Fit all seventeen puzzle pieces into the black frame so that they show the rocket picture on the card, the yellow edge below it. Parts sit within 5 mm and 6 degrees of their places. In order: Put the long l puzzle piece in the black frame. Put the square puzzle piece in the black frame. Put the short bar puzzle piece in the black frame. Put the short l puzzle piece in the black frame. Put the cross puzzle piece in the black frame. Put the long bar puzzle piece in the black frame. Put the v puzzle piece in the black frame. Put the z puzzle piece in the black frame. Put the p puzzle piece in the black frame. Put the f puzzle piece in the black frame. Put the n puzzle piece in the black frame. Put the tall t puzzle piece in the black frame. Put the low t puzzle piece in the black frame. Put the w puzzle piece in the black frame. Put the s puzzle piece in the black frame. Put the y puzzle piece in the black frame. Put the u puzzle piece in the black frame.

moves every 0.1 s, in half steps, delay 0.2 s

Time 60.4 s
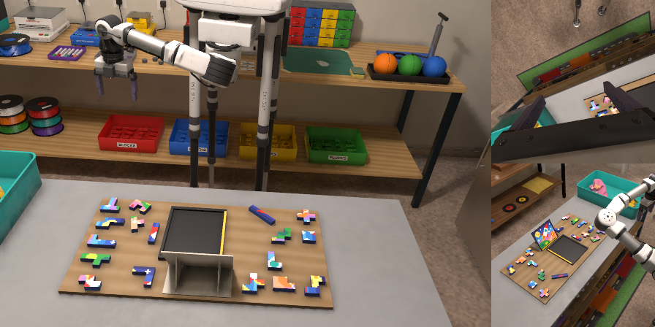C535 R403663574500600499597500477110e487623549

hold
B504501500
B515503500
B530506500
B544509500
B553512500
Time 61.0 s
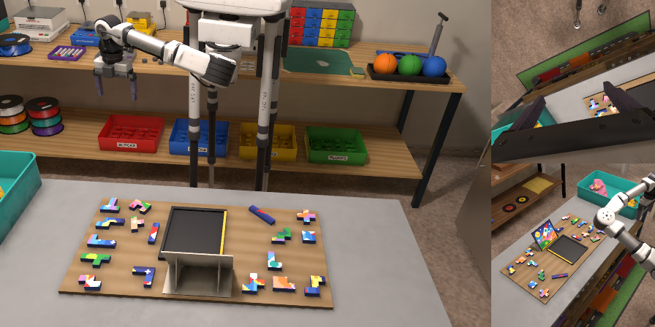C535 R402662571500600499597499477110e486623547

B557513500
B555512500
B550511500
B541509500
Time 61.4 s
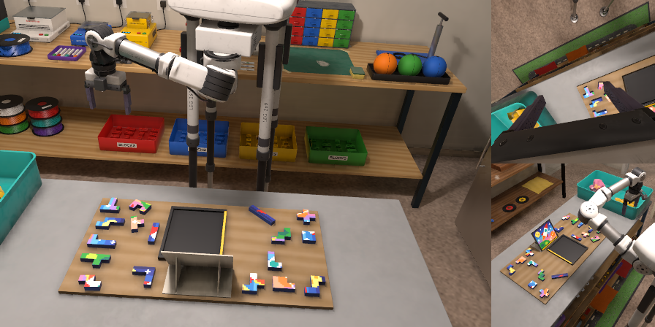C535 R402663547500600499597500477110e486623525

B528506500
B512502500
hold
hold
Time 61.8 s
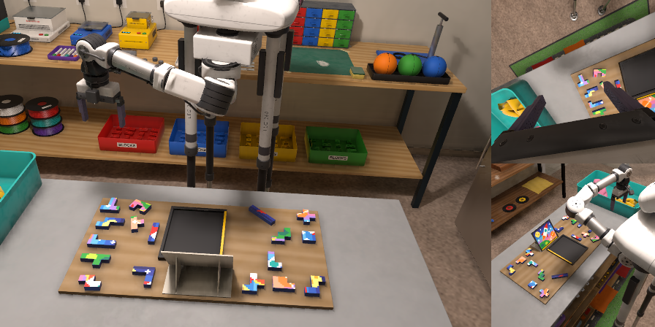C535 R402663530500600500597500477110e486623506

hold
hold
hold
hold
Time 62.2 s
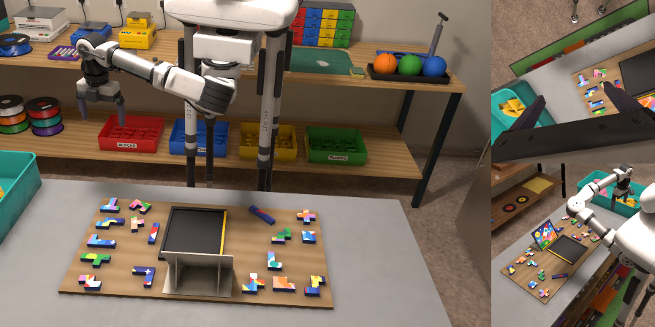C535 R402663532500600499597500477110e486623506

R501500496500500500476
R501500488
R502500475500498500500
R506502458500496500500
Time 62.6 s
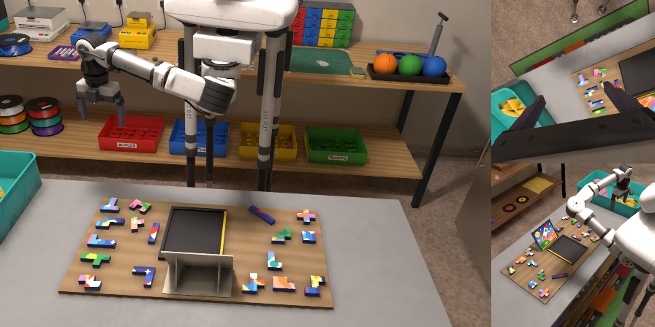C535 R402663531500600499597500477110e486623506

R508510435500494500500
R509522419500492500500
R510540410500490500500
R511556406500492500500
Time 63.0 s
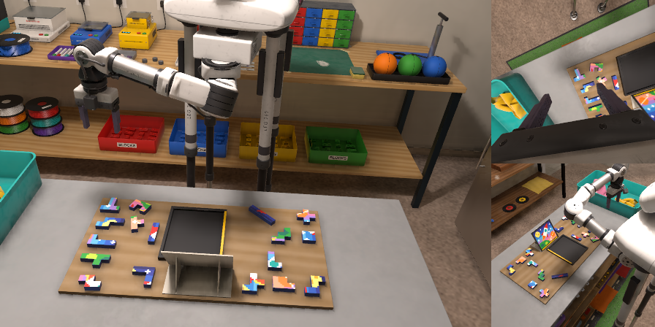C535 R403664520501600500598499480086e489625505

R510572403499492502500
R511584401499492502500
R510592403500492500500
R512598404500492500500
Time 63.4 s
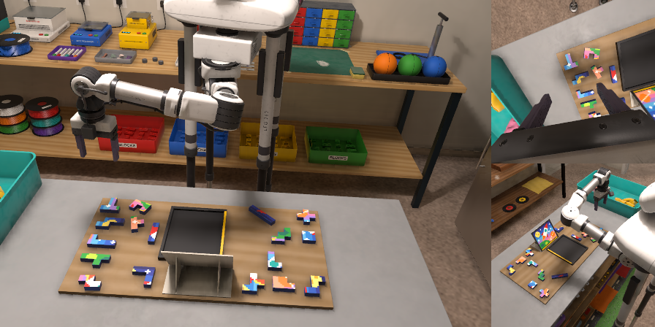C535 R405677500500600500599500487086e493633503

R510602407497492501500
R511600413497492501500
R508594428499492502500
R505588446499494502500
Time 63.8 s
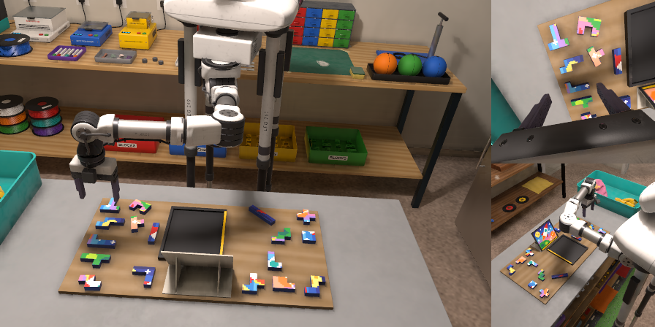C535 R408698479500600501600500493086e495645501

R502576468
R500564486
R499546494
R498528499498498499500
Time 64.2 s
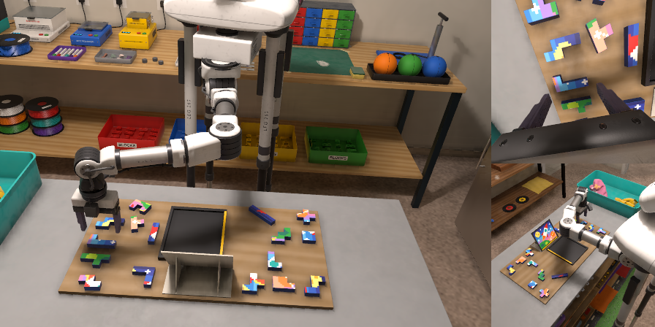C535 R409716469500600501600500496086e494654500

R499514502
hold
hold
hold
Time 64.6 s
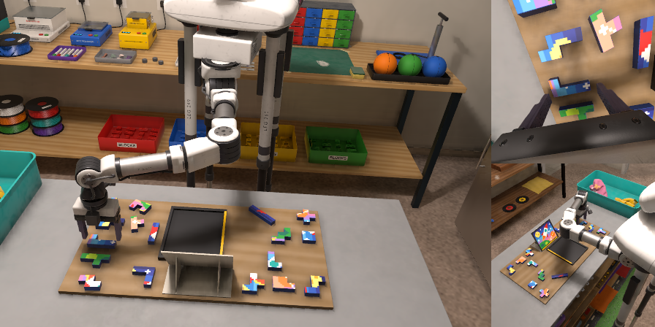C535 R409722469500600500600500497086e493658500

R497500501
R494502501
R494510501
R496516502
R497520501
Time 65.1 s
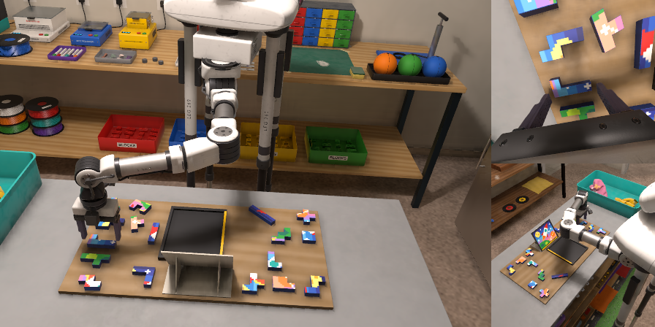C535 R408722469500600500600500497086e493658500

R498522499
R500518500
R500512500
hold
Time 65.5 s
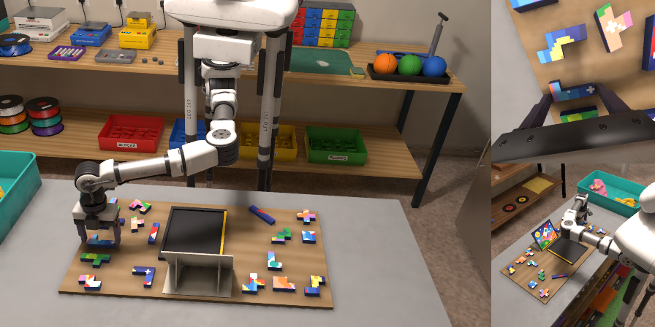C535 R408727469500600500600500497086e492660500

R500502500
R500500500500500500487
hold
hold
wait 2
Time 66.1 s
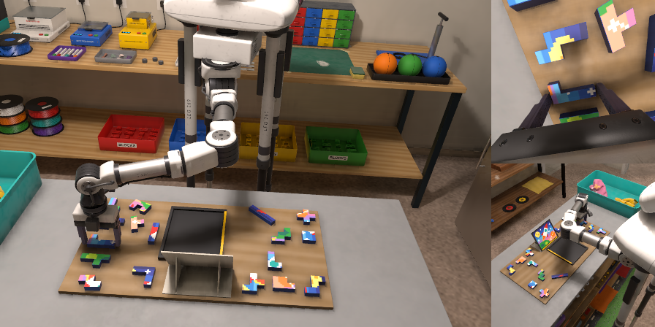C535 R408728469500600500600500497086e492661500

hold
hold
R500500500500500500493
R500500500500500500504
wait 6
R500490500
R500480500
R502468501
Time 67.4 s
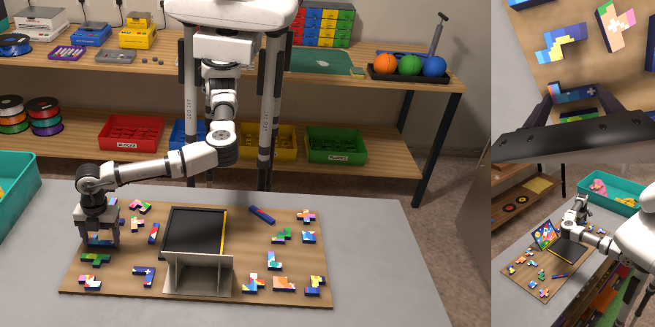C535 R408727469500600500600500497078e492661500

R503460502500498500500
R509456504500486500500
R517460511502472501500
R533472520502448501500
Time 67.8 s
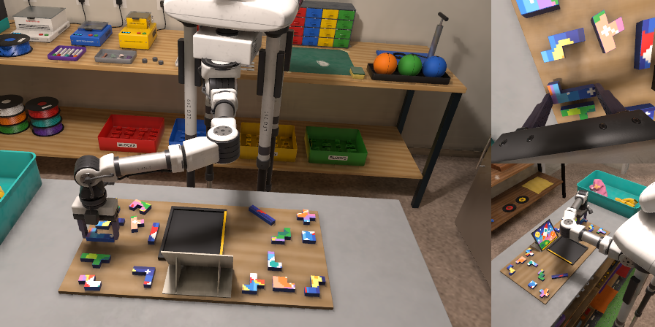C535 R408720470500600500600500498078e493657500

R547486527501428498500
R560494533501412498500
R568498539501404498500
R573500542502398501500e579500519
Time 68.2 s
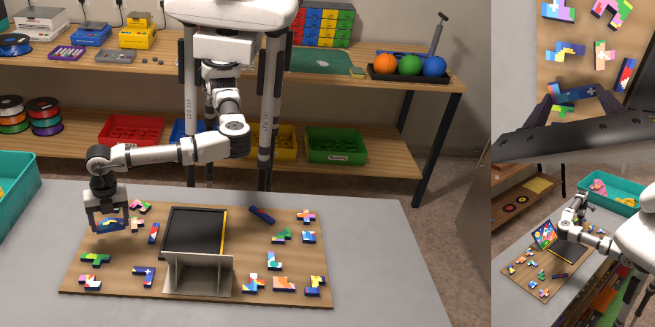C535 R416715474500600500591500541078e501654500

R573500542502398501500e576504523
R571500541503398499500
R571500541501398498500
R571500541501398498500
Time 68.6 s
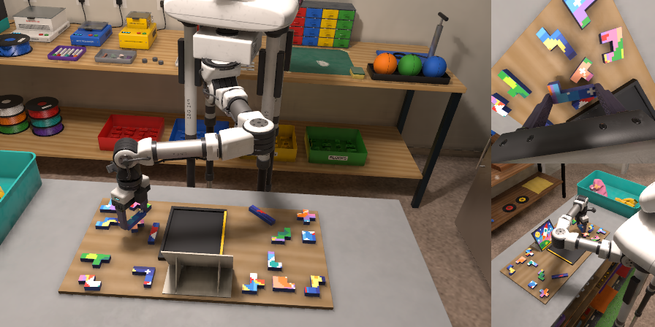C535 R432715483500600500539500592078e517653504

R573500542503398499500
R573500542503398499500
R573500542501398498500
R571500541501398498500e566494549
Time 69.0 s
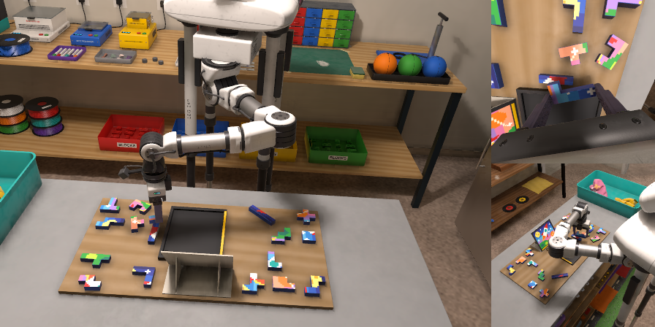C535 R447715492500600500465500594078e533651512

R570502540500400500500e567498555
R563504535500406500500e555500551
R554508531501418498500
R538516523503438499500
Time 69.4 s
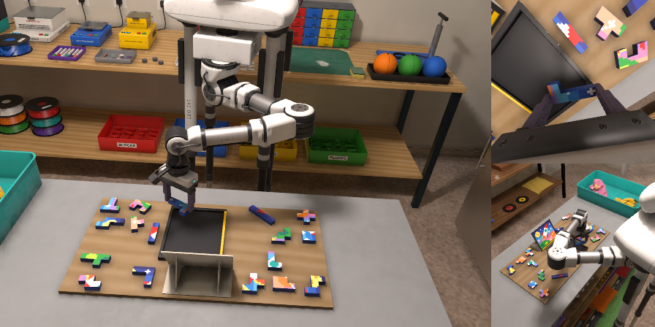C535 R462715501500600500410500544078e548649523

R524524514503460499500
R513522506501480498500
R503516502
hold
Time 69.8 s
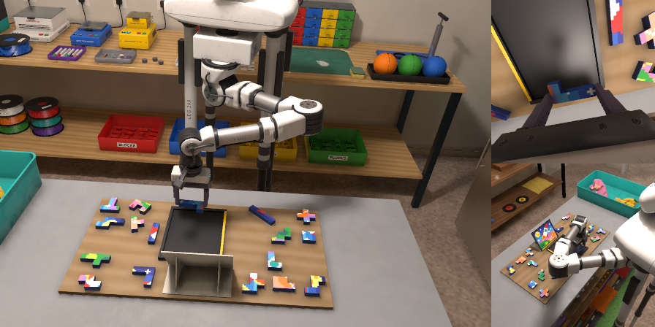C535 R470719505500600501400500505078e555650530

R500502500499500502500
hold
hold
R500502500
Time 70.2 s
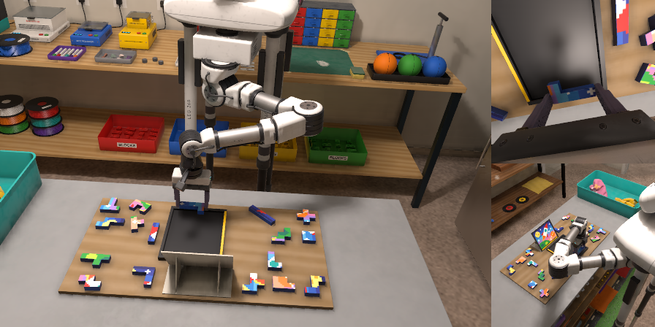C535 R470720506500600500400500504078e556651531

R499504497500498500500
R499508497
R499510497
R500510500
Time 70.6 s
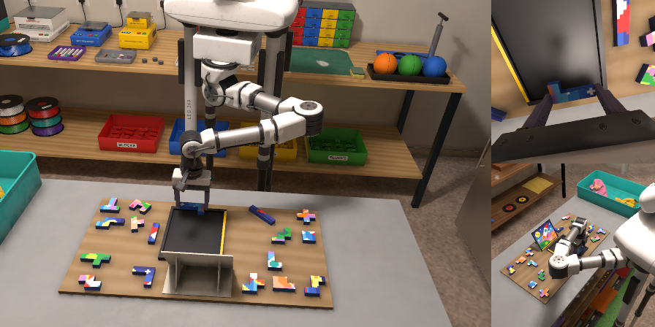C535 R470721505500600500400500503078e556651531

R502510501
R501512503
R499512502
R499510502
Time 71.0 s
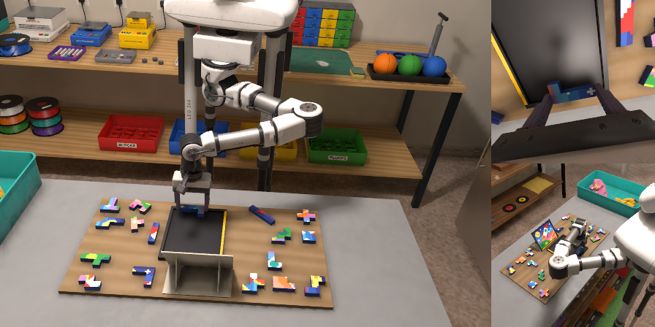C535 R470723505500600500400500503078e556652531

R500508500
R500508500
R500506500
hold
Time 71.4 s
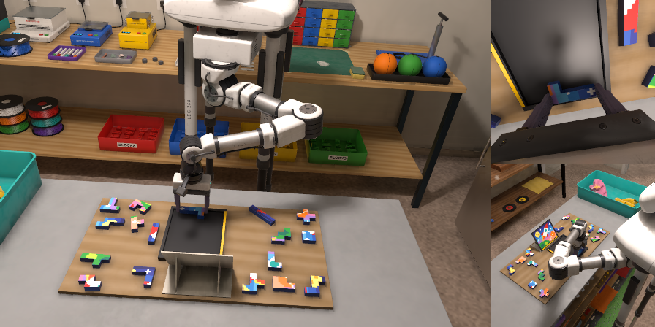C535 R470726505500600500400500503078e556654530

hold
R500500500500500500510
R500500500500500500506
hold
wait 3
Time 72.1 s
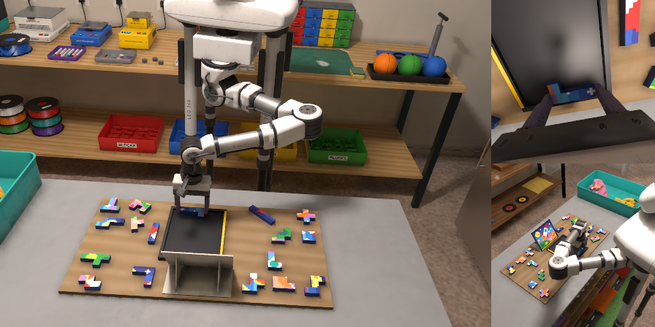C535 R470726505500600500400500503083e556654530

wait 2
R500492500
R500484500
R506474499
R514466497500500500462
R534464492
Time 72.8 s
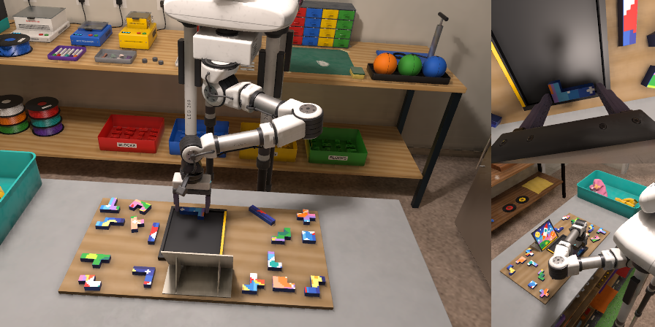C535 R470724505500600500400500503084e556653531

R559470487
R587482482
R609492475
R623498472e551504592
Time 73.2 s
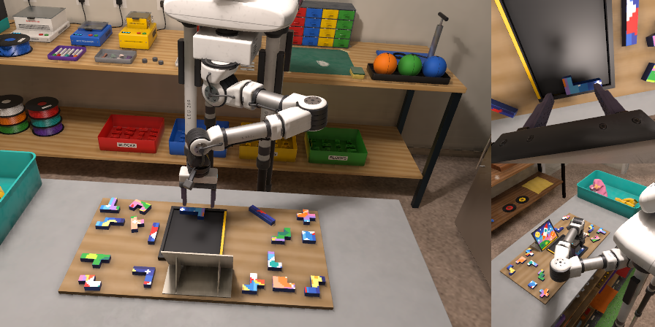C535 R477717504500600500400500503069e561649537

R628500471e543506590
R630502472e531502579
R632502473e524500572
R632500473e517506560
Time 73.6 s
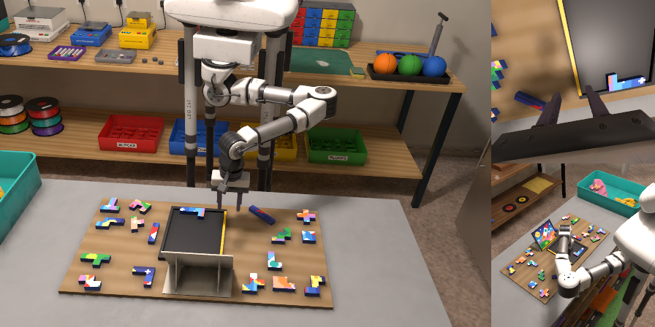C535 R502716498499600500400499503046e571649556

R631498470
R628500471
R627502473
R616504475
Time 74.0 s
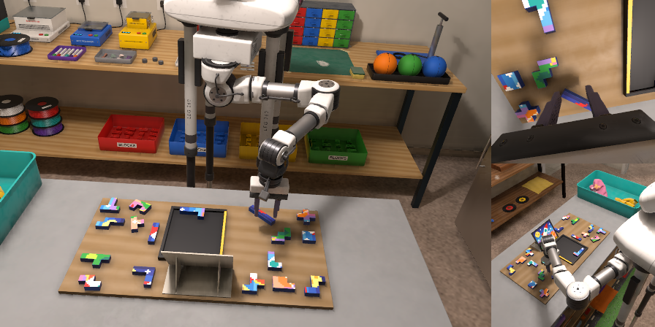C535 R531716492499600501400499503046e576650570

R599510478
R571518485
R543524490
R521522495
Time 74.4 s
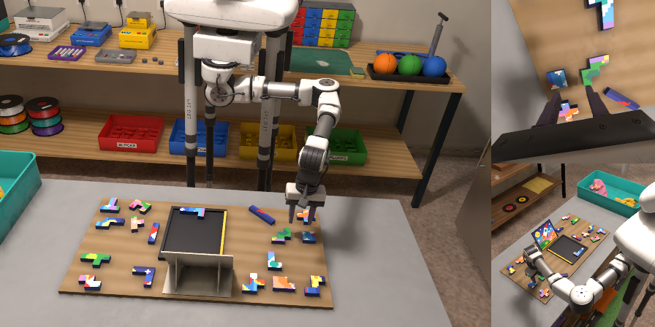C535 R555717487499600501400499503046e576651574

R507516497
R500508500498500499500
hold
R500500500
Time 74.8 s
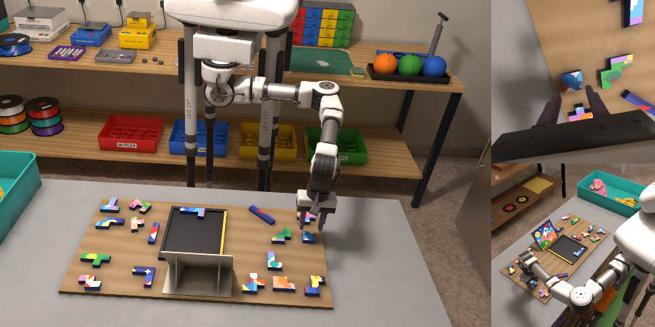C535 R562722486499600501400499503046e577653574

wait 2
R498502499
R497504498
R496510499
R496516499
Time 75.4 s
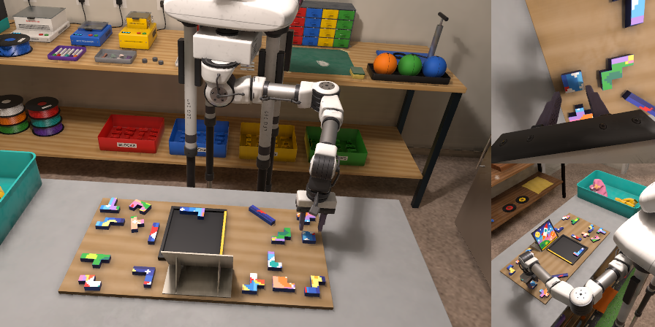C535 R561722486500600500400500503046e577654574

R497522501
R500524500
R500518500
R500512500
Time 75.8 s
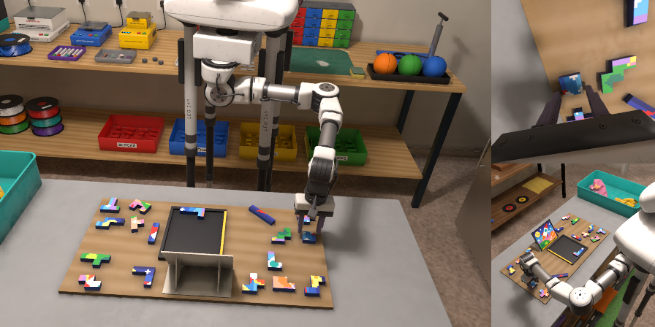C535 R561725485500600500400500503046e577655573

R500506500
hold
hold
R500500500500500500487
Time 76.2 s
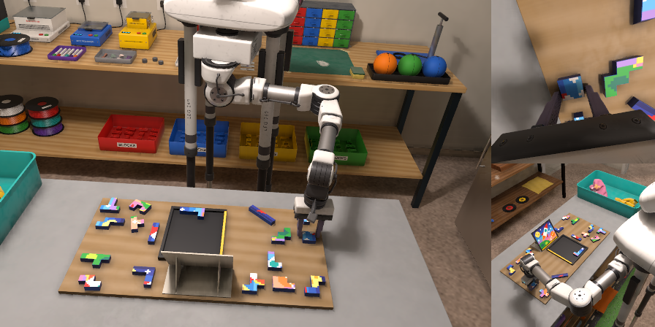C535 R561728485500600500400500503046e577657573

hold
hold
hold
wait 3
R500500500500500500494
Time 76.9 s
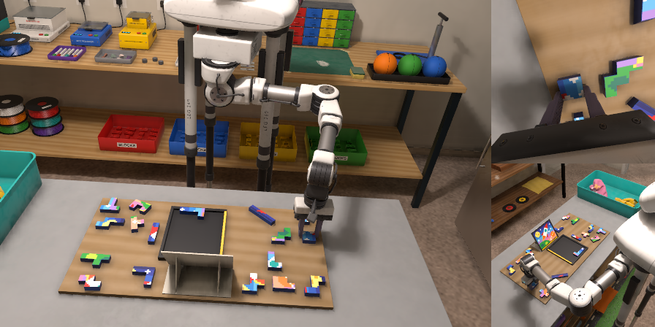C535 R561728485500600500400500503038e577657573

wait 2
R500490500
R500480500
R500468500
R496460499500504500500
R487456501500516500500
R473458504500530500500
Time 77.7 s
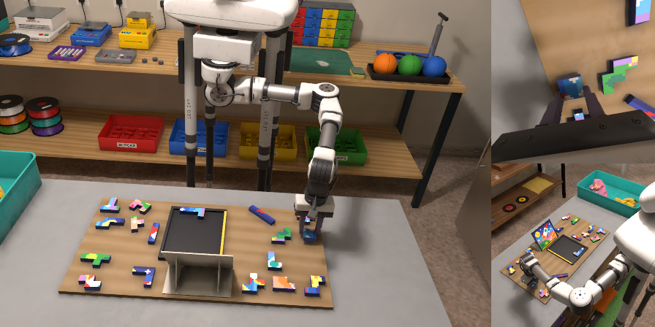C535 R561725485500600500400500503038e577654574

R451470505500550500500e499492497
R431484506500572500500e498500489
R412494508500588500500e497502483
R398498511500596500500
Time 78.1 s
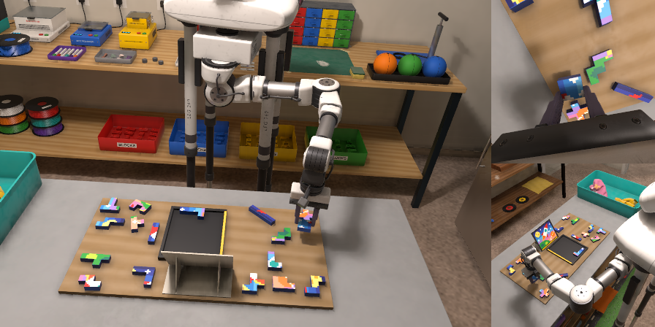C535 R555716486500600500403500526038e576651573

R396498511500600500500
R395500513502602501500
R393502512502602501500
R394502510500602500500
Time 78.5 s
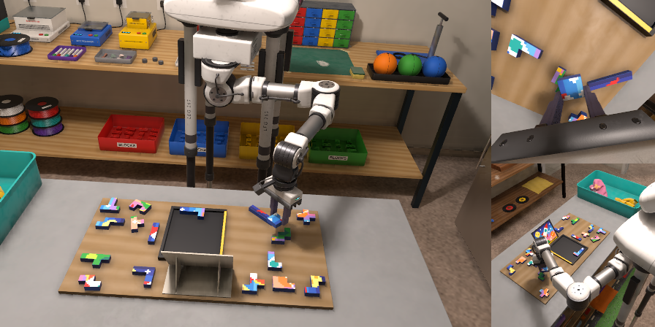C535 R534715488500600500443501582038e575651568

R394500510500602500500
R393498512500600500500
R393500512501600503500
R394500510501602503500e467510432
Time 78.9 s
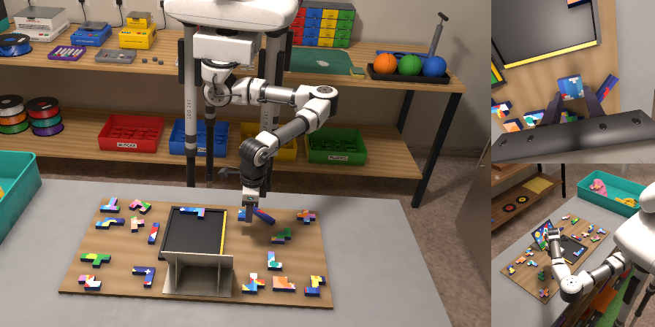C535 R508715491501600500525500597038e570651553

R394500510500602500500e460510427
R397500510500600500500e454506425
R406504511500592500500e452506431
R421510509499582502500e454508443
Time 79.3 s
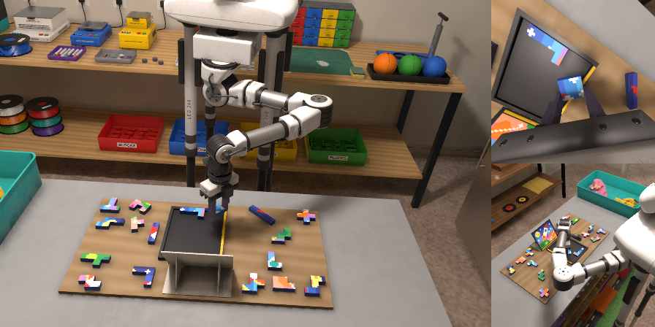C535 R488715493500600500579500561038e564652542

R442522507499560502500e465514459
R463524504499540502500e475516473
R482522502500520500500
R494516501
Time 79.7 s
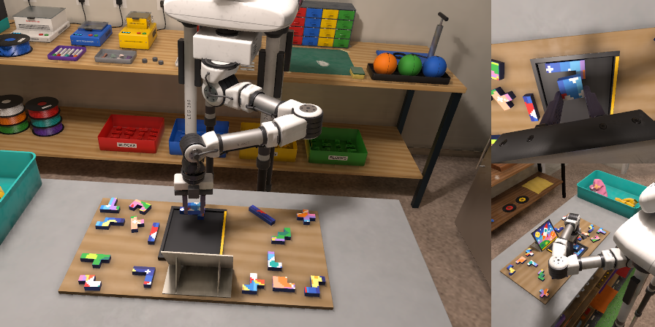C535 R471718495500600500600500506038e554653529

R500512500
hold
hold
hold
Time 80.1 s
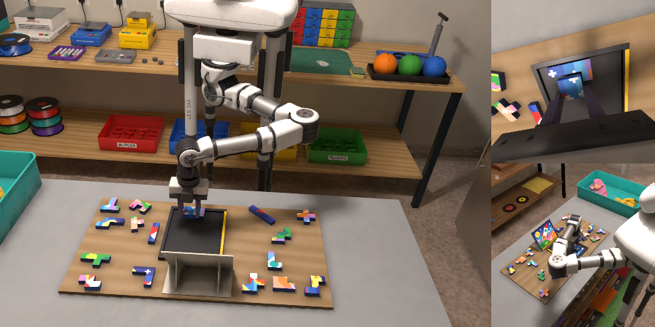C535 R469721495500600500600500497038e553656527

R500502500
R501506498
R501508498
R501510498
R500510500
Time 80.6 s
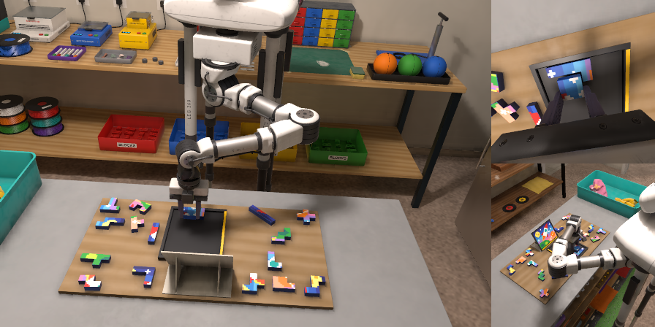C535 R469722495500600500600500497038e553656527

R500510500
R502510501
R502512501
R501510503
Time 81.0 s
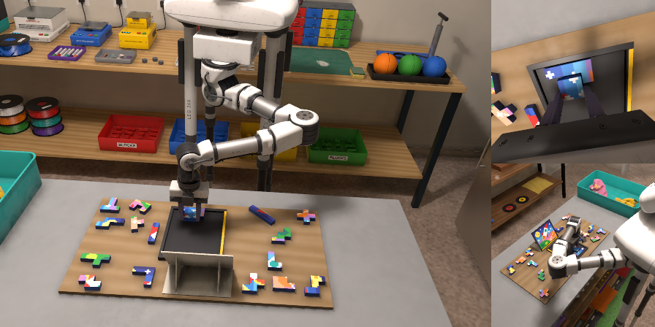C535 R469725495500600500600500497038e553657527

R500508500
R500506500
R500504500
R500502500
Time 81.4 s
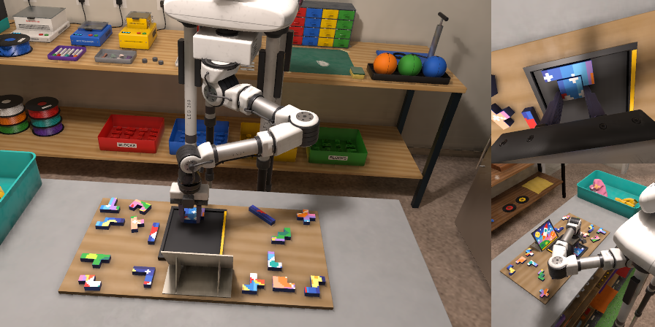C535 R469727495500600500600500497038e553658527

hold
hold
R500502500500500500510
R500502500500500500506
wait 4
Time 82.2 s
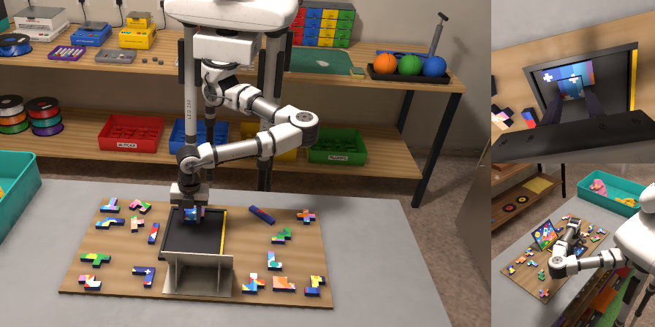C535 R469727495500600500600500497044e553658527

hold
hold
R500492500
R498484499
R497476498
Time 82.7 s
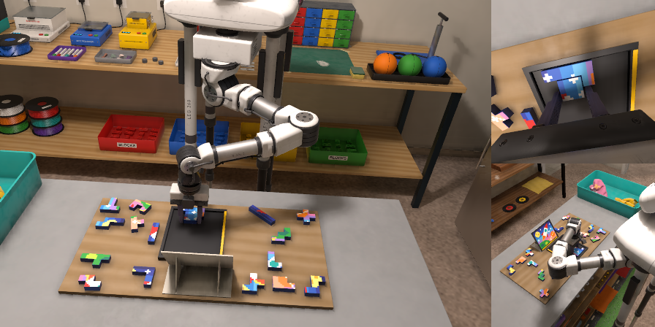C535 R469727495500600500600500497044e553658527

R490472493500500500482
R473472482
R455478470
R436488459
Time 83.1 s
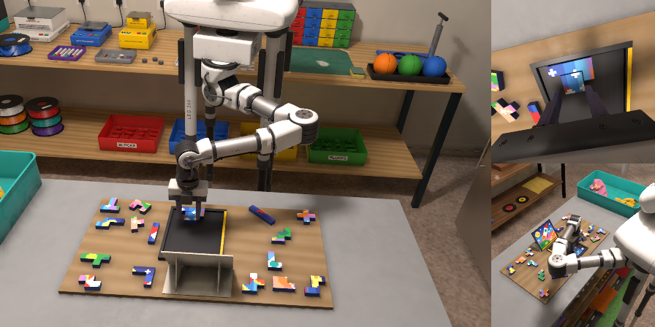C535 R468722494500600500600500497043e552656526

R424496448
R422500447
R428502453
R446508466
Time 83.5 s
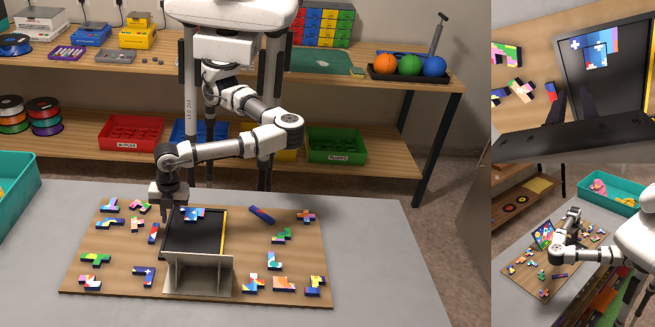C535 R454719484500600500600500497026e540655516

R465512476499502502500
R485512487
R493510496
hold
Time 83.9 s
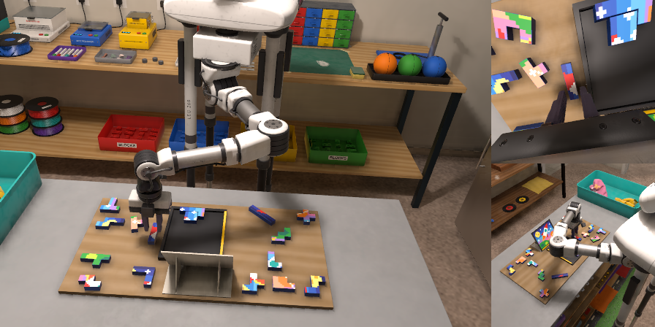C535 R443721478500600500600500496026e528656509

R500502500
hold
hold
R500506500
R500514500
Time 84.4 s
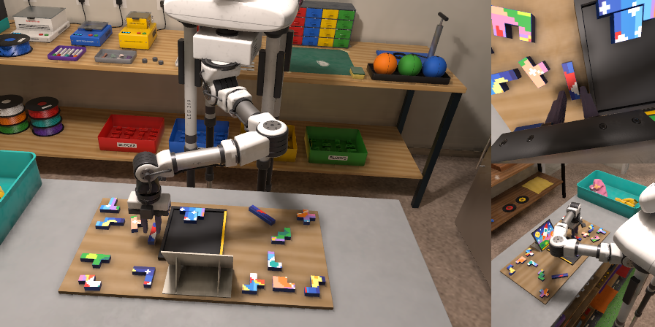C535 R443722478500600500600500496026e527657509

R500522500
R500526500
R500522500
R500514500
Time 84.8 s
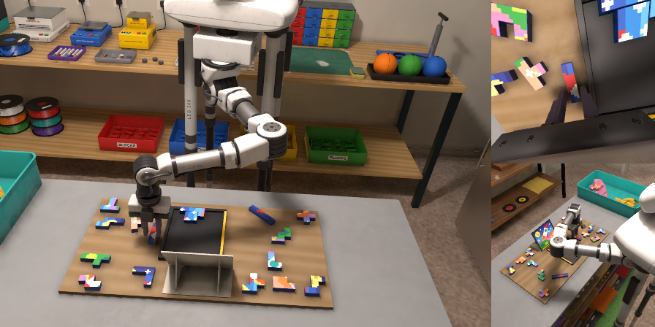C535 R443726477500600500600500496026e527658509

R500506500
R500502500
R500500500500500500487
hold
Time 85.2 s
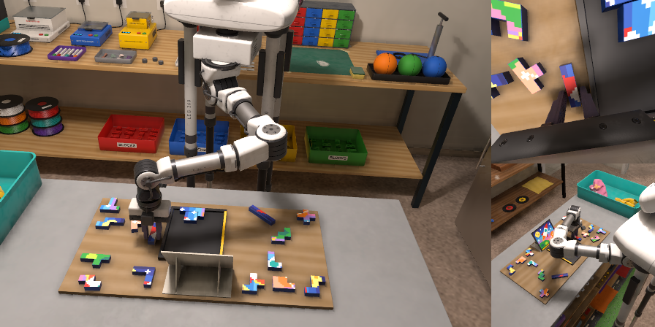C535 R443728477500600500600500496026e527659508

R500500500
hold
hold
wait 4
R500500500500500500494
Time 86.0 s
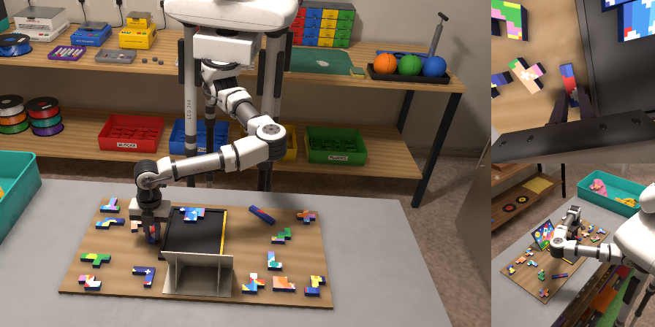C535 R443728477500600500600500496018e527660508

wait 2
R500492500
R500482500
R502472501e502496501
R503468502e504490501
R510468507e514486505
R522472515
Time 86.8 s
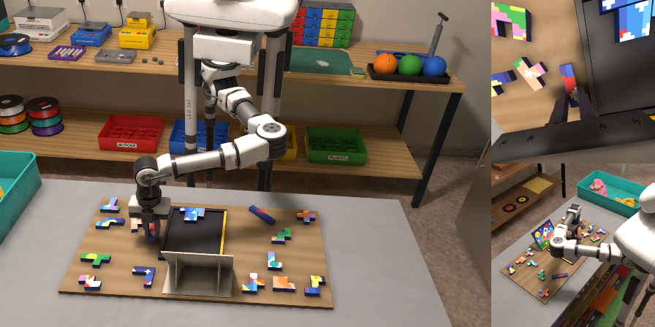C535 R443725478500600500600500496018e527659509

R538480526
R551492535
R559498538
R557502536
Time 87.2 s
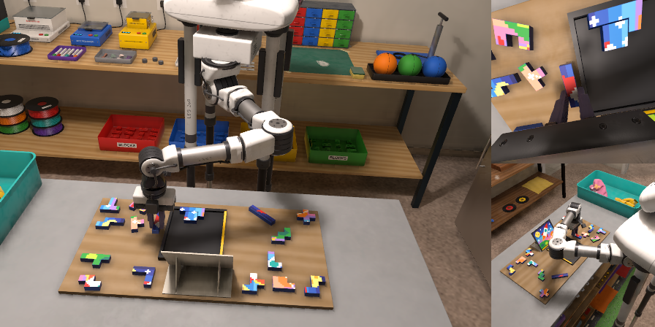C535 R448719481500600500600500496018e533656511

R545508530
R530512520
R515512510
R505510503
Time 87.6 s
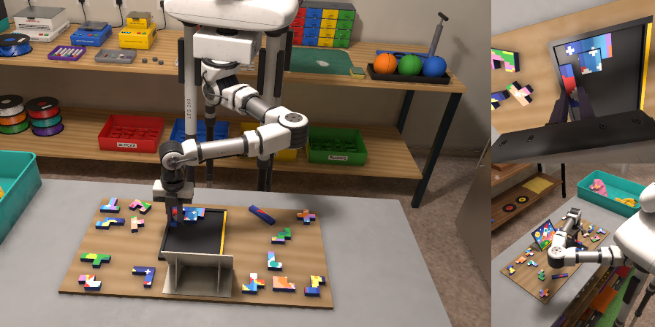C535 R459719488500600500600500496018e544655519

hold
hold
hold
R500502500
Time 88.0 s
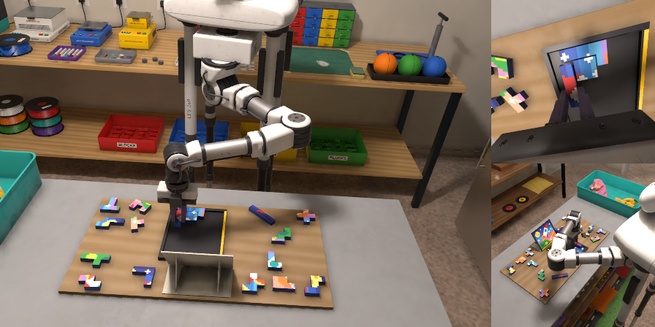C535 R461721490500600500600500496018e546656520

R500506500
R500510500
R500510500
R502510501
R502510501
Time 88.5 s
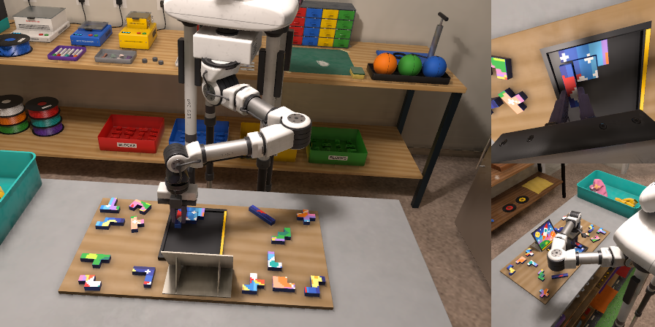C535 R461723490500600500600500496018e546657520

R502512501
R502512501
R502510501
R502508501
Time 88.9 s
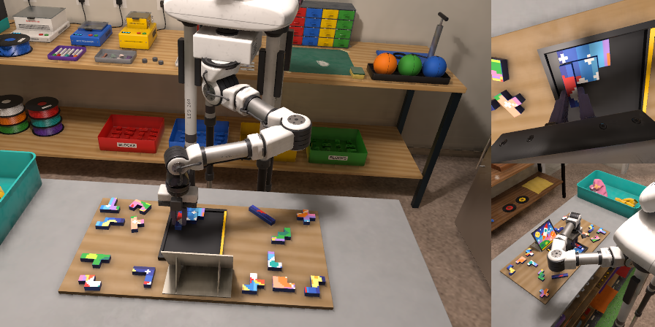C535 R461725490500600500600500496018e546658521

R500506500
R500504500
hold
hold
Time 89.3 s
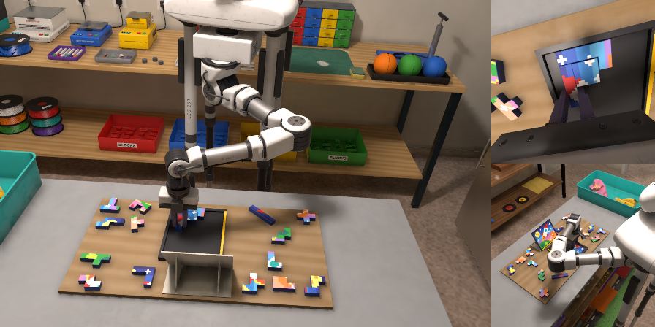C535 R462727490500600500600500496018e546659521

R500502500500500500510
R500502500500500500506
hold
hold
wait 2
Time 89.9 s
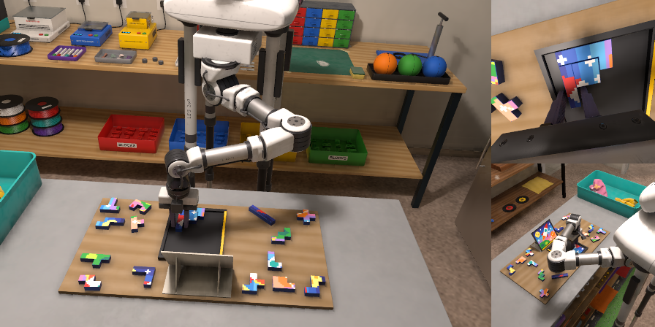C535 R462727490500600500600500496028e546659521

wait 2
R500492500
R500482500
R503472499500496500500
R509466497500486500500
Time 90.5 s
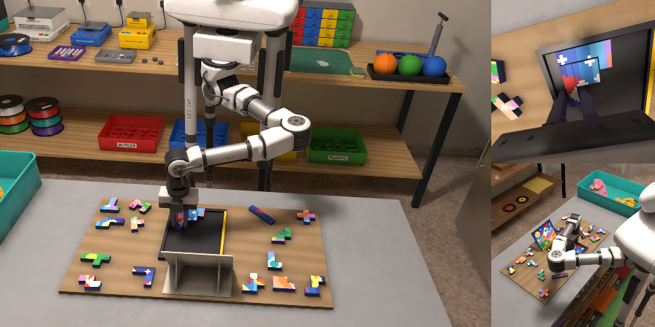C535 R462726490500600500600500496024e546658521

R523464491500468500500
R537468484500446500500
R556480478500422500500
R571492473501406498500e536498536
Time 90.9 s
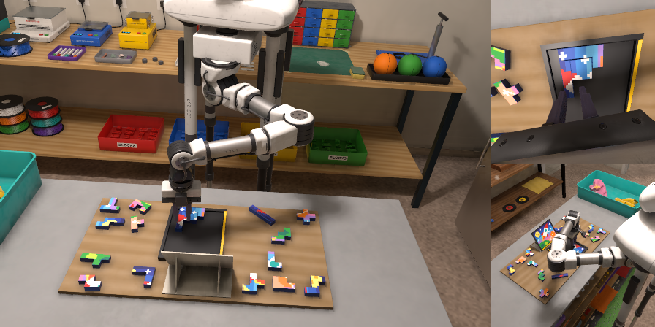C535 R465719489500600500599500513024e548655522

R581498470503398499500e538506540
R583500467502394501500
R586502466500392500500
R586502466500390500500
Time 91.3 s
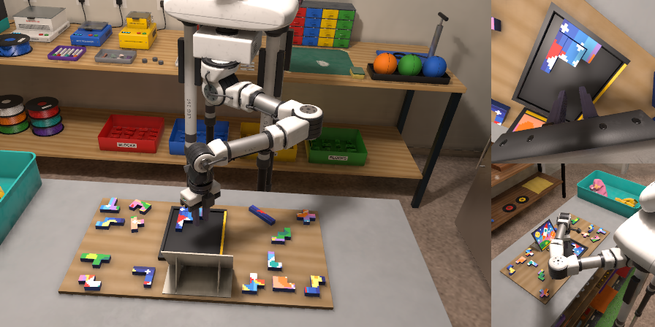C535 R481717483500600501567500574024e555654530

R586500466500390500500
R586500466501392498500
R586500466501392498500
R585500468499392497500
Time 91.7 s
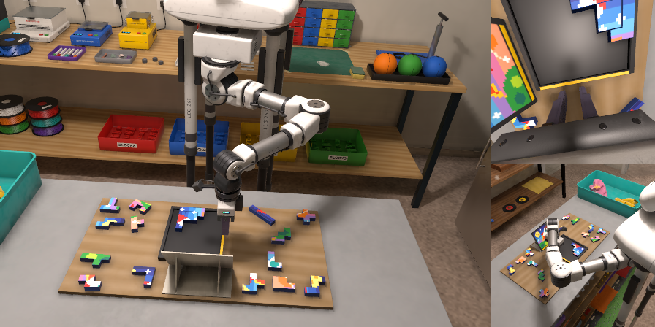C535 R499717476499600500491499600024e562653539

R585500468498392499500
R583500467500394500500e509502516
R575502468500402500500e507508512
R563506475500414500500
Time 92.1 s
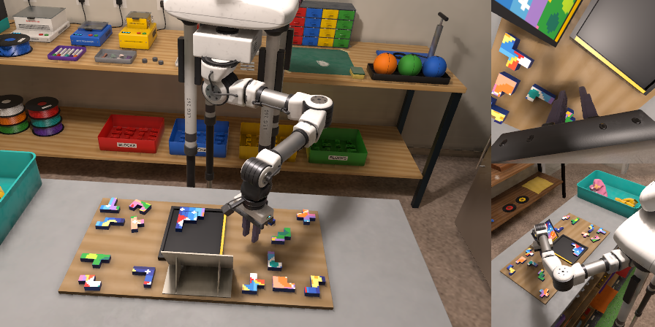C535 R517717468500600500422500562024e565652544

R546514483500434500500
R529520489501458498500
R513520495499478497500
R504516498
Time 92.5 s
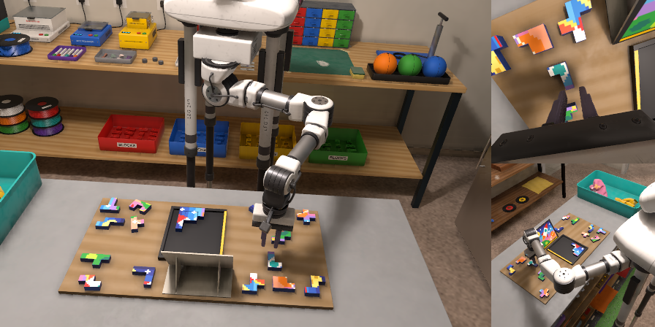C535 R529719464499600501400499510024e566654546

hold
R500502500
hold
hold
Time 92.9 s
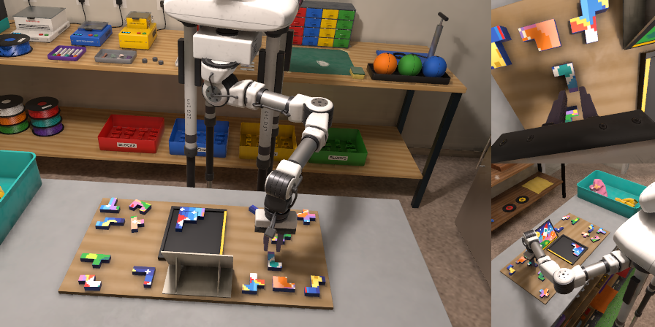C535 R531722463500600500400500504024e566655545

R500506500
R500514500
R500524500
R500526500
R500522500
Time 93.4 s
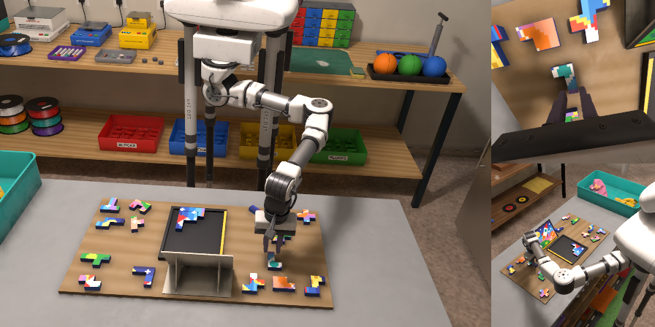C535 R531724463500600500400500504024e566656545

R500516500
hold
hold
R500500500500500500490
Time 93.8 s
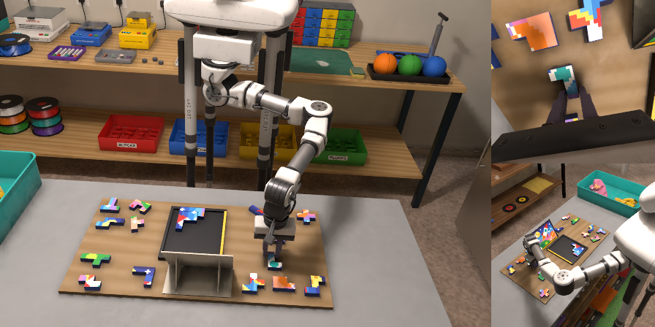C535 R530728463500600500400500504024e566658545

hold
hold
hold
hold
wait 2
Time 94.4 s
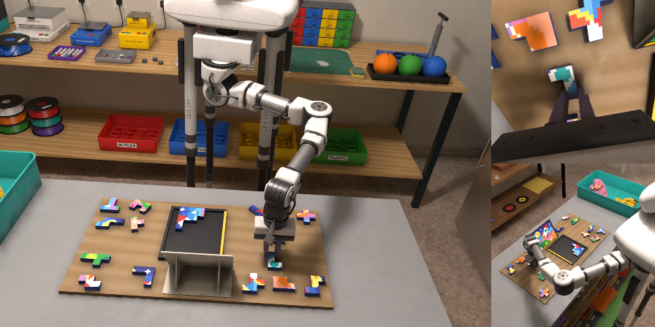C535 R530728463500600500400500504018e566658545

R500500500500500500494
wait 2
R500490500
R500480500
R500468500
R496460502500504500500
R486458507500514500500
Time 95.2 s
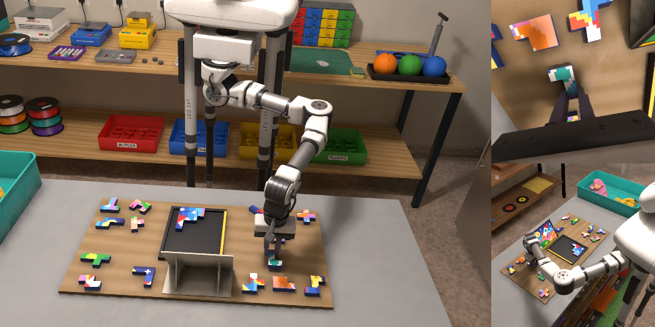C535 R530726463500600500400500504018e566657545

R470464516500528500500
R445474528500550500500
R419486542502570501500
R398496551502586501500
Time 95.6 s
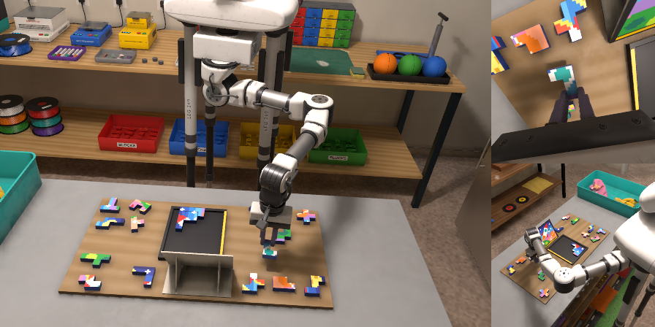C535 R526717466500600500402501519018e567653546

R383500559500594500500
R379500561500596500500e485506473
R381500562502596501500e477510463
R393504555502590501500
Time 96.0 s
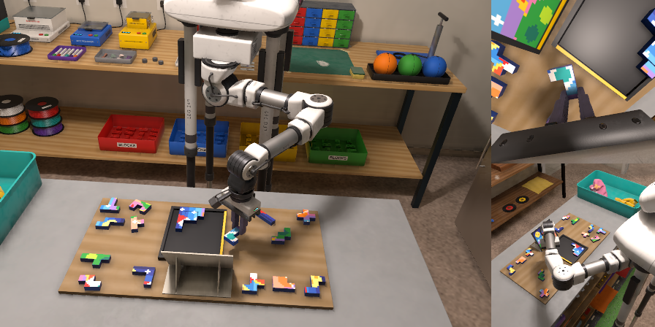C535 R503716477501600500434501575018e565651544

R408508547502580501500
R433516534502558501500
R458522522502538501500
R479520510499520502500
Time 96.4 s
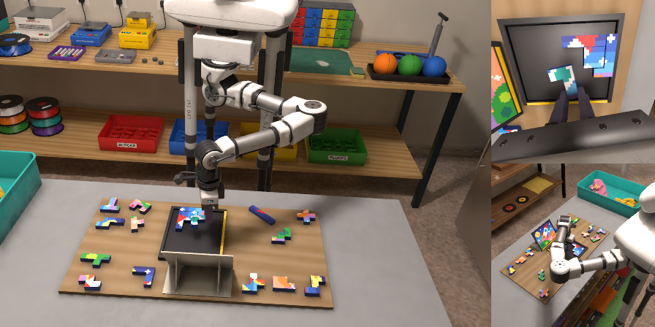C535 R482717488500600500491500600018e559653535

R493516503
hold
R500502500
hold
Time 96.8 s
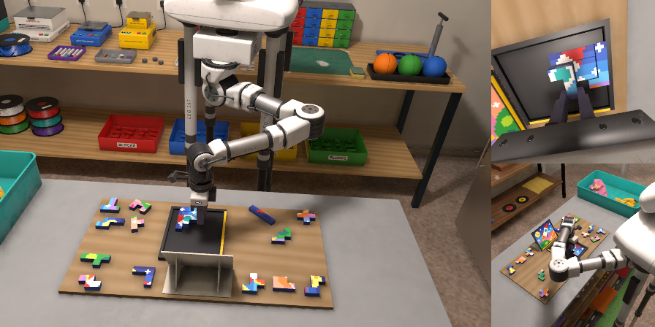C535 R478721490500600500504500600018e557655532

hold
R500502500
R500506500
R498508499
R498508499
R499510502
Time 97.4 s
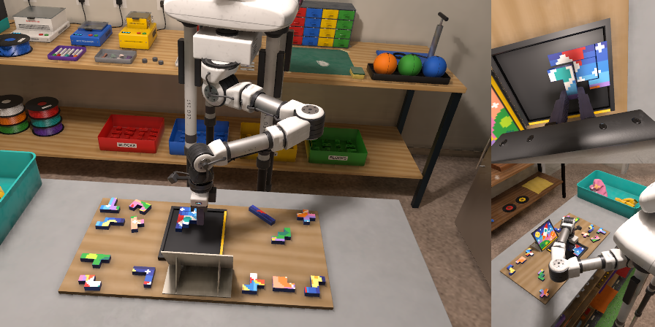C535 R478722490500600500504500600018e557655532

R498510503
R498510503
R499512502
R499512502
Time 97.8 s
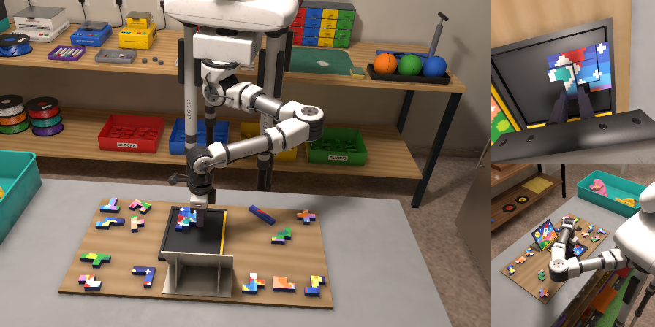C535 R477724490500600500503500600018e557656532

R500508500
R500506500
hold
R500502500
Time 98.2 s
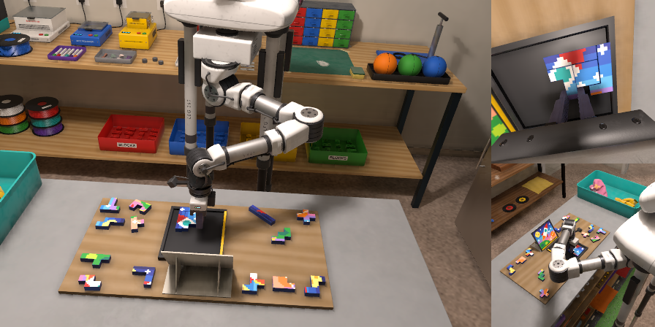C535 R477726491500600500503500600018e557657532

hold
hold
R500500500500500500510
R500500500500500500506
hold
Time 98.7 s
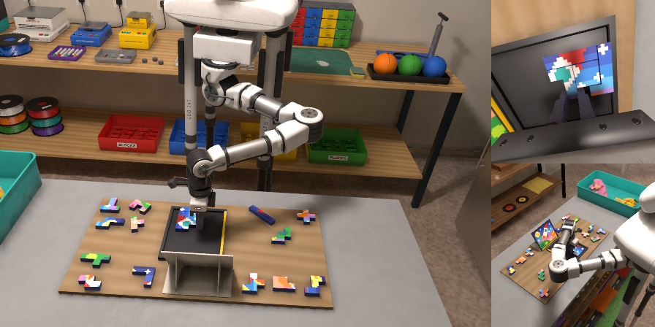C535 R477727491500600500503500600018e557657532

hold
hold
hold
hold
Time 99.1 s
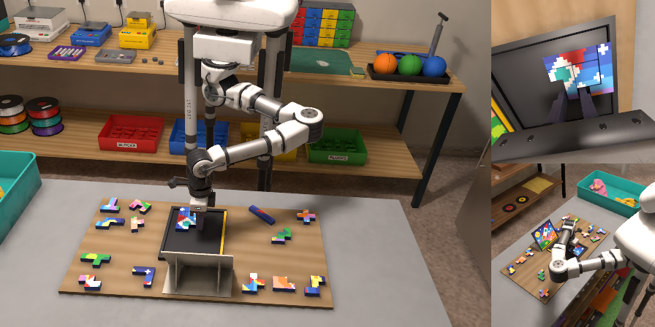C535 R477727491500600500503500600024e557657532

hold
R500492500
R500482500
R504472501500498500500
R512466503500492500540
R532464507500482500540
R554468510502470501540
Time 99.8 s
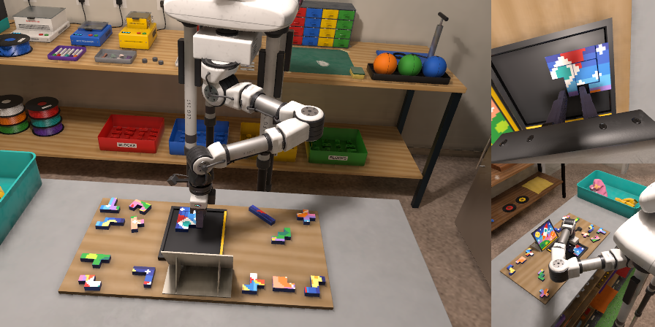C535 R477723491500600500503500600024e557656532

R580480513503456499540
R600492517501446498526e553496586
R614498521500440500500e551500600
R620500523500438500500e548504607
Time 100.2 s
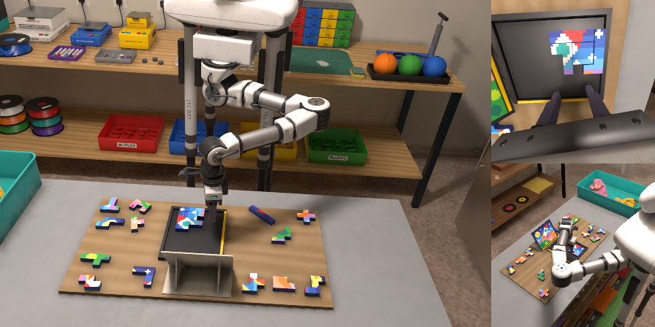C535 R489717493500600500481500598054e564652542

R621500521500438500500
R620502523501438498500
R620500523501438498500
R621500521500438500500
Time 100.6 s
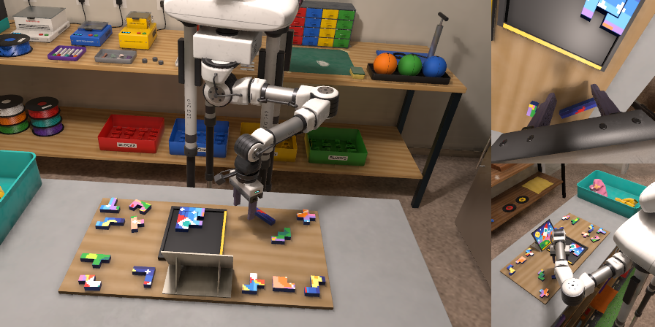C535 R514717497499600500440500580066e574652564

R621500521500438500500
R618500522501440498500
R605504520501444498500
R590508517500450500500
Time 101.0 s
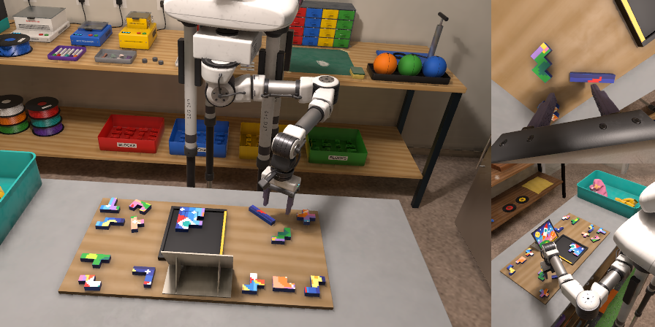C535 R540717502499600500410499544066e578651584

R564516512500464500500
R540522508501476498500
R519522503501488498500
R507516500
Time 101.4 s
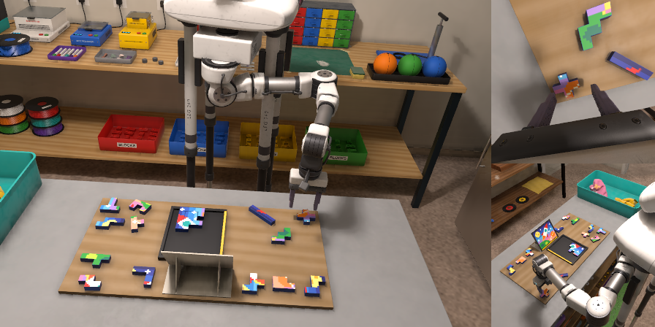C535 R559718506499600500400499509066e578652594

R503508499
hold
hold
hold
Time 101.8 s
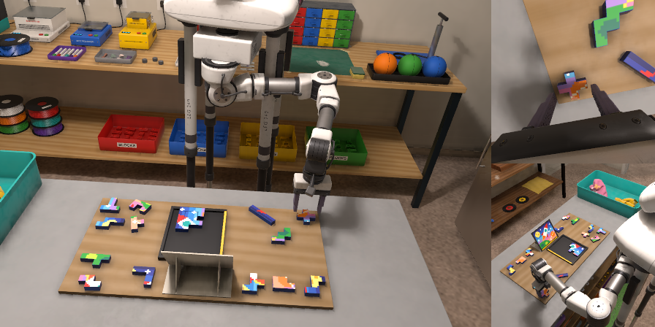C535 R562722506500600500400500504066e578653594

R498506499
R498514499e501514503
R500522500
R500526500
R500520500
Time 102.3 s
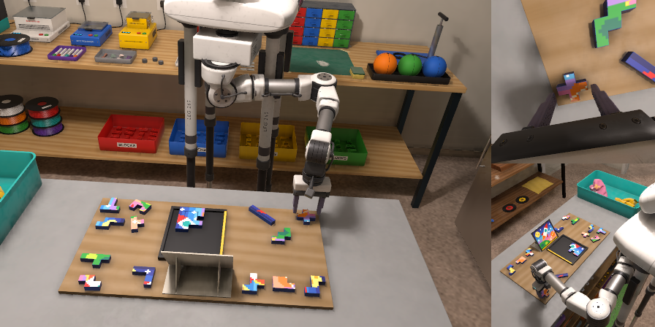C535 R561724506500600500400500504066e578654594

R500516500
hold
hold
R500500500500500500488
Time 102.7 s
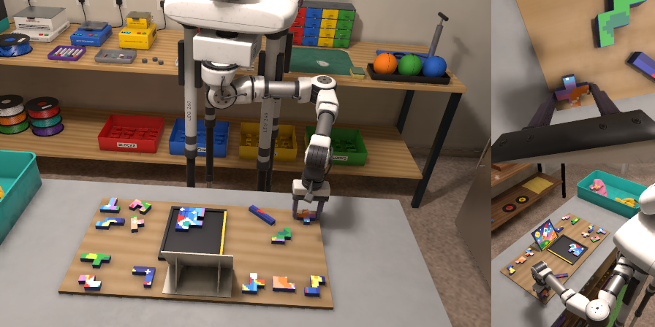C535 R561728506500600500400500504066e578657594

hold
hold
hold
hold
hold
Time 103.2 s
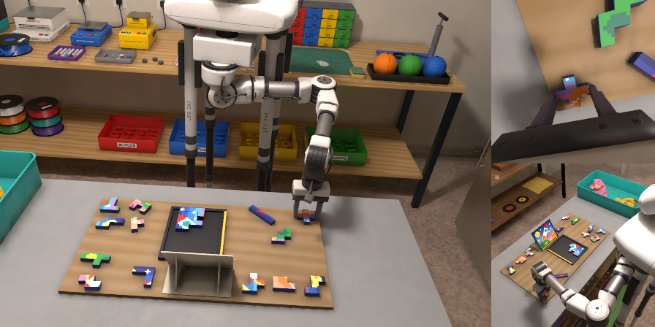C535 R561728506500600500400500504058e578657594

R500500500500500500494
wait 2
R500492500
R499480502
R499468502
R498458499500502500500
R487456498500510500500
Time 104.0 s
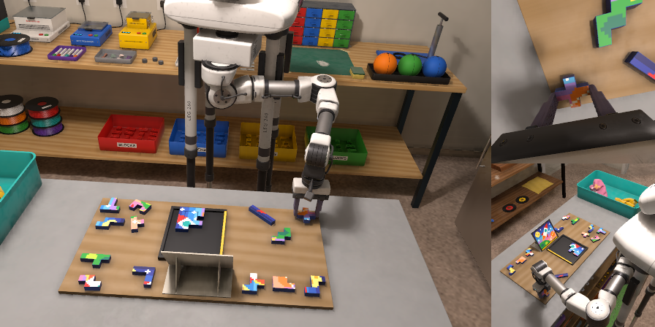C535 R561725507500600500400500504058e578656594

R469460496500518500500
R443472491500534500500
R421484488500548500500
R399494485500558500500
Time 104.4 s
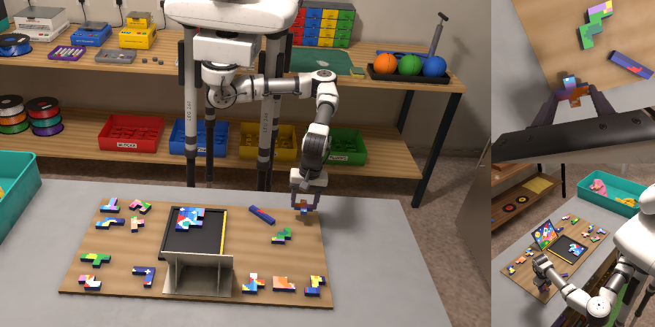C535 R557717506500600500401500514058e578651594

R386498483500564500500
R380500484499566502500
R379500483501566503500
R379500483502566501500e485510408
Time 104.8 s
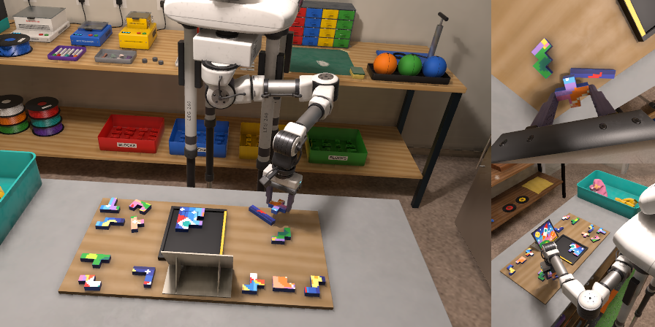C535 R535715503501600500417500555058e577650583

R379500483500566500500
R379500483499566502500
R382502485499566502500
R394506486500560500500
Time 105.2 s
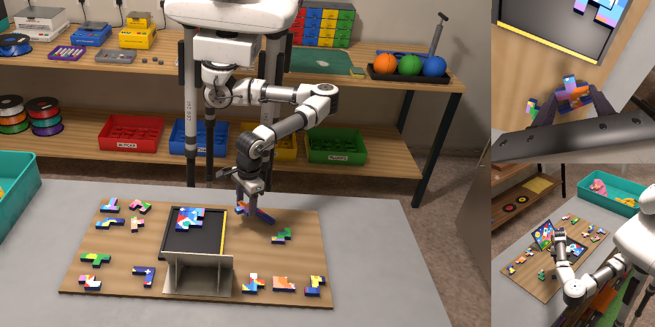C535 R509715499500600500453500588058e574651564

R410510487500554500500
R435516490499540502500
R460522495499526502500
R479522498
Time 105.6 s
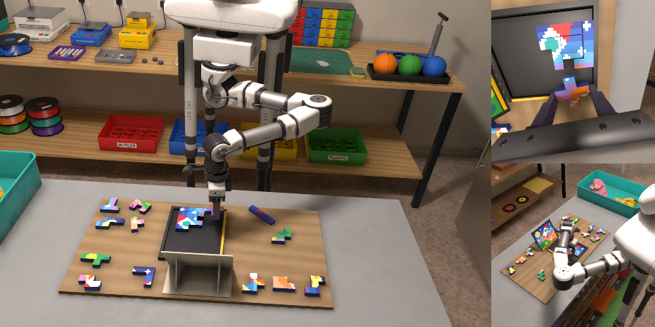C535 R487717496501600500495500600058e565652543

R493518500500504500500
hold
R500502500
hold
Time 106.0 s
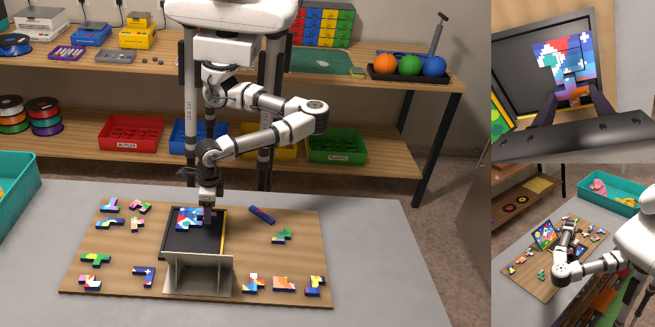C535 R483721496500600500503500600058e562654538

hold
R500502500
R502506501
R502508501
R500506500
R500504500
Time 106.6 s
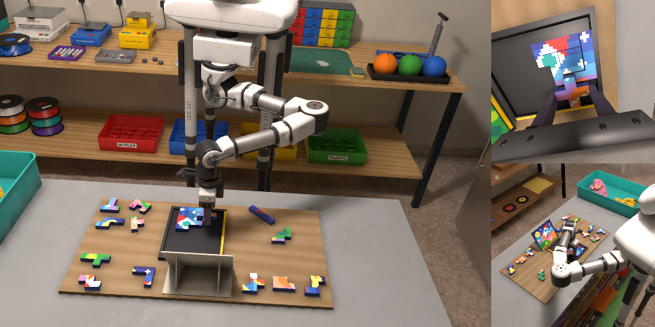C535 R483722496500600500503500600058e562654538

R500506500
R500508500
R498508499
R497508498500502500500
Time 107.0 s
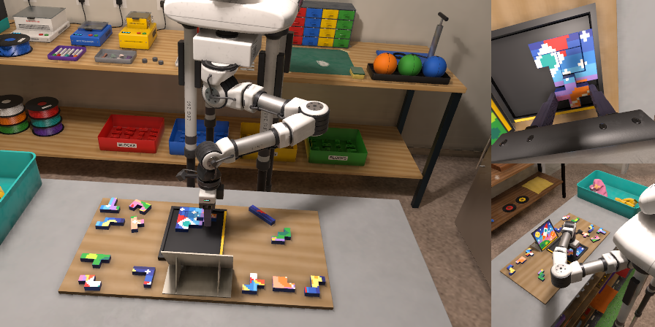C535 R483723496500600500503500600058e562655538

R498510499
R500510500
R500510500
hold
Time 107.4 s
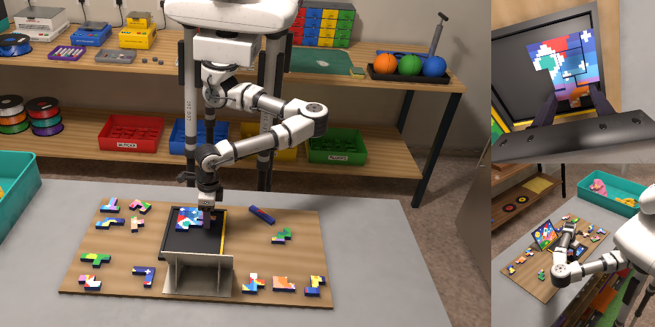C535 R483725495500600500504500600058e562656538

R500504500
hold
hold
hold
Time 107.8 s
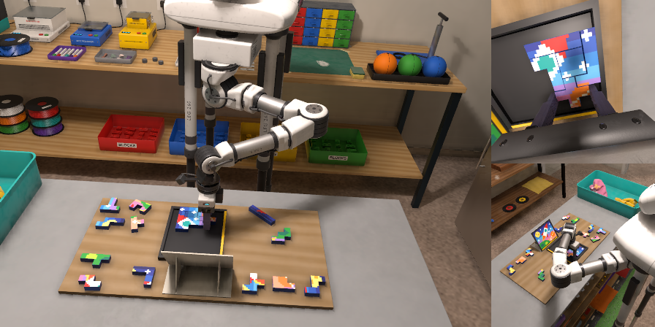C535 R483727495500600500504500600058e561657538

R500500500500500500510
R500500500500500500506
hold
hold
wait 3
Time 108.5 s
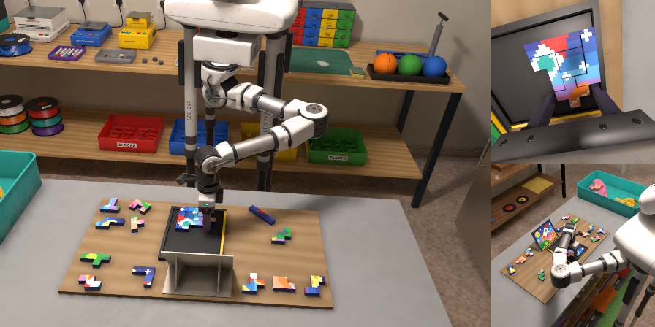C535 R483727495500600500504500600068e562657538

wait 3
R500492500
R500484500
R504474501500498500500
R511470502500492500540
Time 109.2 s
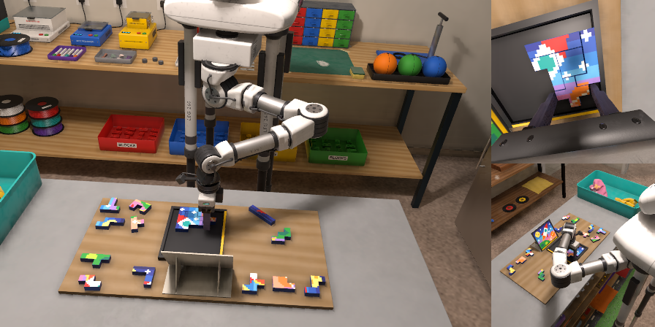C535 R483726495500600500504500600064e562656538

R529470507500482500540
R550474512500470500540e531490550
R575482517500458500535e542496574
R593492519500448500500
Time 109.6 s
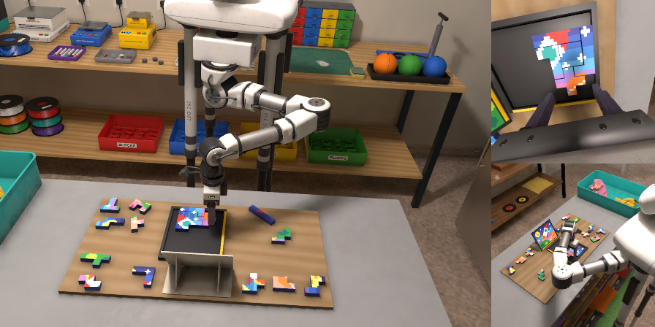C535 R487720496500600500494500600078e564653541

R604500525500444500500
R607500524500442500500
R598502523502446501500
R584506518503452499500
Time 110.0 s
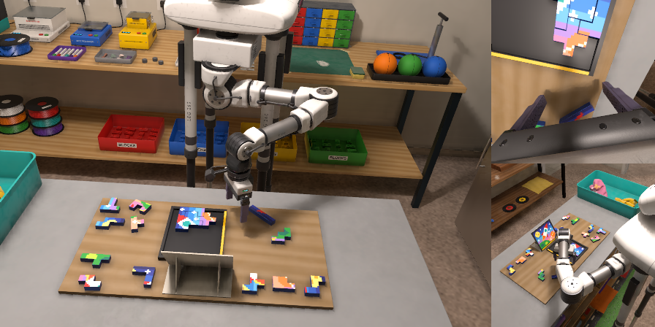C535 R507718501500600500457500590106e573652560

R560514514501464498500
R538518509501476498500
R519516503
R509512501500496500500
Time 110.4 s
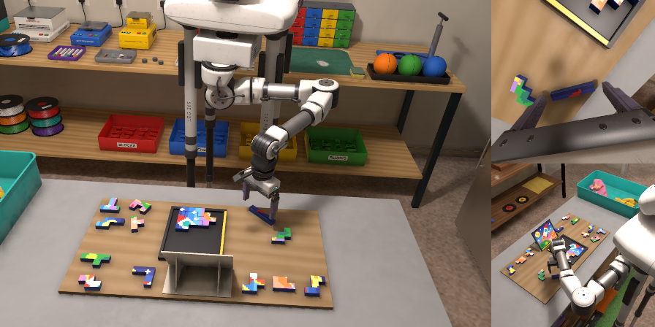C535 R523720505500600500431500572106e577652576

R502508501
hold
R498500499
hold
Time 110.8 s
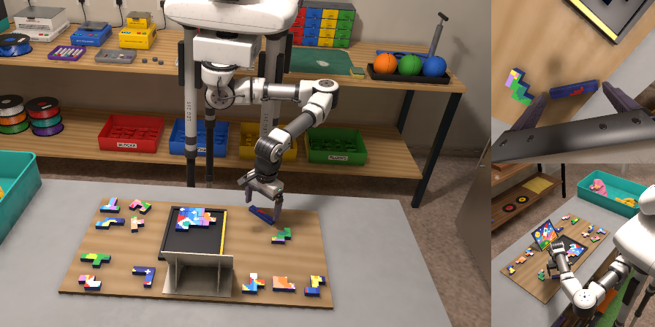C535 R525722505500600501428499569106e577653578

hold
R500506500
R500512500
R500520500
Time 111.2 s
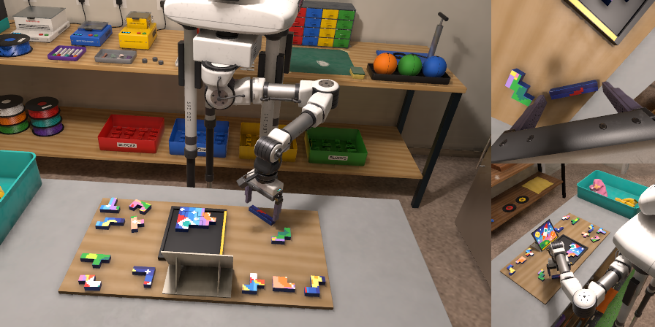C535 R525722505500600500428499570106e577653578

R500522500
R499520502
R499514502
hold
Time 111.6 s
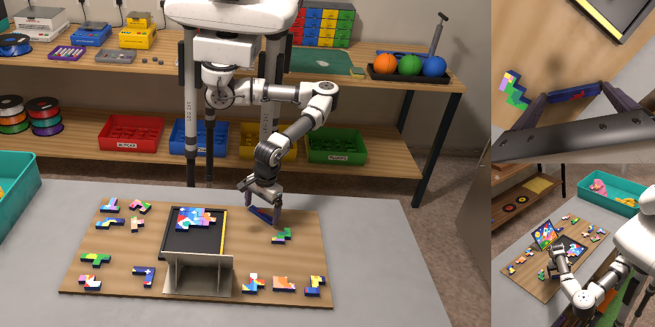C535 R525726505500600501428499570106e577655578

hold
R501500498498502499488
hold
R500500500500500500500
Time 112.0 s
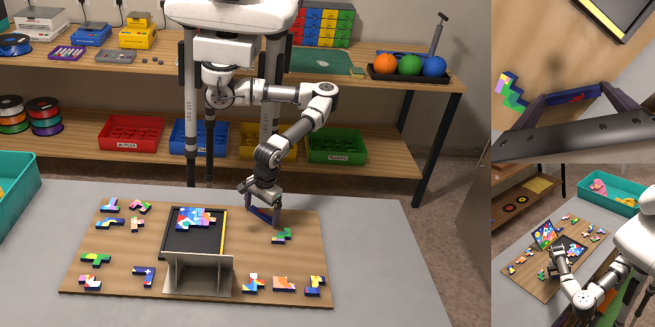C535 R525728505500600500428500570106e577656577

hold
hold
hold
hold
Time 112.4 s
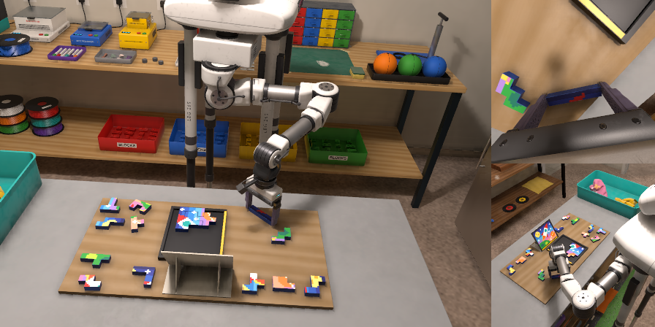C535 R525728505500600500429500570098e577656577

R500500500500500500495
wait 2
R500492500e504504501
R500480500
R500468500
R497460501
R484458499500506500500
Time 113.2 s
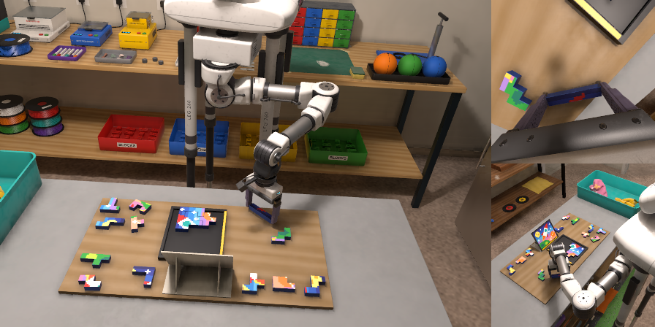C535 R525725505500600500429500570098e577656578

R467460495500512500500
R441472491500522500500
R416486489500530500500
R394494486500536500500
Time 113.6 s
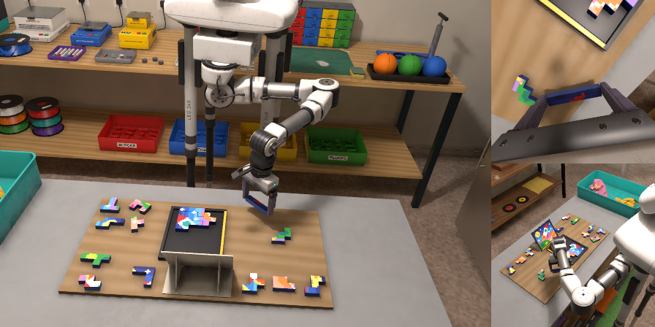C535 R520716504500600500433500574098e577651576

R379498486502540501500
R372500486502542501500
R371500483500542500500
R371500483499542502500e430512385
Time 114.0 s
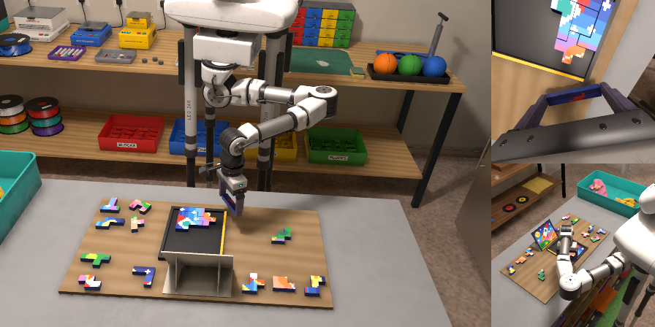C535 R496715502500600501456499590098e571650556

R375500485499542502500
R386504486499538502500
R404510488499534502500
R431518492499526502500
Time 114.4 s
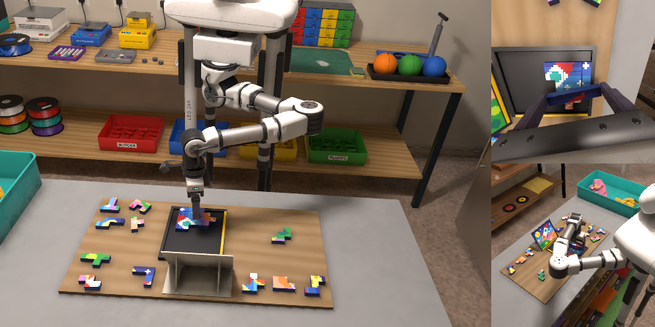C535 R469715498500600500486500599098e556651531

R457522492500516500500
R479520495500508500500
R493516500
R499508502
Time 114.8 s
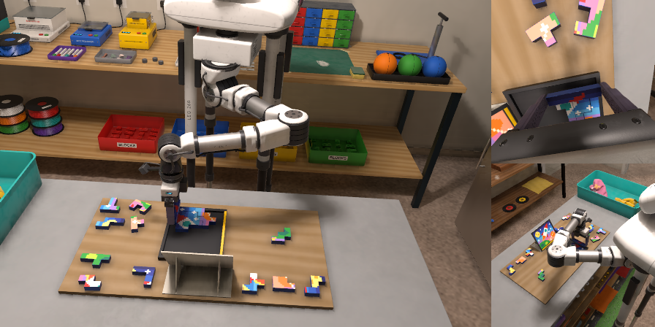C535 R456719496500600501503499600098e543653519

hold
hold
R500502500
R500506500
R500508500
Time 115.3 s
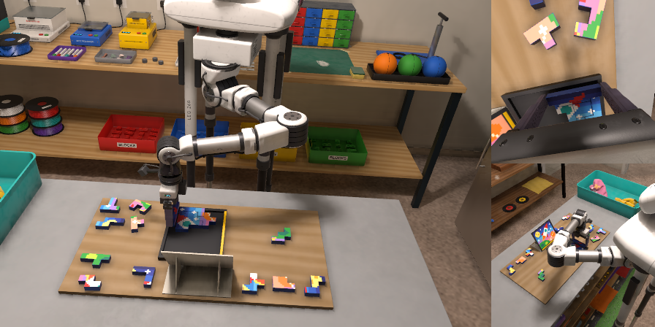C535 R456721496500600500503500600098e543654518

R500508500
R500506500
R500506500
R500506500
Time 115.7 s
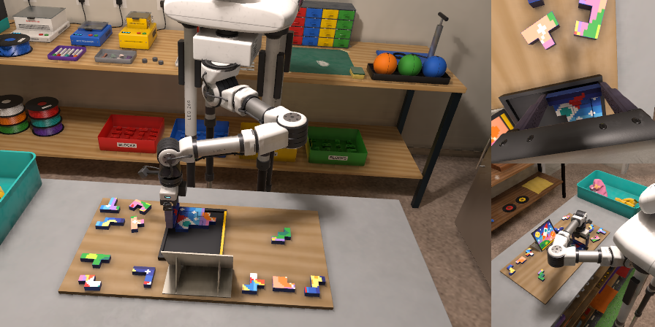C535 R455722496500600500503500600098e543655518

R502508501
R502510501
R502510501
R500510500
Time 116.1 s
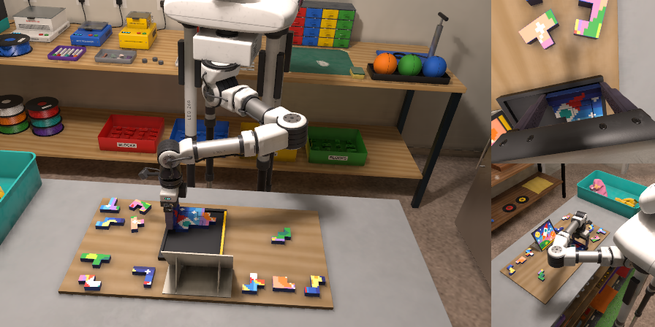C535 R456724496500600500503500600098e543655518

R500510500
hold
R500504500
hold
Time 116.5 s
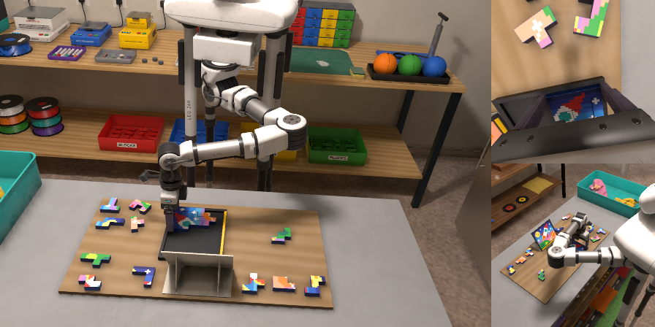C535 R456726496500600500503500600098e543656518

hold
hold
hold
R500500500
hold
hold
hold
R499500502500500500510
R499500502500500500506
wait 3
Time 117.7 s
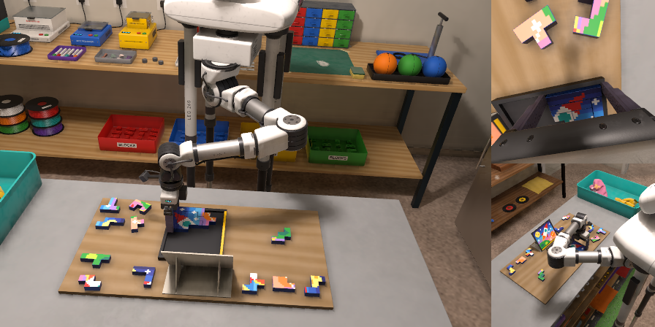C535 R456726497500600500503500600108e543656518

hold
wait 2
R500492500
R500484500
R499476494
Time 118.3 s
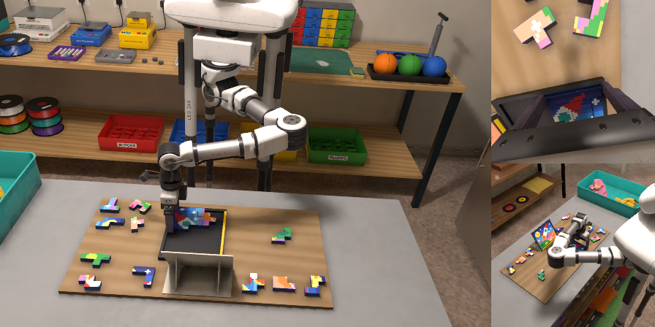C535 R456726497500600500503500600104e543656518

R497470486500500500460
R490470464500500500460
R484474438500500500460
R474486410
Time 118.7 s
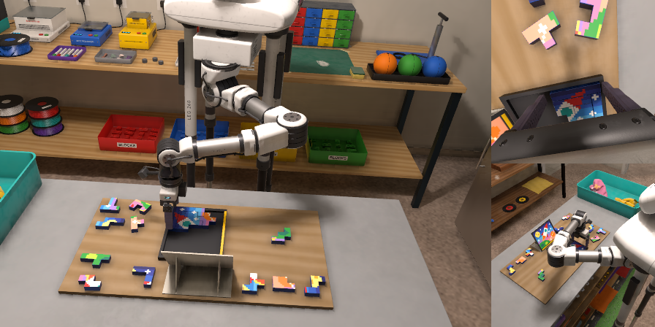C535 R455721495500600500504500600104e542654518

R468494387500500500460
R465500373500500500460
R463500369497500501460
R466504378497500501464
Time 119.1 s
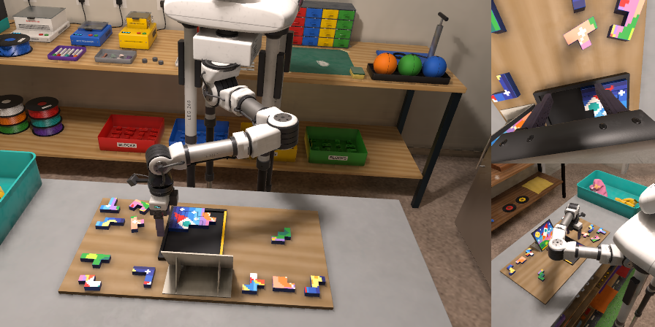C535 R450718477500600501504499600073e533653512

R471508396
R481514424
R488518453
R495518475
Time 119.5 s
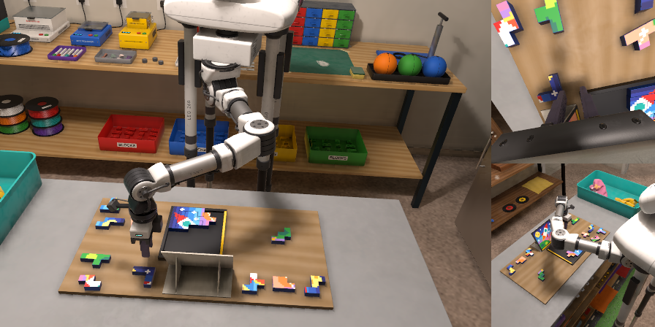C535 R443718452500600501503499600026e516654504

R497514491
R499508497
hold
hold
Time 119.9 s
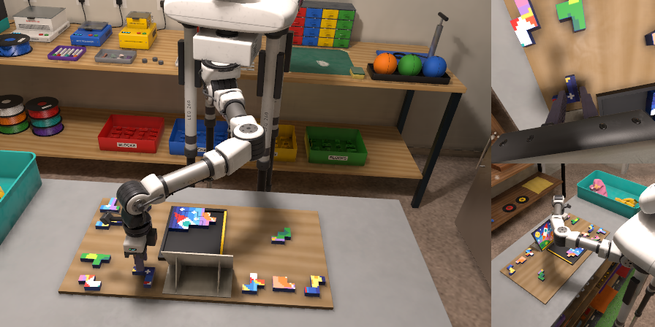C535 R441722445500600501504499600026e511657502

R500506500
R500514500
R500520500
R500522500
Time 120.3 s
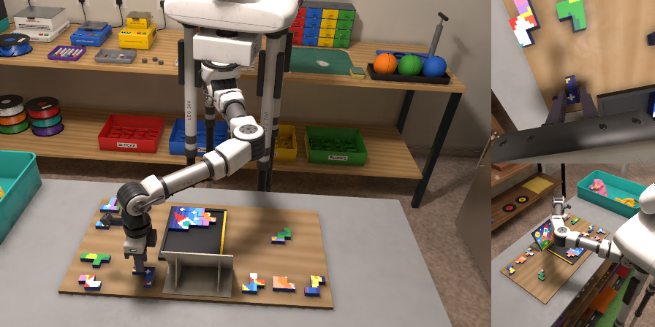C535 R441723445500600500504500600026e511657502

R500520500
R501516498
hold
R500502500
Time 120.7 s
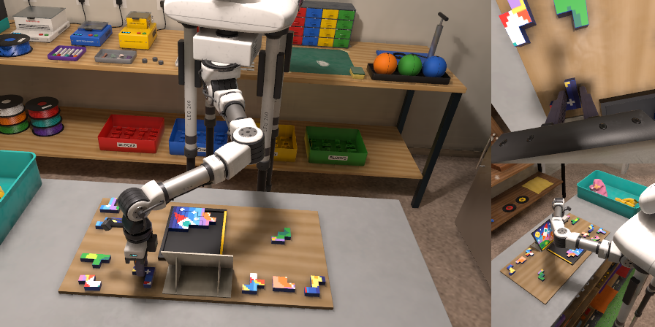C535 R441727445500600500503500600026e511659502

R499500502500500500488
hold
R500500500
hold
hold
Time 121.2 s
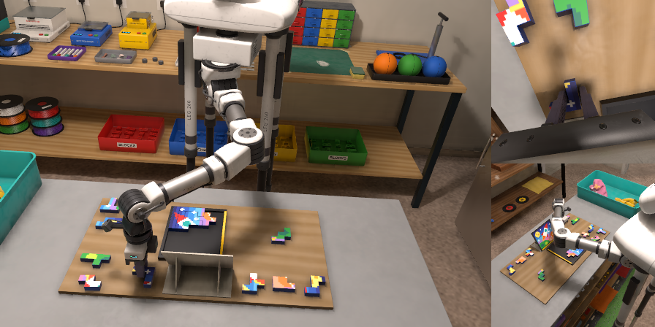C535 R441728445500600500503500600025e510660502

hold
R500500500500500500495
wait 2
R500492500
R500482500
R500470500
R501462503500496500500
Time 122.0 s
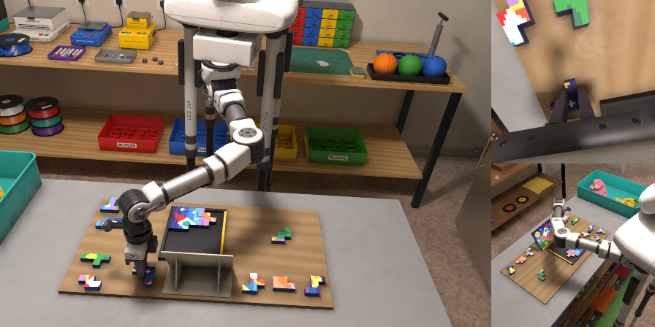C535 R441727445500600500504500600018e510659502

R498460511500486500500
R496466524500472500500
R495478543501450498500
R497488558501430498500e528494509
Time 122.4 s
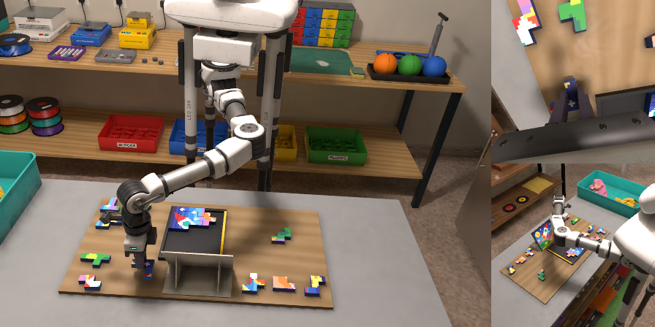C535 R441720446500600500499500600018e511655503

R503496570502416501500
R516500573502406501500
R531498569502400501500
R544500564503402499500
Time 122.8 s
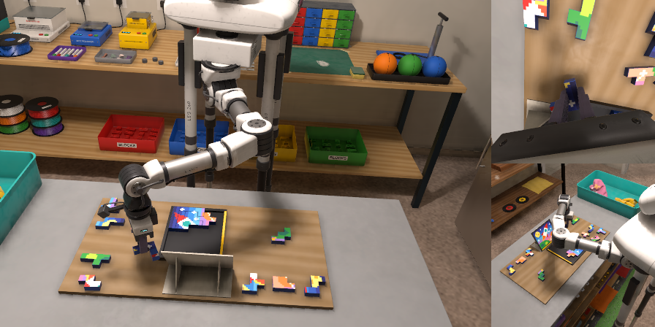C535 R441717458500600500453500588018e518653505

R553502550503408499500
R554506539501420498500e553498529
R543512526500440500500
R528516516500460500500
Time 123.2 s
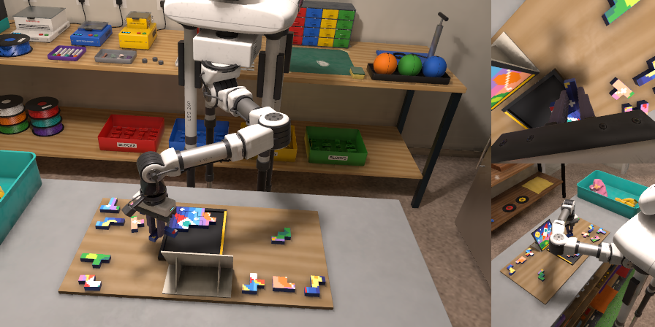C535 R449717471500600500407500536018e530650511

R514516507501480498500
R503512502
R500508500500498500500
hold
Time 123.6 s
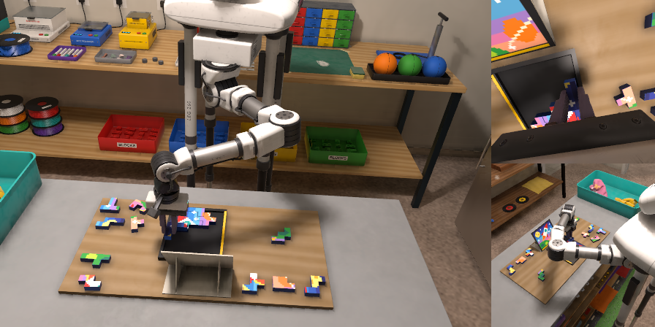C535 R456720475500600500400500504018e537651514

hold
hold
R500502500500502500500
R500504500
R500508500500502500500
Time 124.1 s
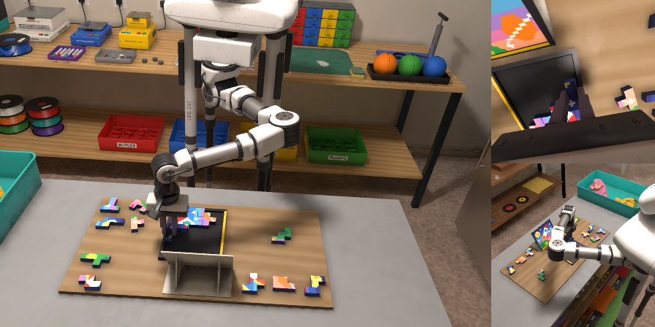C535 R456721475500600500400500503018e537652514

R501510498
R500512500
R501512503
R499510504
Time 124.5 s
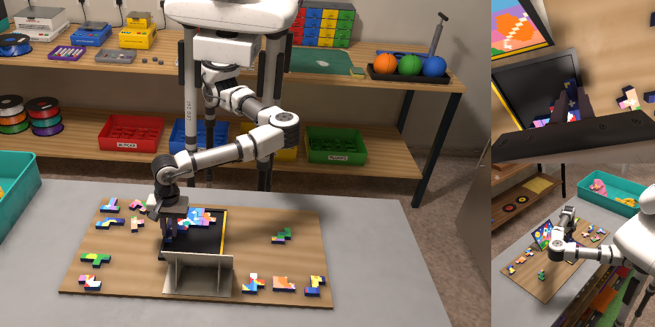C535 R456722475500600500400500504018e537653514

R499510502
R498510499
R500508500
R500506500
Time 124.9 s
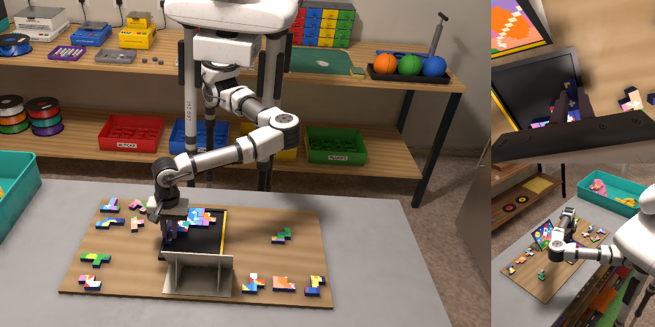C535 R456725476500600500400500505018e537654514

R500504500
hold
hold
hold
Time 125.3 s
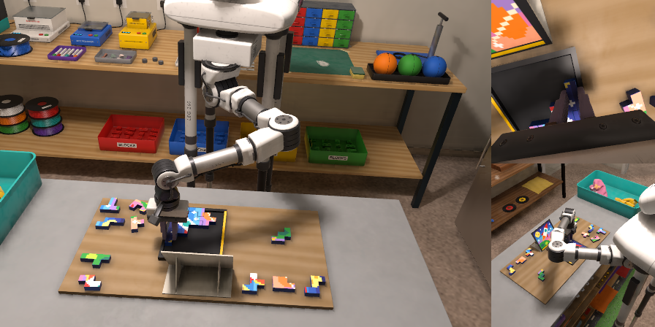C535 R456726475500600500400500504018e536654514

R500500500500500500510
R500500500500500500506
hold
hold
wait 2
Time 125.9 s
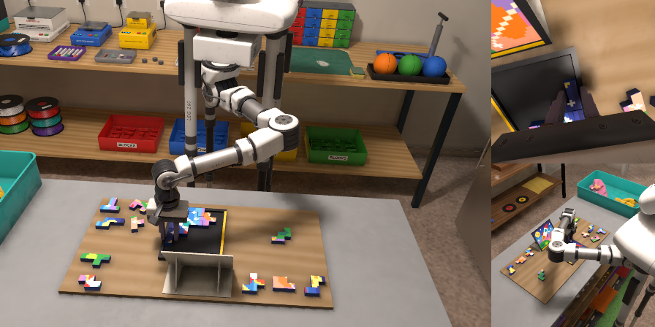C535 R456726475500600500400500504028e536655514

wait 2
R500492500
R500484500
R506472499
R515464496500500500522
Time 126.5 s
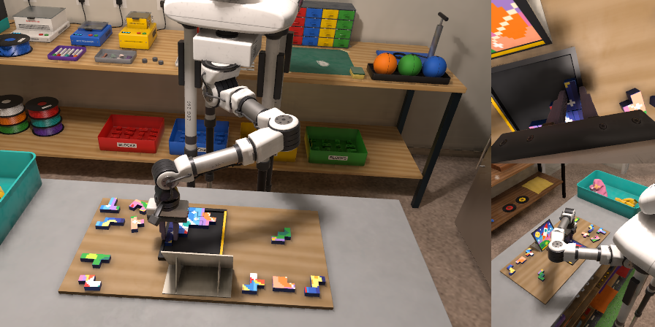C535 R456726475500600500400500504024e536654514

R534462489
R558468482
R587480472
R608492465
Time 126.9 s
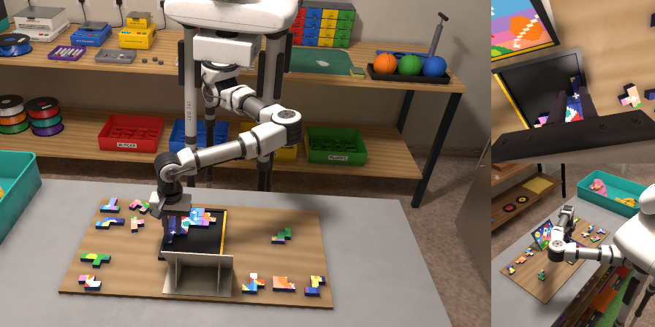C535 R460719474500600500400500504024e539651516

R622498462
R629500459
R632500459
R632500459e536510539
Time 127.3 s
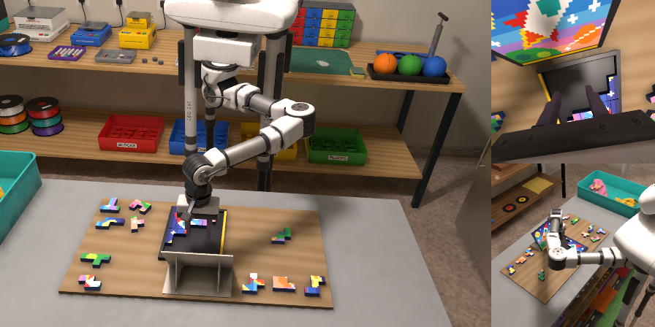C535 R481716467500600500400500504046e550649525

R632500459
R630500458
R629502459
R629502459
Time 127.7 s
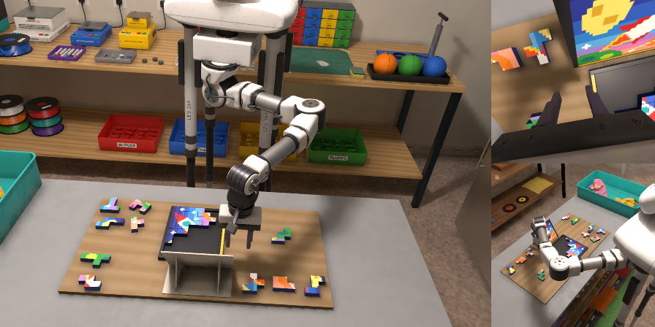C535 R510716459500600500400500505046e558651534

R631500460
R626500460
R614504464498498499500
R597510467
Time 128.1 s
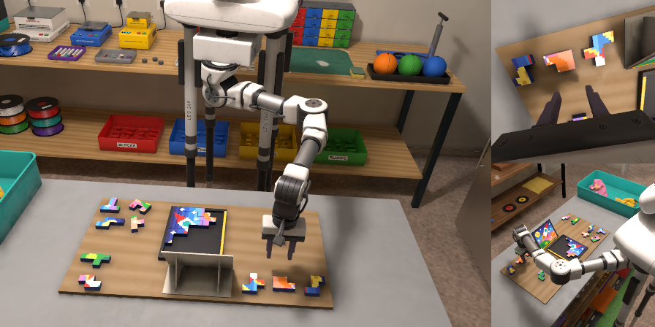C535 R538716450500600501400500504046e561652537

R570518475
R542524485
R520522492
R508516496
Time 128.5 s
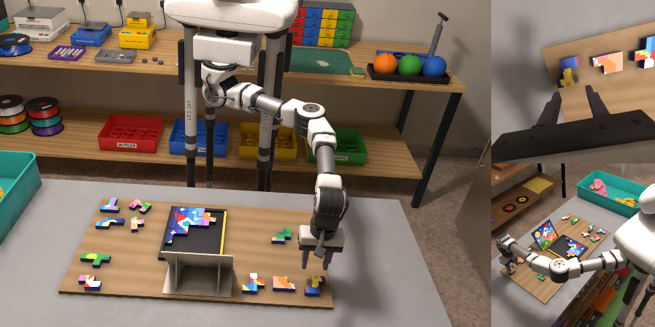C535 R559718443499600501400499504046e558655533

R499510497
hold
hold
hold
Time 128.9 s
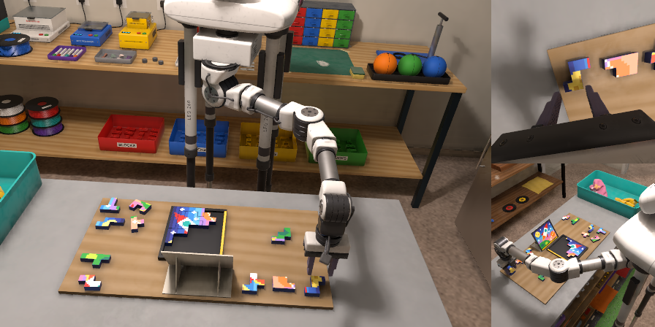C535 R562722442500600500400500504046e557657532

R500506500
R497514501
R497520501
R498522499
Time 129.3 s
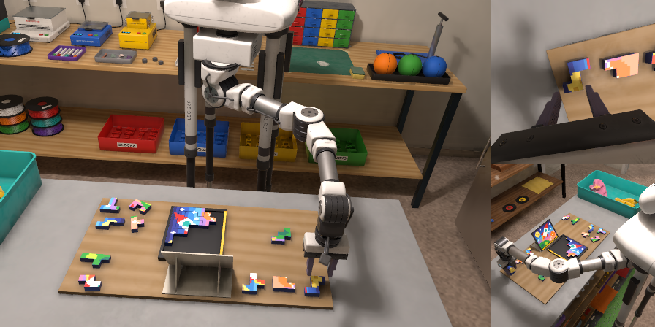C535 R562723442500600500400500504046e557657532

R500520500
R500514500
hold
R500502500
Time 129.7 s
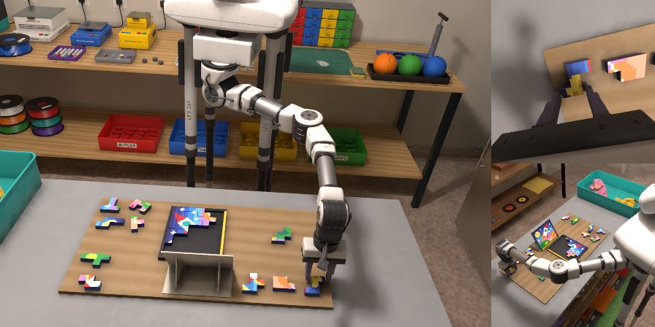C535 R561727442500600500400500504046e557659532

R500500500500500500487
hold
hold
hold
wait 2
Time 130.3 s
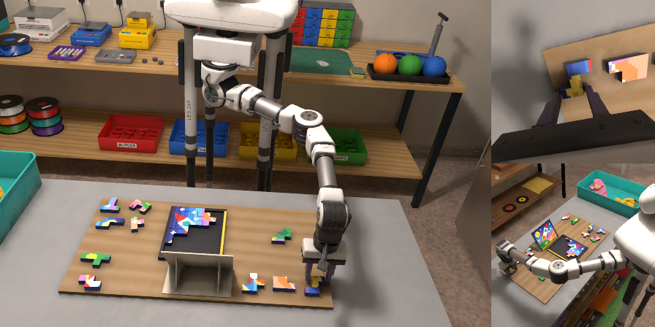C535 R561728442500600500400500504041e557660532

hold
R500500500500500500494
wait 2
R500492500
R500480500
R500466500
R497456501500504500500
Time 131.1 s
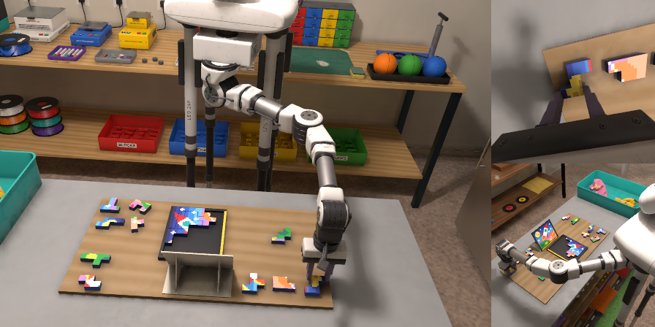C535 R561726442500600500400500504038e557659532

R486454503500514500500
R469458506500528500500
R446468512500552500500
R423480518500572500500
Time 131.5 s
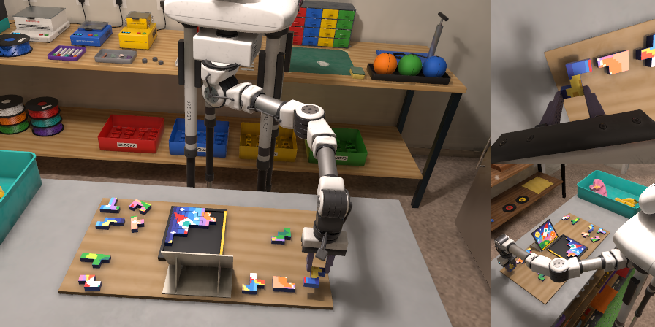C535 R559718443500600500401500511038e558655533

R401492522500588500500
R387498525502598501500
R381500526502600501500
R381500526502600501500
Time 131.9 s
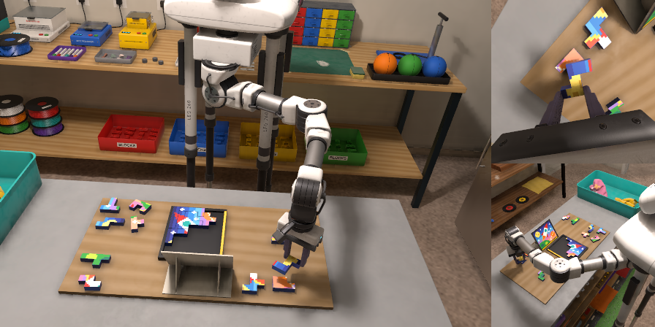C535 R541714447501600500422501563038e559652535

R381500526500602500500e486510481
R379500525499602502500e481510475
R380502527502600501500
R380500527502600501500
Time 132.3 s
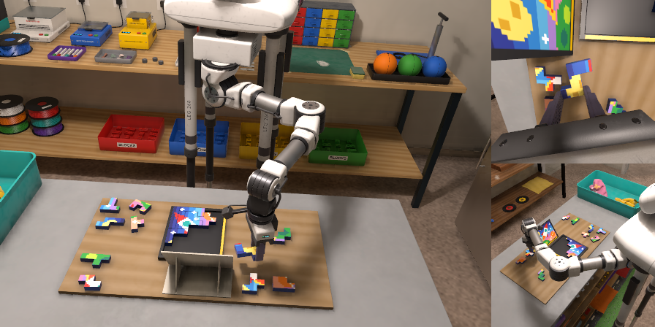C535 R516714452501600500487500599038e558652533

R381500526500602500500
R381500526500602500500
R381500526500602500500
R384500525501600503500
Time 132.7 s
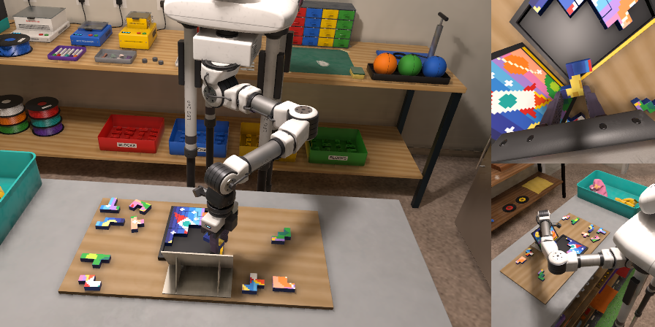C535 R490714458501600500559500581038e551653526

R395506523501592503500
R411512522500582500500
R437522515500560500500
R460526509500538500500
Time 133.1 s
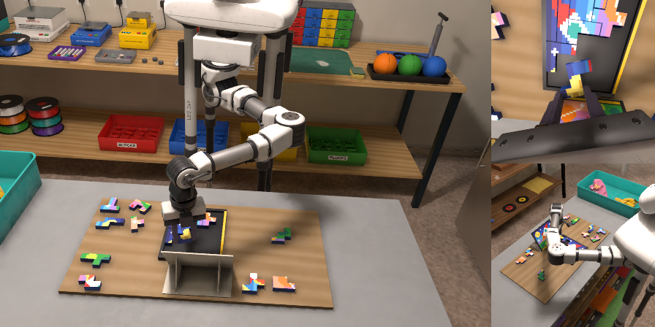C535 R466715463500600500597500522038e541653517

R481524504499520502500
R492518502
R500510500
hold
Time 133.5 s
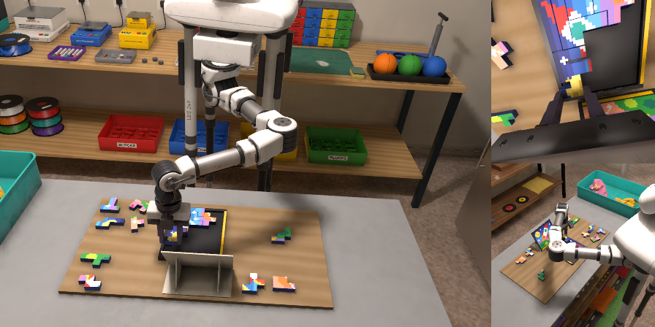C535 R458720465500600500600500497038e535656513

hold
R500500500
hold
R500504500
R500508500501502498500
R500510500
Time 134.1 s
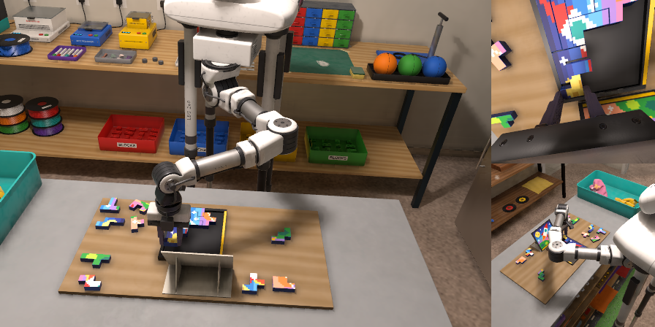C535 R458721465500600500600500497038e535657513

R500510500500500500500
R499510502
R499510502
R499512502
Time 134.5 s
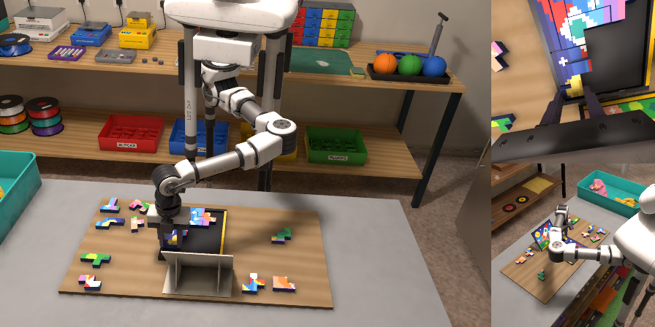C535 R458723465500600500600500496038e534657512

R499512502
R499510502
R500506500
R500504500
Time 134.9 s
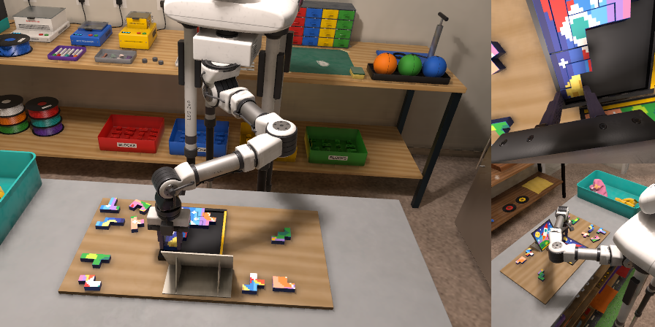C535 R458725465500600500600500496038e534659512

R500504500
hold
hold
R500500500500500500510
R500500500500500500506
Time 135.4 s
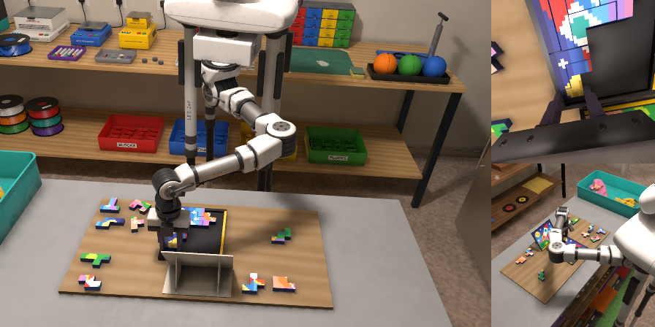C535 R458726465500600500600500496038e534659512

hold
hold
hold
hold
hold
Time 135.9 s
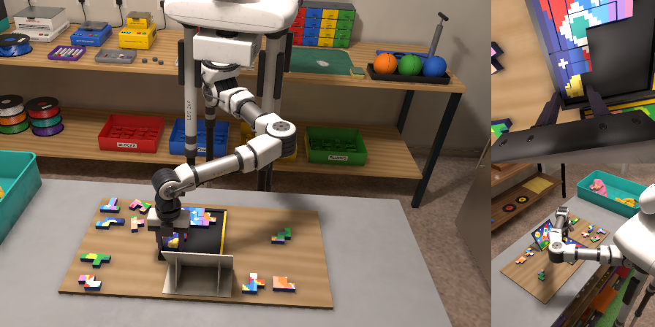C535 R458726465500600500600500496048e534659512

hold
R500490500
R500478500
R506462499500498500500
R516452498500492500500
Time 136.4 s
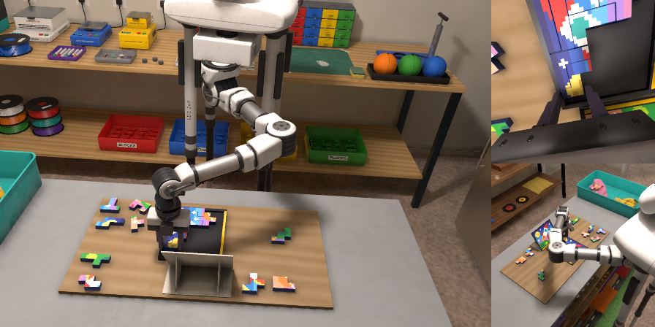C535 R458725465500600500600500496044e534659512

R536446497500478500500e525478517
R561446495500464500500e538482526
R590454491500448500500e556478543
R614468485500436500500e562480551
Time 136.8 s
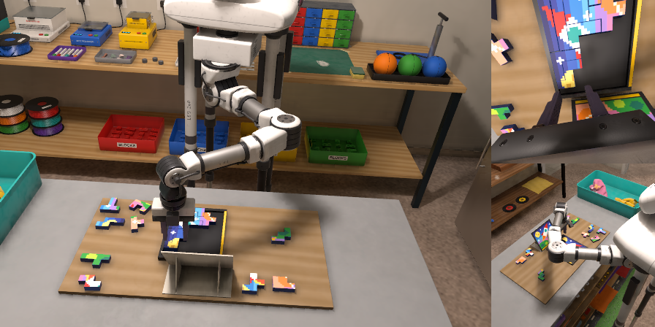C535 R464714465500600500600500508044e537654514

R625482476502430501500
R628492468502428501500
R626500460501428498500
R623502450501428498500
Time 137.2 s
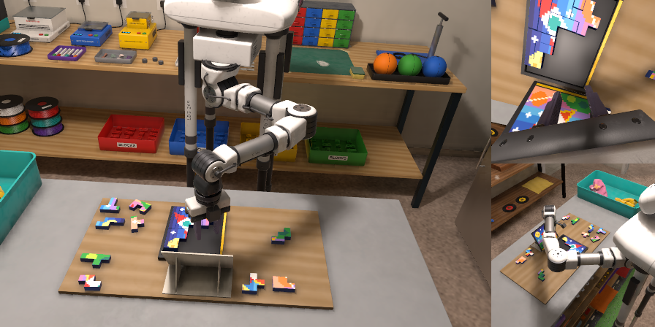C535 R488708461499600500585501553044e550651524

R618504440500426500500
R614510435498428499500
R600524435499434497500
R582540440501442498500
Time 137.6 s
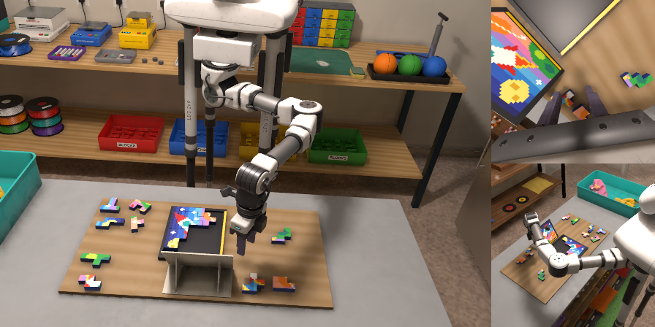C535 R514709450499600500545500589044e555650530

R557548454498456499500
R536548471498472499500
R517540485498486499500
R504528493
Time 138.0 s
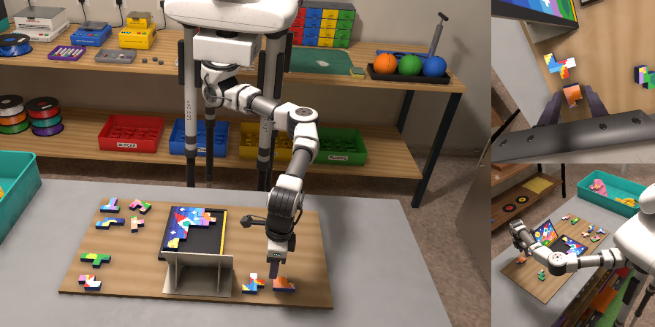C535 R530717439500600501507499600044e552654526

R499516497
R500506500
hold
hold
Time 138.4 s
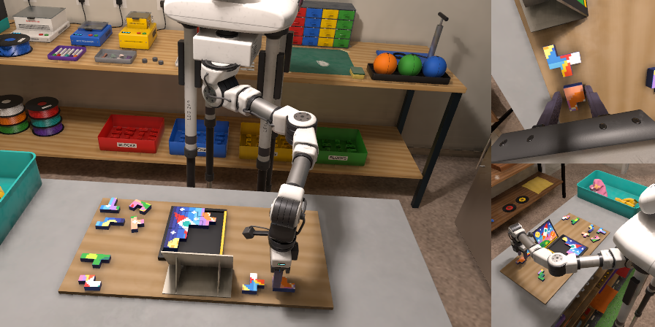C535 R532722437500600500504500600044e551657525

R500506500
R500512500
R500520500
R500522500
R500520500
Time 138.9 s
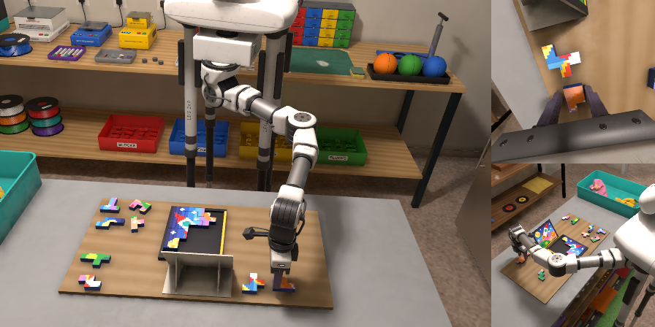C535 R532723437500600500504500600044e551658525

R500514500
hold
hold
R500500500500500500490
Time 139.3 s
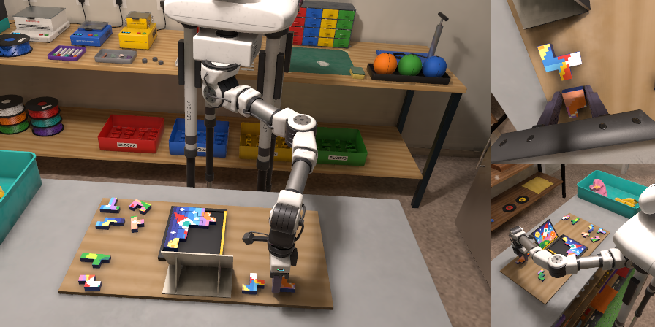C535 R532727437500600500504500600044e551660525

hold
hold
hold
hold
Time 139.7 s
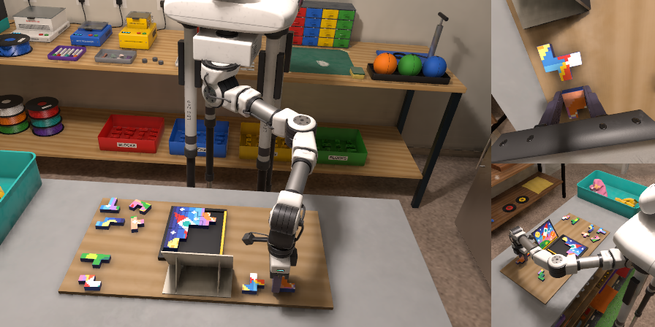C535 R532728437500600500504500600039e551660525

hold
R500490500500500500494
R500480500
R500468500
R499460502500496500500
R494456508500486500500
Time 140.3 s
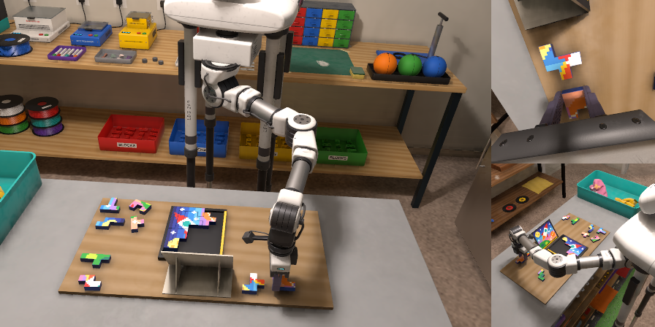C535 R532726437500600500504500600038e551659525

R489460519500472500500
R478472536502448501500
R471484550502428501500
R463494562502412501500e531494536
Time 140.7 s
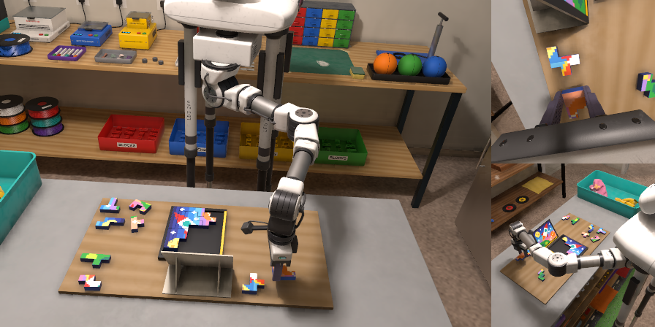C535 R531717439500600500493500600038e552655527

R457498570502402501500e532496538
R454500575502398501500e529490539
R456502576502398501500e528492541
R456500576502398501500
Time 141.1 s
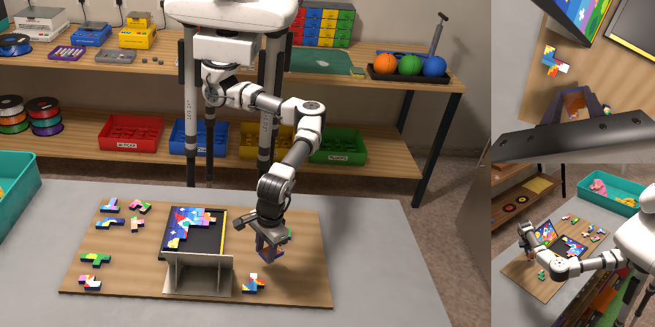C535 R523715452500600500436500577038e559652535

R456498576502398501500
R456500576502398501500
R454500575502396501500
R454500575503396499500
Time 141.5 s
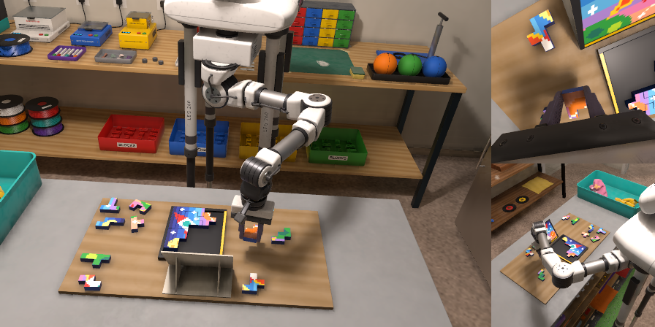C535 R513715468500600500401500512038e564649543

R456500576503398499500e510486521
R457500575502398501500
R456500572502398501500
R460504567502406501500
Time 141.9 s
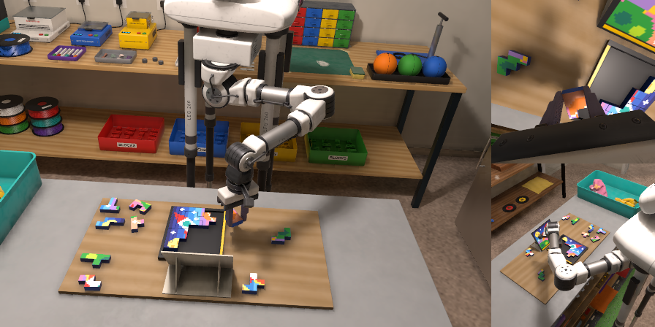C535 R504715485500600500420500440038e567646548

R466510557503418499500
R476518542503438499500
R485524526500458500500
R492524512500478500500
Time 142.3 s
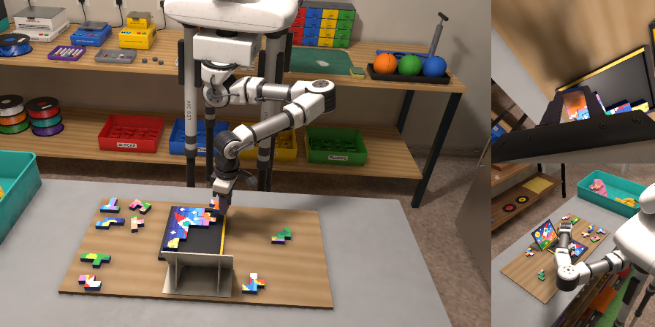C535 R495716499500600500477500403038e568642551

R497518505e502516497
hold
R500502500
hold
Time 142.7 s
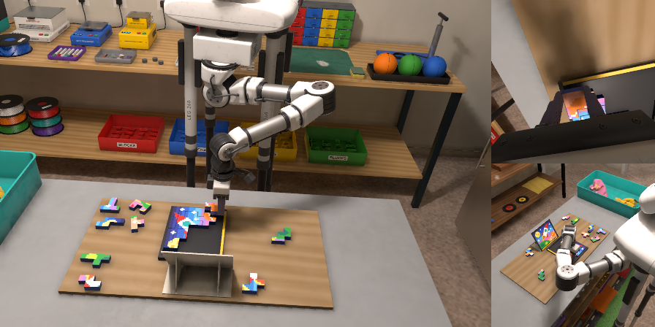C535 R493721503500600500496500400038e568644550

hold
R500502500
R500506500
R500506500
R500506500
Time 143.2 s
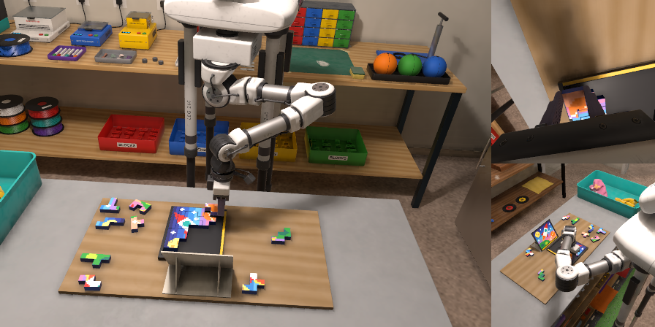C535 R493721503500600500496500400038e568644550

R500506500
R500506500
R498506499
R498508499
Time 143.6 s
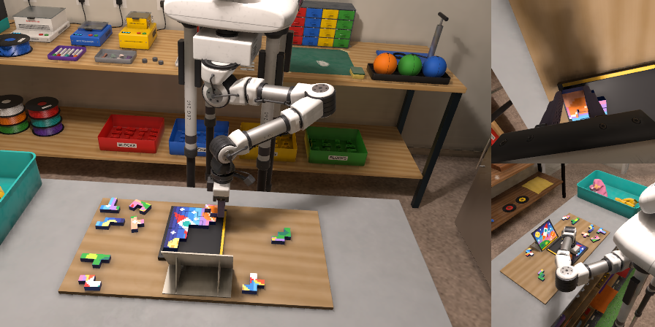C535 R493722503500600500496500400038e568645550

R500510500
R500512500
R500510500
R500508500
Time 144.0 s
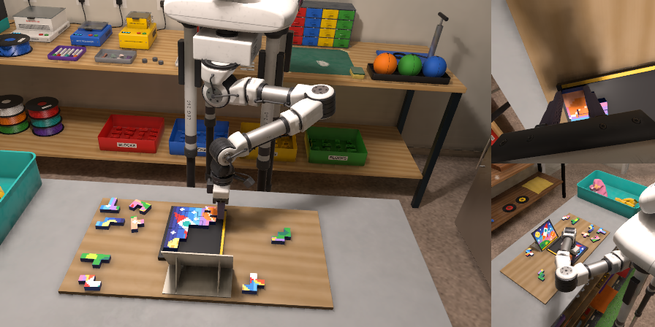C535 R493725503500600500496500400038e567646549

R500506500
R500504500
R500502500
hold
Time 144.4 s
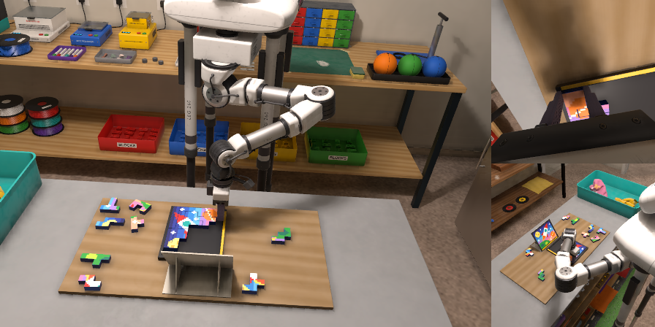C535 R493726503500600500496500400038e567647549

hold
R500502500500500500510
R500502500500500500506
hold
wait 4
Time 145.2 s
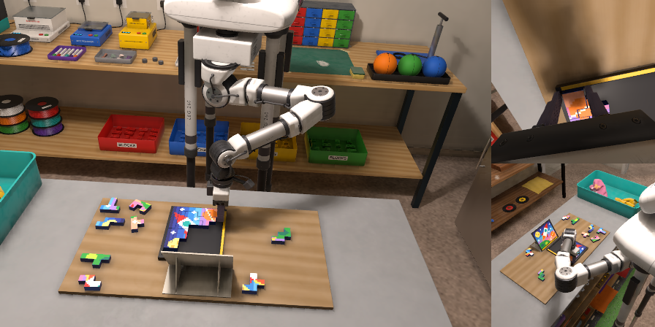C535 R493726503500600500496500400044e567647549

hold
R500492500
R501482498
R503474495
R508468491500500500522
R520468475
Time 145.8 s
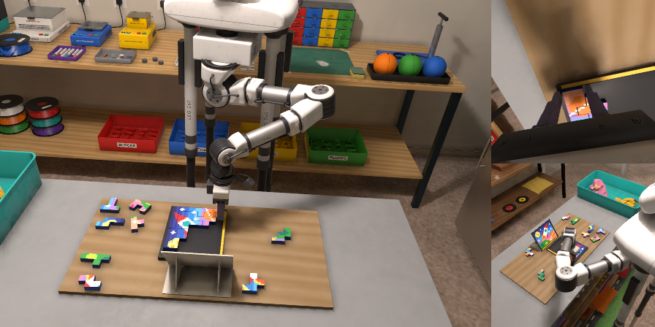C535 R493724502500600500496500400044e567646549

R535472456
R551482435
R562494419
R562500404
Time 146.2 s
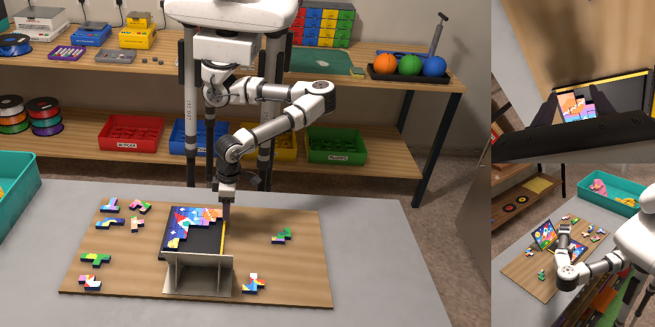C535 R498717495500600500496500400066e568643551

R558500397
R550500391
R542502388
R530502385
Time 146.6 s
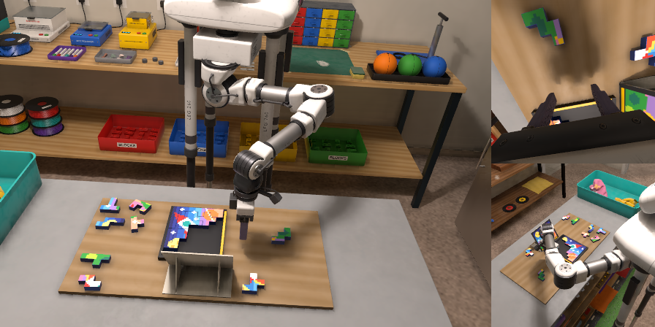C535 R511717475500600501496501400066e566644547

R521502384
R512504392
R507508408
R503514432
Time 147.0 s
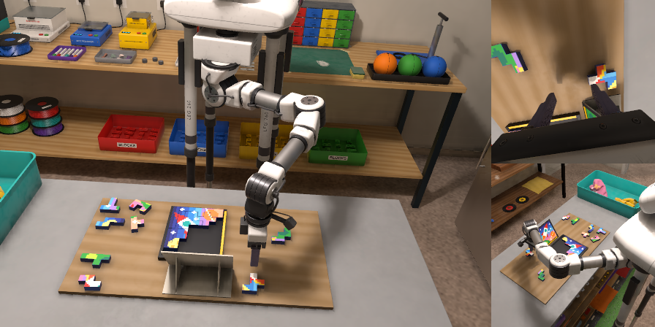C535 R518717450500600501496501400066e557648533

R501520455
R498520477
R498516492
R499508497
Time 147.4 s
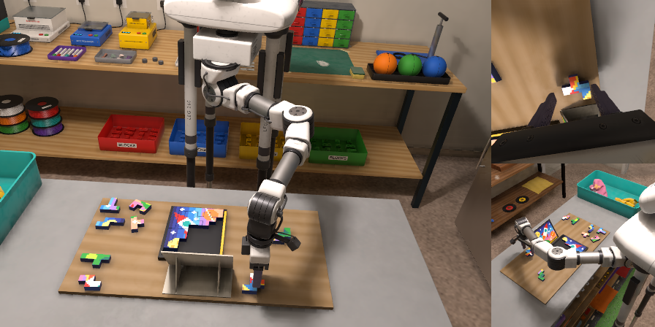C535 R519721438500600501496501400066e547651522

hold
hold
R500508500
R500514500
R500522500
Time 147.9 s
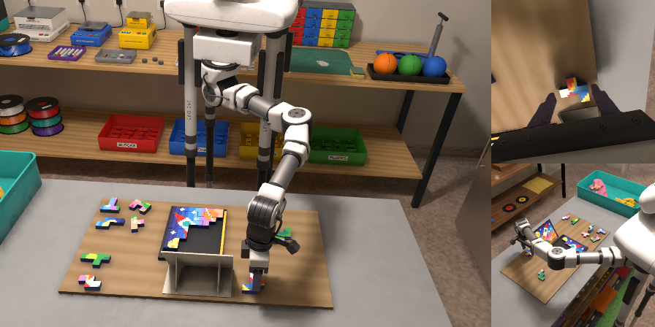C535 R518722437500600501496501400066e547653522

R500526500
R500524500
R500516500
R500508500
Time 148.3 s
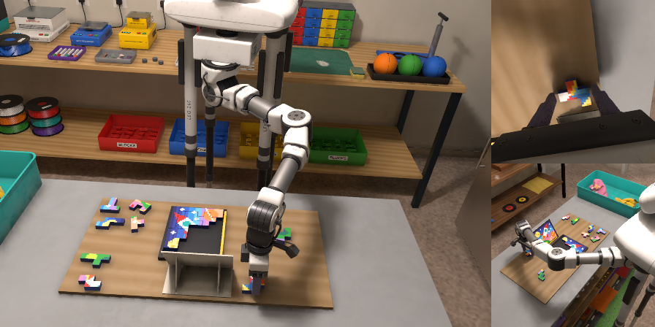C535 R518726437500600501496501400066e547655521

hold
hold
R500498500500500500487
hold
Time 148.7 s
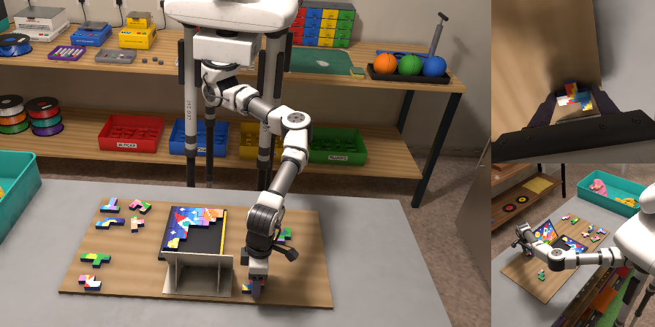C535 R518729437500600501496501400066e547656521

R500500500
hold
hold
hold
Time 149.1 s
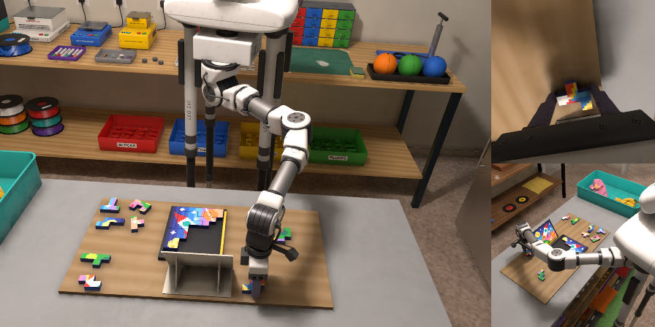C535 R518728437500600501496501400059e547656521

hold
R500500500500500500494
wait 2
R500490500e502502501
R500476500
R500460500
R499446504
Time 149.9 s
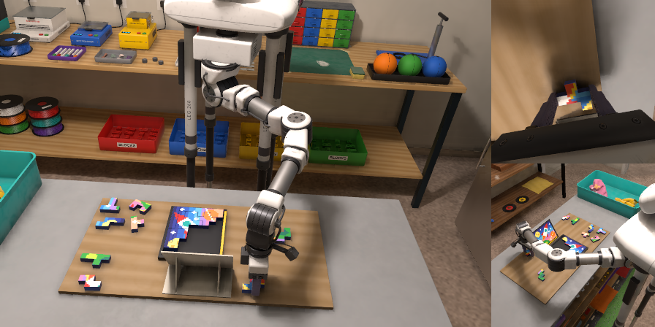C535 R518727437500600501496501400058e547656521

R496440517
R494438534
R488446564
R480456590
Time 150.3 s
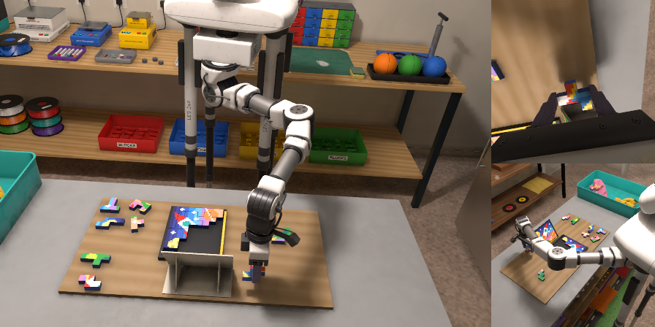C535 R518716439500600500496500400058e548651523

R468472604
R454488607
R435498596
R418502578e508494513
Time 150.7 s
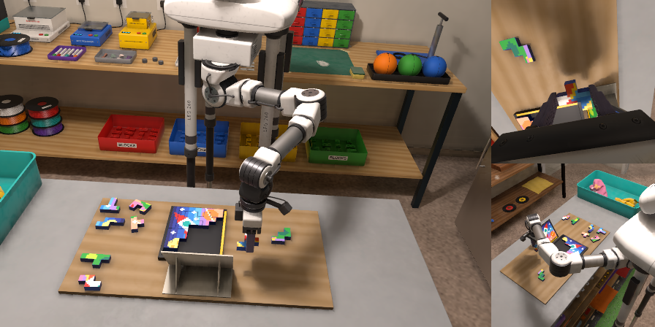C535 R513707459501600499496499400058e557643534

R400504555
R388510538
R387524520
R398540508
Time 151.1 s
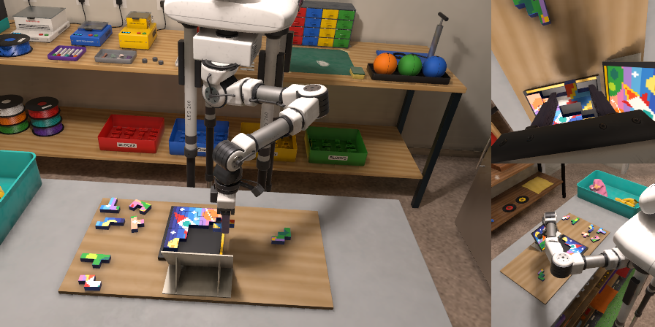C535 R494708474501600500496500400058e559640537

R423548503
R450548500
R476540500
R490528500
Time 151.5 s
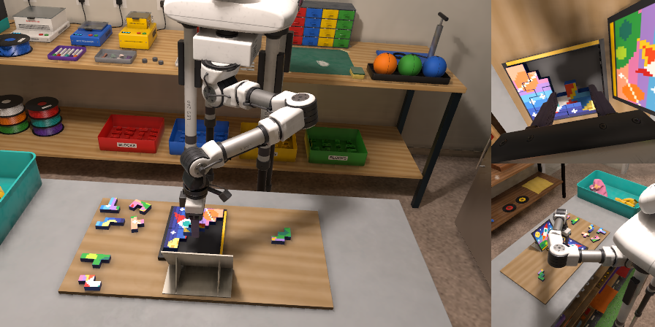C535 R475716475501600500496500400058e549642526

R499514502
R500504500
hold
hold
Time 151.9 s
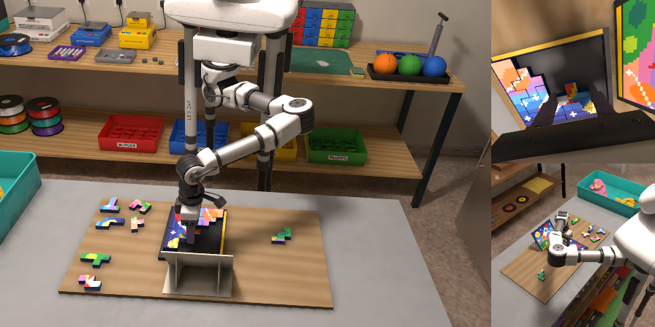C535 R473721476500600500496500400058e547645523

hold
R500504500
R502508501
R503510499
R500510500
R497510501
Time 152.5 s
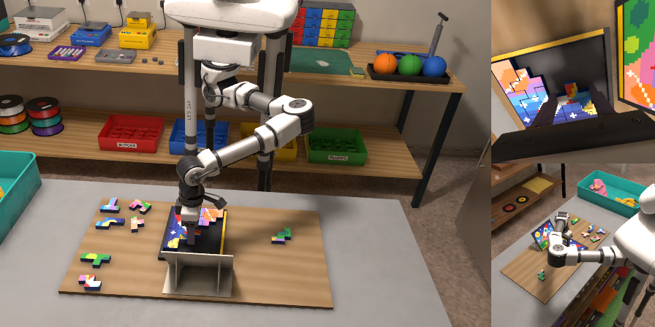C535 R473723476500600500496500400058e547646523

R496510502
R499512502
R499512502
R500508500
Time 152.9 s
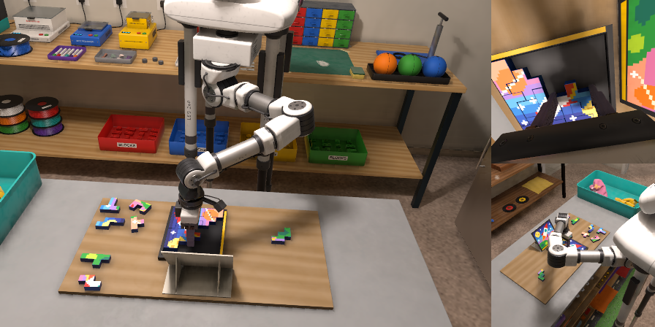C535 R472725476500600500496500400058e547647523

R500506500
R500506500
hold
hold
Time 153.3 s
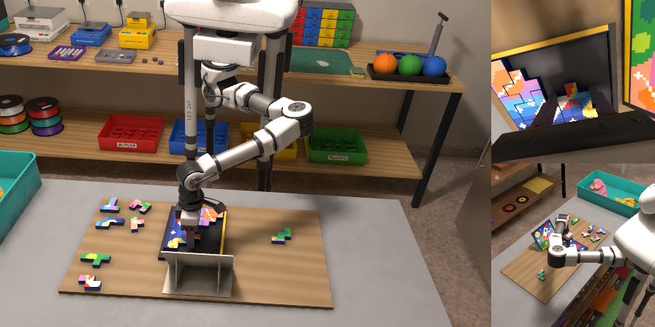C535 R472727476500600500496500400058e547648522

hold
R500500500500500500510
R500500500500500500506
hold
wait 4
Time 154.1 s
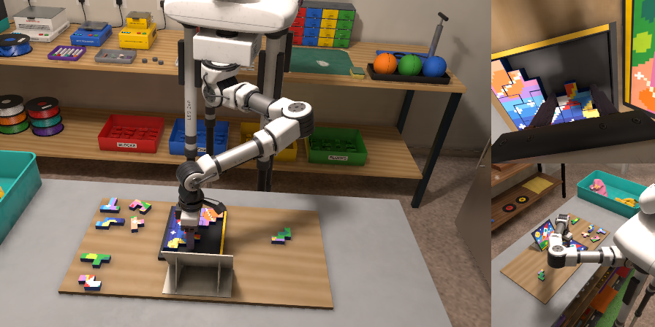C535 R472727476500600500496500400064e547648522

hold
R500492500
R498484499
R494474501500504500500e502496501
R488466504500510500500e497494498
R467466509500526500500e483484489
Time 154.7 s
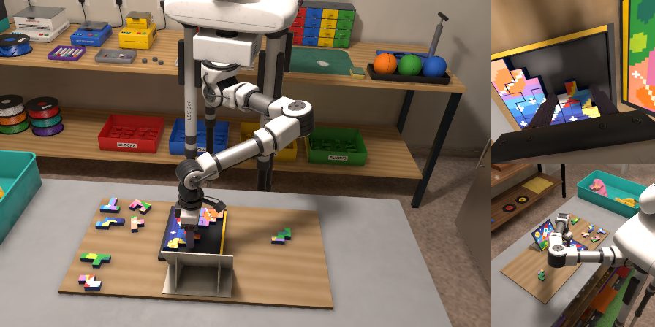C535 R472725476500600500496500400064e547647522

R443470517500544500500e471488478
R416482525500562500500
R395492530500576500500
R383498534500584500500
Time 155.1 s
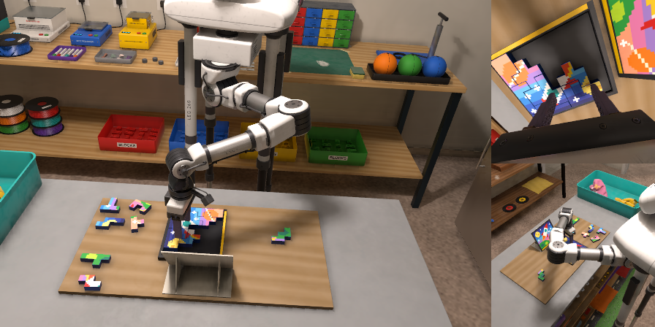C535 R463718478500600500472500404064e544645520

R376500537500588500500
R374500536499588502500
R377500535499586502500
R389504531500580500500
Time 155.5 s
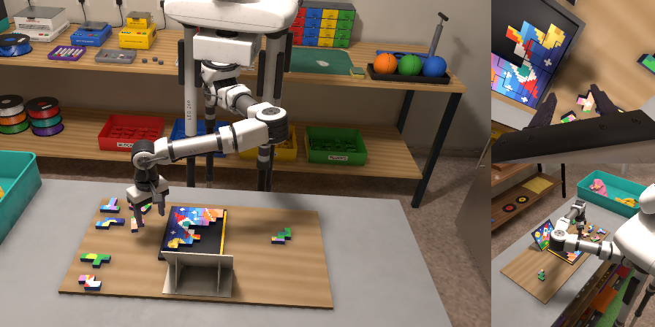C535 R438717486501600500420501440064e527646509

R406508528500570500500
R433514520501552503500
R458518512501534503500
R479518505500518500500
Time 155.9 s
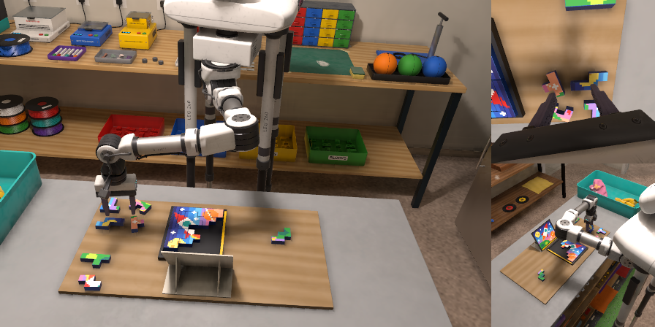C535 R415718492501600500400501492064e506648502

R492514502
R499508502
hold
hold
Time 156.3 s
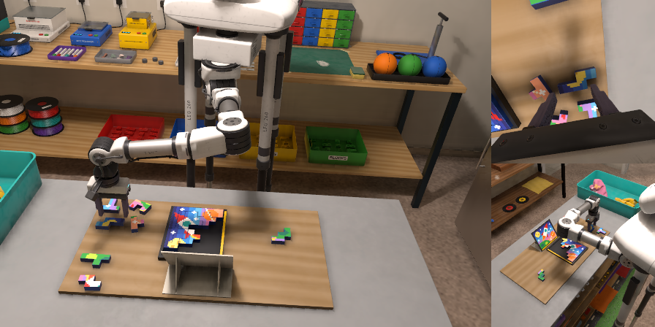C535 R411722493501600500400501503064e500651501

hold
R499506497
R501514498
R500520500
R500522500
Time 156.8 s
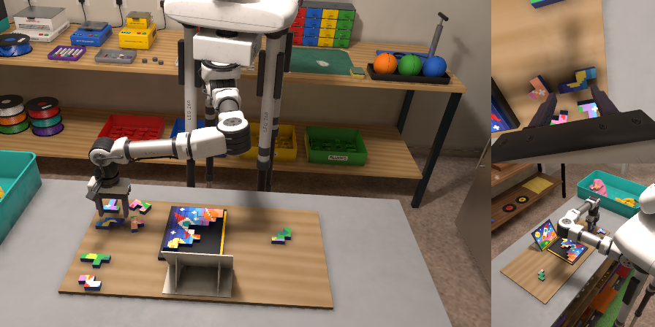C535 R411722493500600500400500503064e500651501

R500520500
R500514500
hold
hold
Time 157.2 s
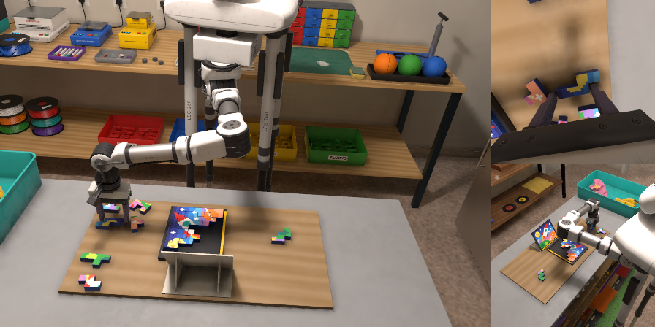C535 R411727493500600500400500503064e500653500

R500500500499502502489
hold
R500500500500500500500
hold
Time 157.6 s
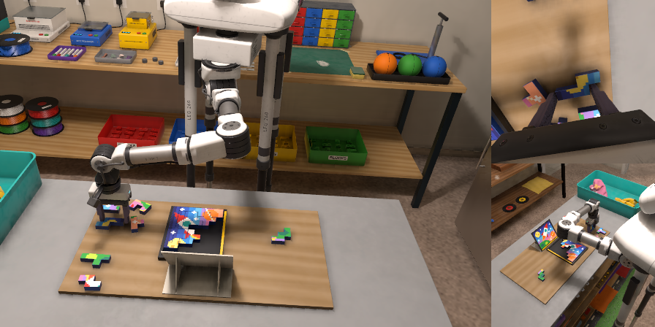C535 R411728493500600500400500504064e500654500

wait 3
R500500500500500500494
hold
hold
R500492500
R500480500
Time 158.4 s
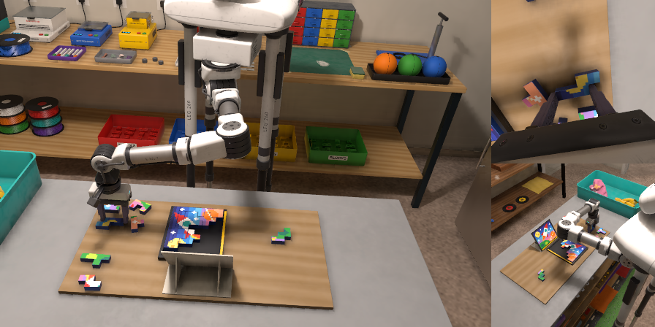C535 R411728493500600500400500504058e500654500

R500468500
R503460499500504500500
R508458496500514500500
R514462490500528500500
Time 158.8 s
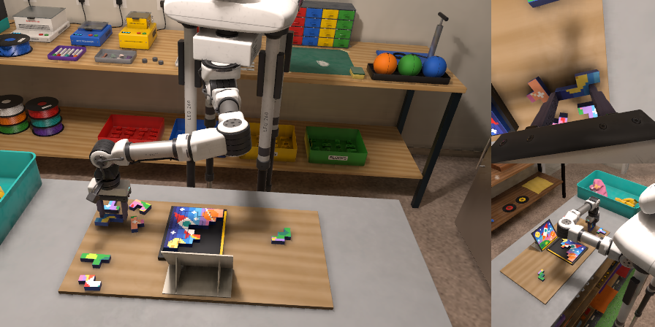C535 R411723493500600500400500504058e500652500

R527474482500552500500e524500504
R537486474500572500500
R547494466500588500500
R553498464500596500500
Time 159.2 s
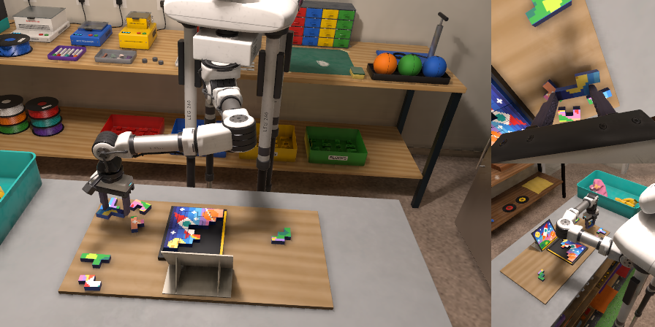C535 R416716490500600500406500533058e504649501

R556500463500600500500
R557500462500602500500
R557500462500602500500
R557502462500602500500
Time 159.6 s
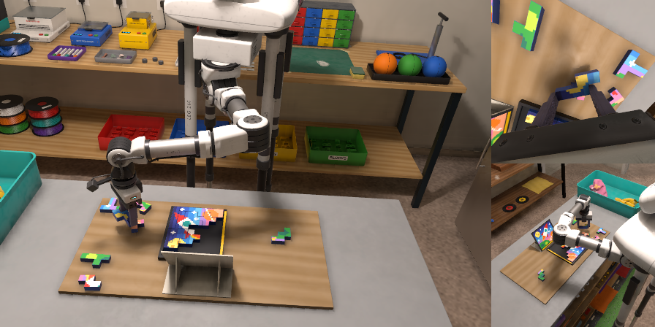C535 R427715483500600500450500587058e513650503

R557502462499602502500
R557500462499602502500
R557498462498602499500
R557500462498602499500
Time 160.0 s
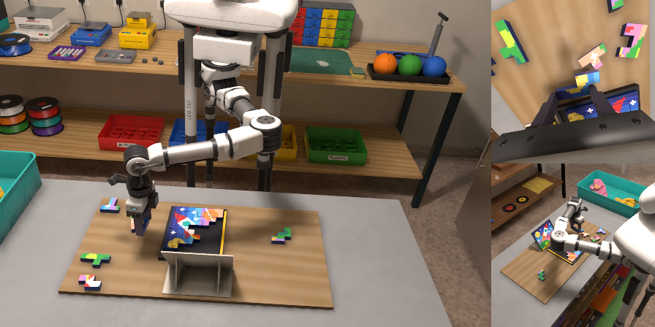C535 R439716474499600500523500597058e522652507

R556500460498604499500
R555502462500602500500
R550504466500594500500
R543508471500582500500
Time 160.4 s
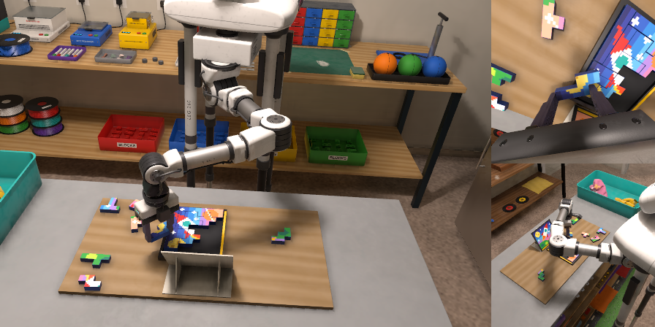C535 R452715466500600500584500554058e530653510

R531516480498562499500
R519522486498540499500
R509520494500522500500
R504516498
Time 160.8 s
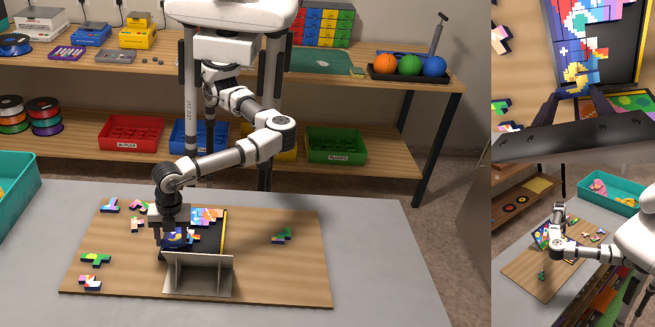C535 R460718461500600500600500503058e534654512

hold
hold
hold
R500502500
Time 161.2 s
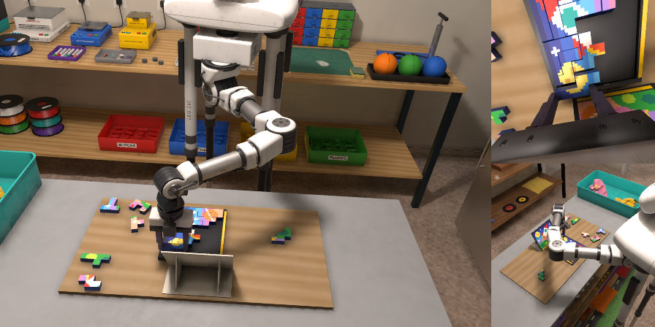C535 R461721460500600500600500497058e534656512

R500506500
R500510500500502500500
R500508500
R500506500
R500506500
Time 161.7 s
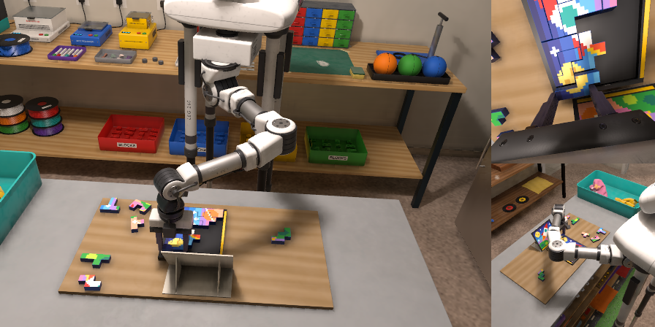C535 R461722460500600500600500496058e534657512

R499506502
R499508502
R497510501
R497510501
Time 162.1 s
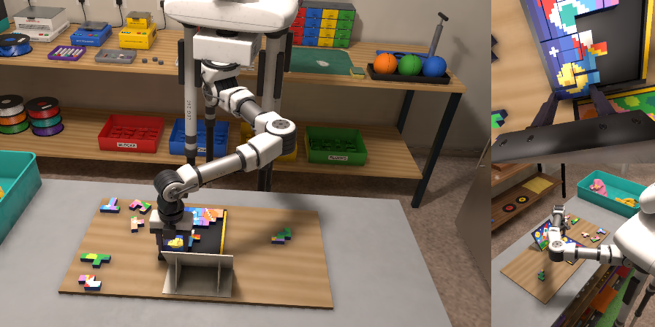C535 R461723460500600500600500496058e534657512

R500510500
R500508500e502512501
R500506500
R500504500
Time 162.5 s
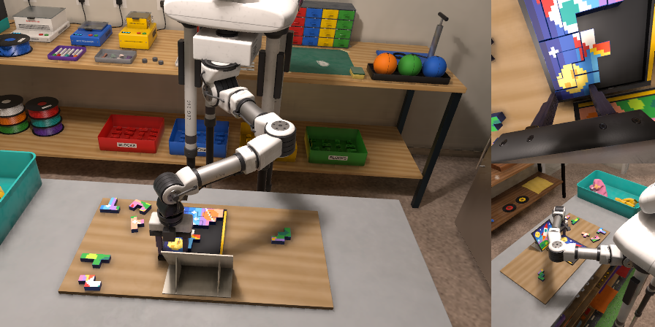C535 R460726460500600500600500496058e534658512

R500500500
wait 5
R500500500500500500510
R500500500500500500506
hold
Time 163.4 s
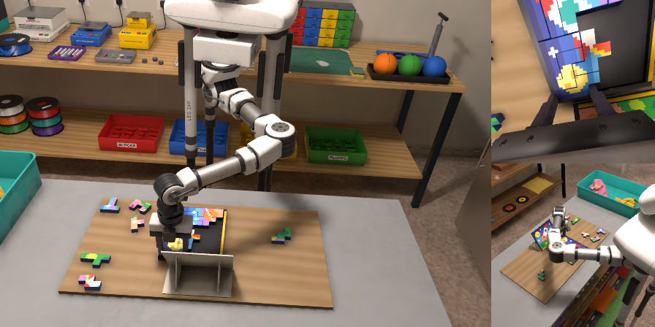C535 R460726460500600500600500496058e534660512

hold
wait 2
R500494500
R500484500
R496474502500496500500
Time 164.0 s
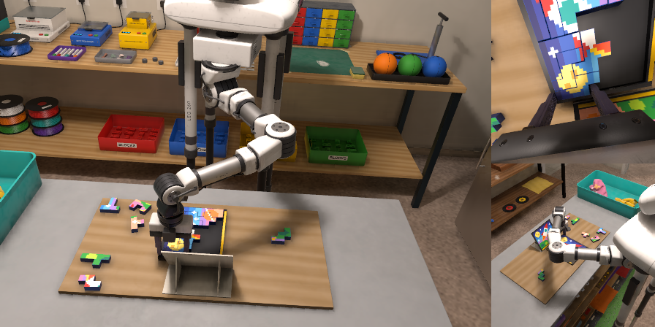C535 R460726460500600500600500496064e534660512

R489468509500488500461
R473468525500474500500
R454474544500456500500
R430484564500438500500
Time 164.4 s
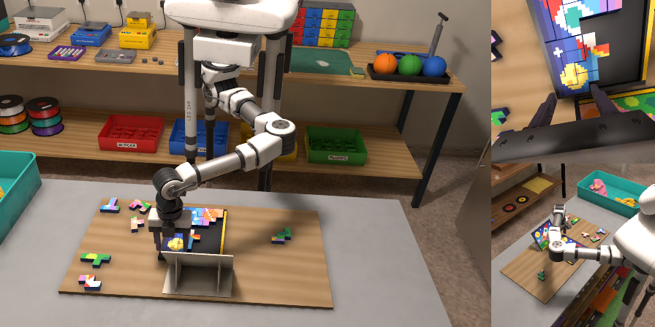C535 R459721461500600500600500500064e534657512

R413494579500424500500
R402498588502414501500
R398500593503410499500
R397500595503410499500
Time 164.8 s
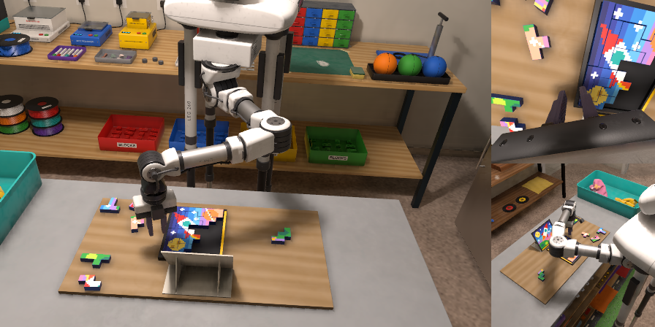C535 R445717474500600499591500542025e528654509

R400500591500412500500e421498473
R410502584500418500500e424506477
R423508571502428501500e425504483
R444516551502446501500e445502489
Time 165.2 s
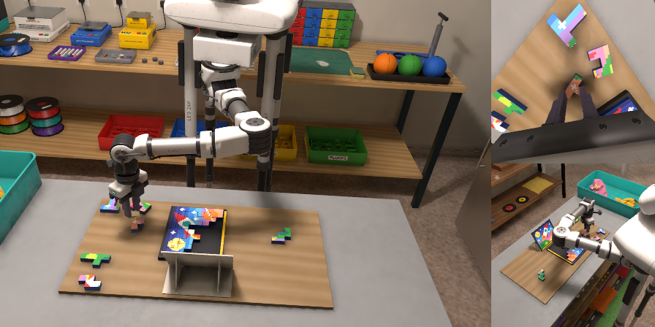C535 R424717494500600500546500589025e513652503

R464520531500464500500e468510493
R483518515500482500500e481512497
R494514506
R499508502
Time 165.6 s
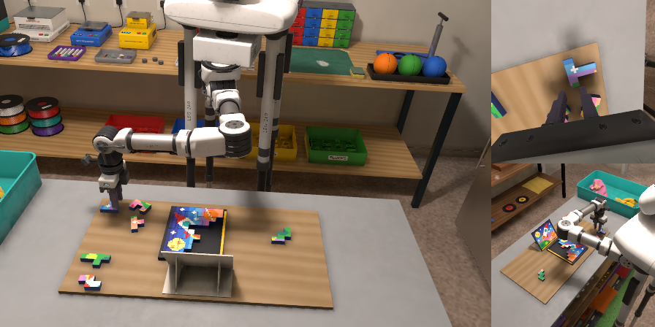C535 R411720505500600500506500600025e500654500

hold
hold
hold
R500506500
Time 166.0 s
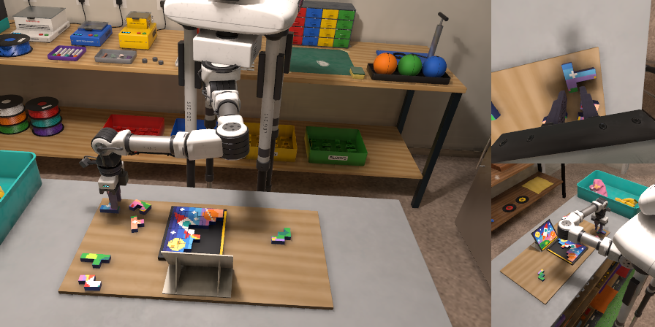C535 R410722506501600500504500600025e499655500

R500514500
R500520500
R500522500
R500520500
R500514500
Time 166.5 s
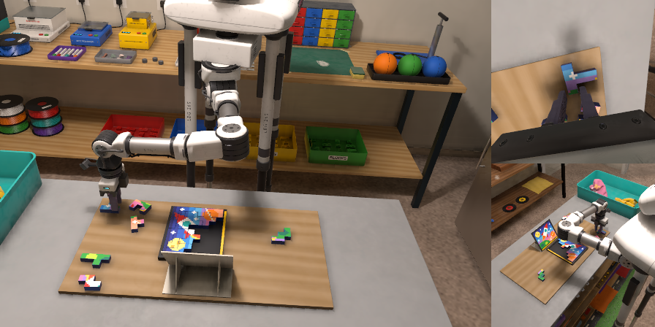C535 R410725506500600500504500600025e499656500

hold
hold
R500500500499498502489
hold
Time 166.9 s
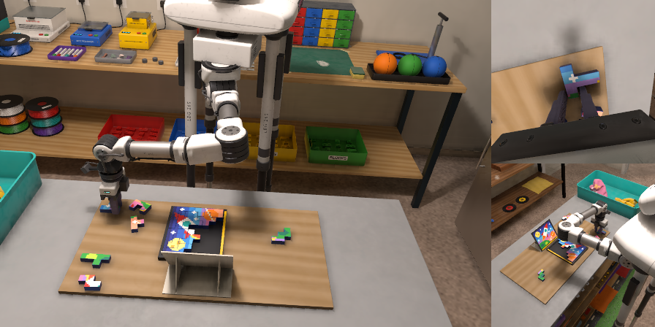C535 R410728506500600500504500600025e499657500

R500500500500500500500
hold
hold
hold
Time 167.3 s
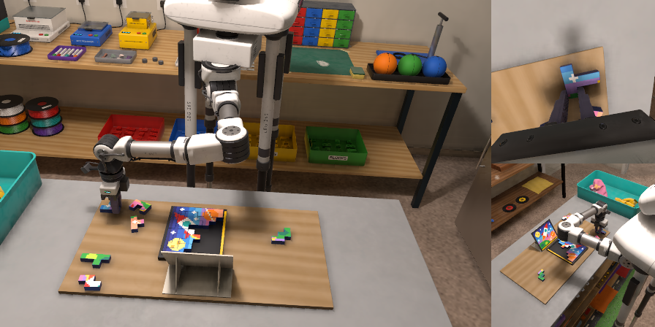C535 R410728506500600500503500600018e499657500

R500500500500500500494
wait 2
R500492500
R500480500
R501466498
R504458498
R513456492
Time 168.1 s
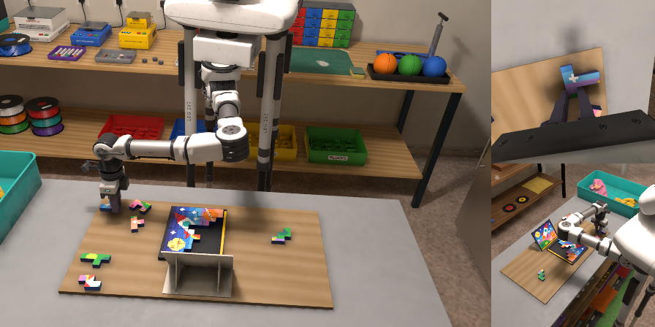C535 R410726506500600500504500600018e499656500

R527460482
R551472467
R573484453
R592494442
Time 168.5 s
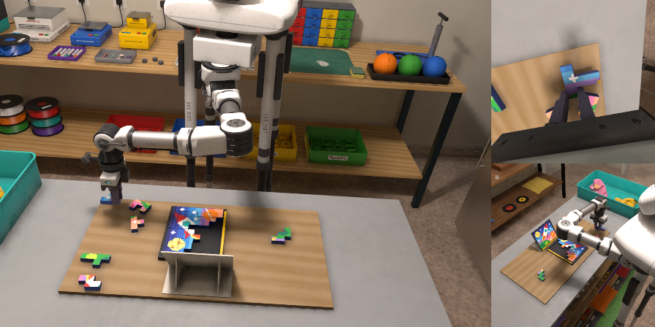C535 R413717504500600500503500600018e503652501

R604498432
R609500429
R611500428
R611500428
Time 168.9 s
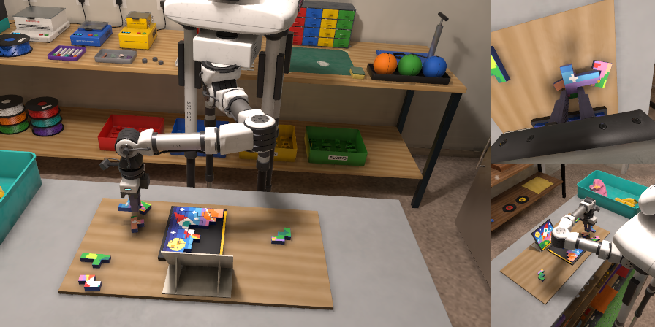C535 R432715492500600500504500600018e521651506

R611500428
R609500429e559512538
R606502432e546514531
R597506438e535508526
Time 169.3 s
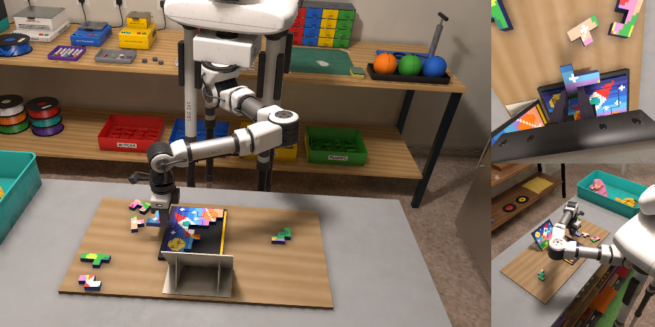C535 R456715477500600500504500600018e537651515

R583510445
R560518461
R537524477
R518522488
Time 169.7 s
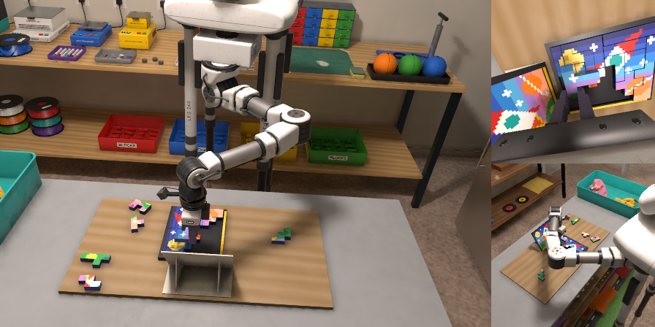C535 R476716463500600501504499600018e546653521

R505516496
R500510500
hold
hold
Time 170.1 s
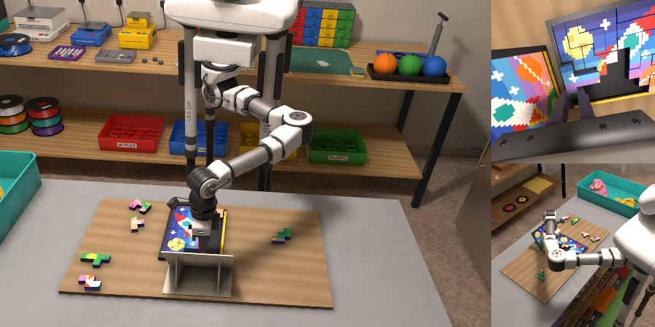C535 R482720460500600500504500600018e547655522

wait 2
R500504500
R500508500
R500512500
R499512502
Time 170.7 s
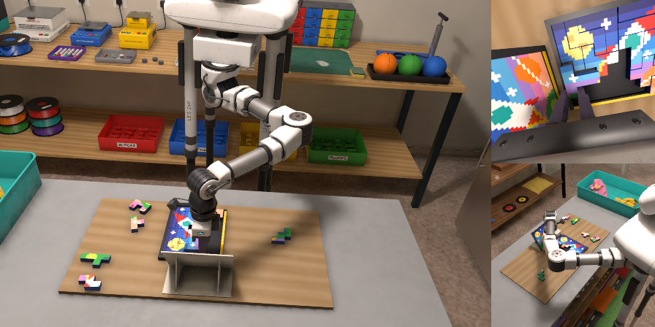C535 R482721460500600500504500600018e547656522

R497510501
R497510501
R497512501
R497510501
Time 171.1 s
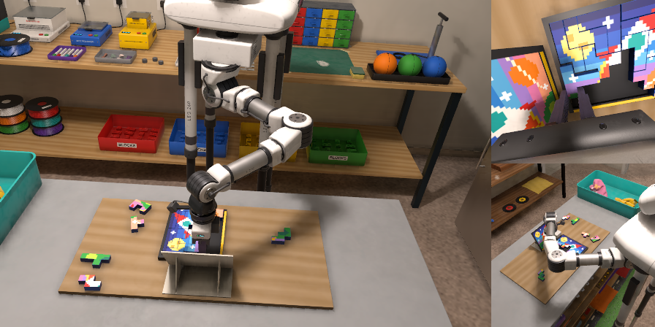C535 R481723460500600500504500600018e547657522

R500508500
R500506500
R500504500
R500502500
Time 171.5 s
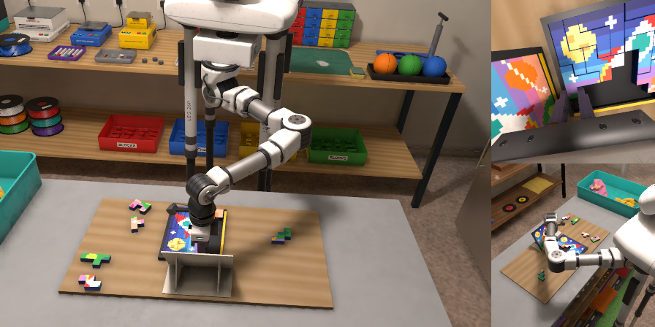C535 R481726460500600500504500600018e547658521

hold
hold
R500500500500500500510
R500500500500500500506
hold
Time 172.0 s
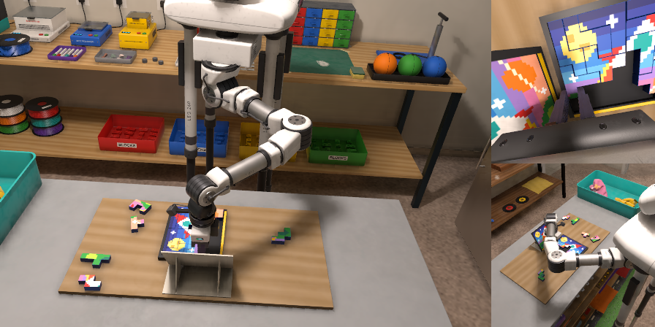C535 R481726460500600500504500600018e547658521

hold
hold
hold
hold
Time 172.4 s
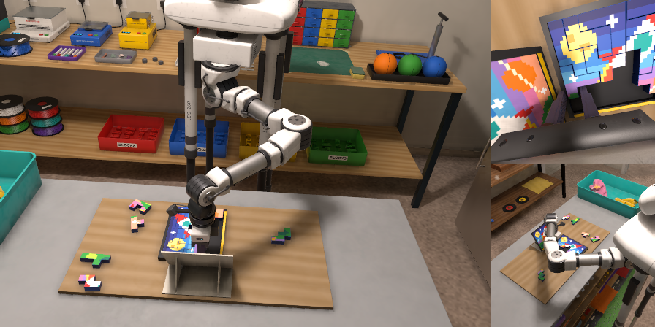C535 R481726460500600500504500600024e547658521

hold
R500492500
R500484500
R495474504500504500500
R487468508500508500500
R470468519500522500500
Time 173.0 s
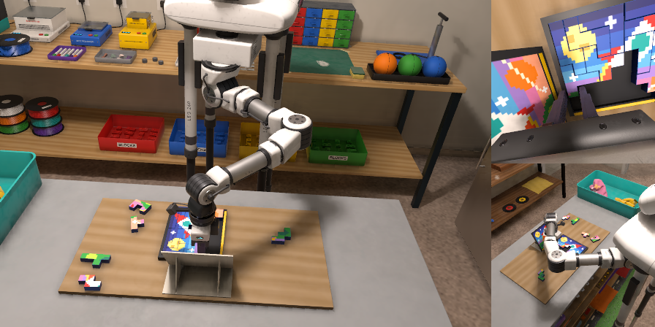C535 R481725460500600500504500600024e547657521

R450474531500536500500
R423484549500552500500
R403494562500564500500
R392498570500570500500
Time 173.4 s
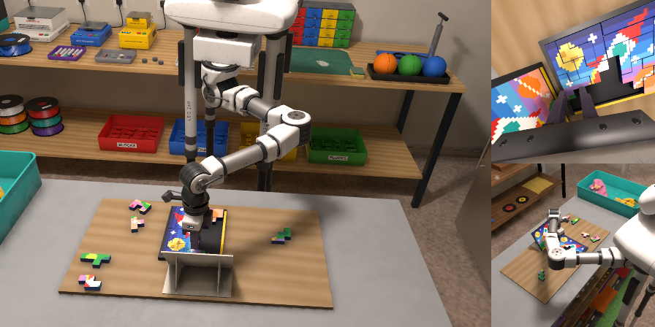C535 R475718464500600500519500598024e545654520

R389500572502572501500
R387500574502572501500
R389502572500570500500
R397504566500566500500
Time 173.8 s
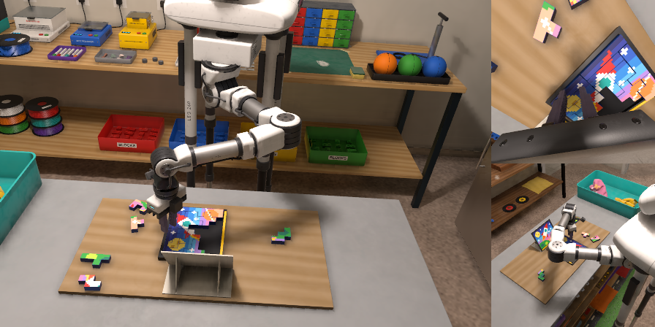C535 R452717479500600500565500576024e535653513

R414506555500558500500e429516469
R439514541502542501500e453518480
R460520526501528503500
R481518511499514502500
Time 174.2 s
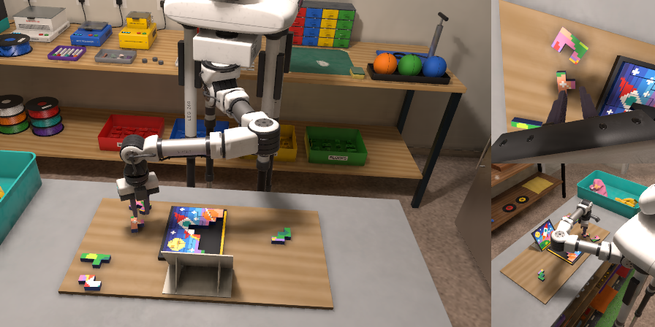C535 R431718493501600500593499537024e520654505

R493512503500506500500
R499508502
hold
hold
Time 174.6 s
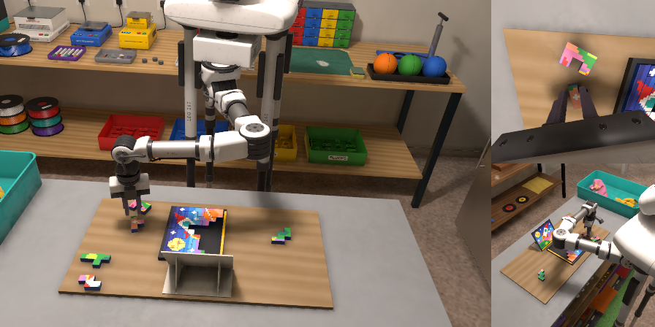C535 R425722496500600500597500524024e515657504

hold
R500506500
R500514500
R500520500
R500524500
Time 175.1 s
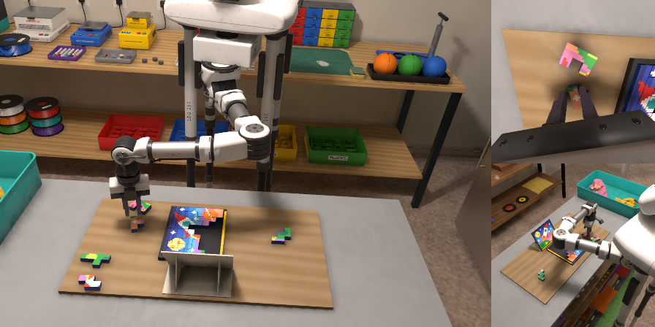C535 R425722496500600500597500524024e515657504

R498520499
R500514500
hold
hold
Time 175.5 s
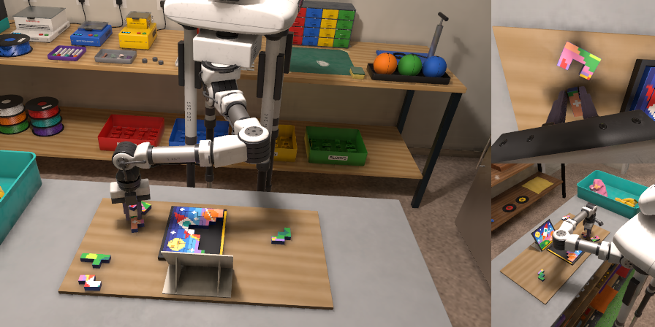C535 R425727496500600500597500524024e515659503

R501500498500500500490
hold
R500500500
hold
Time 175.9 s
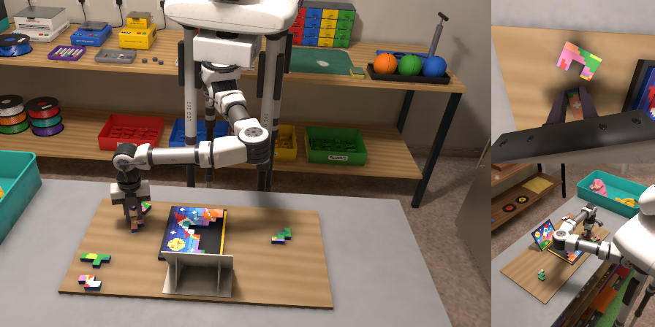C535 R425728496500600500597500524024e515660503

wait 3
R500500500500500500495
hold
hold
R500490500
R500480500
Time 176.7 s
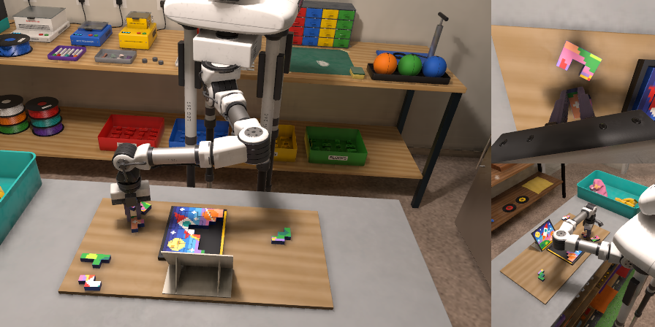C535 R425728496500600500597500524018e515660503

R500468500
R503460499500496500500
R509458497500484500500
R521460497500470500500
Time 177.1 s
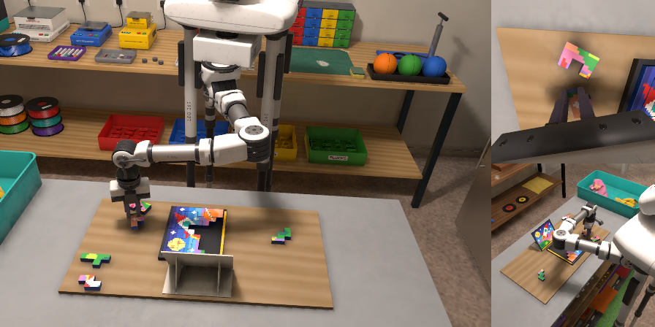C535 R425724496500600500597500524018e515658504

R539472492500448500500
R558486489500426500500
R573494484500408500500
R583498484501398498500e575496536
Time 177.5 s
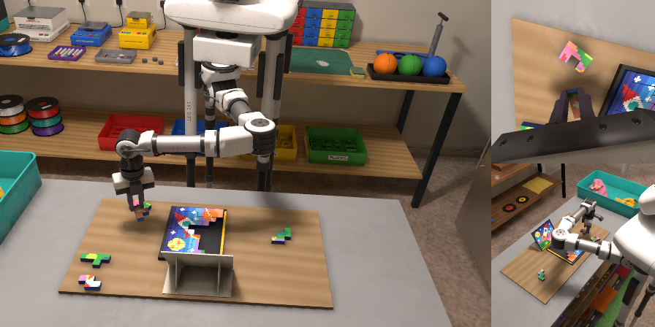C535 R430716495500600500589500545018e520653505

R588500485503396499500e576500542
R586500483500394500500e569496544
R586500483501394498500e565492546
R588500485501394498500e561492549
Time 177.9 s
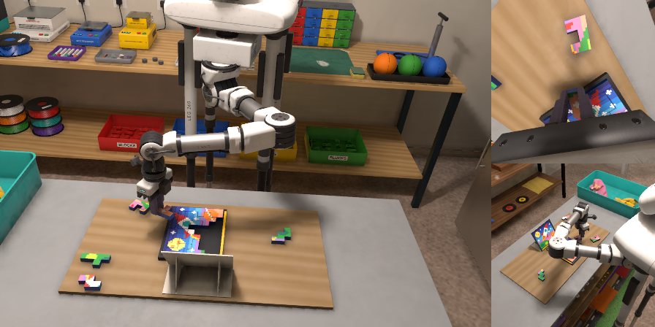C535 R447715492500600500536500593018e535652513

R588500485501394498500e563494553
R588500485500396500500
R586500483500396500500
R583502484501396498500
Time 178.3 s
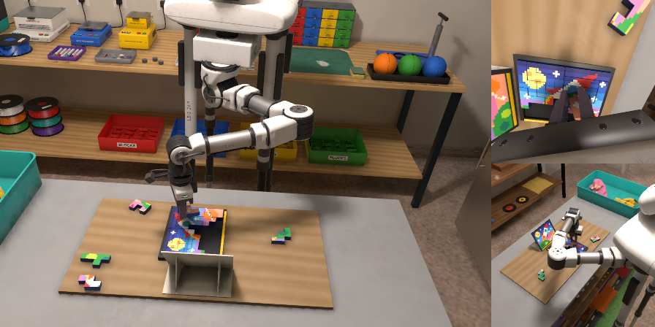C535 R466715489500600500459500591018e549650524

R578504485501402498500
R567508487501414498500
R547516491498436499500
R531522494498460499500
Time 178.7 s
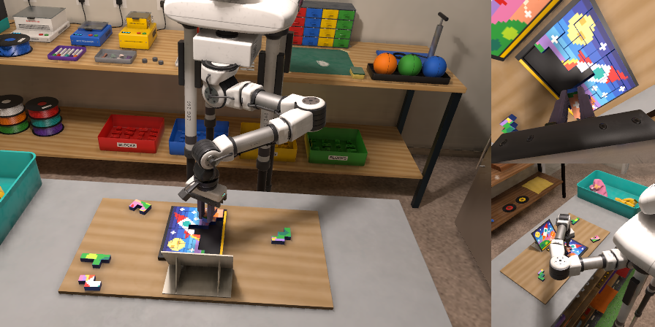C535 R484716485500600501407499538018e559649535

R514522497500480500500
R506516499
R500508500500498500500
hold
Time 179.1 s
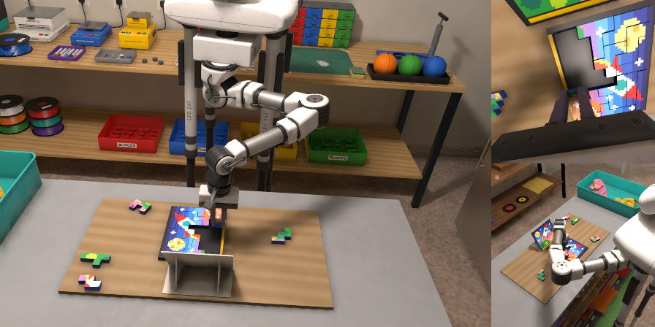C535 R491720484500600500400500504018e562649539

hold
R500500500
hold
R500504500
R500508500
R498508499
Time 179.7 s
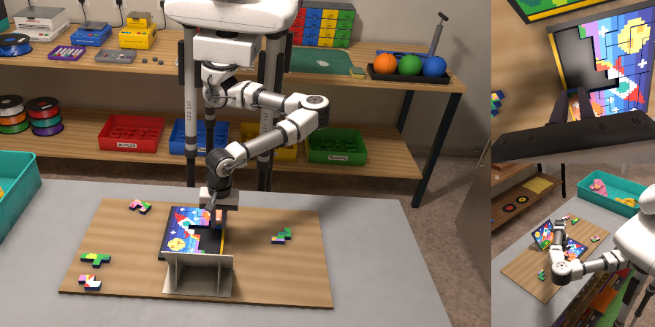C535 R491721484500600500400500503018e562650539

R498506499
R500506500
R500506500
R501508503
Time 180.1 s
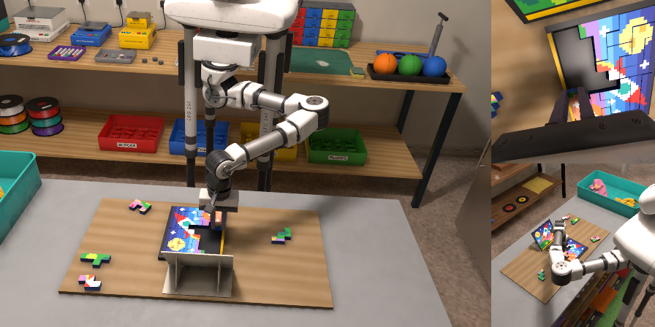C535 R491722484500600500400500503018e562651539

R501508503
R499510502
R500510500
R500510500
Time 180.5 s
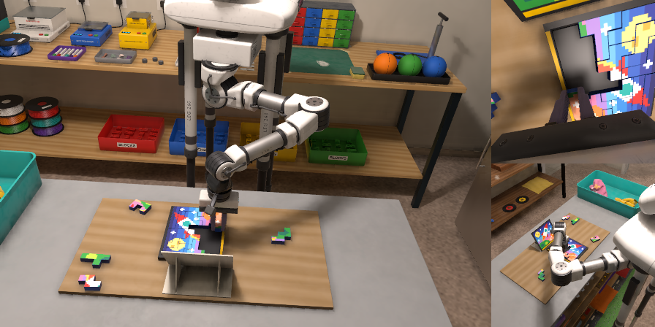C535 R491724484500600500400500503018e562651539

R502508501
R500506500
hold
hold
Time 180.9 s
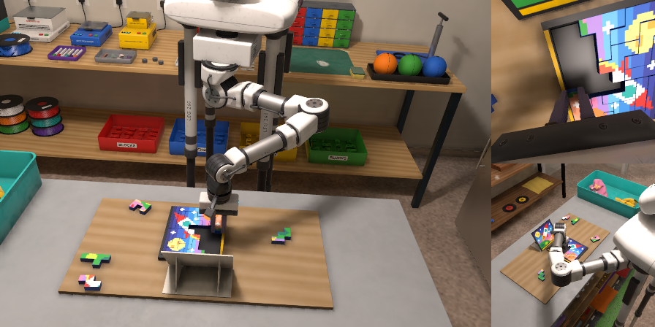C535 R491726484500600500400500503018e562653539

hold
R500500500500500500510
R500500500500500500506
hold
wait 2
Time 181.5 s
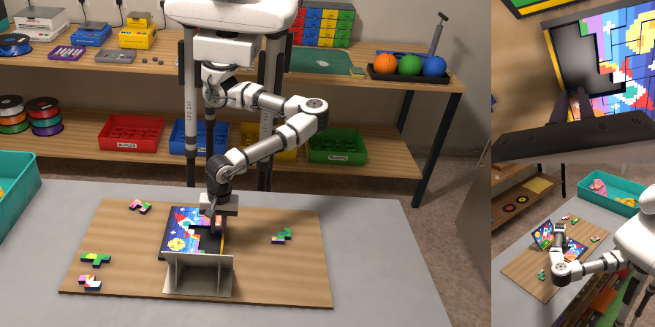C535 R491726484500600500400500503024e562653538

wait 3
R500492500
R502484501
R506476502
R514470500500500500522
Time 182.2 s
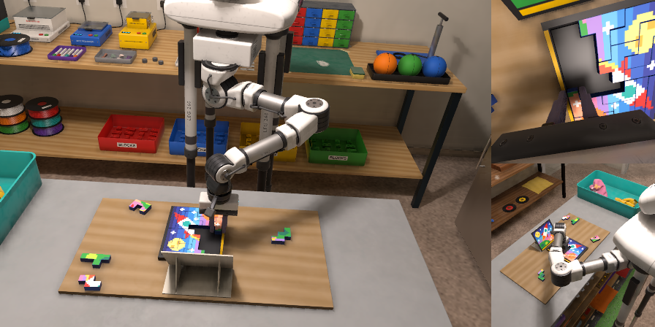C535 R491725484500600500400500503024e562652538

R534470499e515494525
R559474499e524496540
R588484499
R612494499
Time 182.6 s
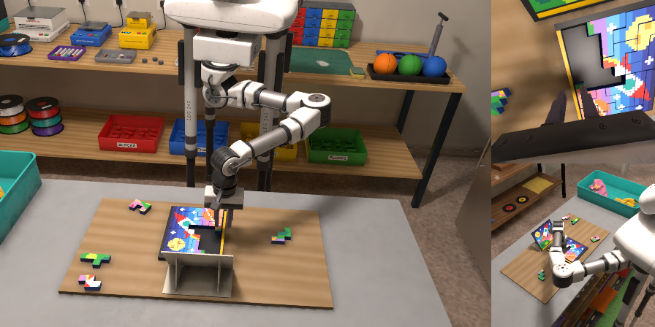C535 R497719484500600500400500503034e564650542

R626500499
R628502500
R618504500
R602506499
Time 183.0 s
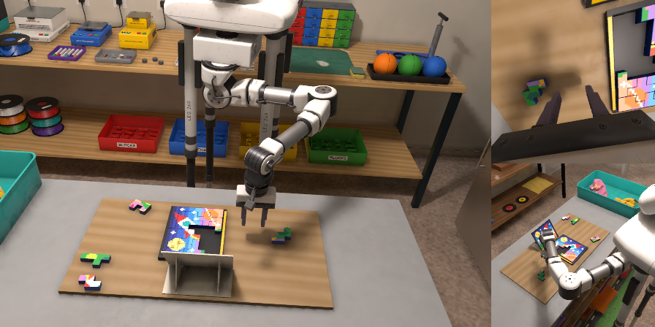C535 R521718484500600500400500503046e571649556

R573512499
R546516500
R522516500
R507514500
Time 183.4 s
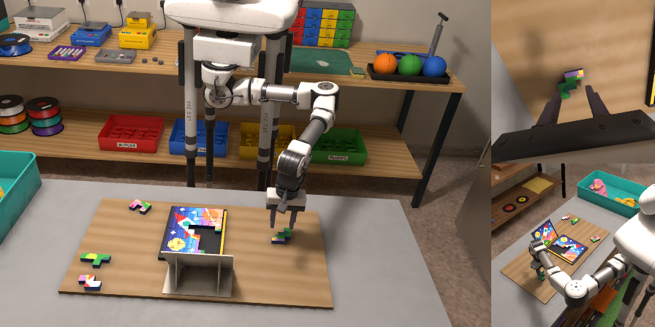C535 R540720484499600501400499503046e574650566

hold
hold
hold
R500506500
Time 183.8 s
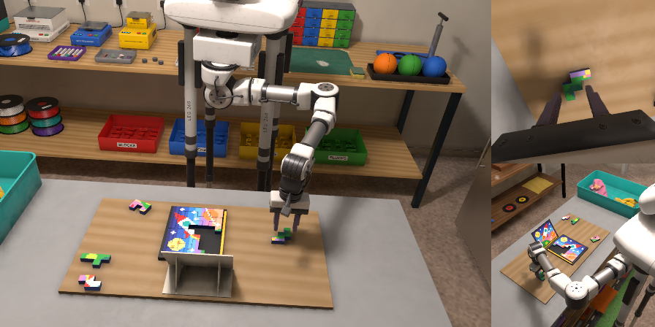C535 R542722484500600500400500503046e575652567

R500514500
R500522500
R500524500
R501520498
R501514498
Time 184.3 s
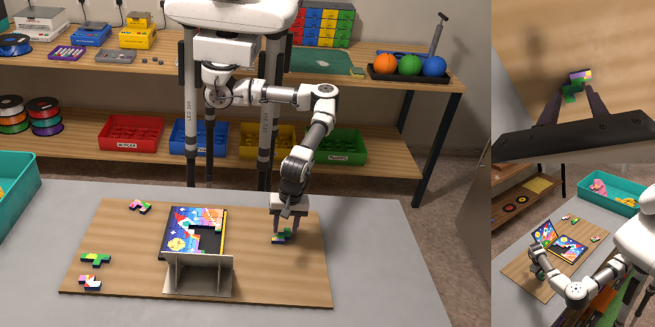C535 R542725484500600501400500503046e575653567

hold
hold
R500500500500500500488
hold
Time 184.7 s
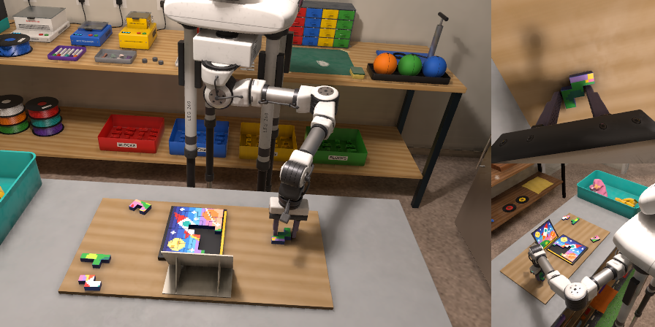C535 R542728484500600500400500503046e575655566

hold
hold
hold
hold
hold
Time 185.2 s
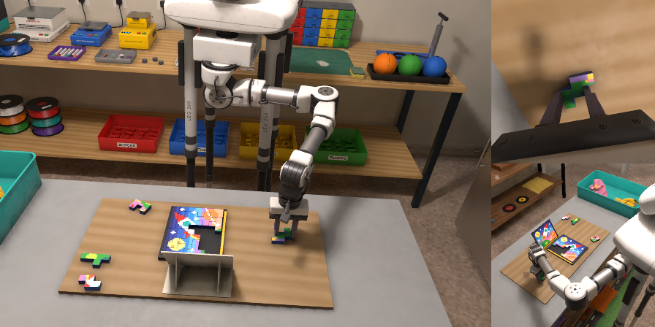C535 R542728484500600500400500503038e575655566

R499500502500500500494
hold
R500500500
hold
R500498500
R500490500
R500482500
R500470500
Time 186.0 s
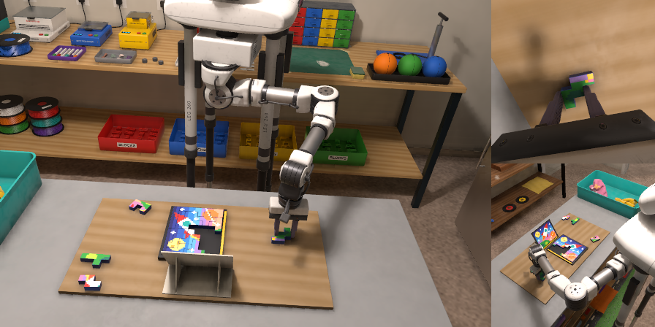C535 R542728484500600501400500503038e575655566

R497460498500504500500
R485456494500514500500
R467462488500528500500
R441474477500550500500
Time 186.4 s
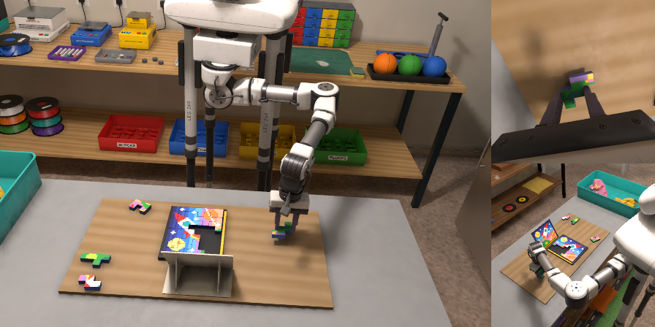C535 R541720484500600500400500506038e575651567

R416486467500570500500e479504438
R394496460500586500500e470514419
R379500454500594500500e459510407
R373500453499598502500
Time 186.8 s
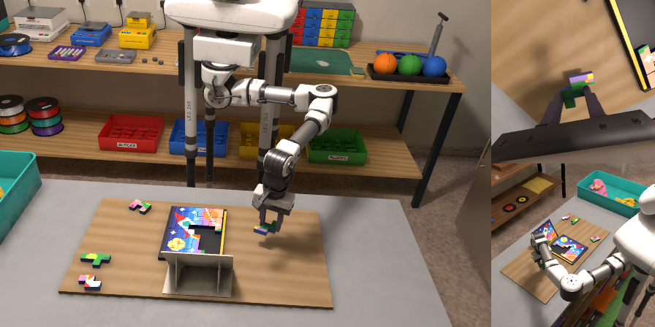C535 R527716478500600501411500546038e572649558

R374500454499598502500
R387502457497590501500
R404508464497580501500
R430516475499560502500
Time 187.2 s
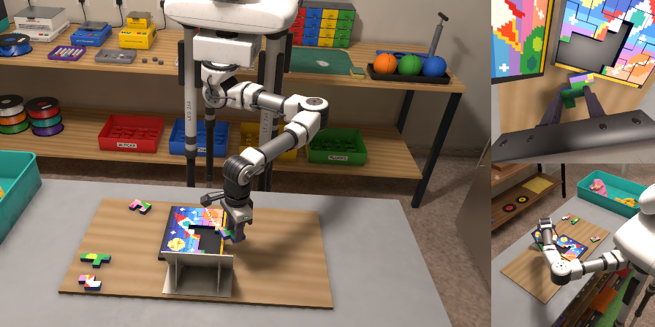C535 R500716468500600501464499593038e561651538

R456520483500538500500
R480520491500518500500
R492516497500506500500
hold
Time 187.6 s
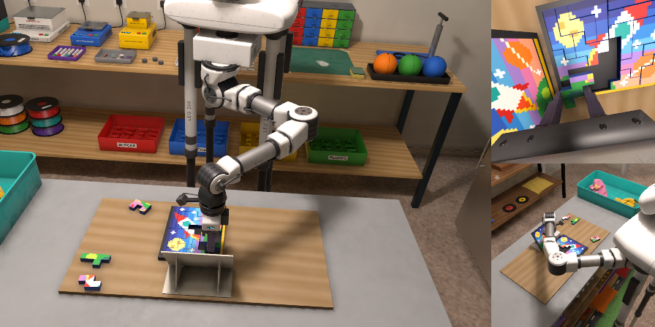C535 R487719463500600500503500600038e552653526

hold
hold
R500502500
R499508502500502500500
R497512501
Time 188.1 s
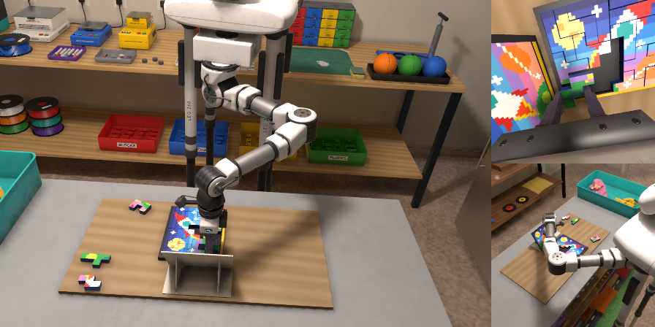C535 R486721463500600500504500600038e551655525

R497510501
R500510500
R500510500
R498512499500498500500
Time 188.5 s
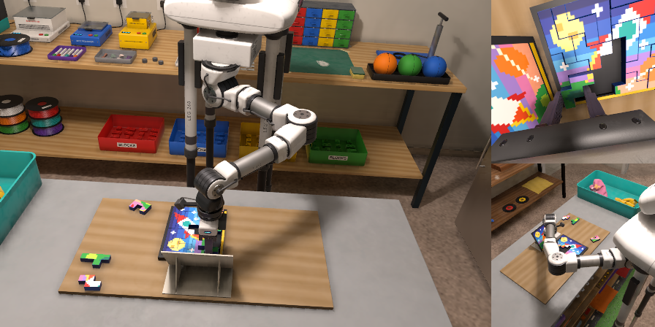C535 R486723463500600500505500600038e551656525

R498512496
R498510499
R500508500
R500506500
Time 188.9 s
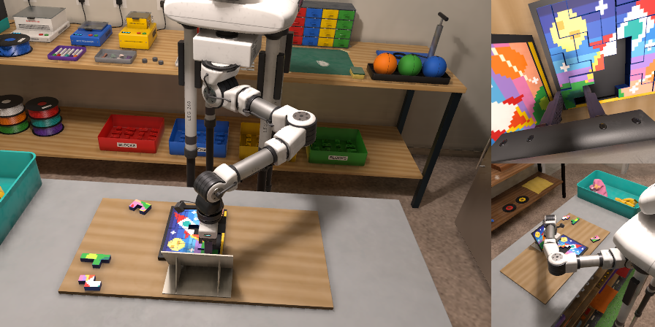C535 R486725463500600500504500600038e550657525

R500506500
hold
R500500500
hold
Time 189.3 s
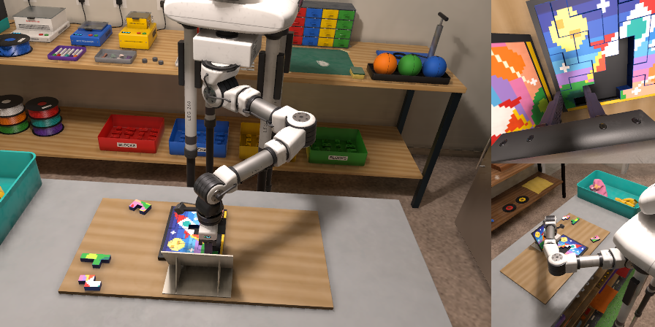C535 R486726463500600500504500600038e550657525

hold
hold
hold
hold
R500500500500500500510
R500500500500500500505
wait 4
R500492500
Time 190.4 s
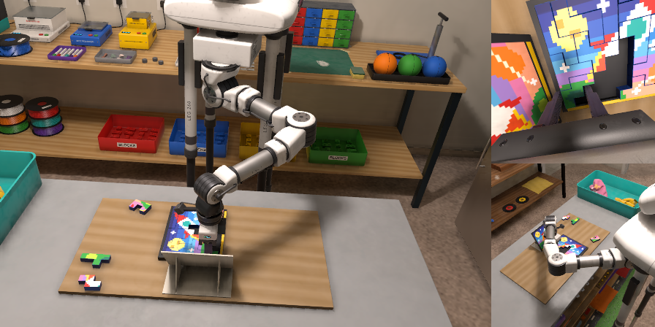C535 R486726463500600500504500600043e550657525

R499484502
R494474501
R488466499500500500482
R468466498
R442470497500498500500
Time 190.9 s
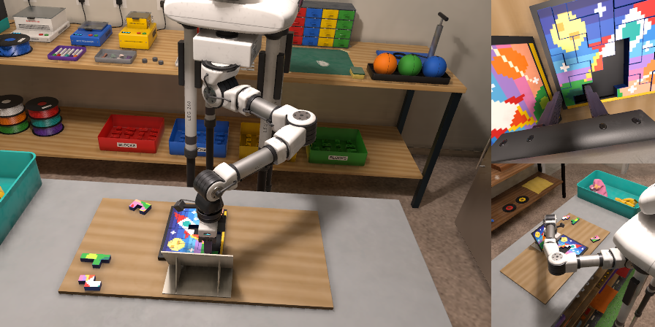C535 R485723463500600500504500600043e550656525

R414482495
R395492492500498500500
R382498485500496500500
R378500480500496500500
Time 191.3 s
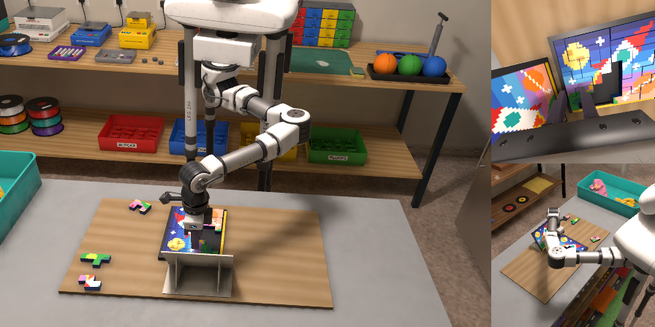C535 R474717462500600500503500600025e543653519

R379500476500496500500
R380500470
R383500459499498502500
R384502453499496502500
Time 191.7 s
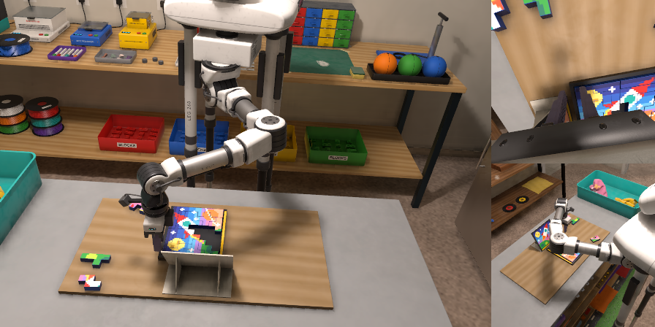C535 R448717458500600501500499600025e523653507

R389502447
R392502442497498501500
R404504442497498501500
R419508448497496501500
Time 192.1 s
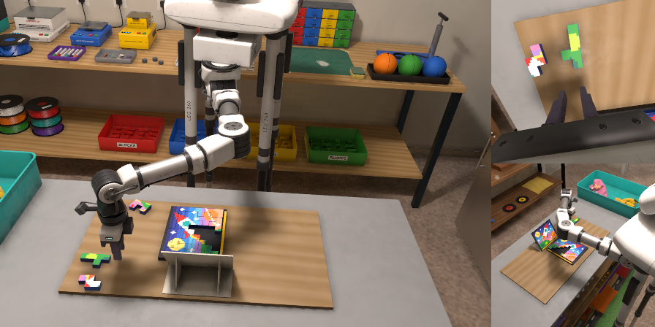C535 R423717448500600501498499600025e496654500

R445516460
R466522475
R486522485
R494516494
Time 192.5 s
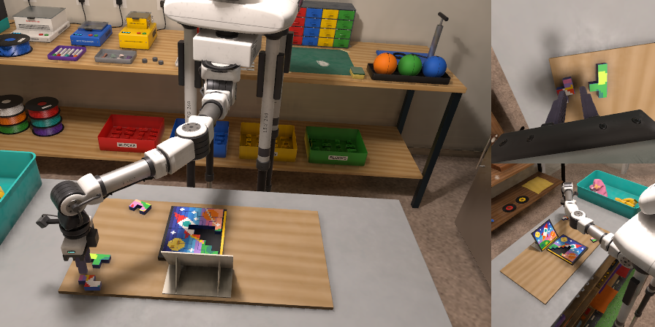C535 R405719438500600501495499600025e469657501

R499508497
R500502500500500500500
hold
hold
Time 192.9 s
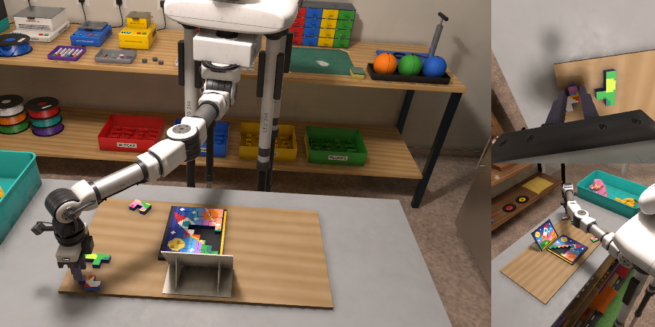C535 R403722436500600500495500600025e465659502

R498508499
R498514499
R500522500
R501526498
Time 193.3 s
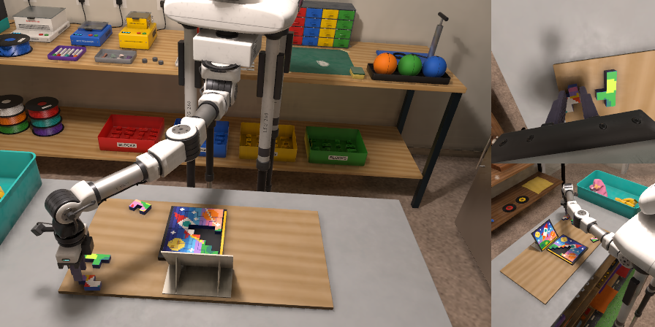C535 R403723436500600500495500600025e464659502

R501522498
R500514500
R500508500
hold
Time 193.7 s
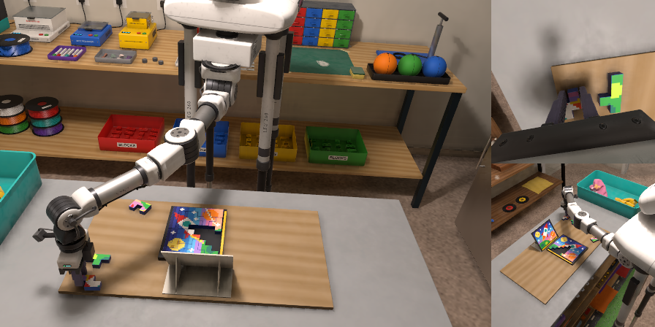C535 R403728436500600500495500600025e463662503

hold
R500500500500500500489
hold
hold
hold
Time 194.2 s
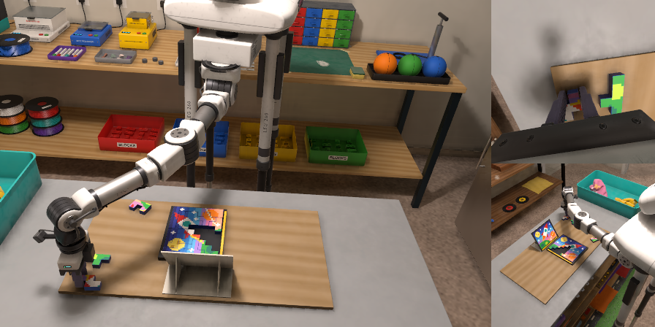C535 R403728436500600500495500600025e463662503

hold
hold
R500500500500500500495
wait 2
R500490500
R502480501
R502466501
R502458501500498500500
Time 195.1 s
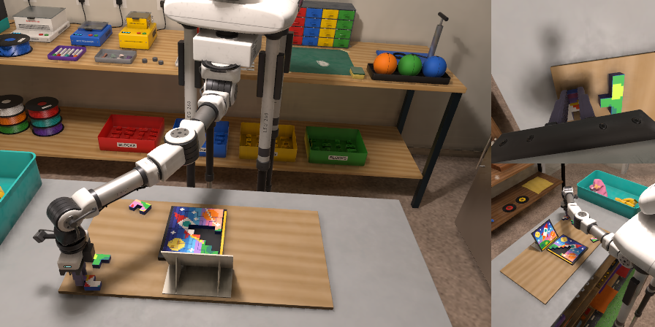C535 R403728436500600500495500600018e463662503

R510456507500486500500
R523460513500472500500
R543470522500450500500
R561484534503430499500
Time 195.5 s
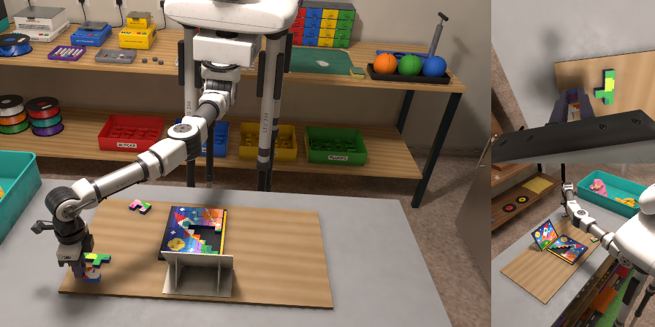C535 R404720437500600500491500600018e467658502

R577494543503414499500
R586498548502406501500
R592500550502402501500e621492510
R593500551503400499500e613492519
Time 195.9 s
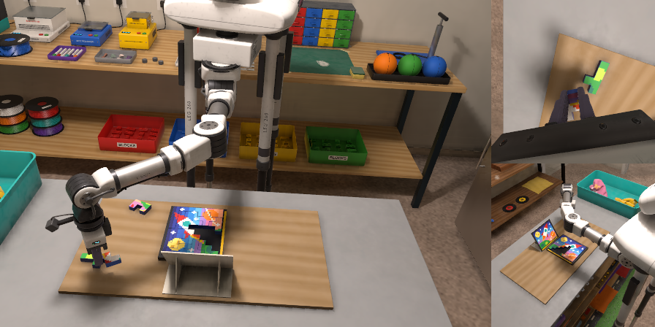C535 R416715443500600500446500584018e487654500

R593500551503400499500e609492525
R593502551503400499500e602488531
R593500551503400499500
R593502551503400499500
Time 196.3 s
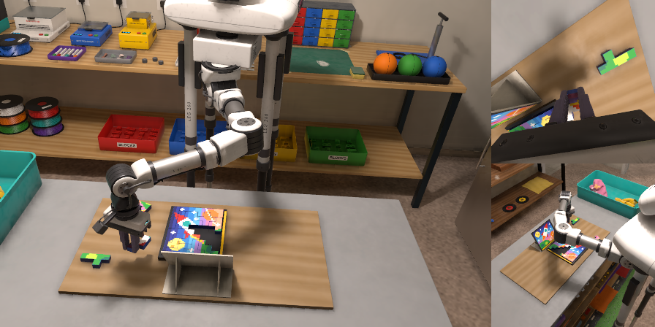C535 R436715454500600499403500526018e512651503

R593500551503400499500
R592500553503400499500
R592500550503400499500
R590502549501402498500e578486563
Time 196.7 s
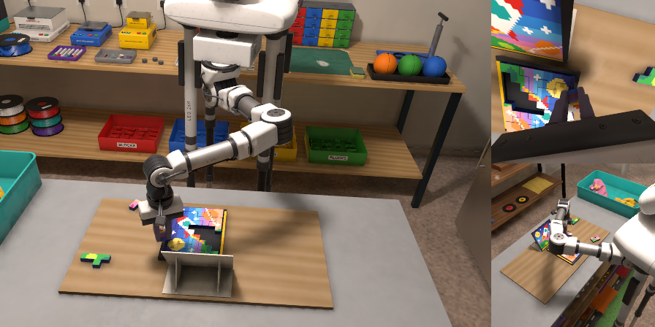C535 R456715465500600500411500454018e533647512

R582506546501408498500
R571510538502420501500
R550520526502440501500
R532526517501460498500
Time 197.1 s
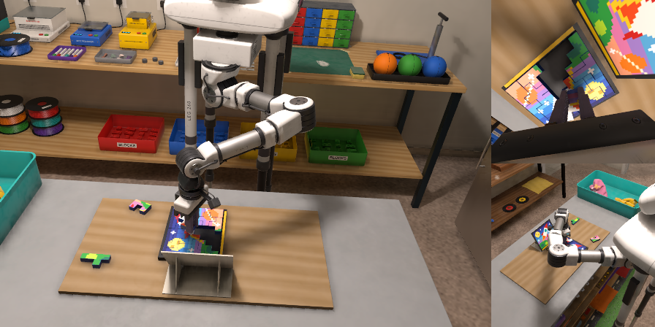C535 R475716476500600500464500407018e549644525

R516524508501480498500
R505518503
R500510500
hold
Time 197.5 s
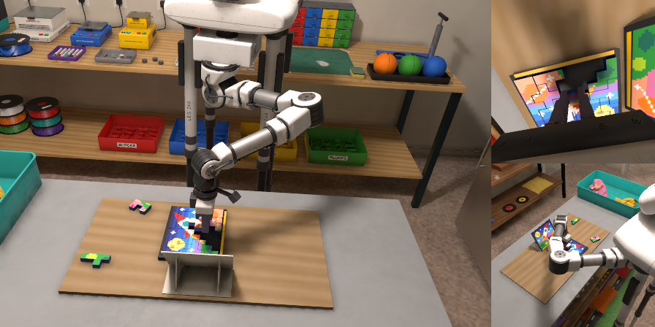C535 R482720480500600500496500400018e555644531

hold
hold
R500502500
R500504500
R498506499
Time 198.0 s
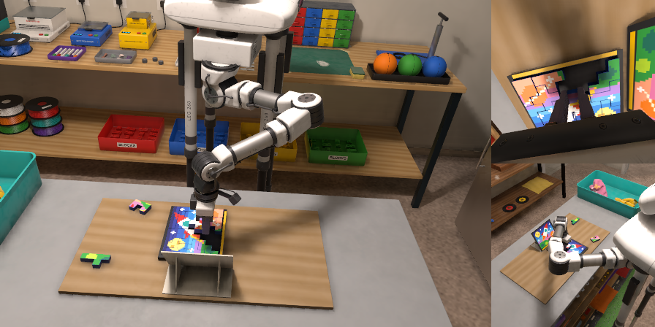C535 R483722480500600500496500400018e555645531

R498506499
R500506500
R500506500
R500508500
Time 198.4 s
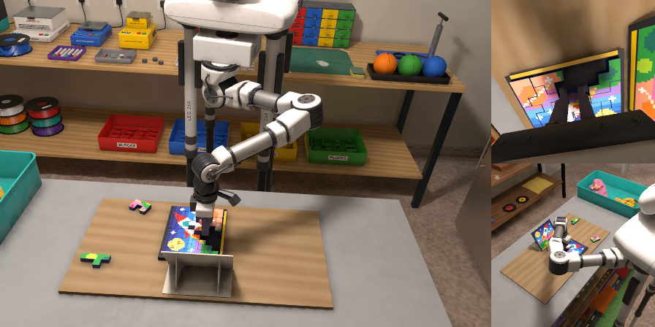C535 R482723480500600500496500400018e555646531

R497510501500498500500
R497510501
R497510501
R500510500
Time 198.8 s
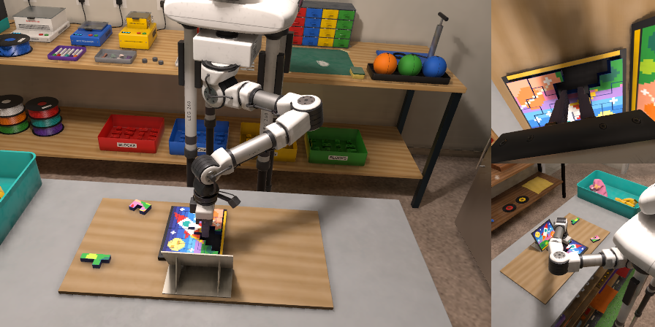C535 R482725480500600500496500400018e555646530

R500508500
R500506500
R500504500
hold
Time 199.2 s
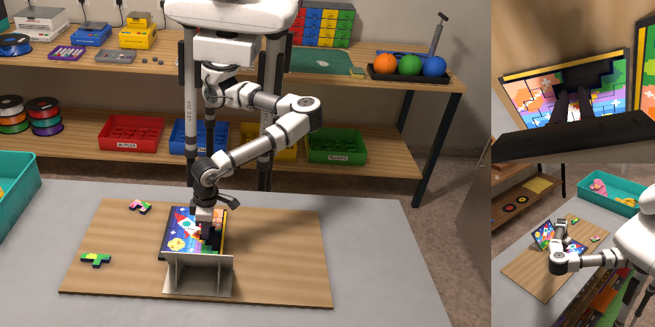C535 R482727480500600500496500400018e554647530

hold
R500502500500500500510
R500502500500500500506
hold
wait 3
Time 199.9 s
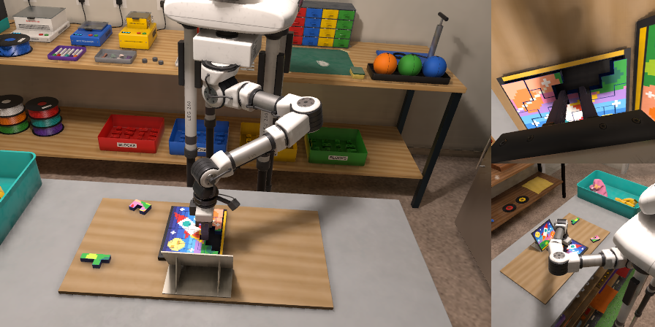C535 R482727480500600500496500400028e554648530

hold
hold
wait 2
R500492500
R498482499
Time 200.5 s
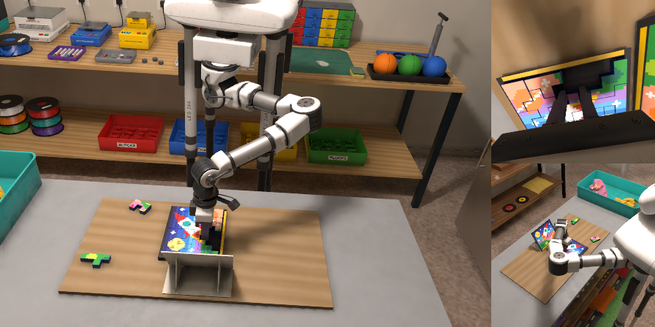C535 R482727480500600500496500400024e554648530

R494472498
R486464495
R466464489
R443470481
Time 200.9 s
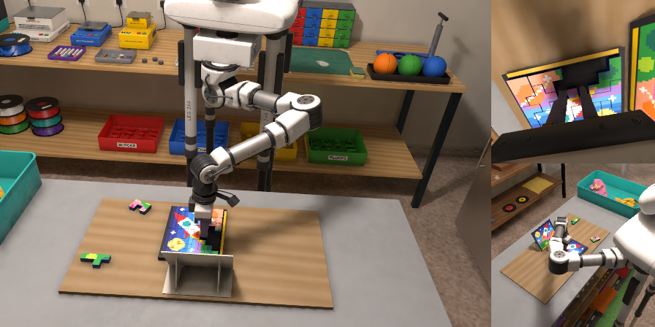C535 R481723480500600500496500400024e554646530

R413482472
R389492464
R374498461e401516426
R370500460
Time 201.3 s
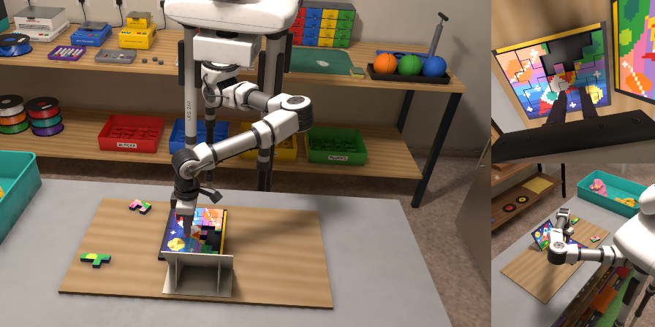C535 R466717475500600500496500400024e545643522

R368500459
R368500459
R368500459
R371500459
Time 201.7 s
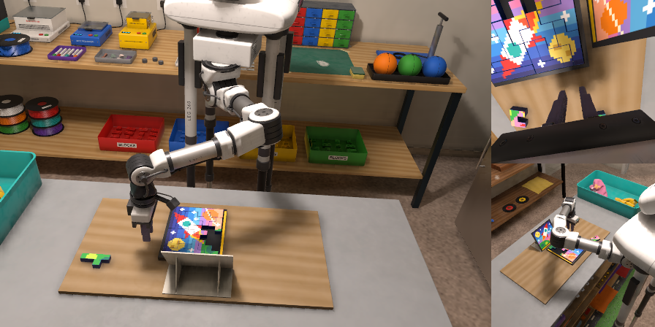C535 R439717466500600501496501400024e522646507

R383504462
R401508467
R429516476
R455522484
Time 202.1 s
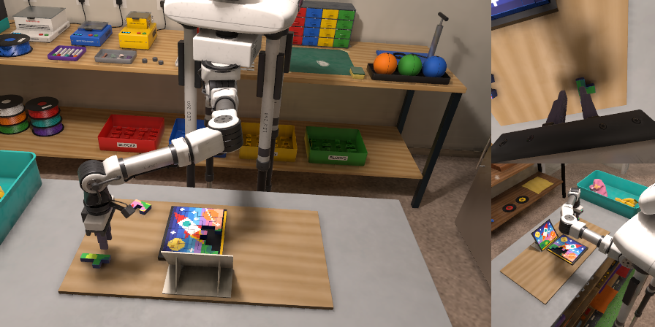C535 R412717458501600501496501400024e494649500

R480520491
R493516496
hold
R501504498
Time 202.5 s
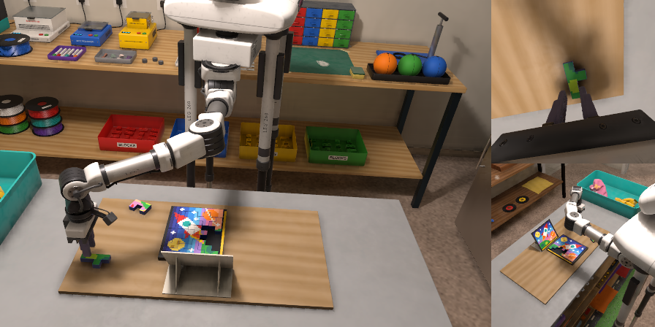C535 R404721456500600501497501400024e481653500

hold
hold
R500506500
R500512500
R500520500
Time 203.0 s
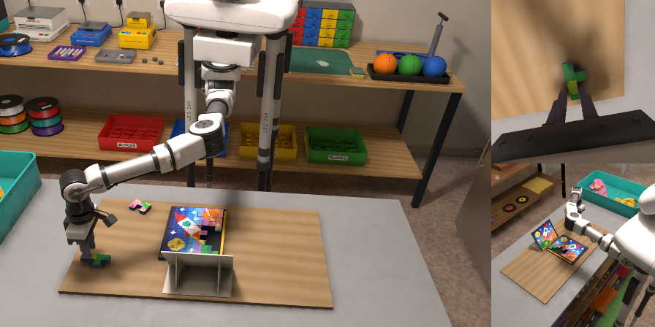C535 R404722455500600500496500400024e481653500

R501522498
R500520500
R500514500
hold
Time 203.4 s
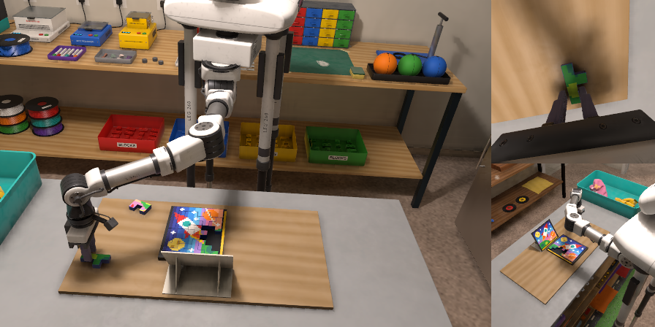C535 R404726455500600500496500400024e481655500

hold
R500500500500500500490
hold
hold
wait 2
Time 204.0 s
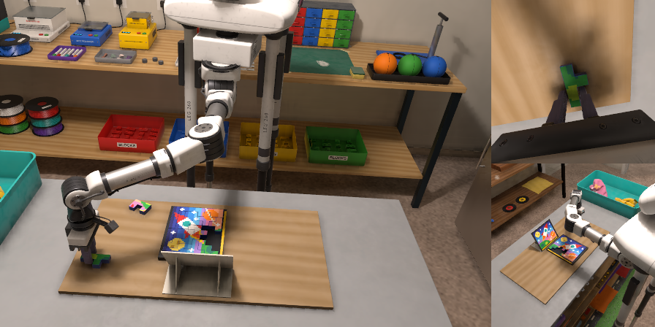C535 R404728455500600500496500400024e481656500

hold
hold
R500500500500500500495
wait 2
R500490500
R500480500
R503466499
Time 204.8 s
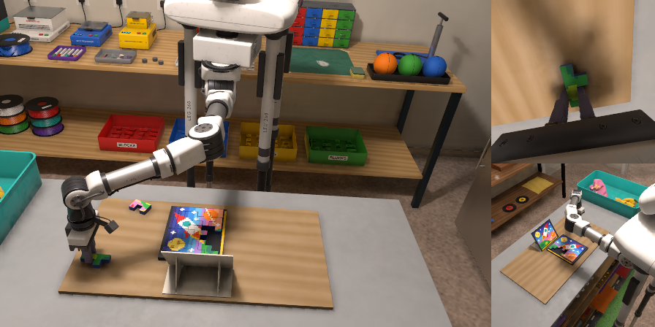C535 R404728455500600500496500400018e481656500

R504458501500502500500
R515456503500510500500
R532460510500520500500
R562470515500534500500
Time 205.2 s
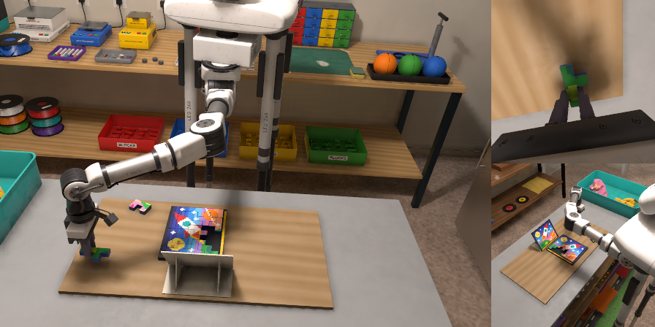C535 R404720455500600500495500400018e482653500

R588482521500548500500
R613494526502558501500
R628498529503564499500
R634500530501566498500e631502535
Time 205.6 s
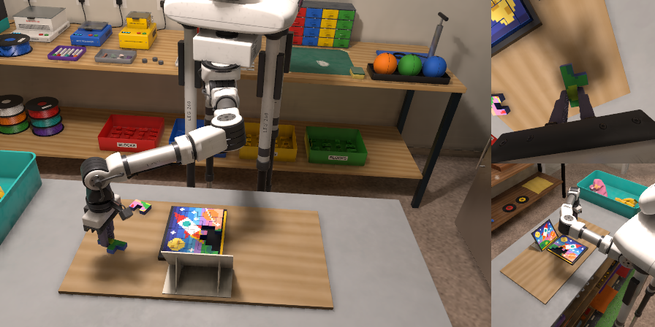C535 R419715459500600499467499406018e496648500

R635500533500568500500
R636502534500568500500
R636500531501566498500
R636500531501566498500
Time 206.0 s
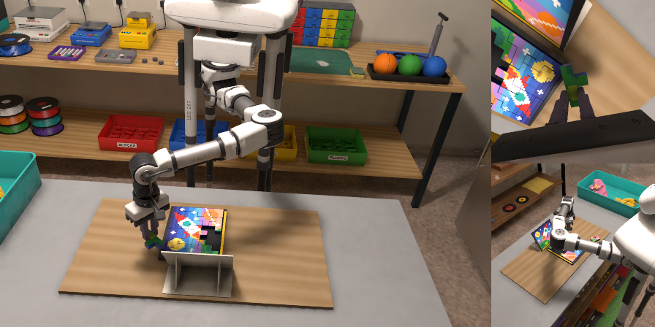C535 R448715466499600500426499433018e524647508

R631502531500566500500
R619506527500562500500
R602510523501556498500
R573520518501542498500
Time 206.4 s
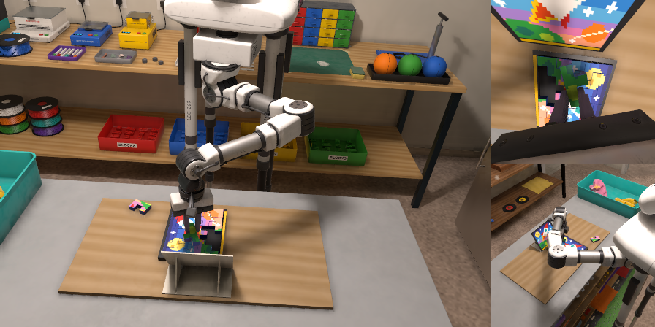C535 R476715473500600499403499476018e547647523

R545526511500526500500
R523524506500512500500
R511518502
R503510499
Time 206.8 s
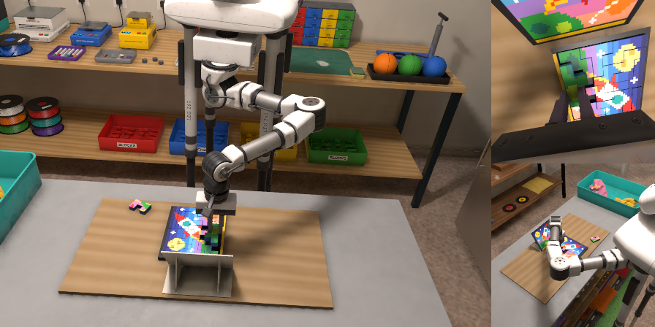C535 R490719476500600500400500503018e558649534

hold
R498500499500502500500
hold
hold
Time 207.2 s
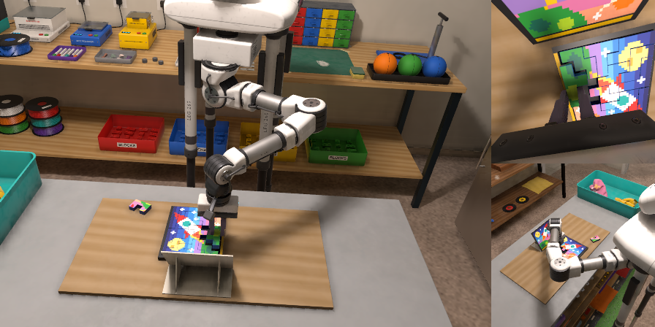C535 R491721476500600500400500503018e559651535

hold
R500504500
R500506500
R498508499500502500500
R498506499
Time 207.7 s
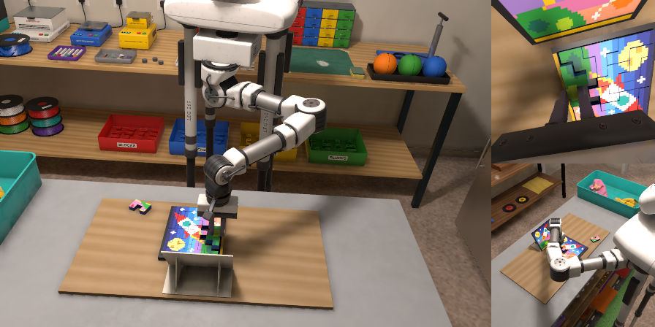C535 R491721476500600500400500504018e559651534

R500506500
R500506500
R500508500
R500510500
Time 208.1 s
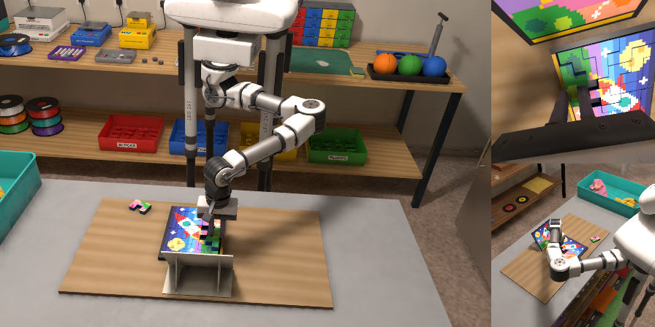C535 R491723476500600500400500505018e558651534

R500510500
R500510500
R500508500
R502508501
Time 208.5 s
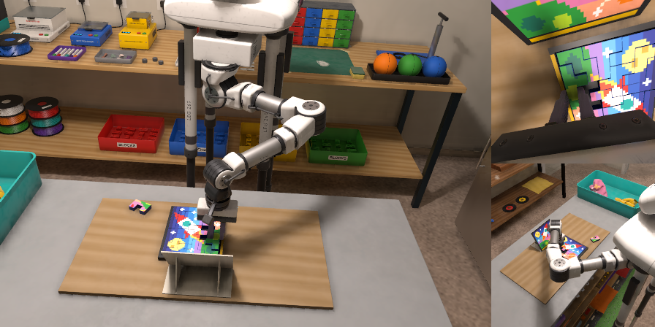C535 R491725476500600500400500505018e558652534

R502506501
hold
hold
R500500500500500500510
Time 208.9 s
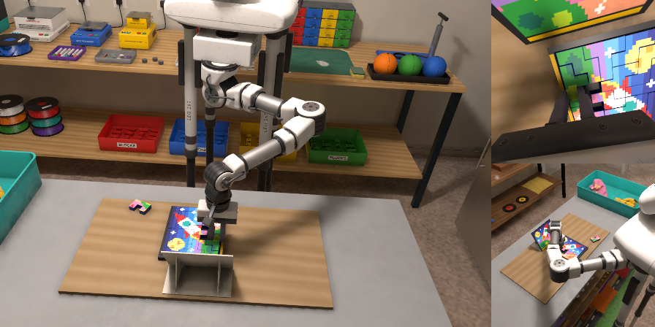C535 R491726476500600500400500505018e558653534

R500500500500500500506
hold
hold
hold
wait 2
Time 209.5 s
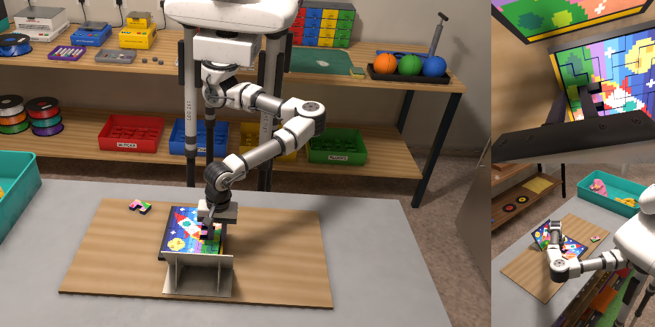C535 R491726476500600500400500505024e558653534

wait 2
R500494500
R500484500
R496474502
R489468505500502500540
R471468514500506500540e493490493
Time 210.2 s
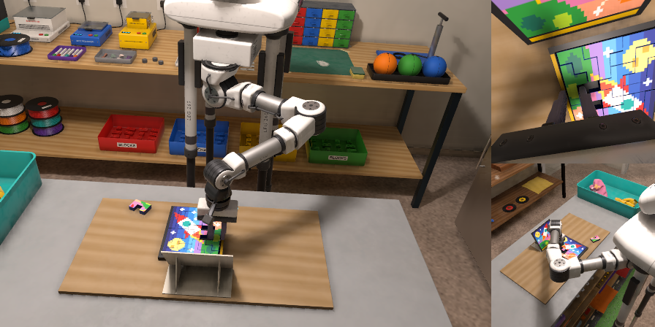C535 R491724476500600500400500505024e559652534

R452472525500508500540
R430482539500512500539
R410492550500516500500
R400498555502518501500
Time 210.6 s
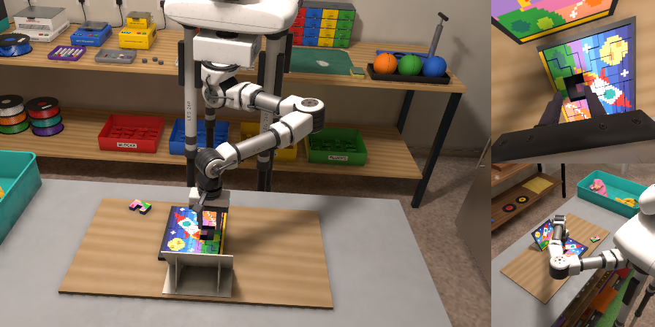C535 R483718480500600500400500509048e557650533

R396500558502518501500
R393500558500516500500
R392500560500516500500e428504442
R395500559500518500500e420506443
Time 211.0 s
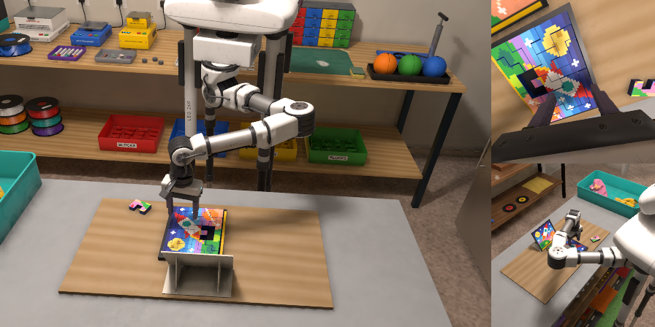C535 R461717492500600500403500522066e548648523

R398502559502518501500e415506447
R406504553502516501500e419502455
R419506544500514500500e424504463
R443514531500510500500
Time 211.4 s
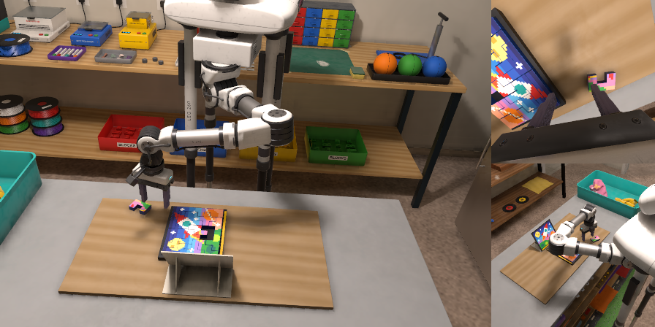C535 R439717505500600500406500535066e531649511

R463520519502506501500
R482520509501504503500
R495516504
hold
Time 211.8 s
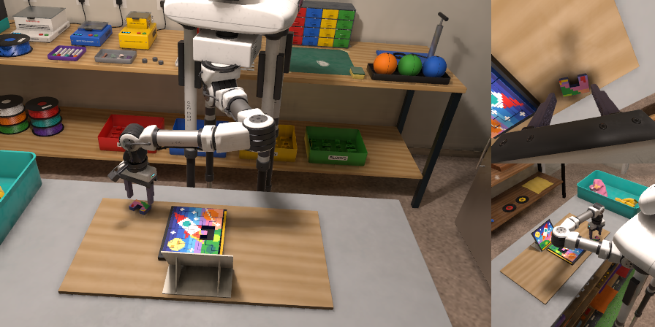C535 R428721510500600501409500541066e518650505

R500502500500500500500
hold
hold
R500506500
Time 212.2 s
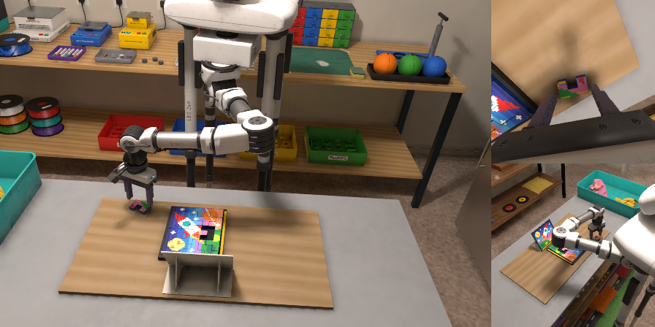C535 R428722511500600500409500541066e517651505

R500512500
R500518500
R500520500
R500516500
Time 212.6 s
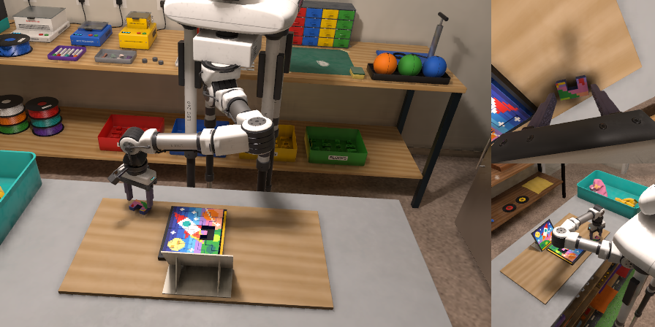C535 R428724511500600500409500541066e517652505

R500512500
hold
hold
R500500500500500500488
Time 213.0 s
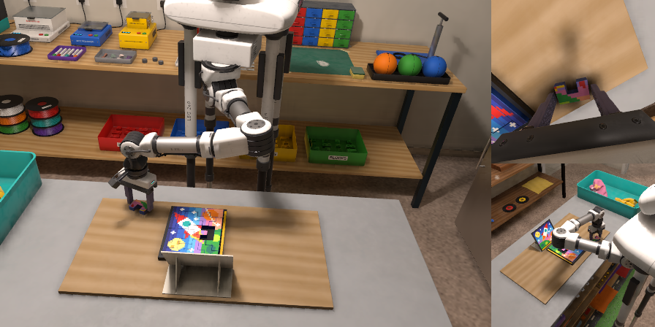C535 R428727511500600500409500541066e517654504

hold
hold
hold
hold
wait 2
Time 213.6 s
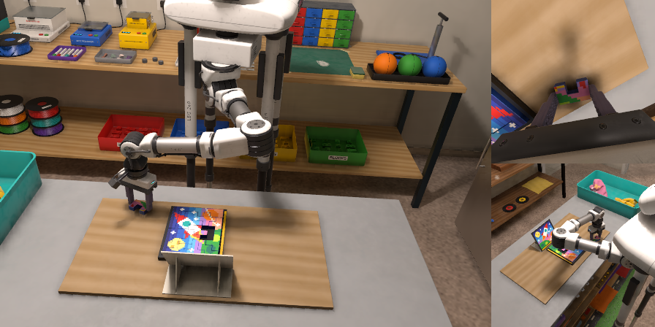C535 R428727511500600500409500541059e517654504

R500500500500500500494
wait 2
R500490500
R500480500
R501468498
R504460498500502500500
R512458493500510500500
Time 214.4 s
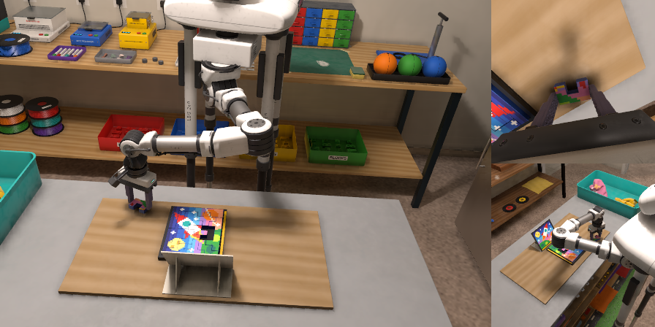C535 R428725511500600500409500541058e517653504

R525462485500518500500
R547474474500530500500
R568486464500542500500
R587494453500552500500
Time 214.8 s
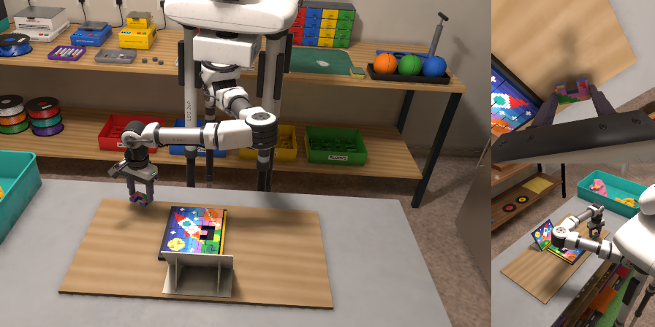C535 R430717509500600500412500548058e520648506

R599498446500558500500
R604500442500560500500
R604500442498560499500
R604500442498560499500
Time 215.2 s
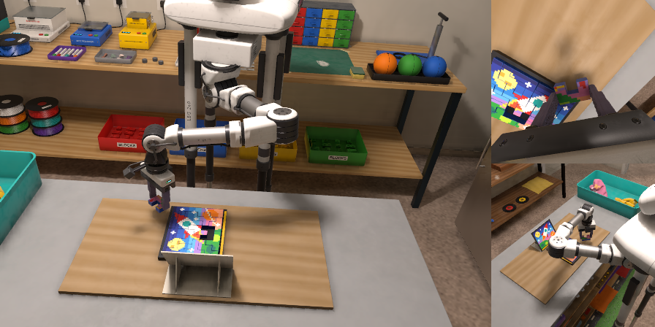C535 R448715500499600501435499576058e537649515

R602502446498558499500
R591504451500556500500
R580508457500550500500
R557516469498536499500
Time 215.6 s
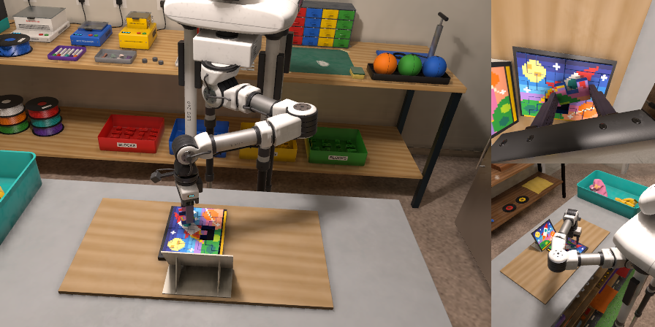C535 R470715488500600500473500596058e552650526

R535522480498524499500e514518515
R517522490e503520502
R505518496500504500500
hold
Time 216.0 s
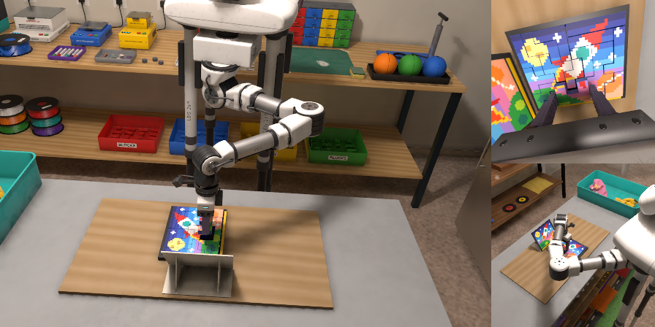C535 R483718481500600500502500600058e557653532

hold
hold
R500500500
hold
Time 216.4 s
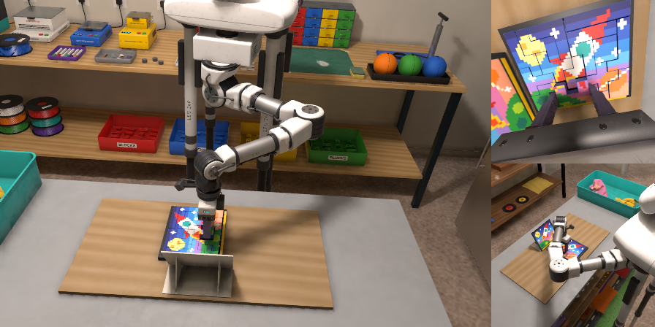C535 R484720480500600500503500600058e557655532

R500502500
R500506500
R500506500
R500506500
R500506500
R500506500
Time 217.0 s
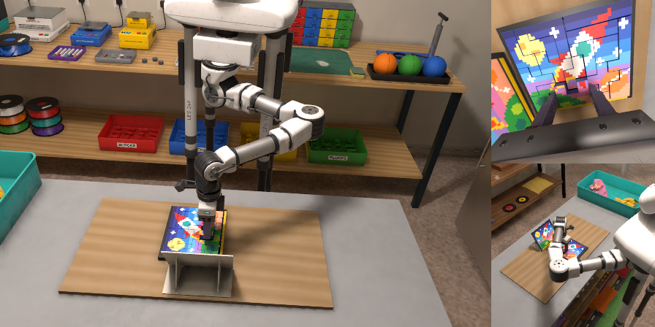C535 R484721480500600500503500600058e557655532

R500508500
R500510500
R500508500
R500506500
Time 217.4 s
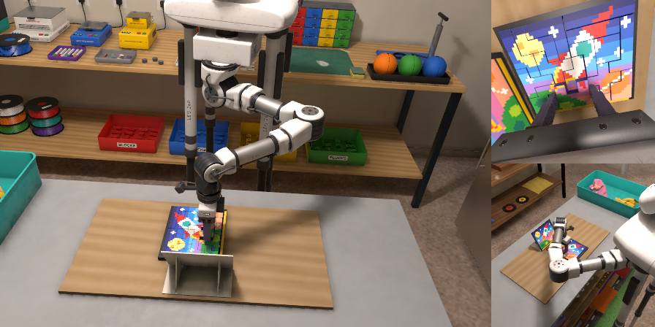C535 R484723480500600500503500600058e557656532

R500506500
hold
hold
hold
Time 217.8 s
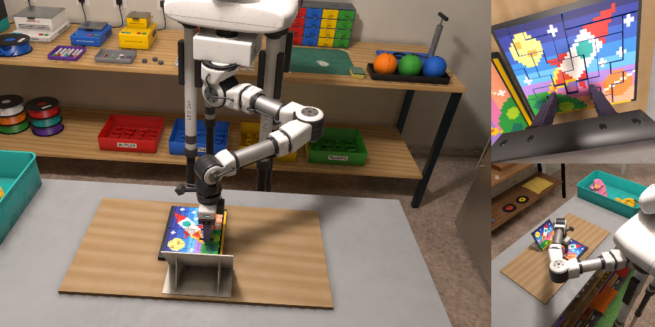C535 R484724480500600500503500600058e557657532

R500500500500502500510
R500500500500502500505
hold
hold
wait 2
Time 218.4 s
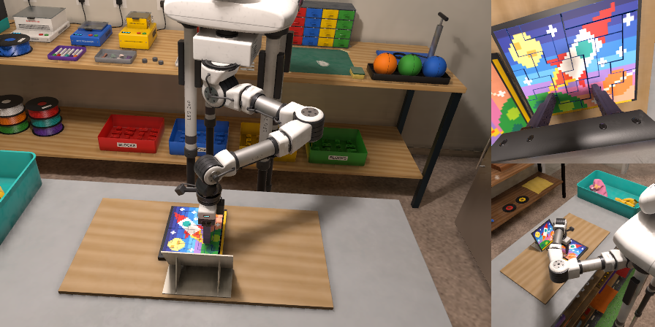C535 R484724480500600500504500600068e557657532

hold
hold
R500490500
R500476500
R500456500
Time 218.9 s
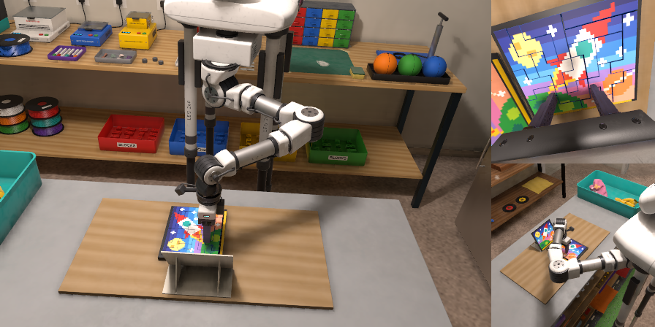C535 R484724480500600500504500600063e557657532

R501442503500500500540
R501430513500500500540
R503424524500500500540
R505422535500500500540
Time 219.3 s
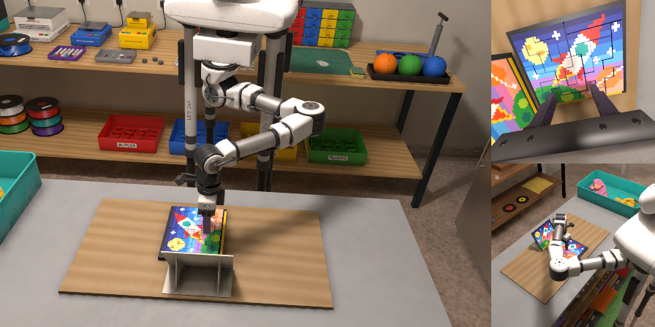C535 R484714481500600500504500600063e557652533

R505426542501500498540
R504438537501500498532
R503454528
R503474517502500501500
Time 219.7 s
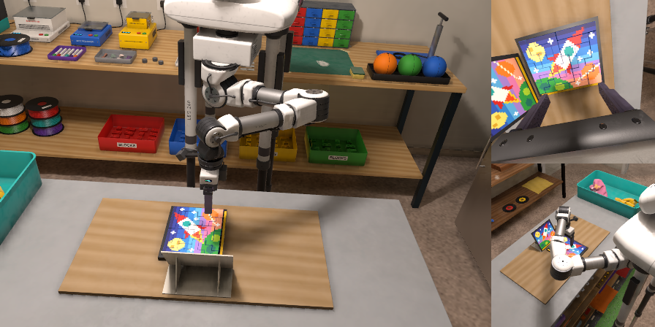C535 R485696489500600500504500600103e560642538

R501488506
hold
hold
hold
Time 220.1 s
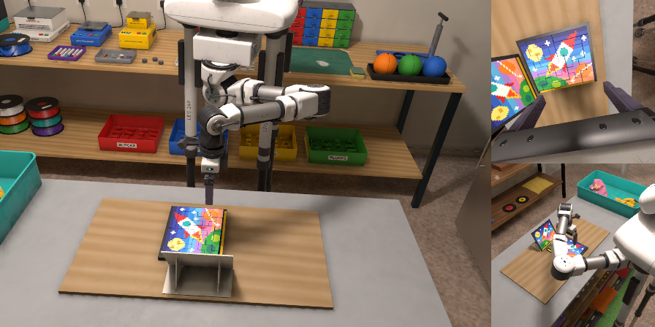C535 R485692491500600500504500600109e561640540

hold
hold
hold
hold
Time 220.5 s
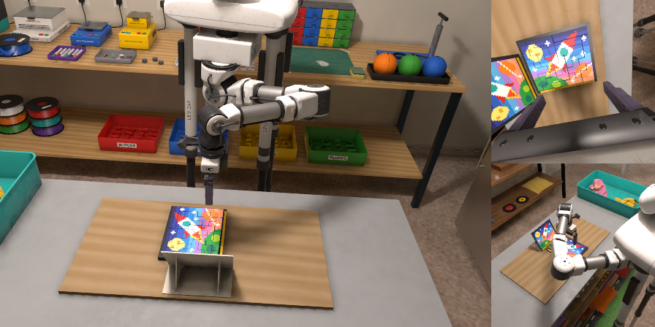C535 R485692491500600500504500600109e561640540

hold
hold
hold
hold
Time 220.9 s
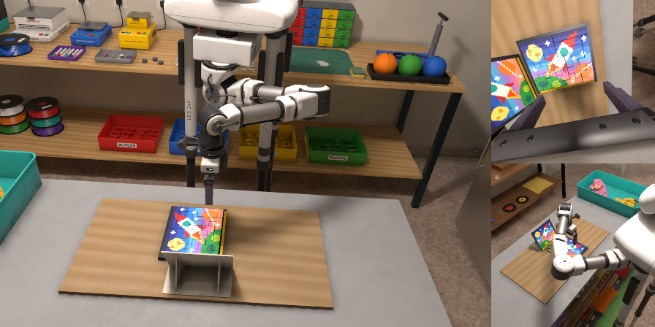C535 R485693491500600500504500600109e561640540

done
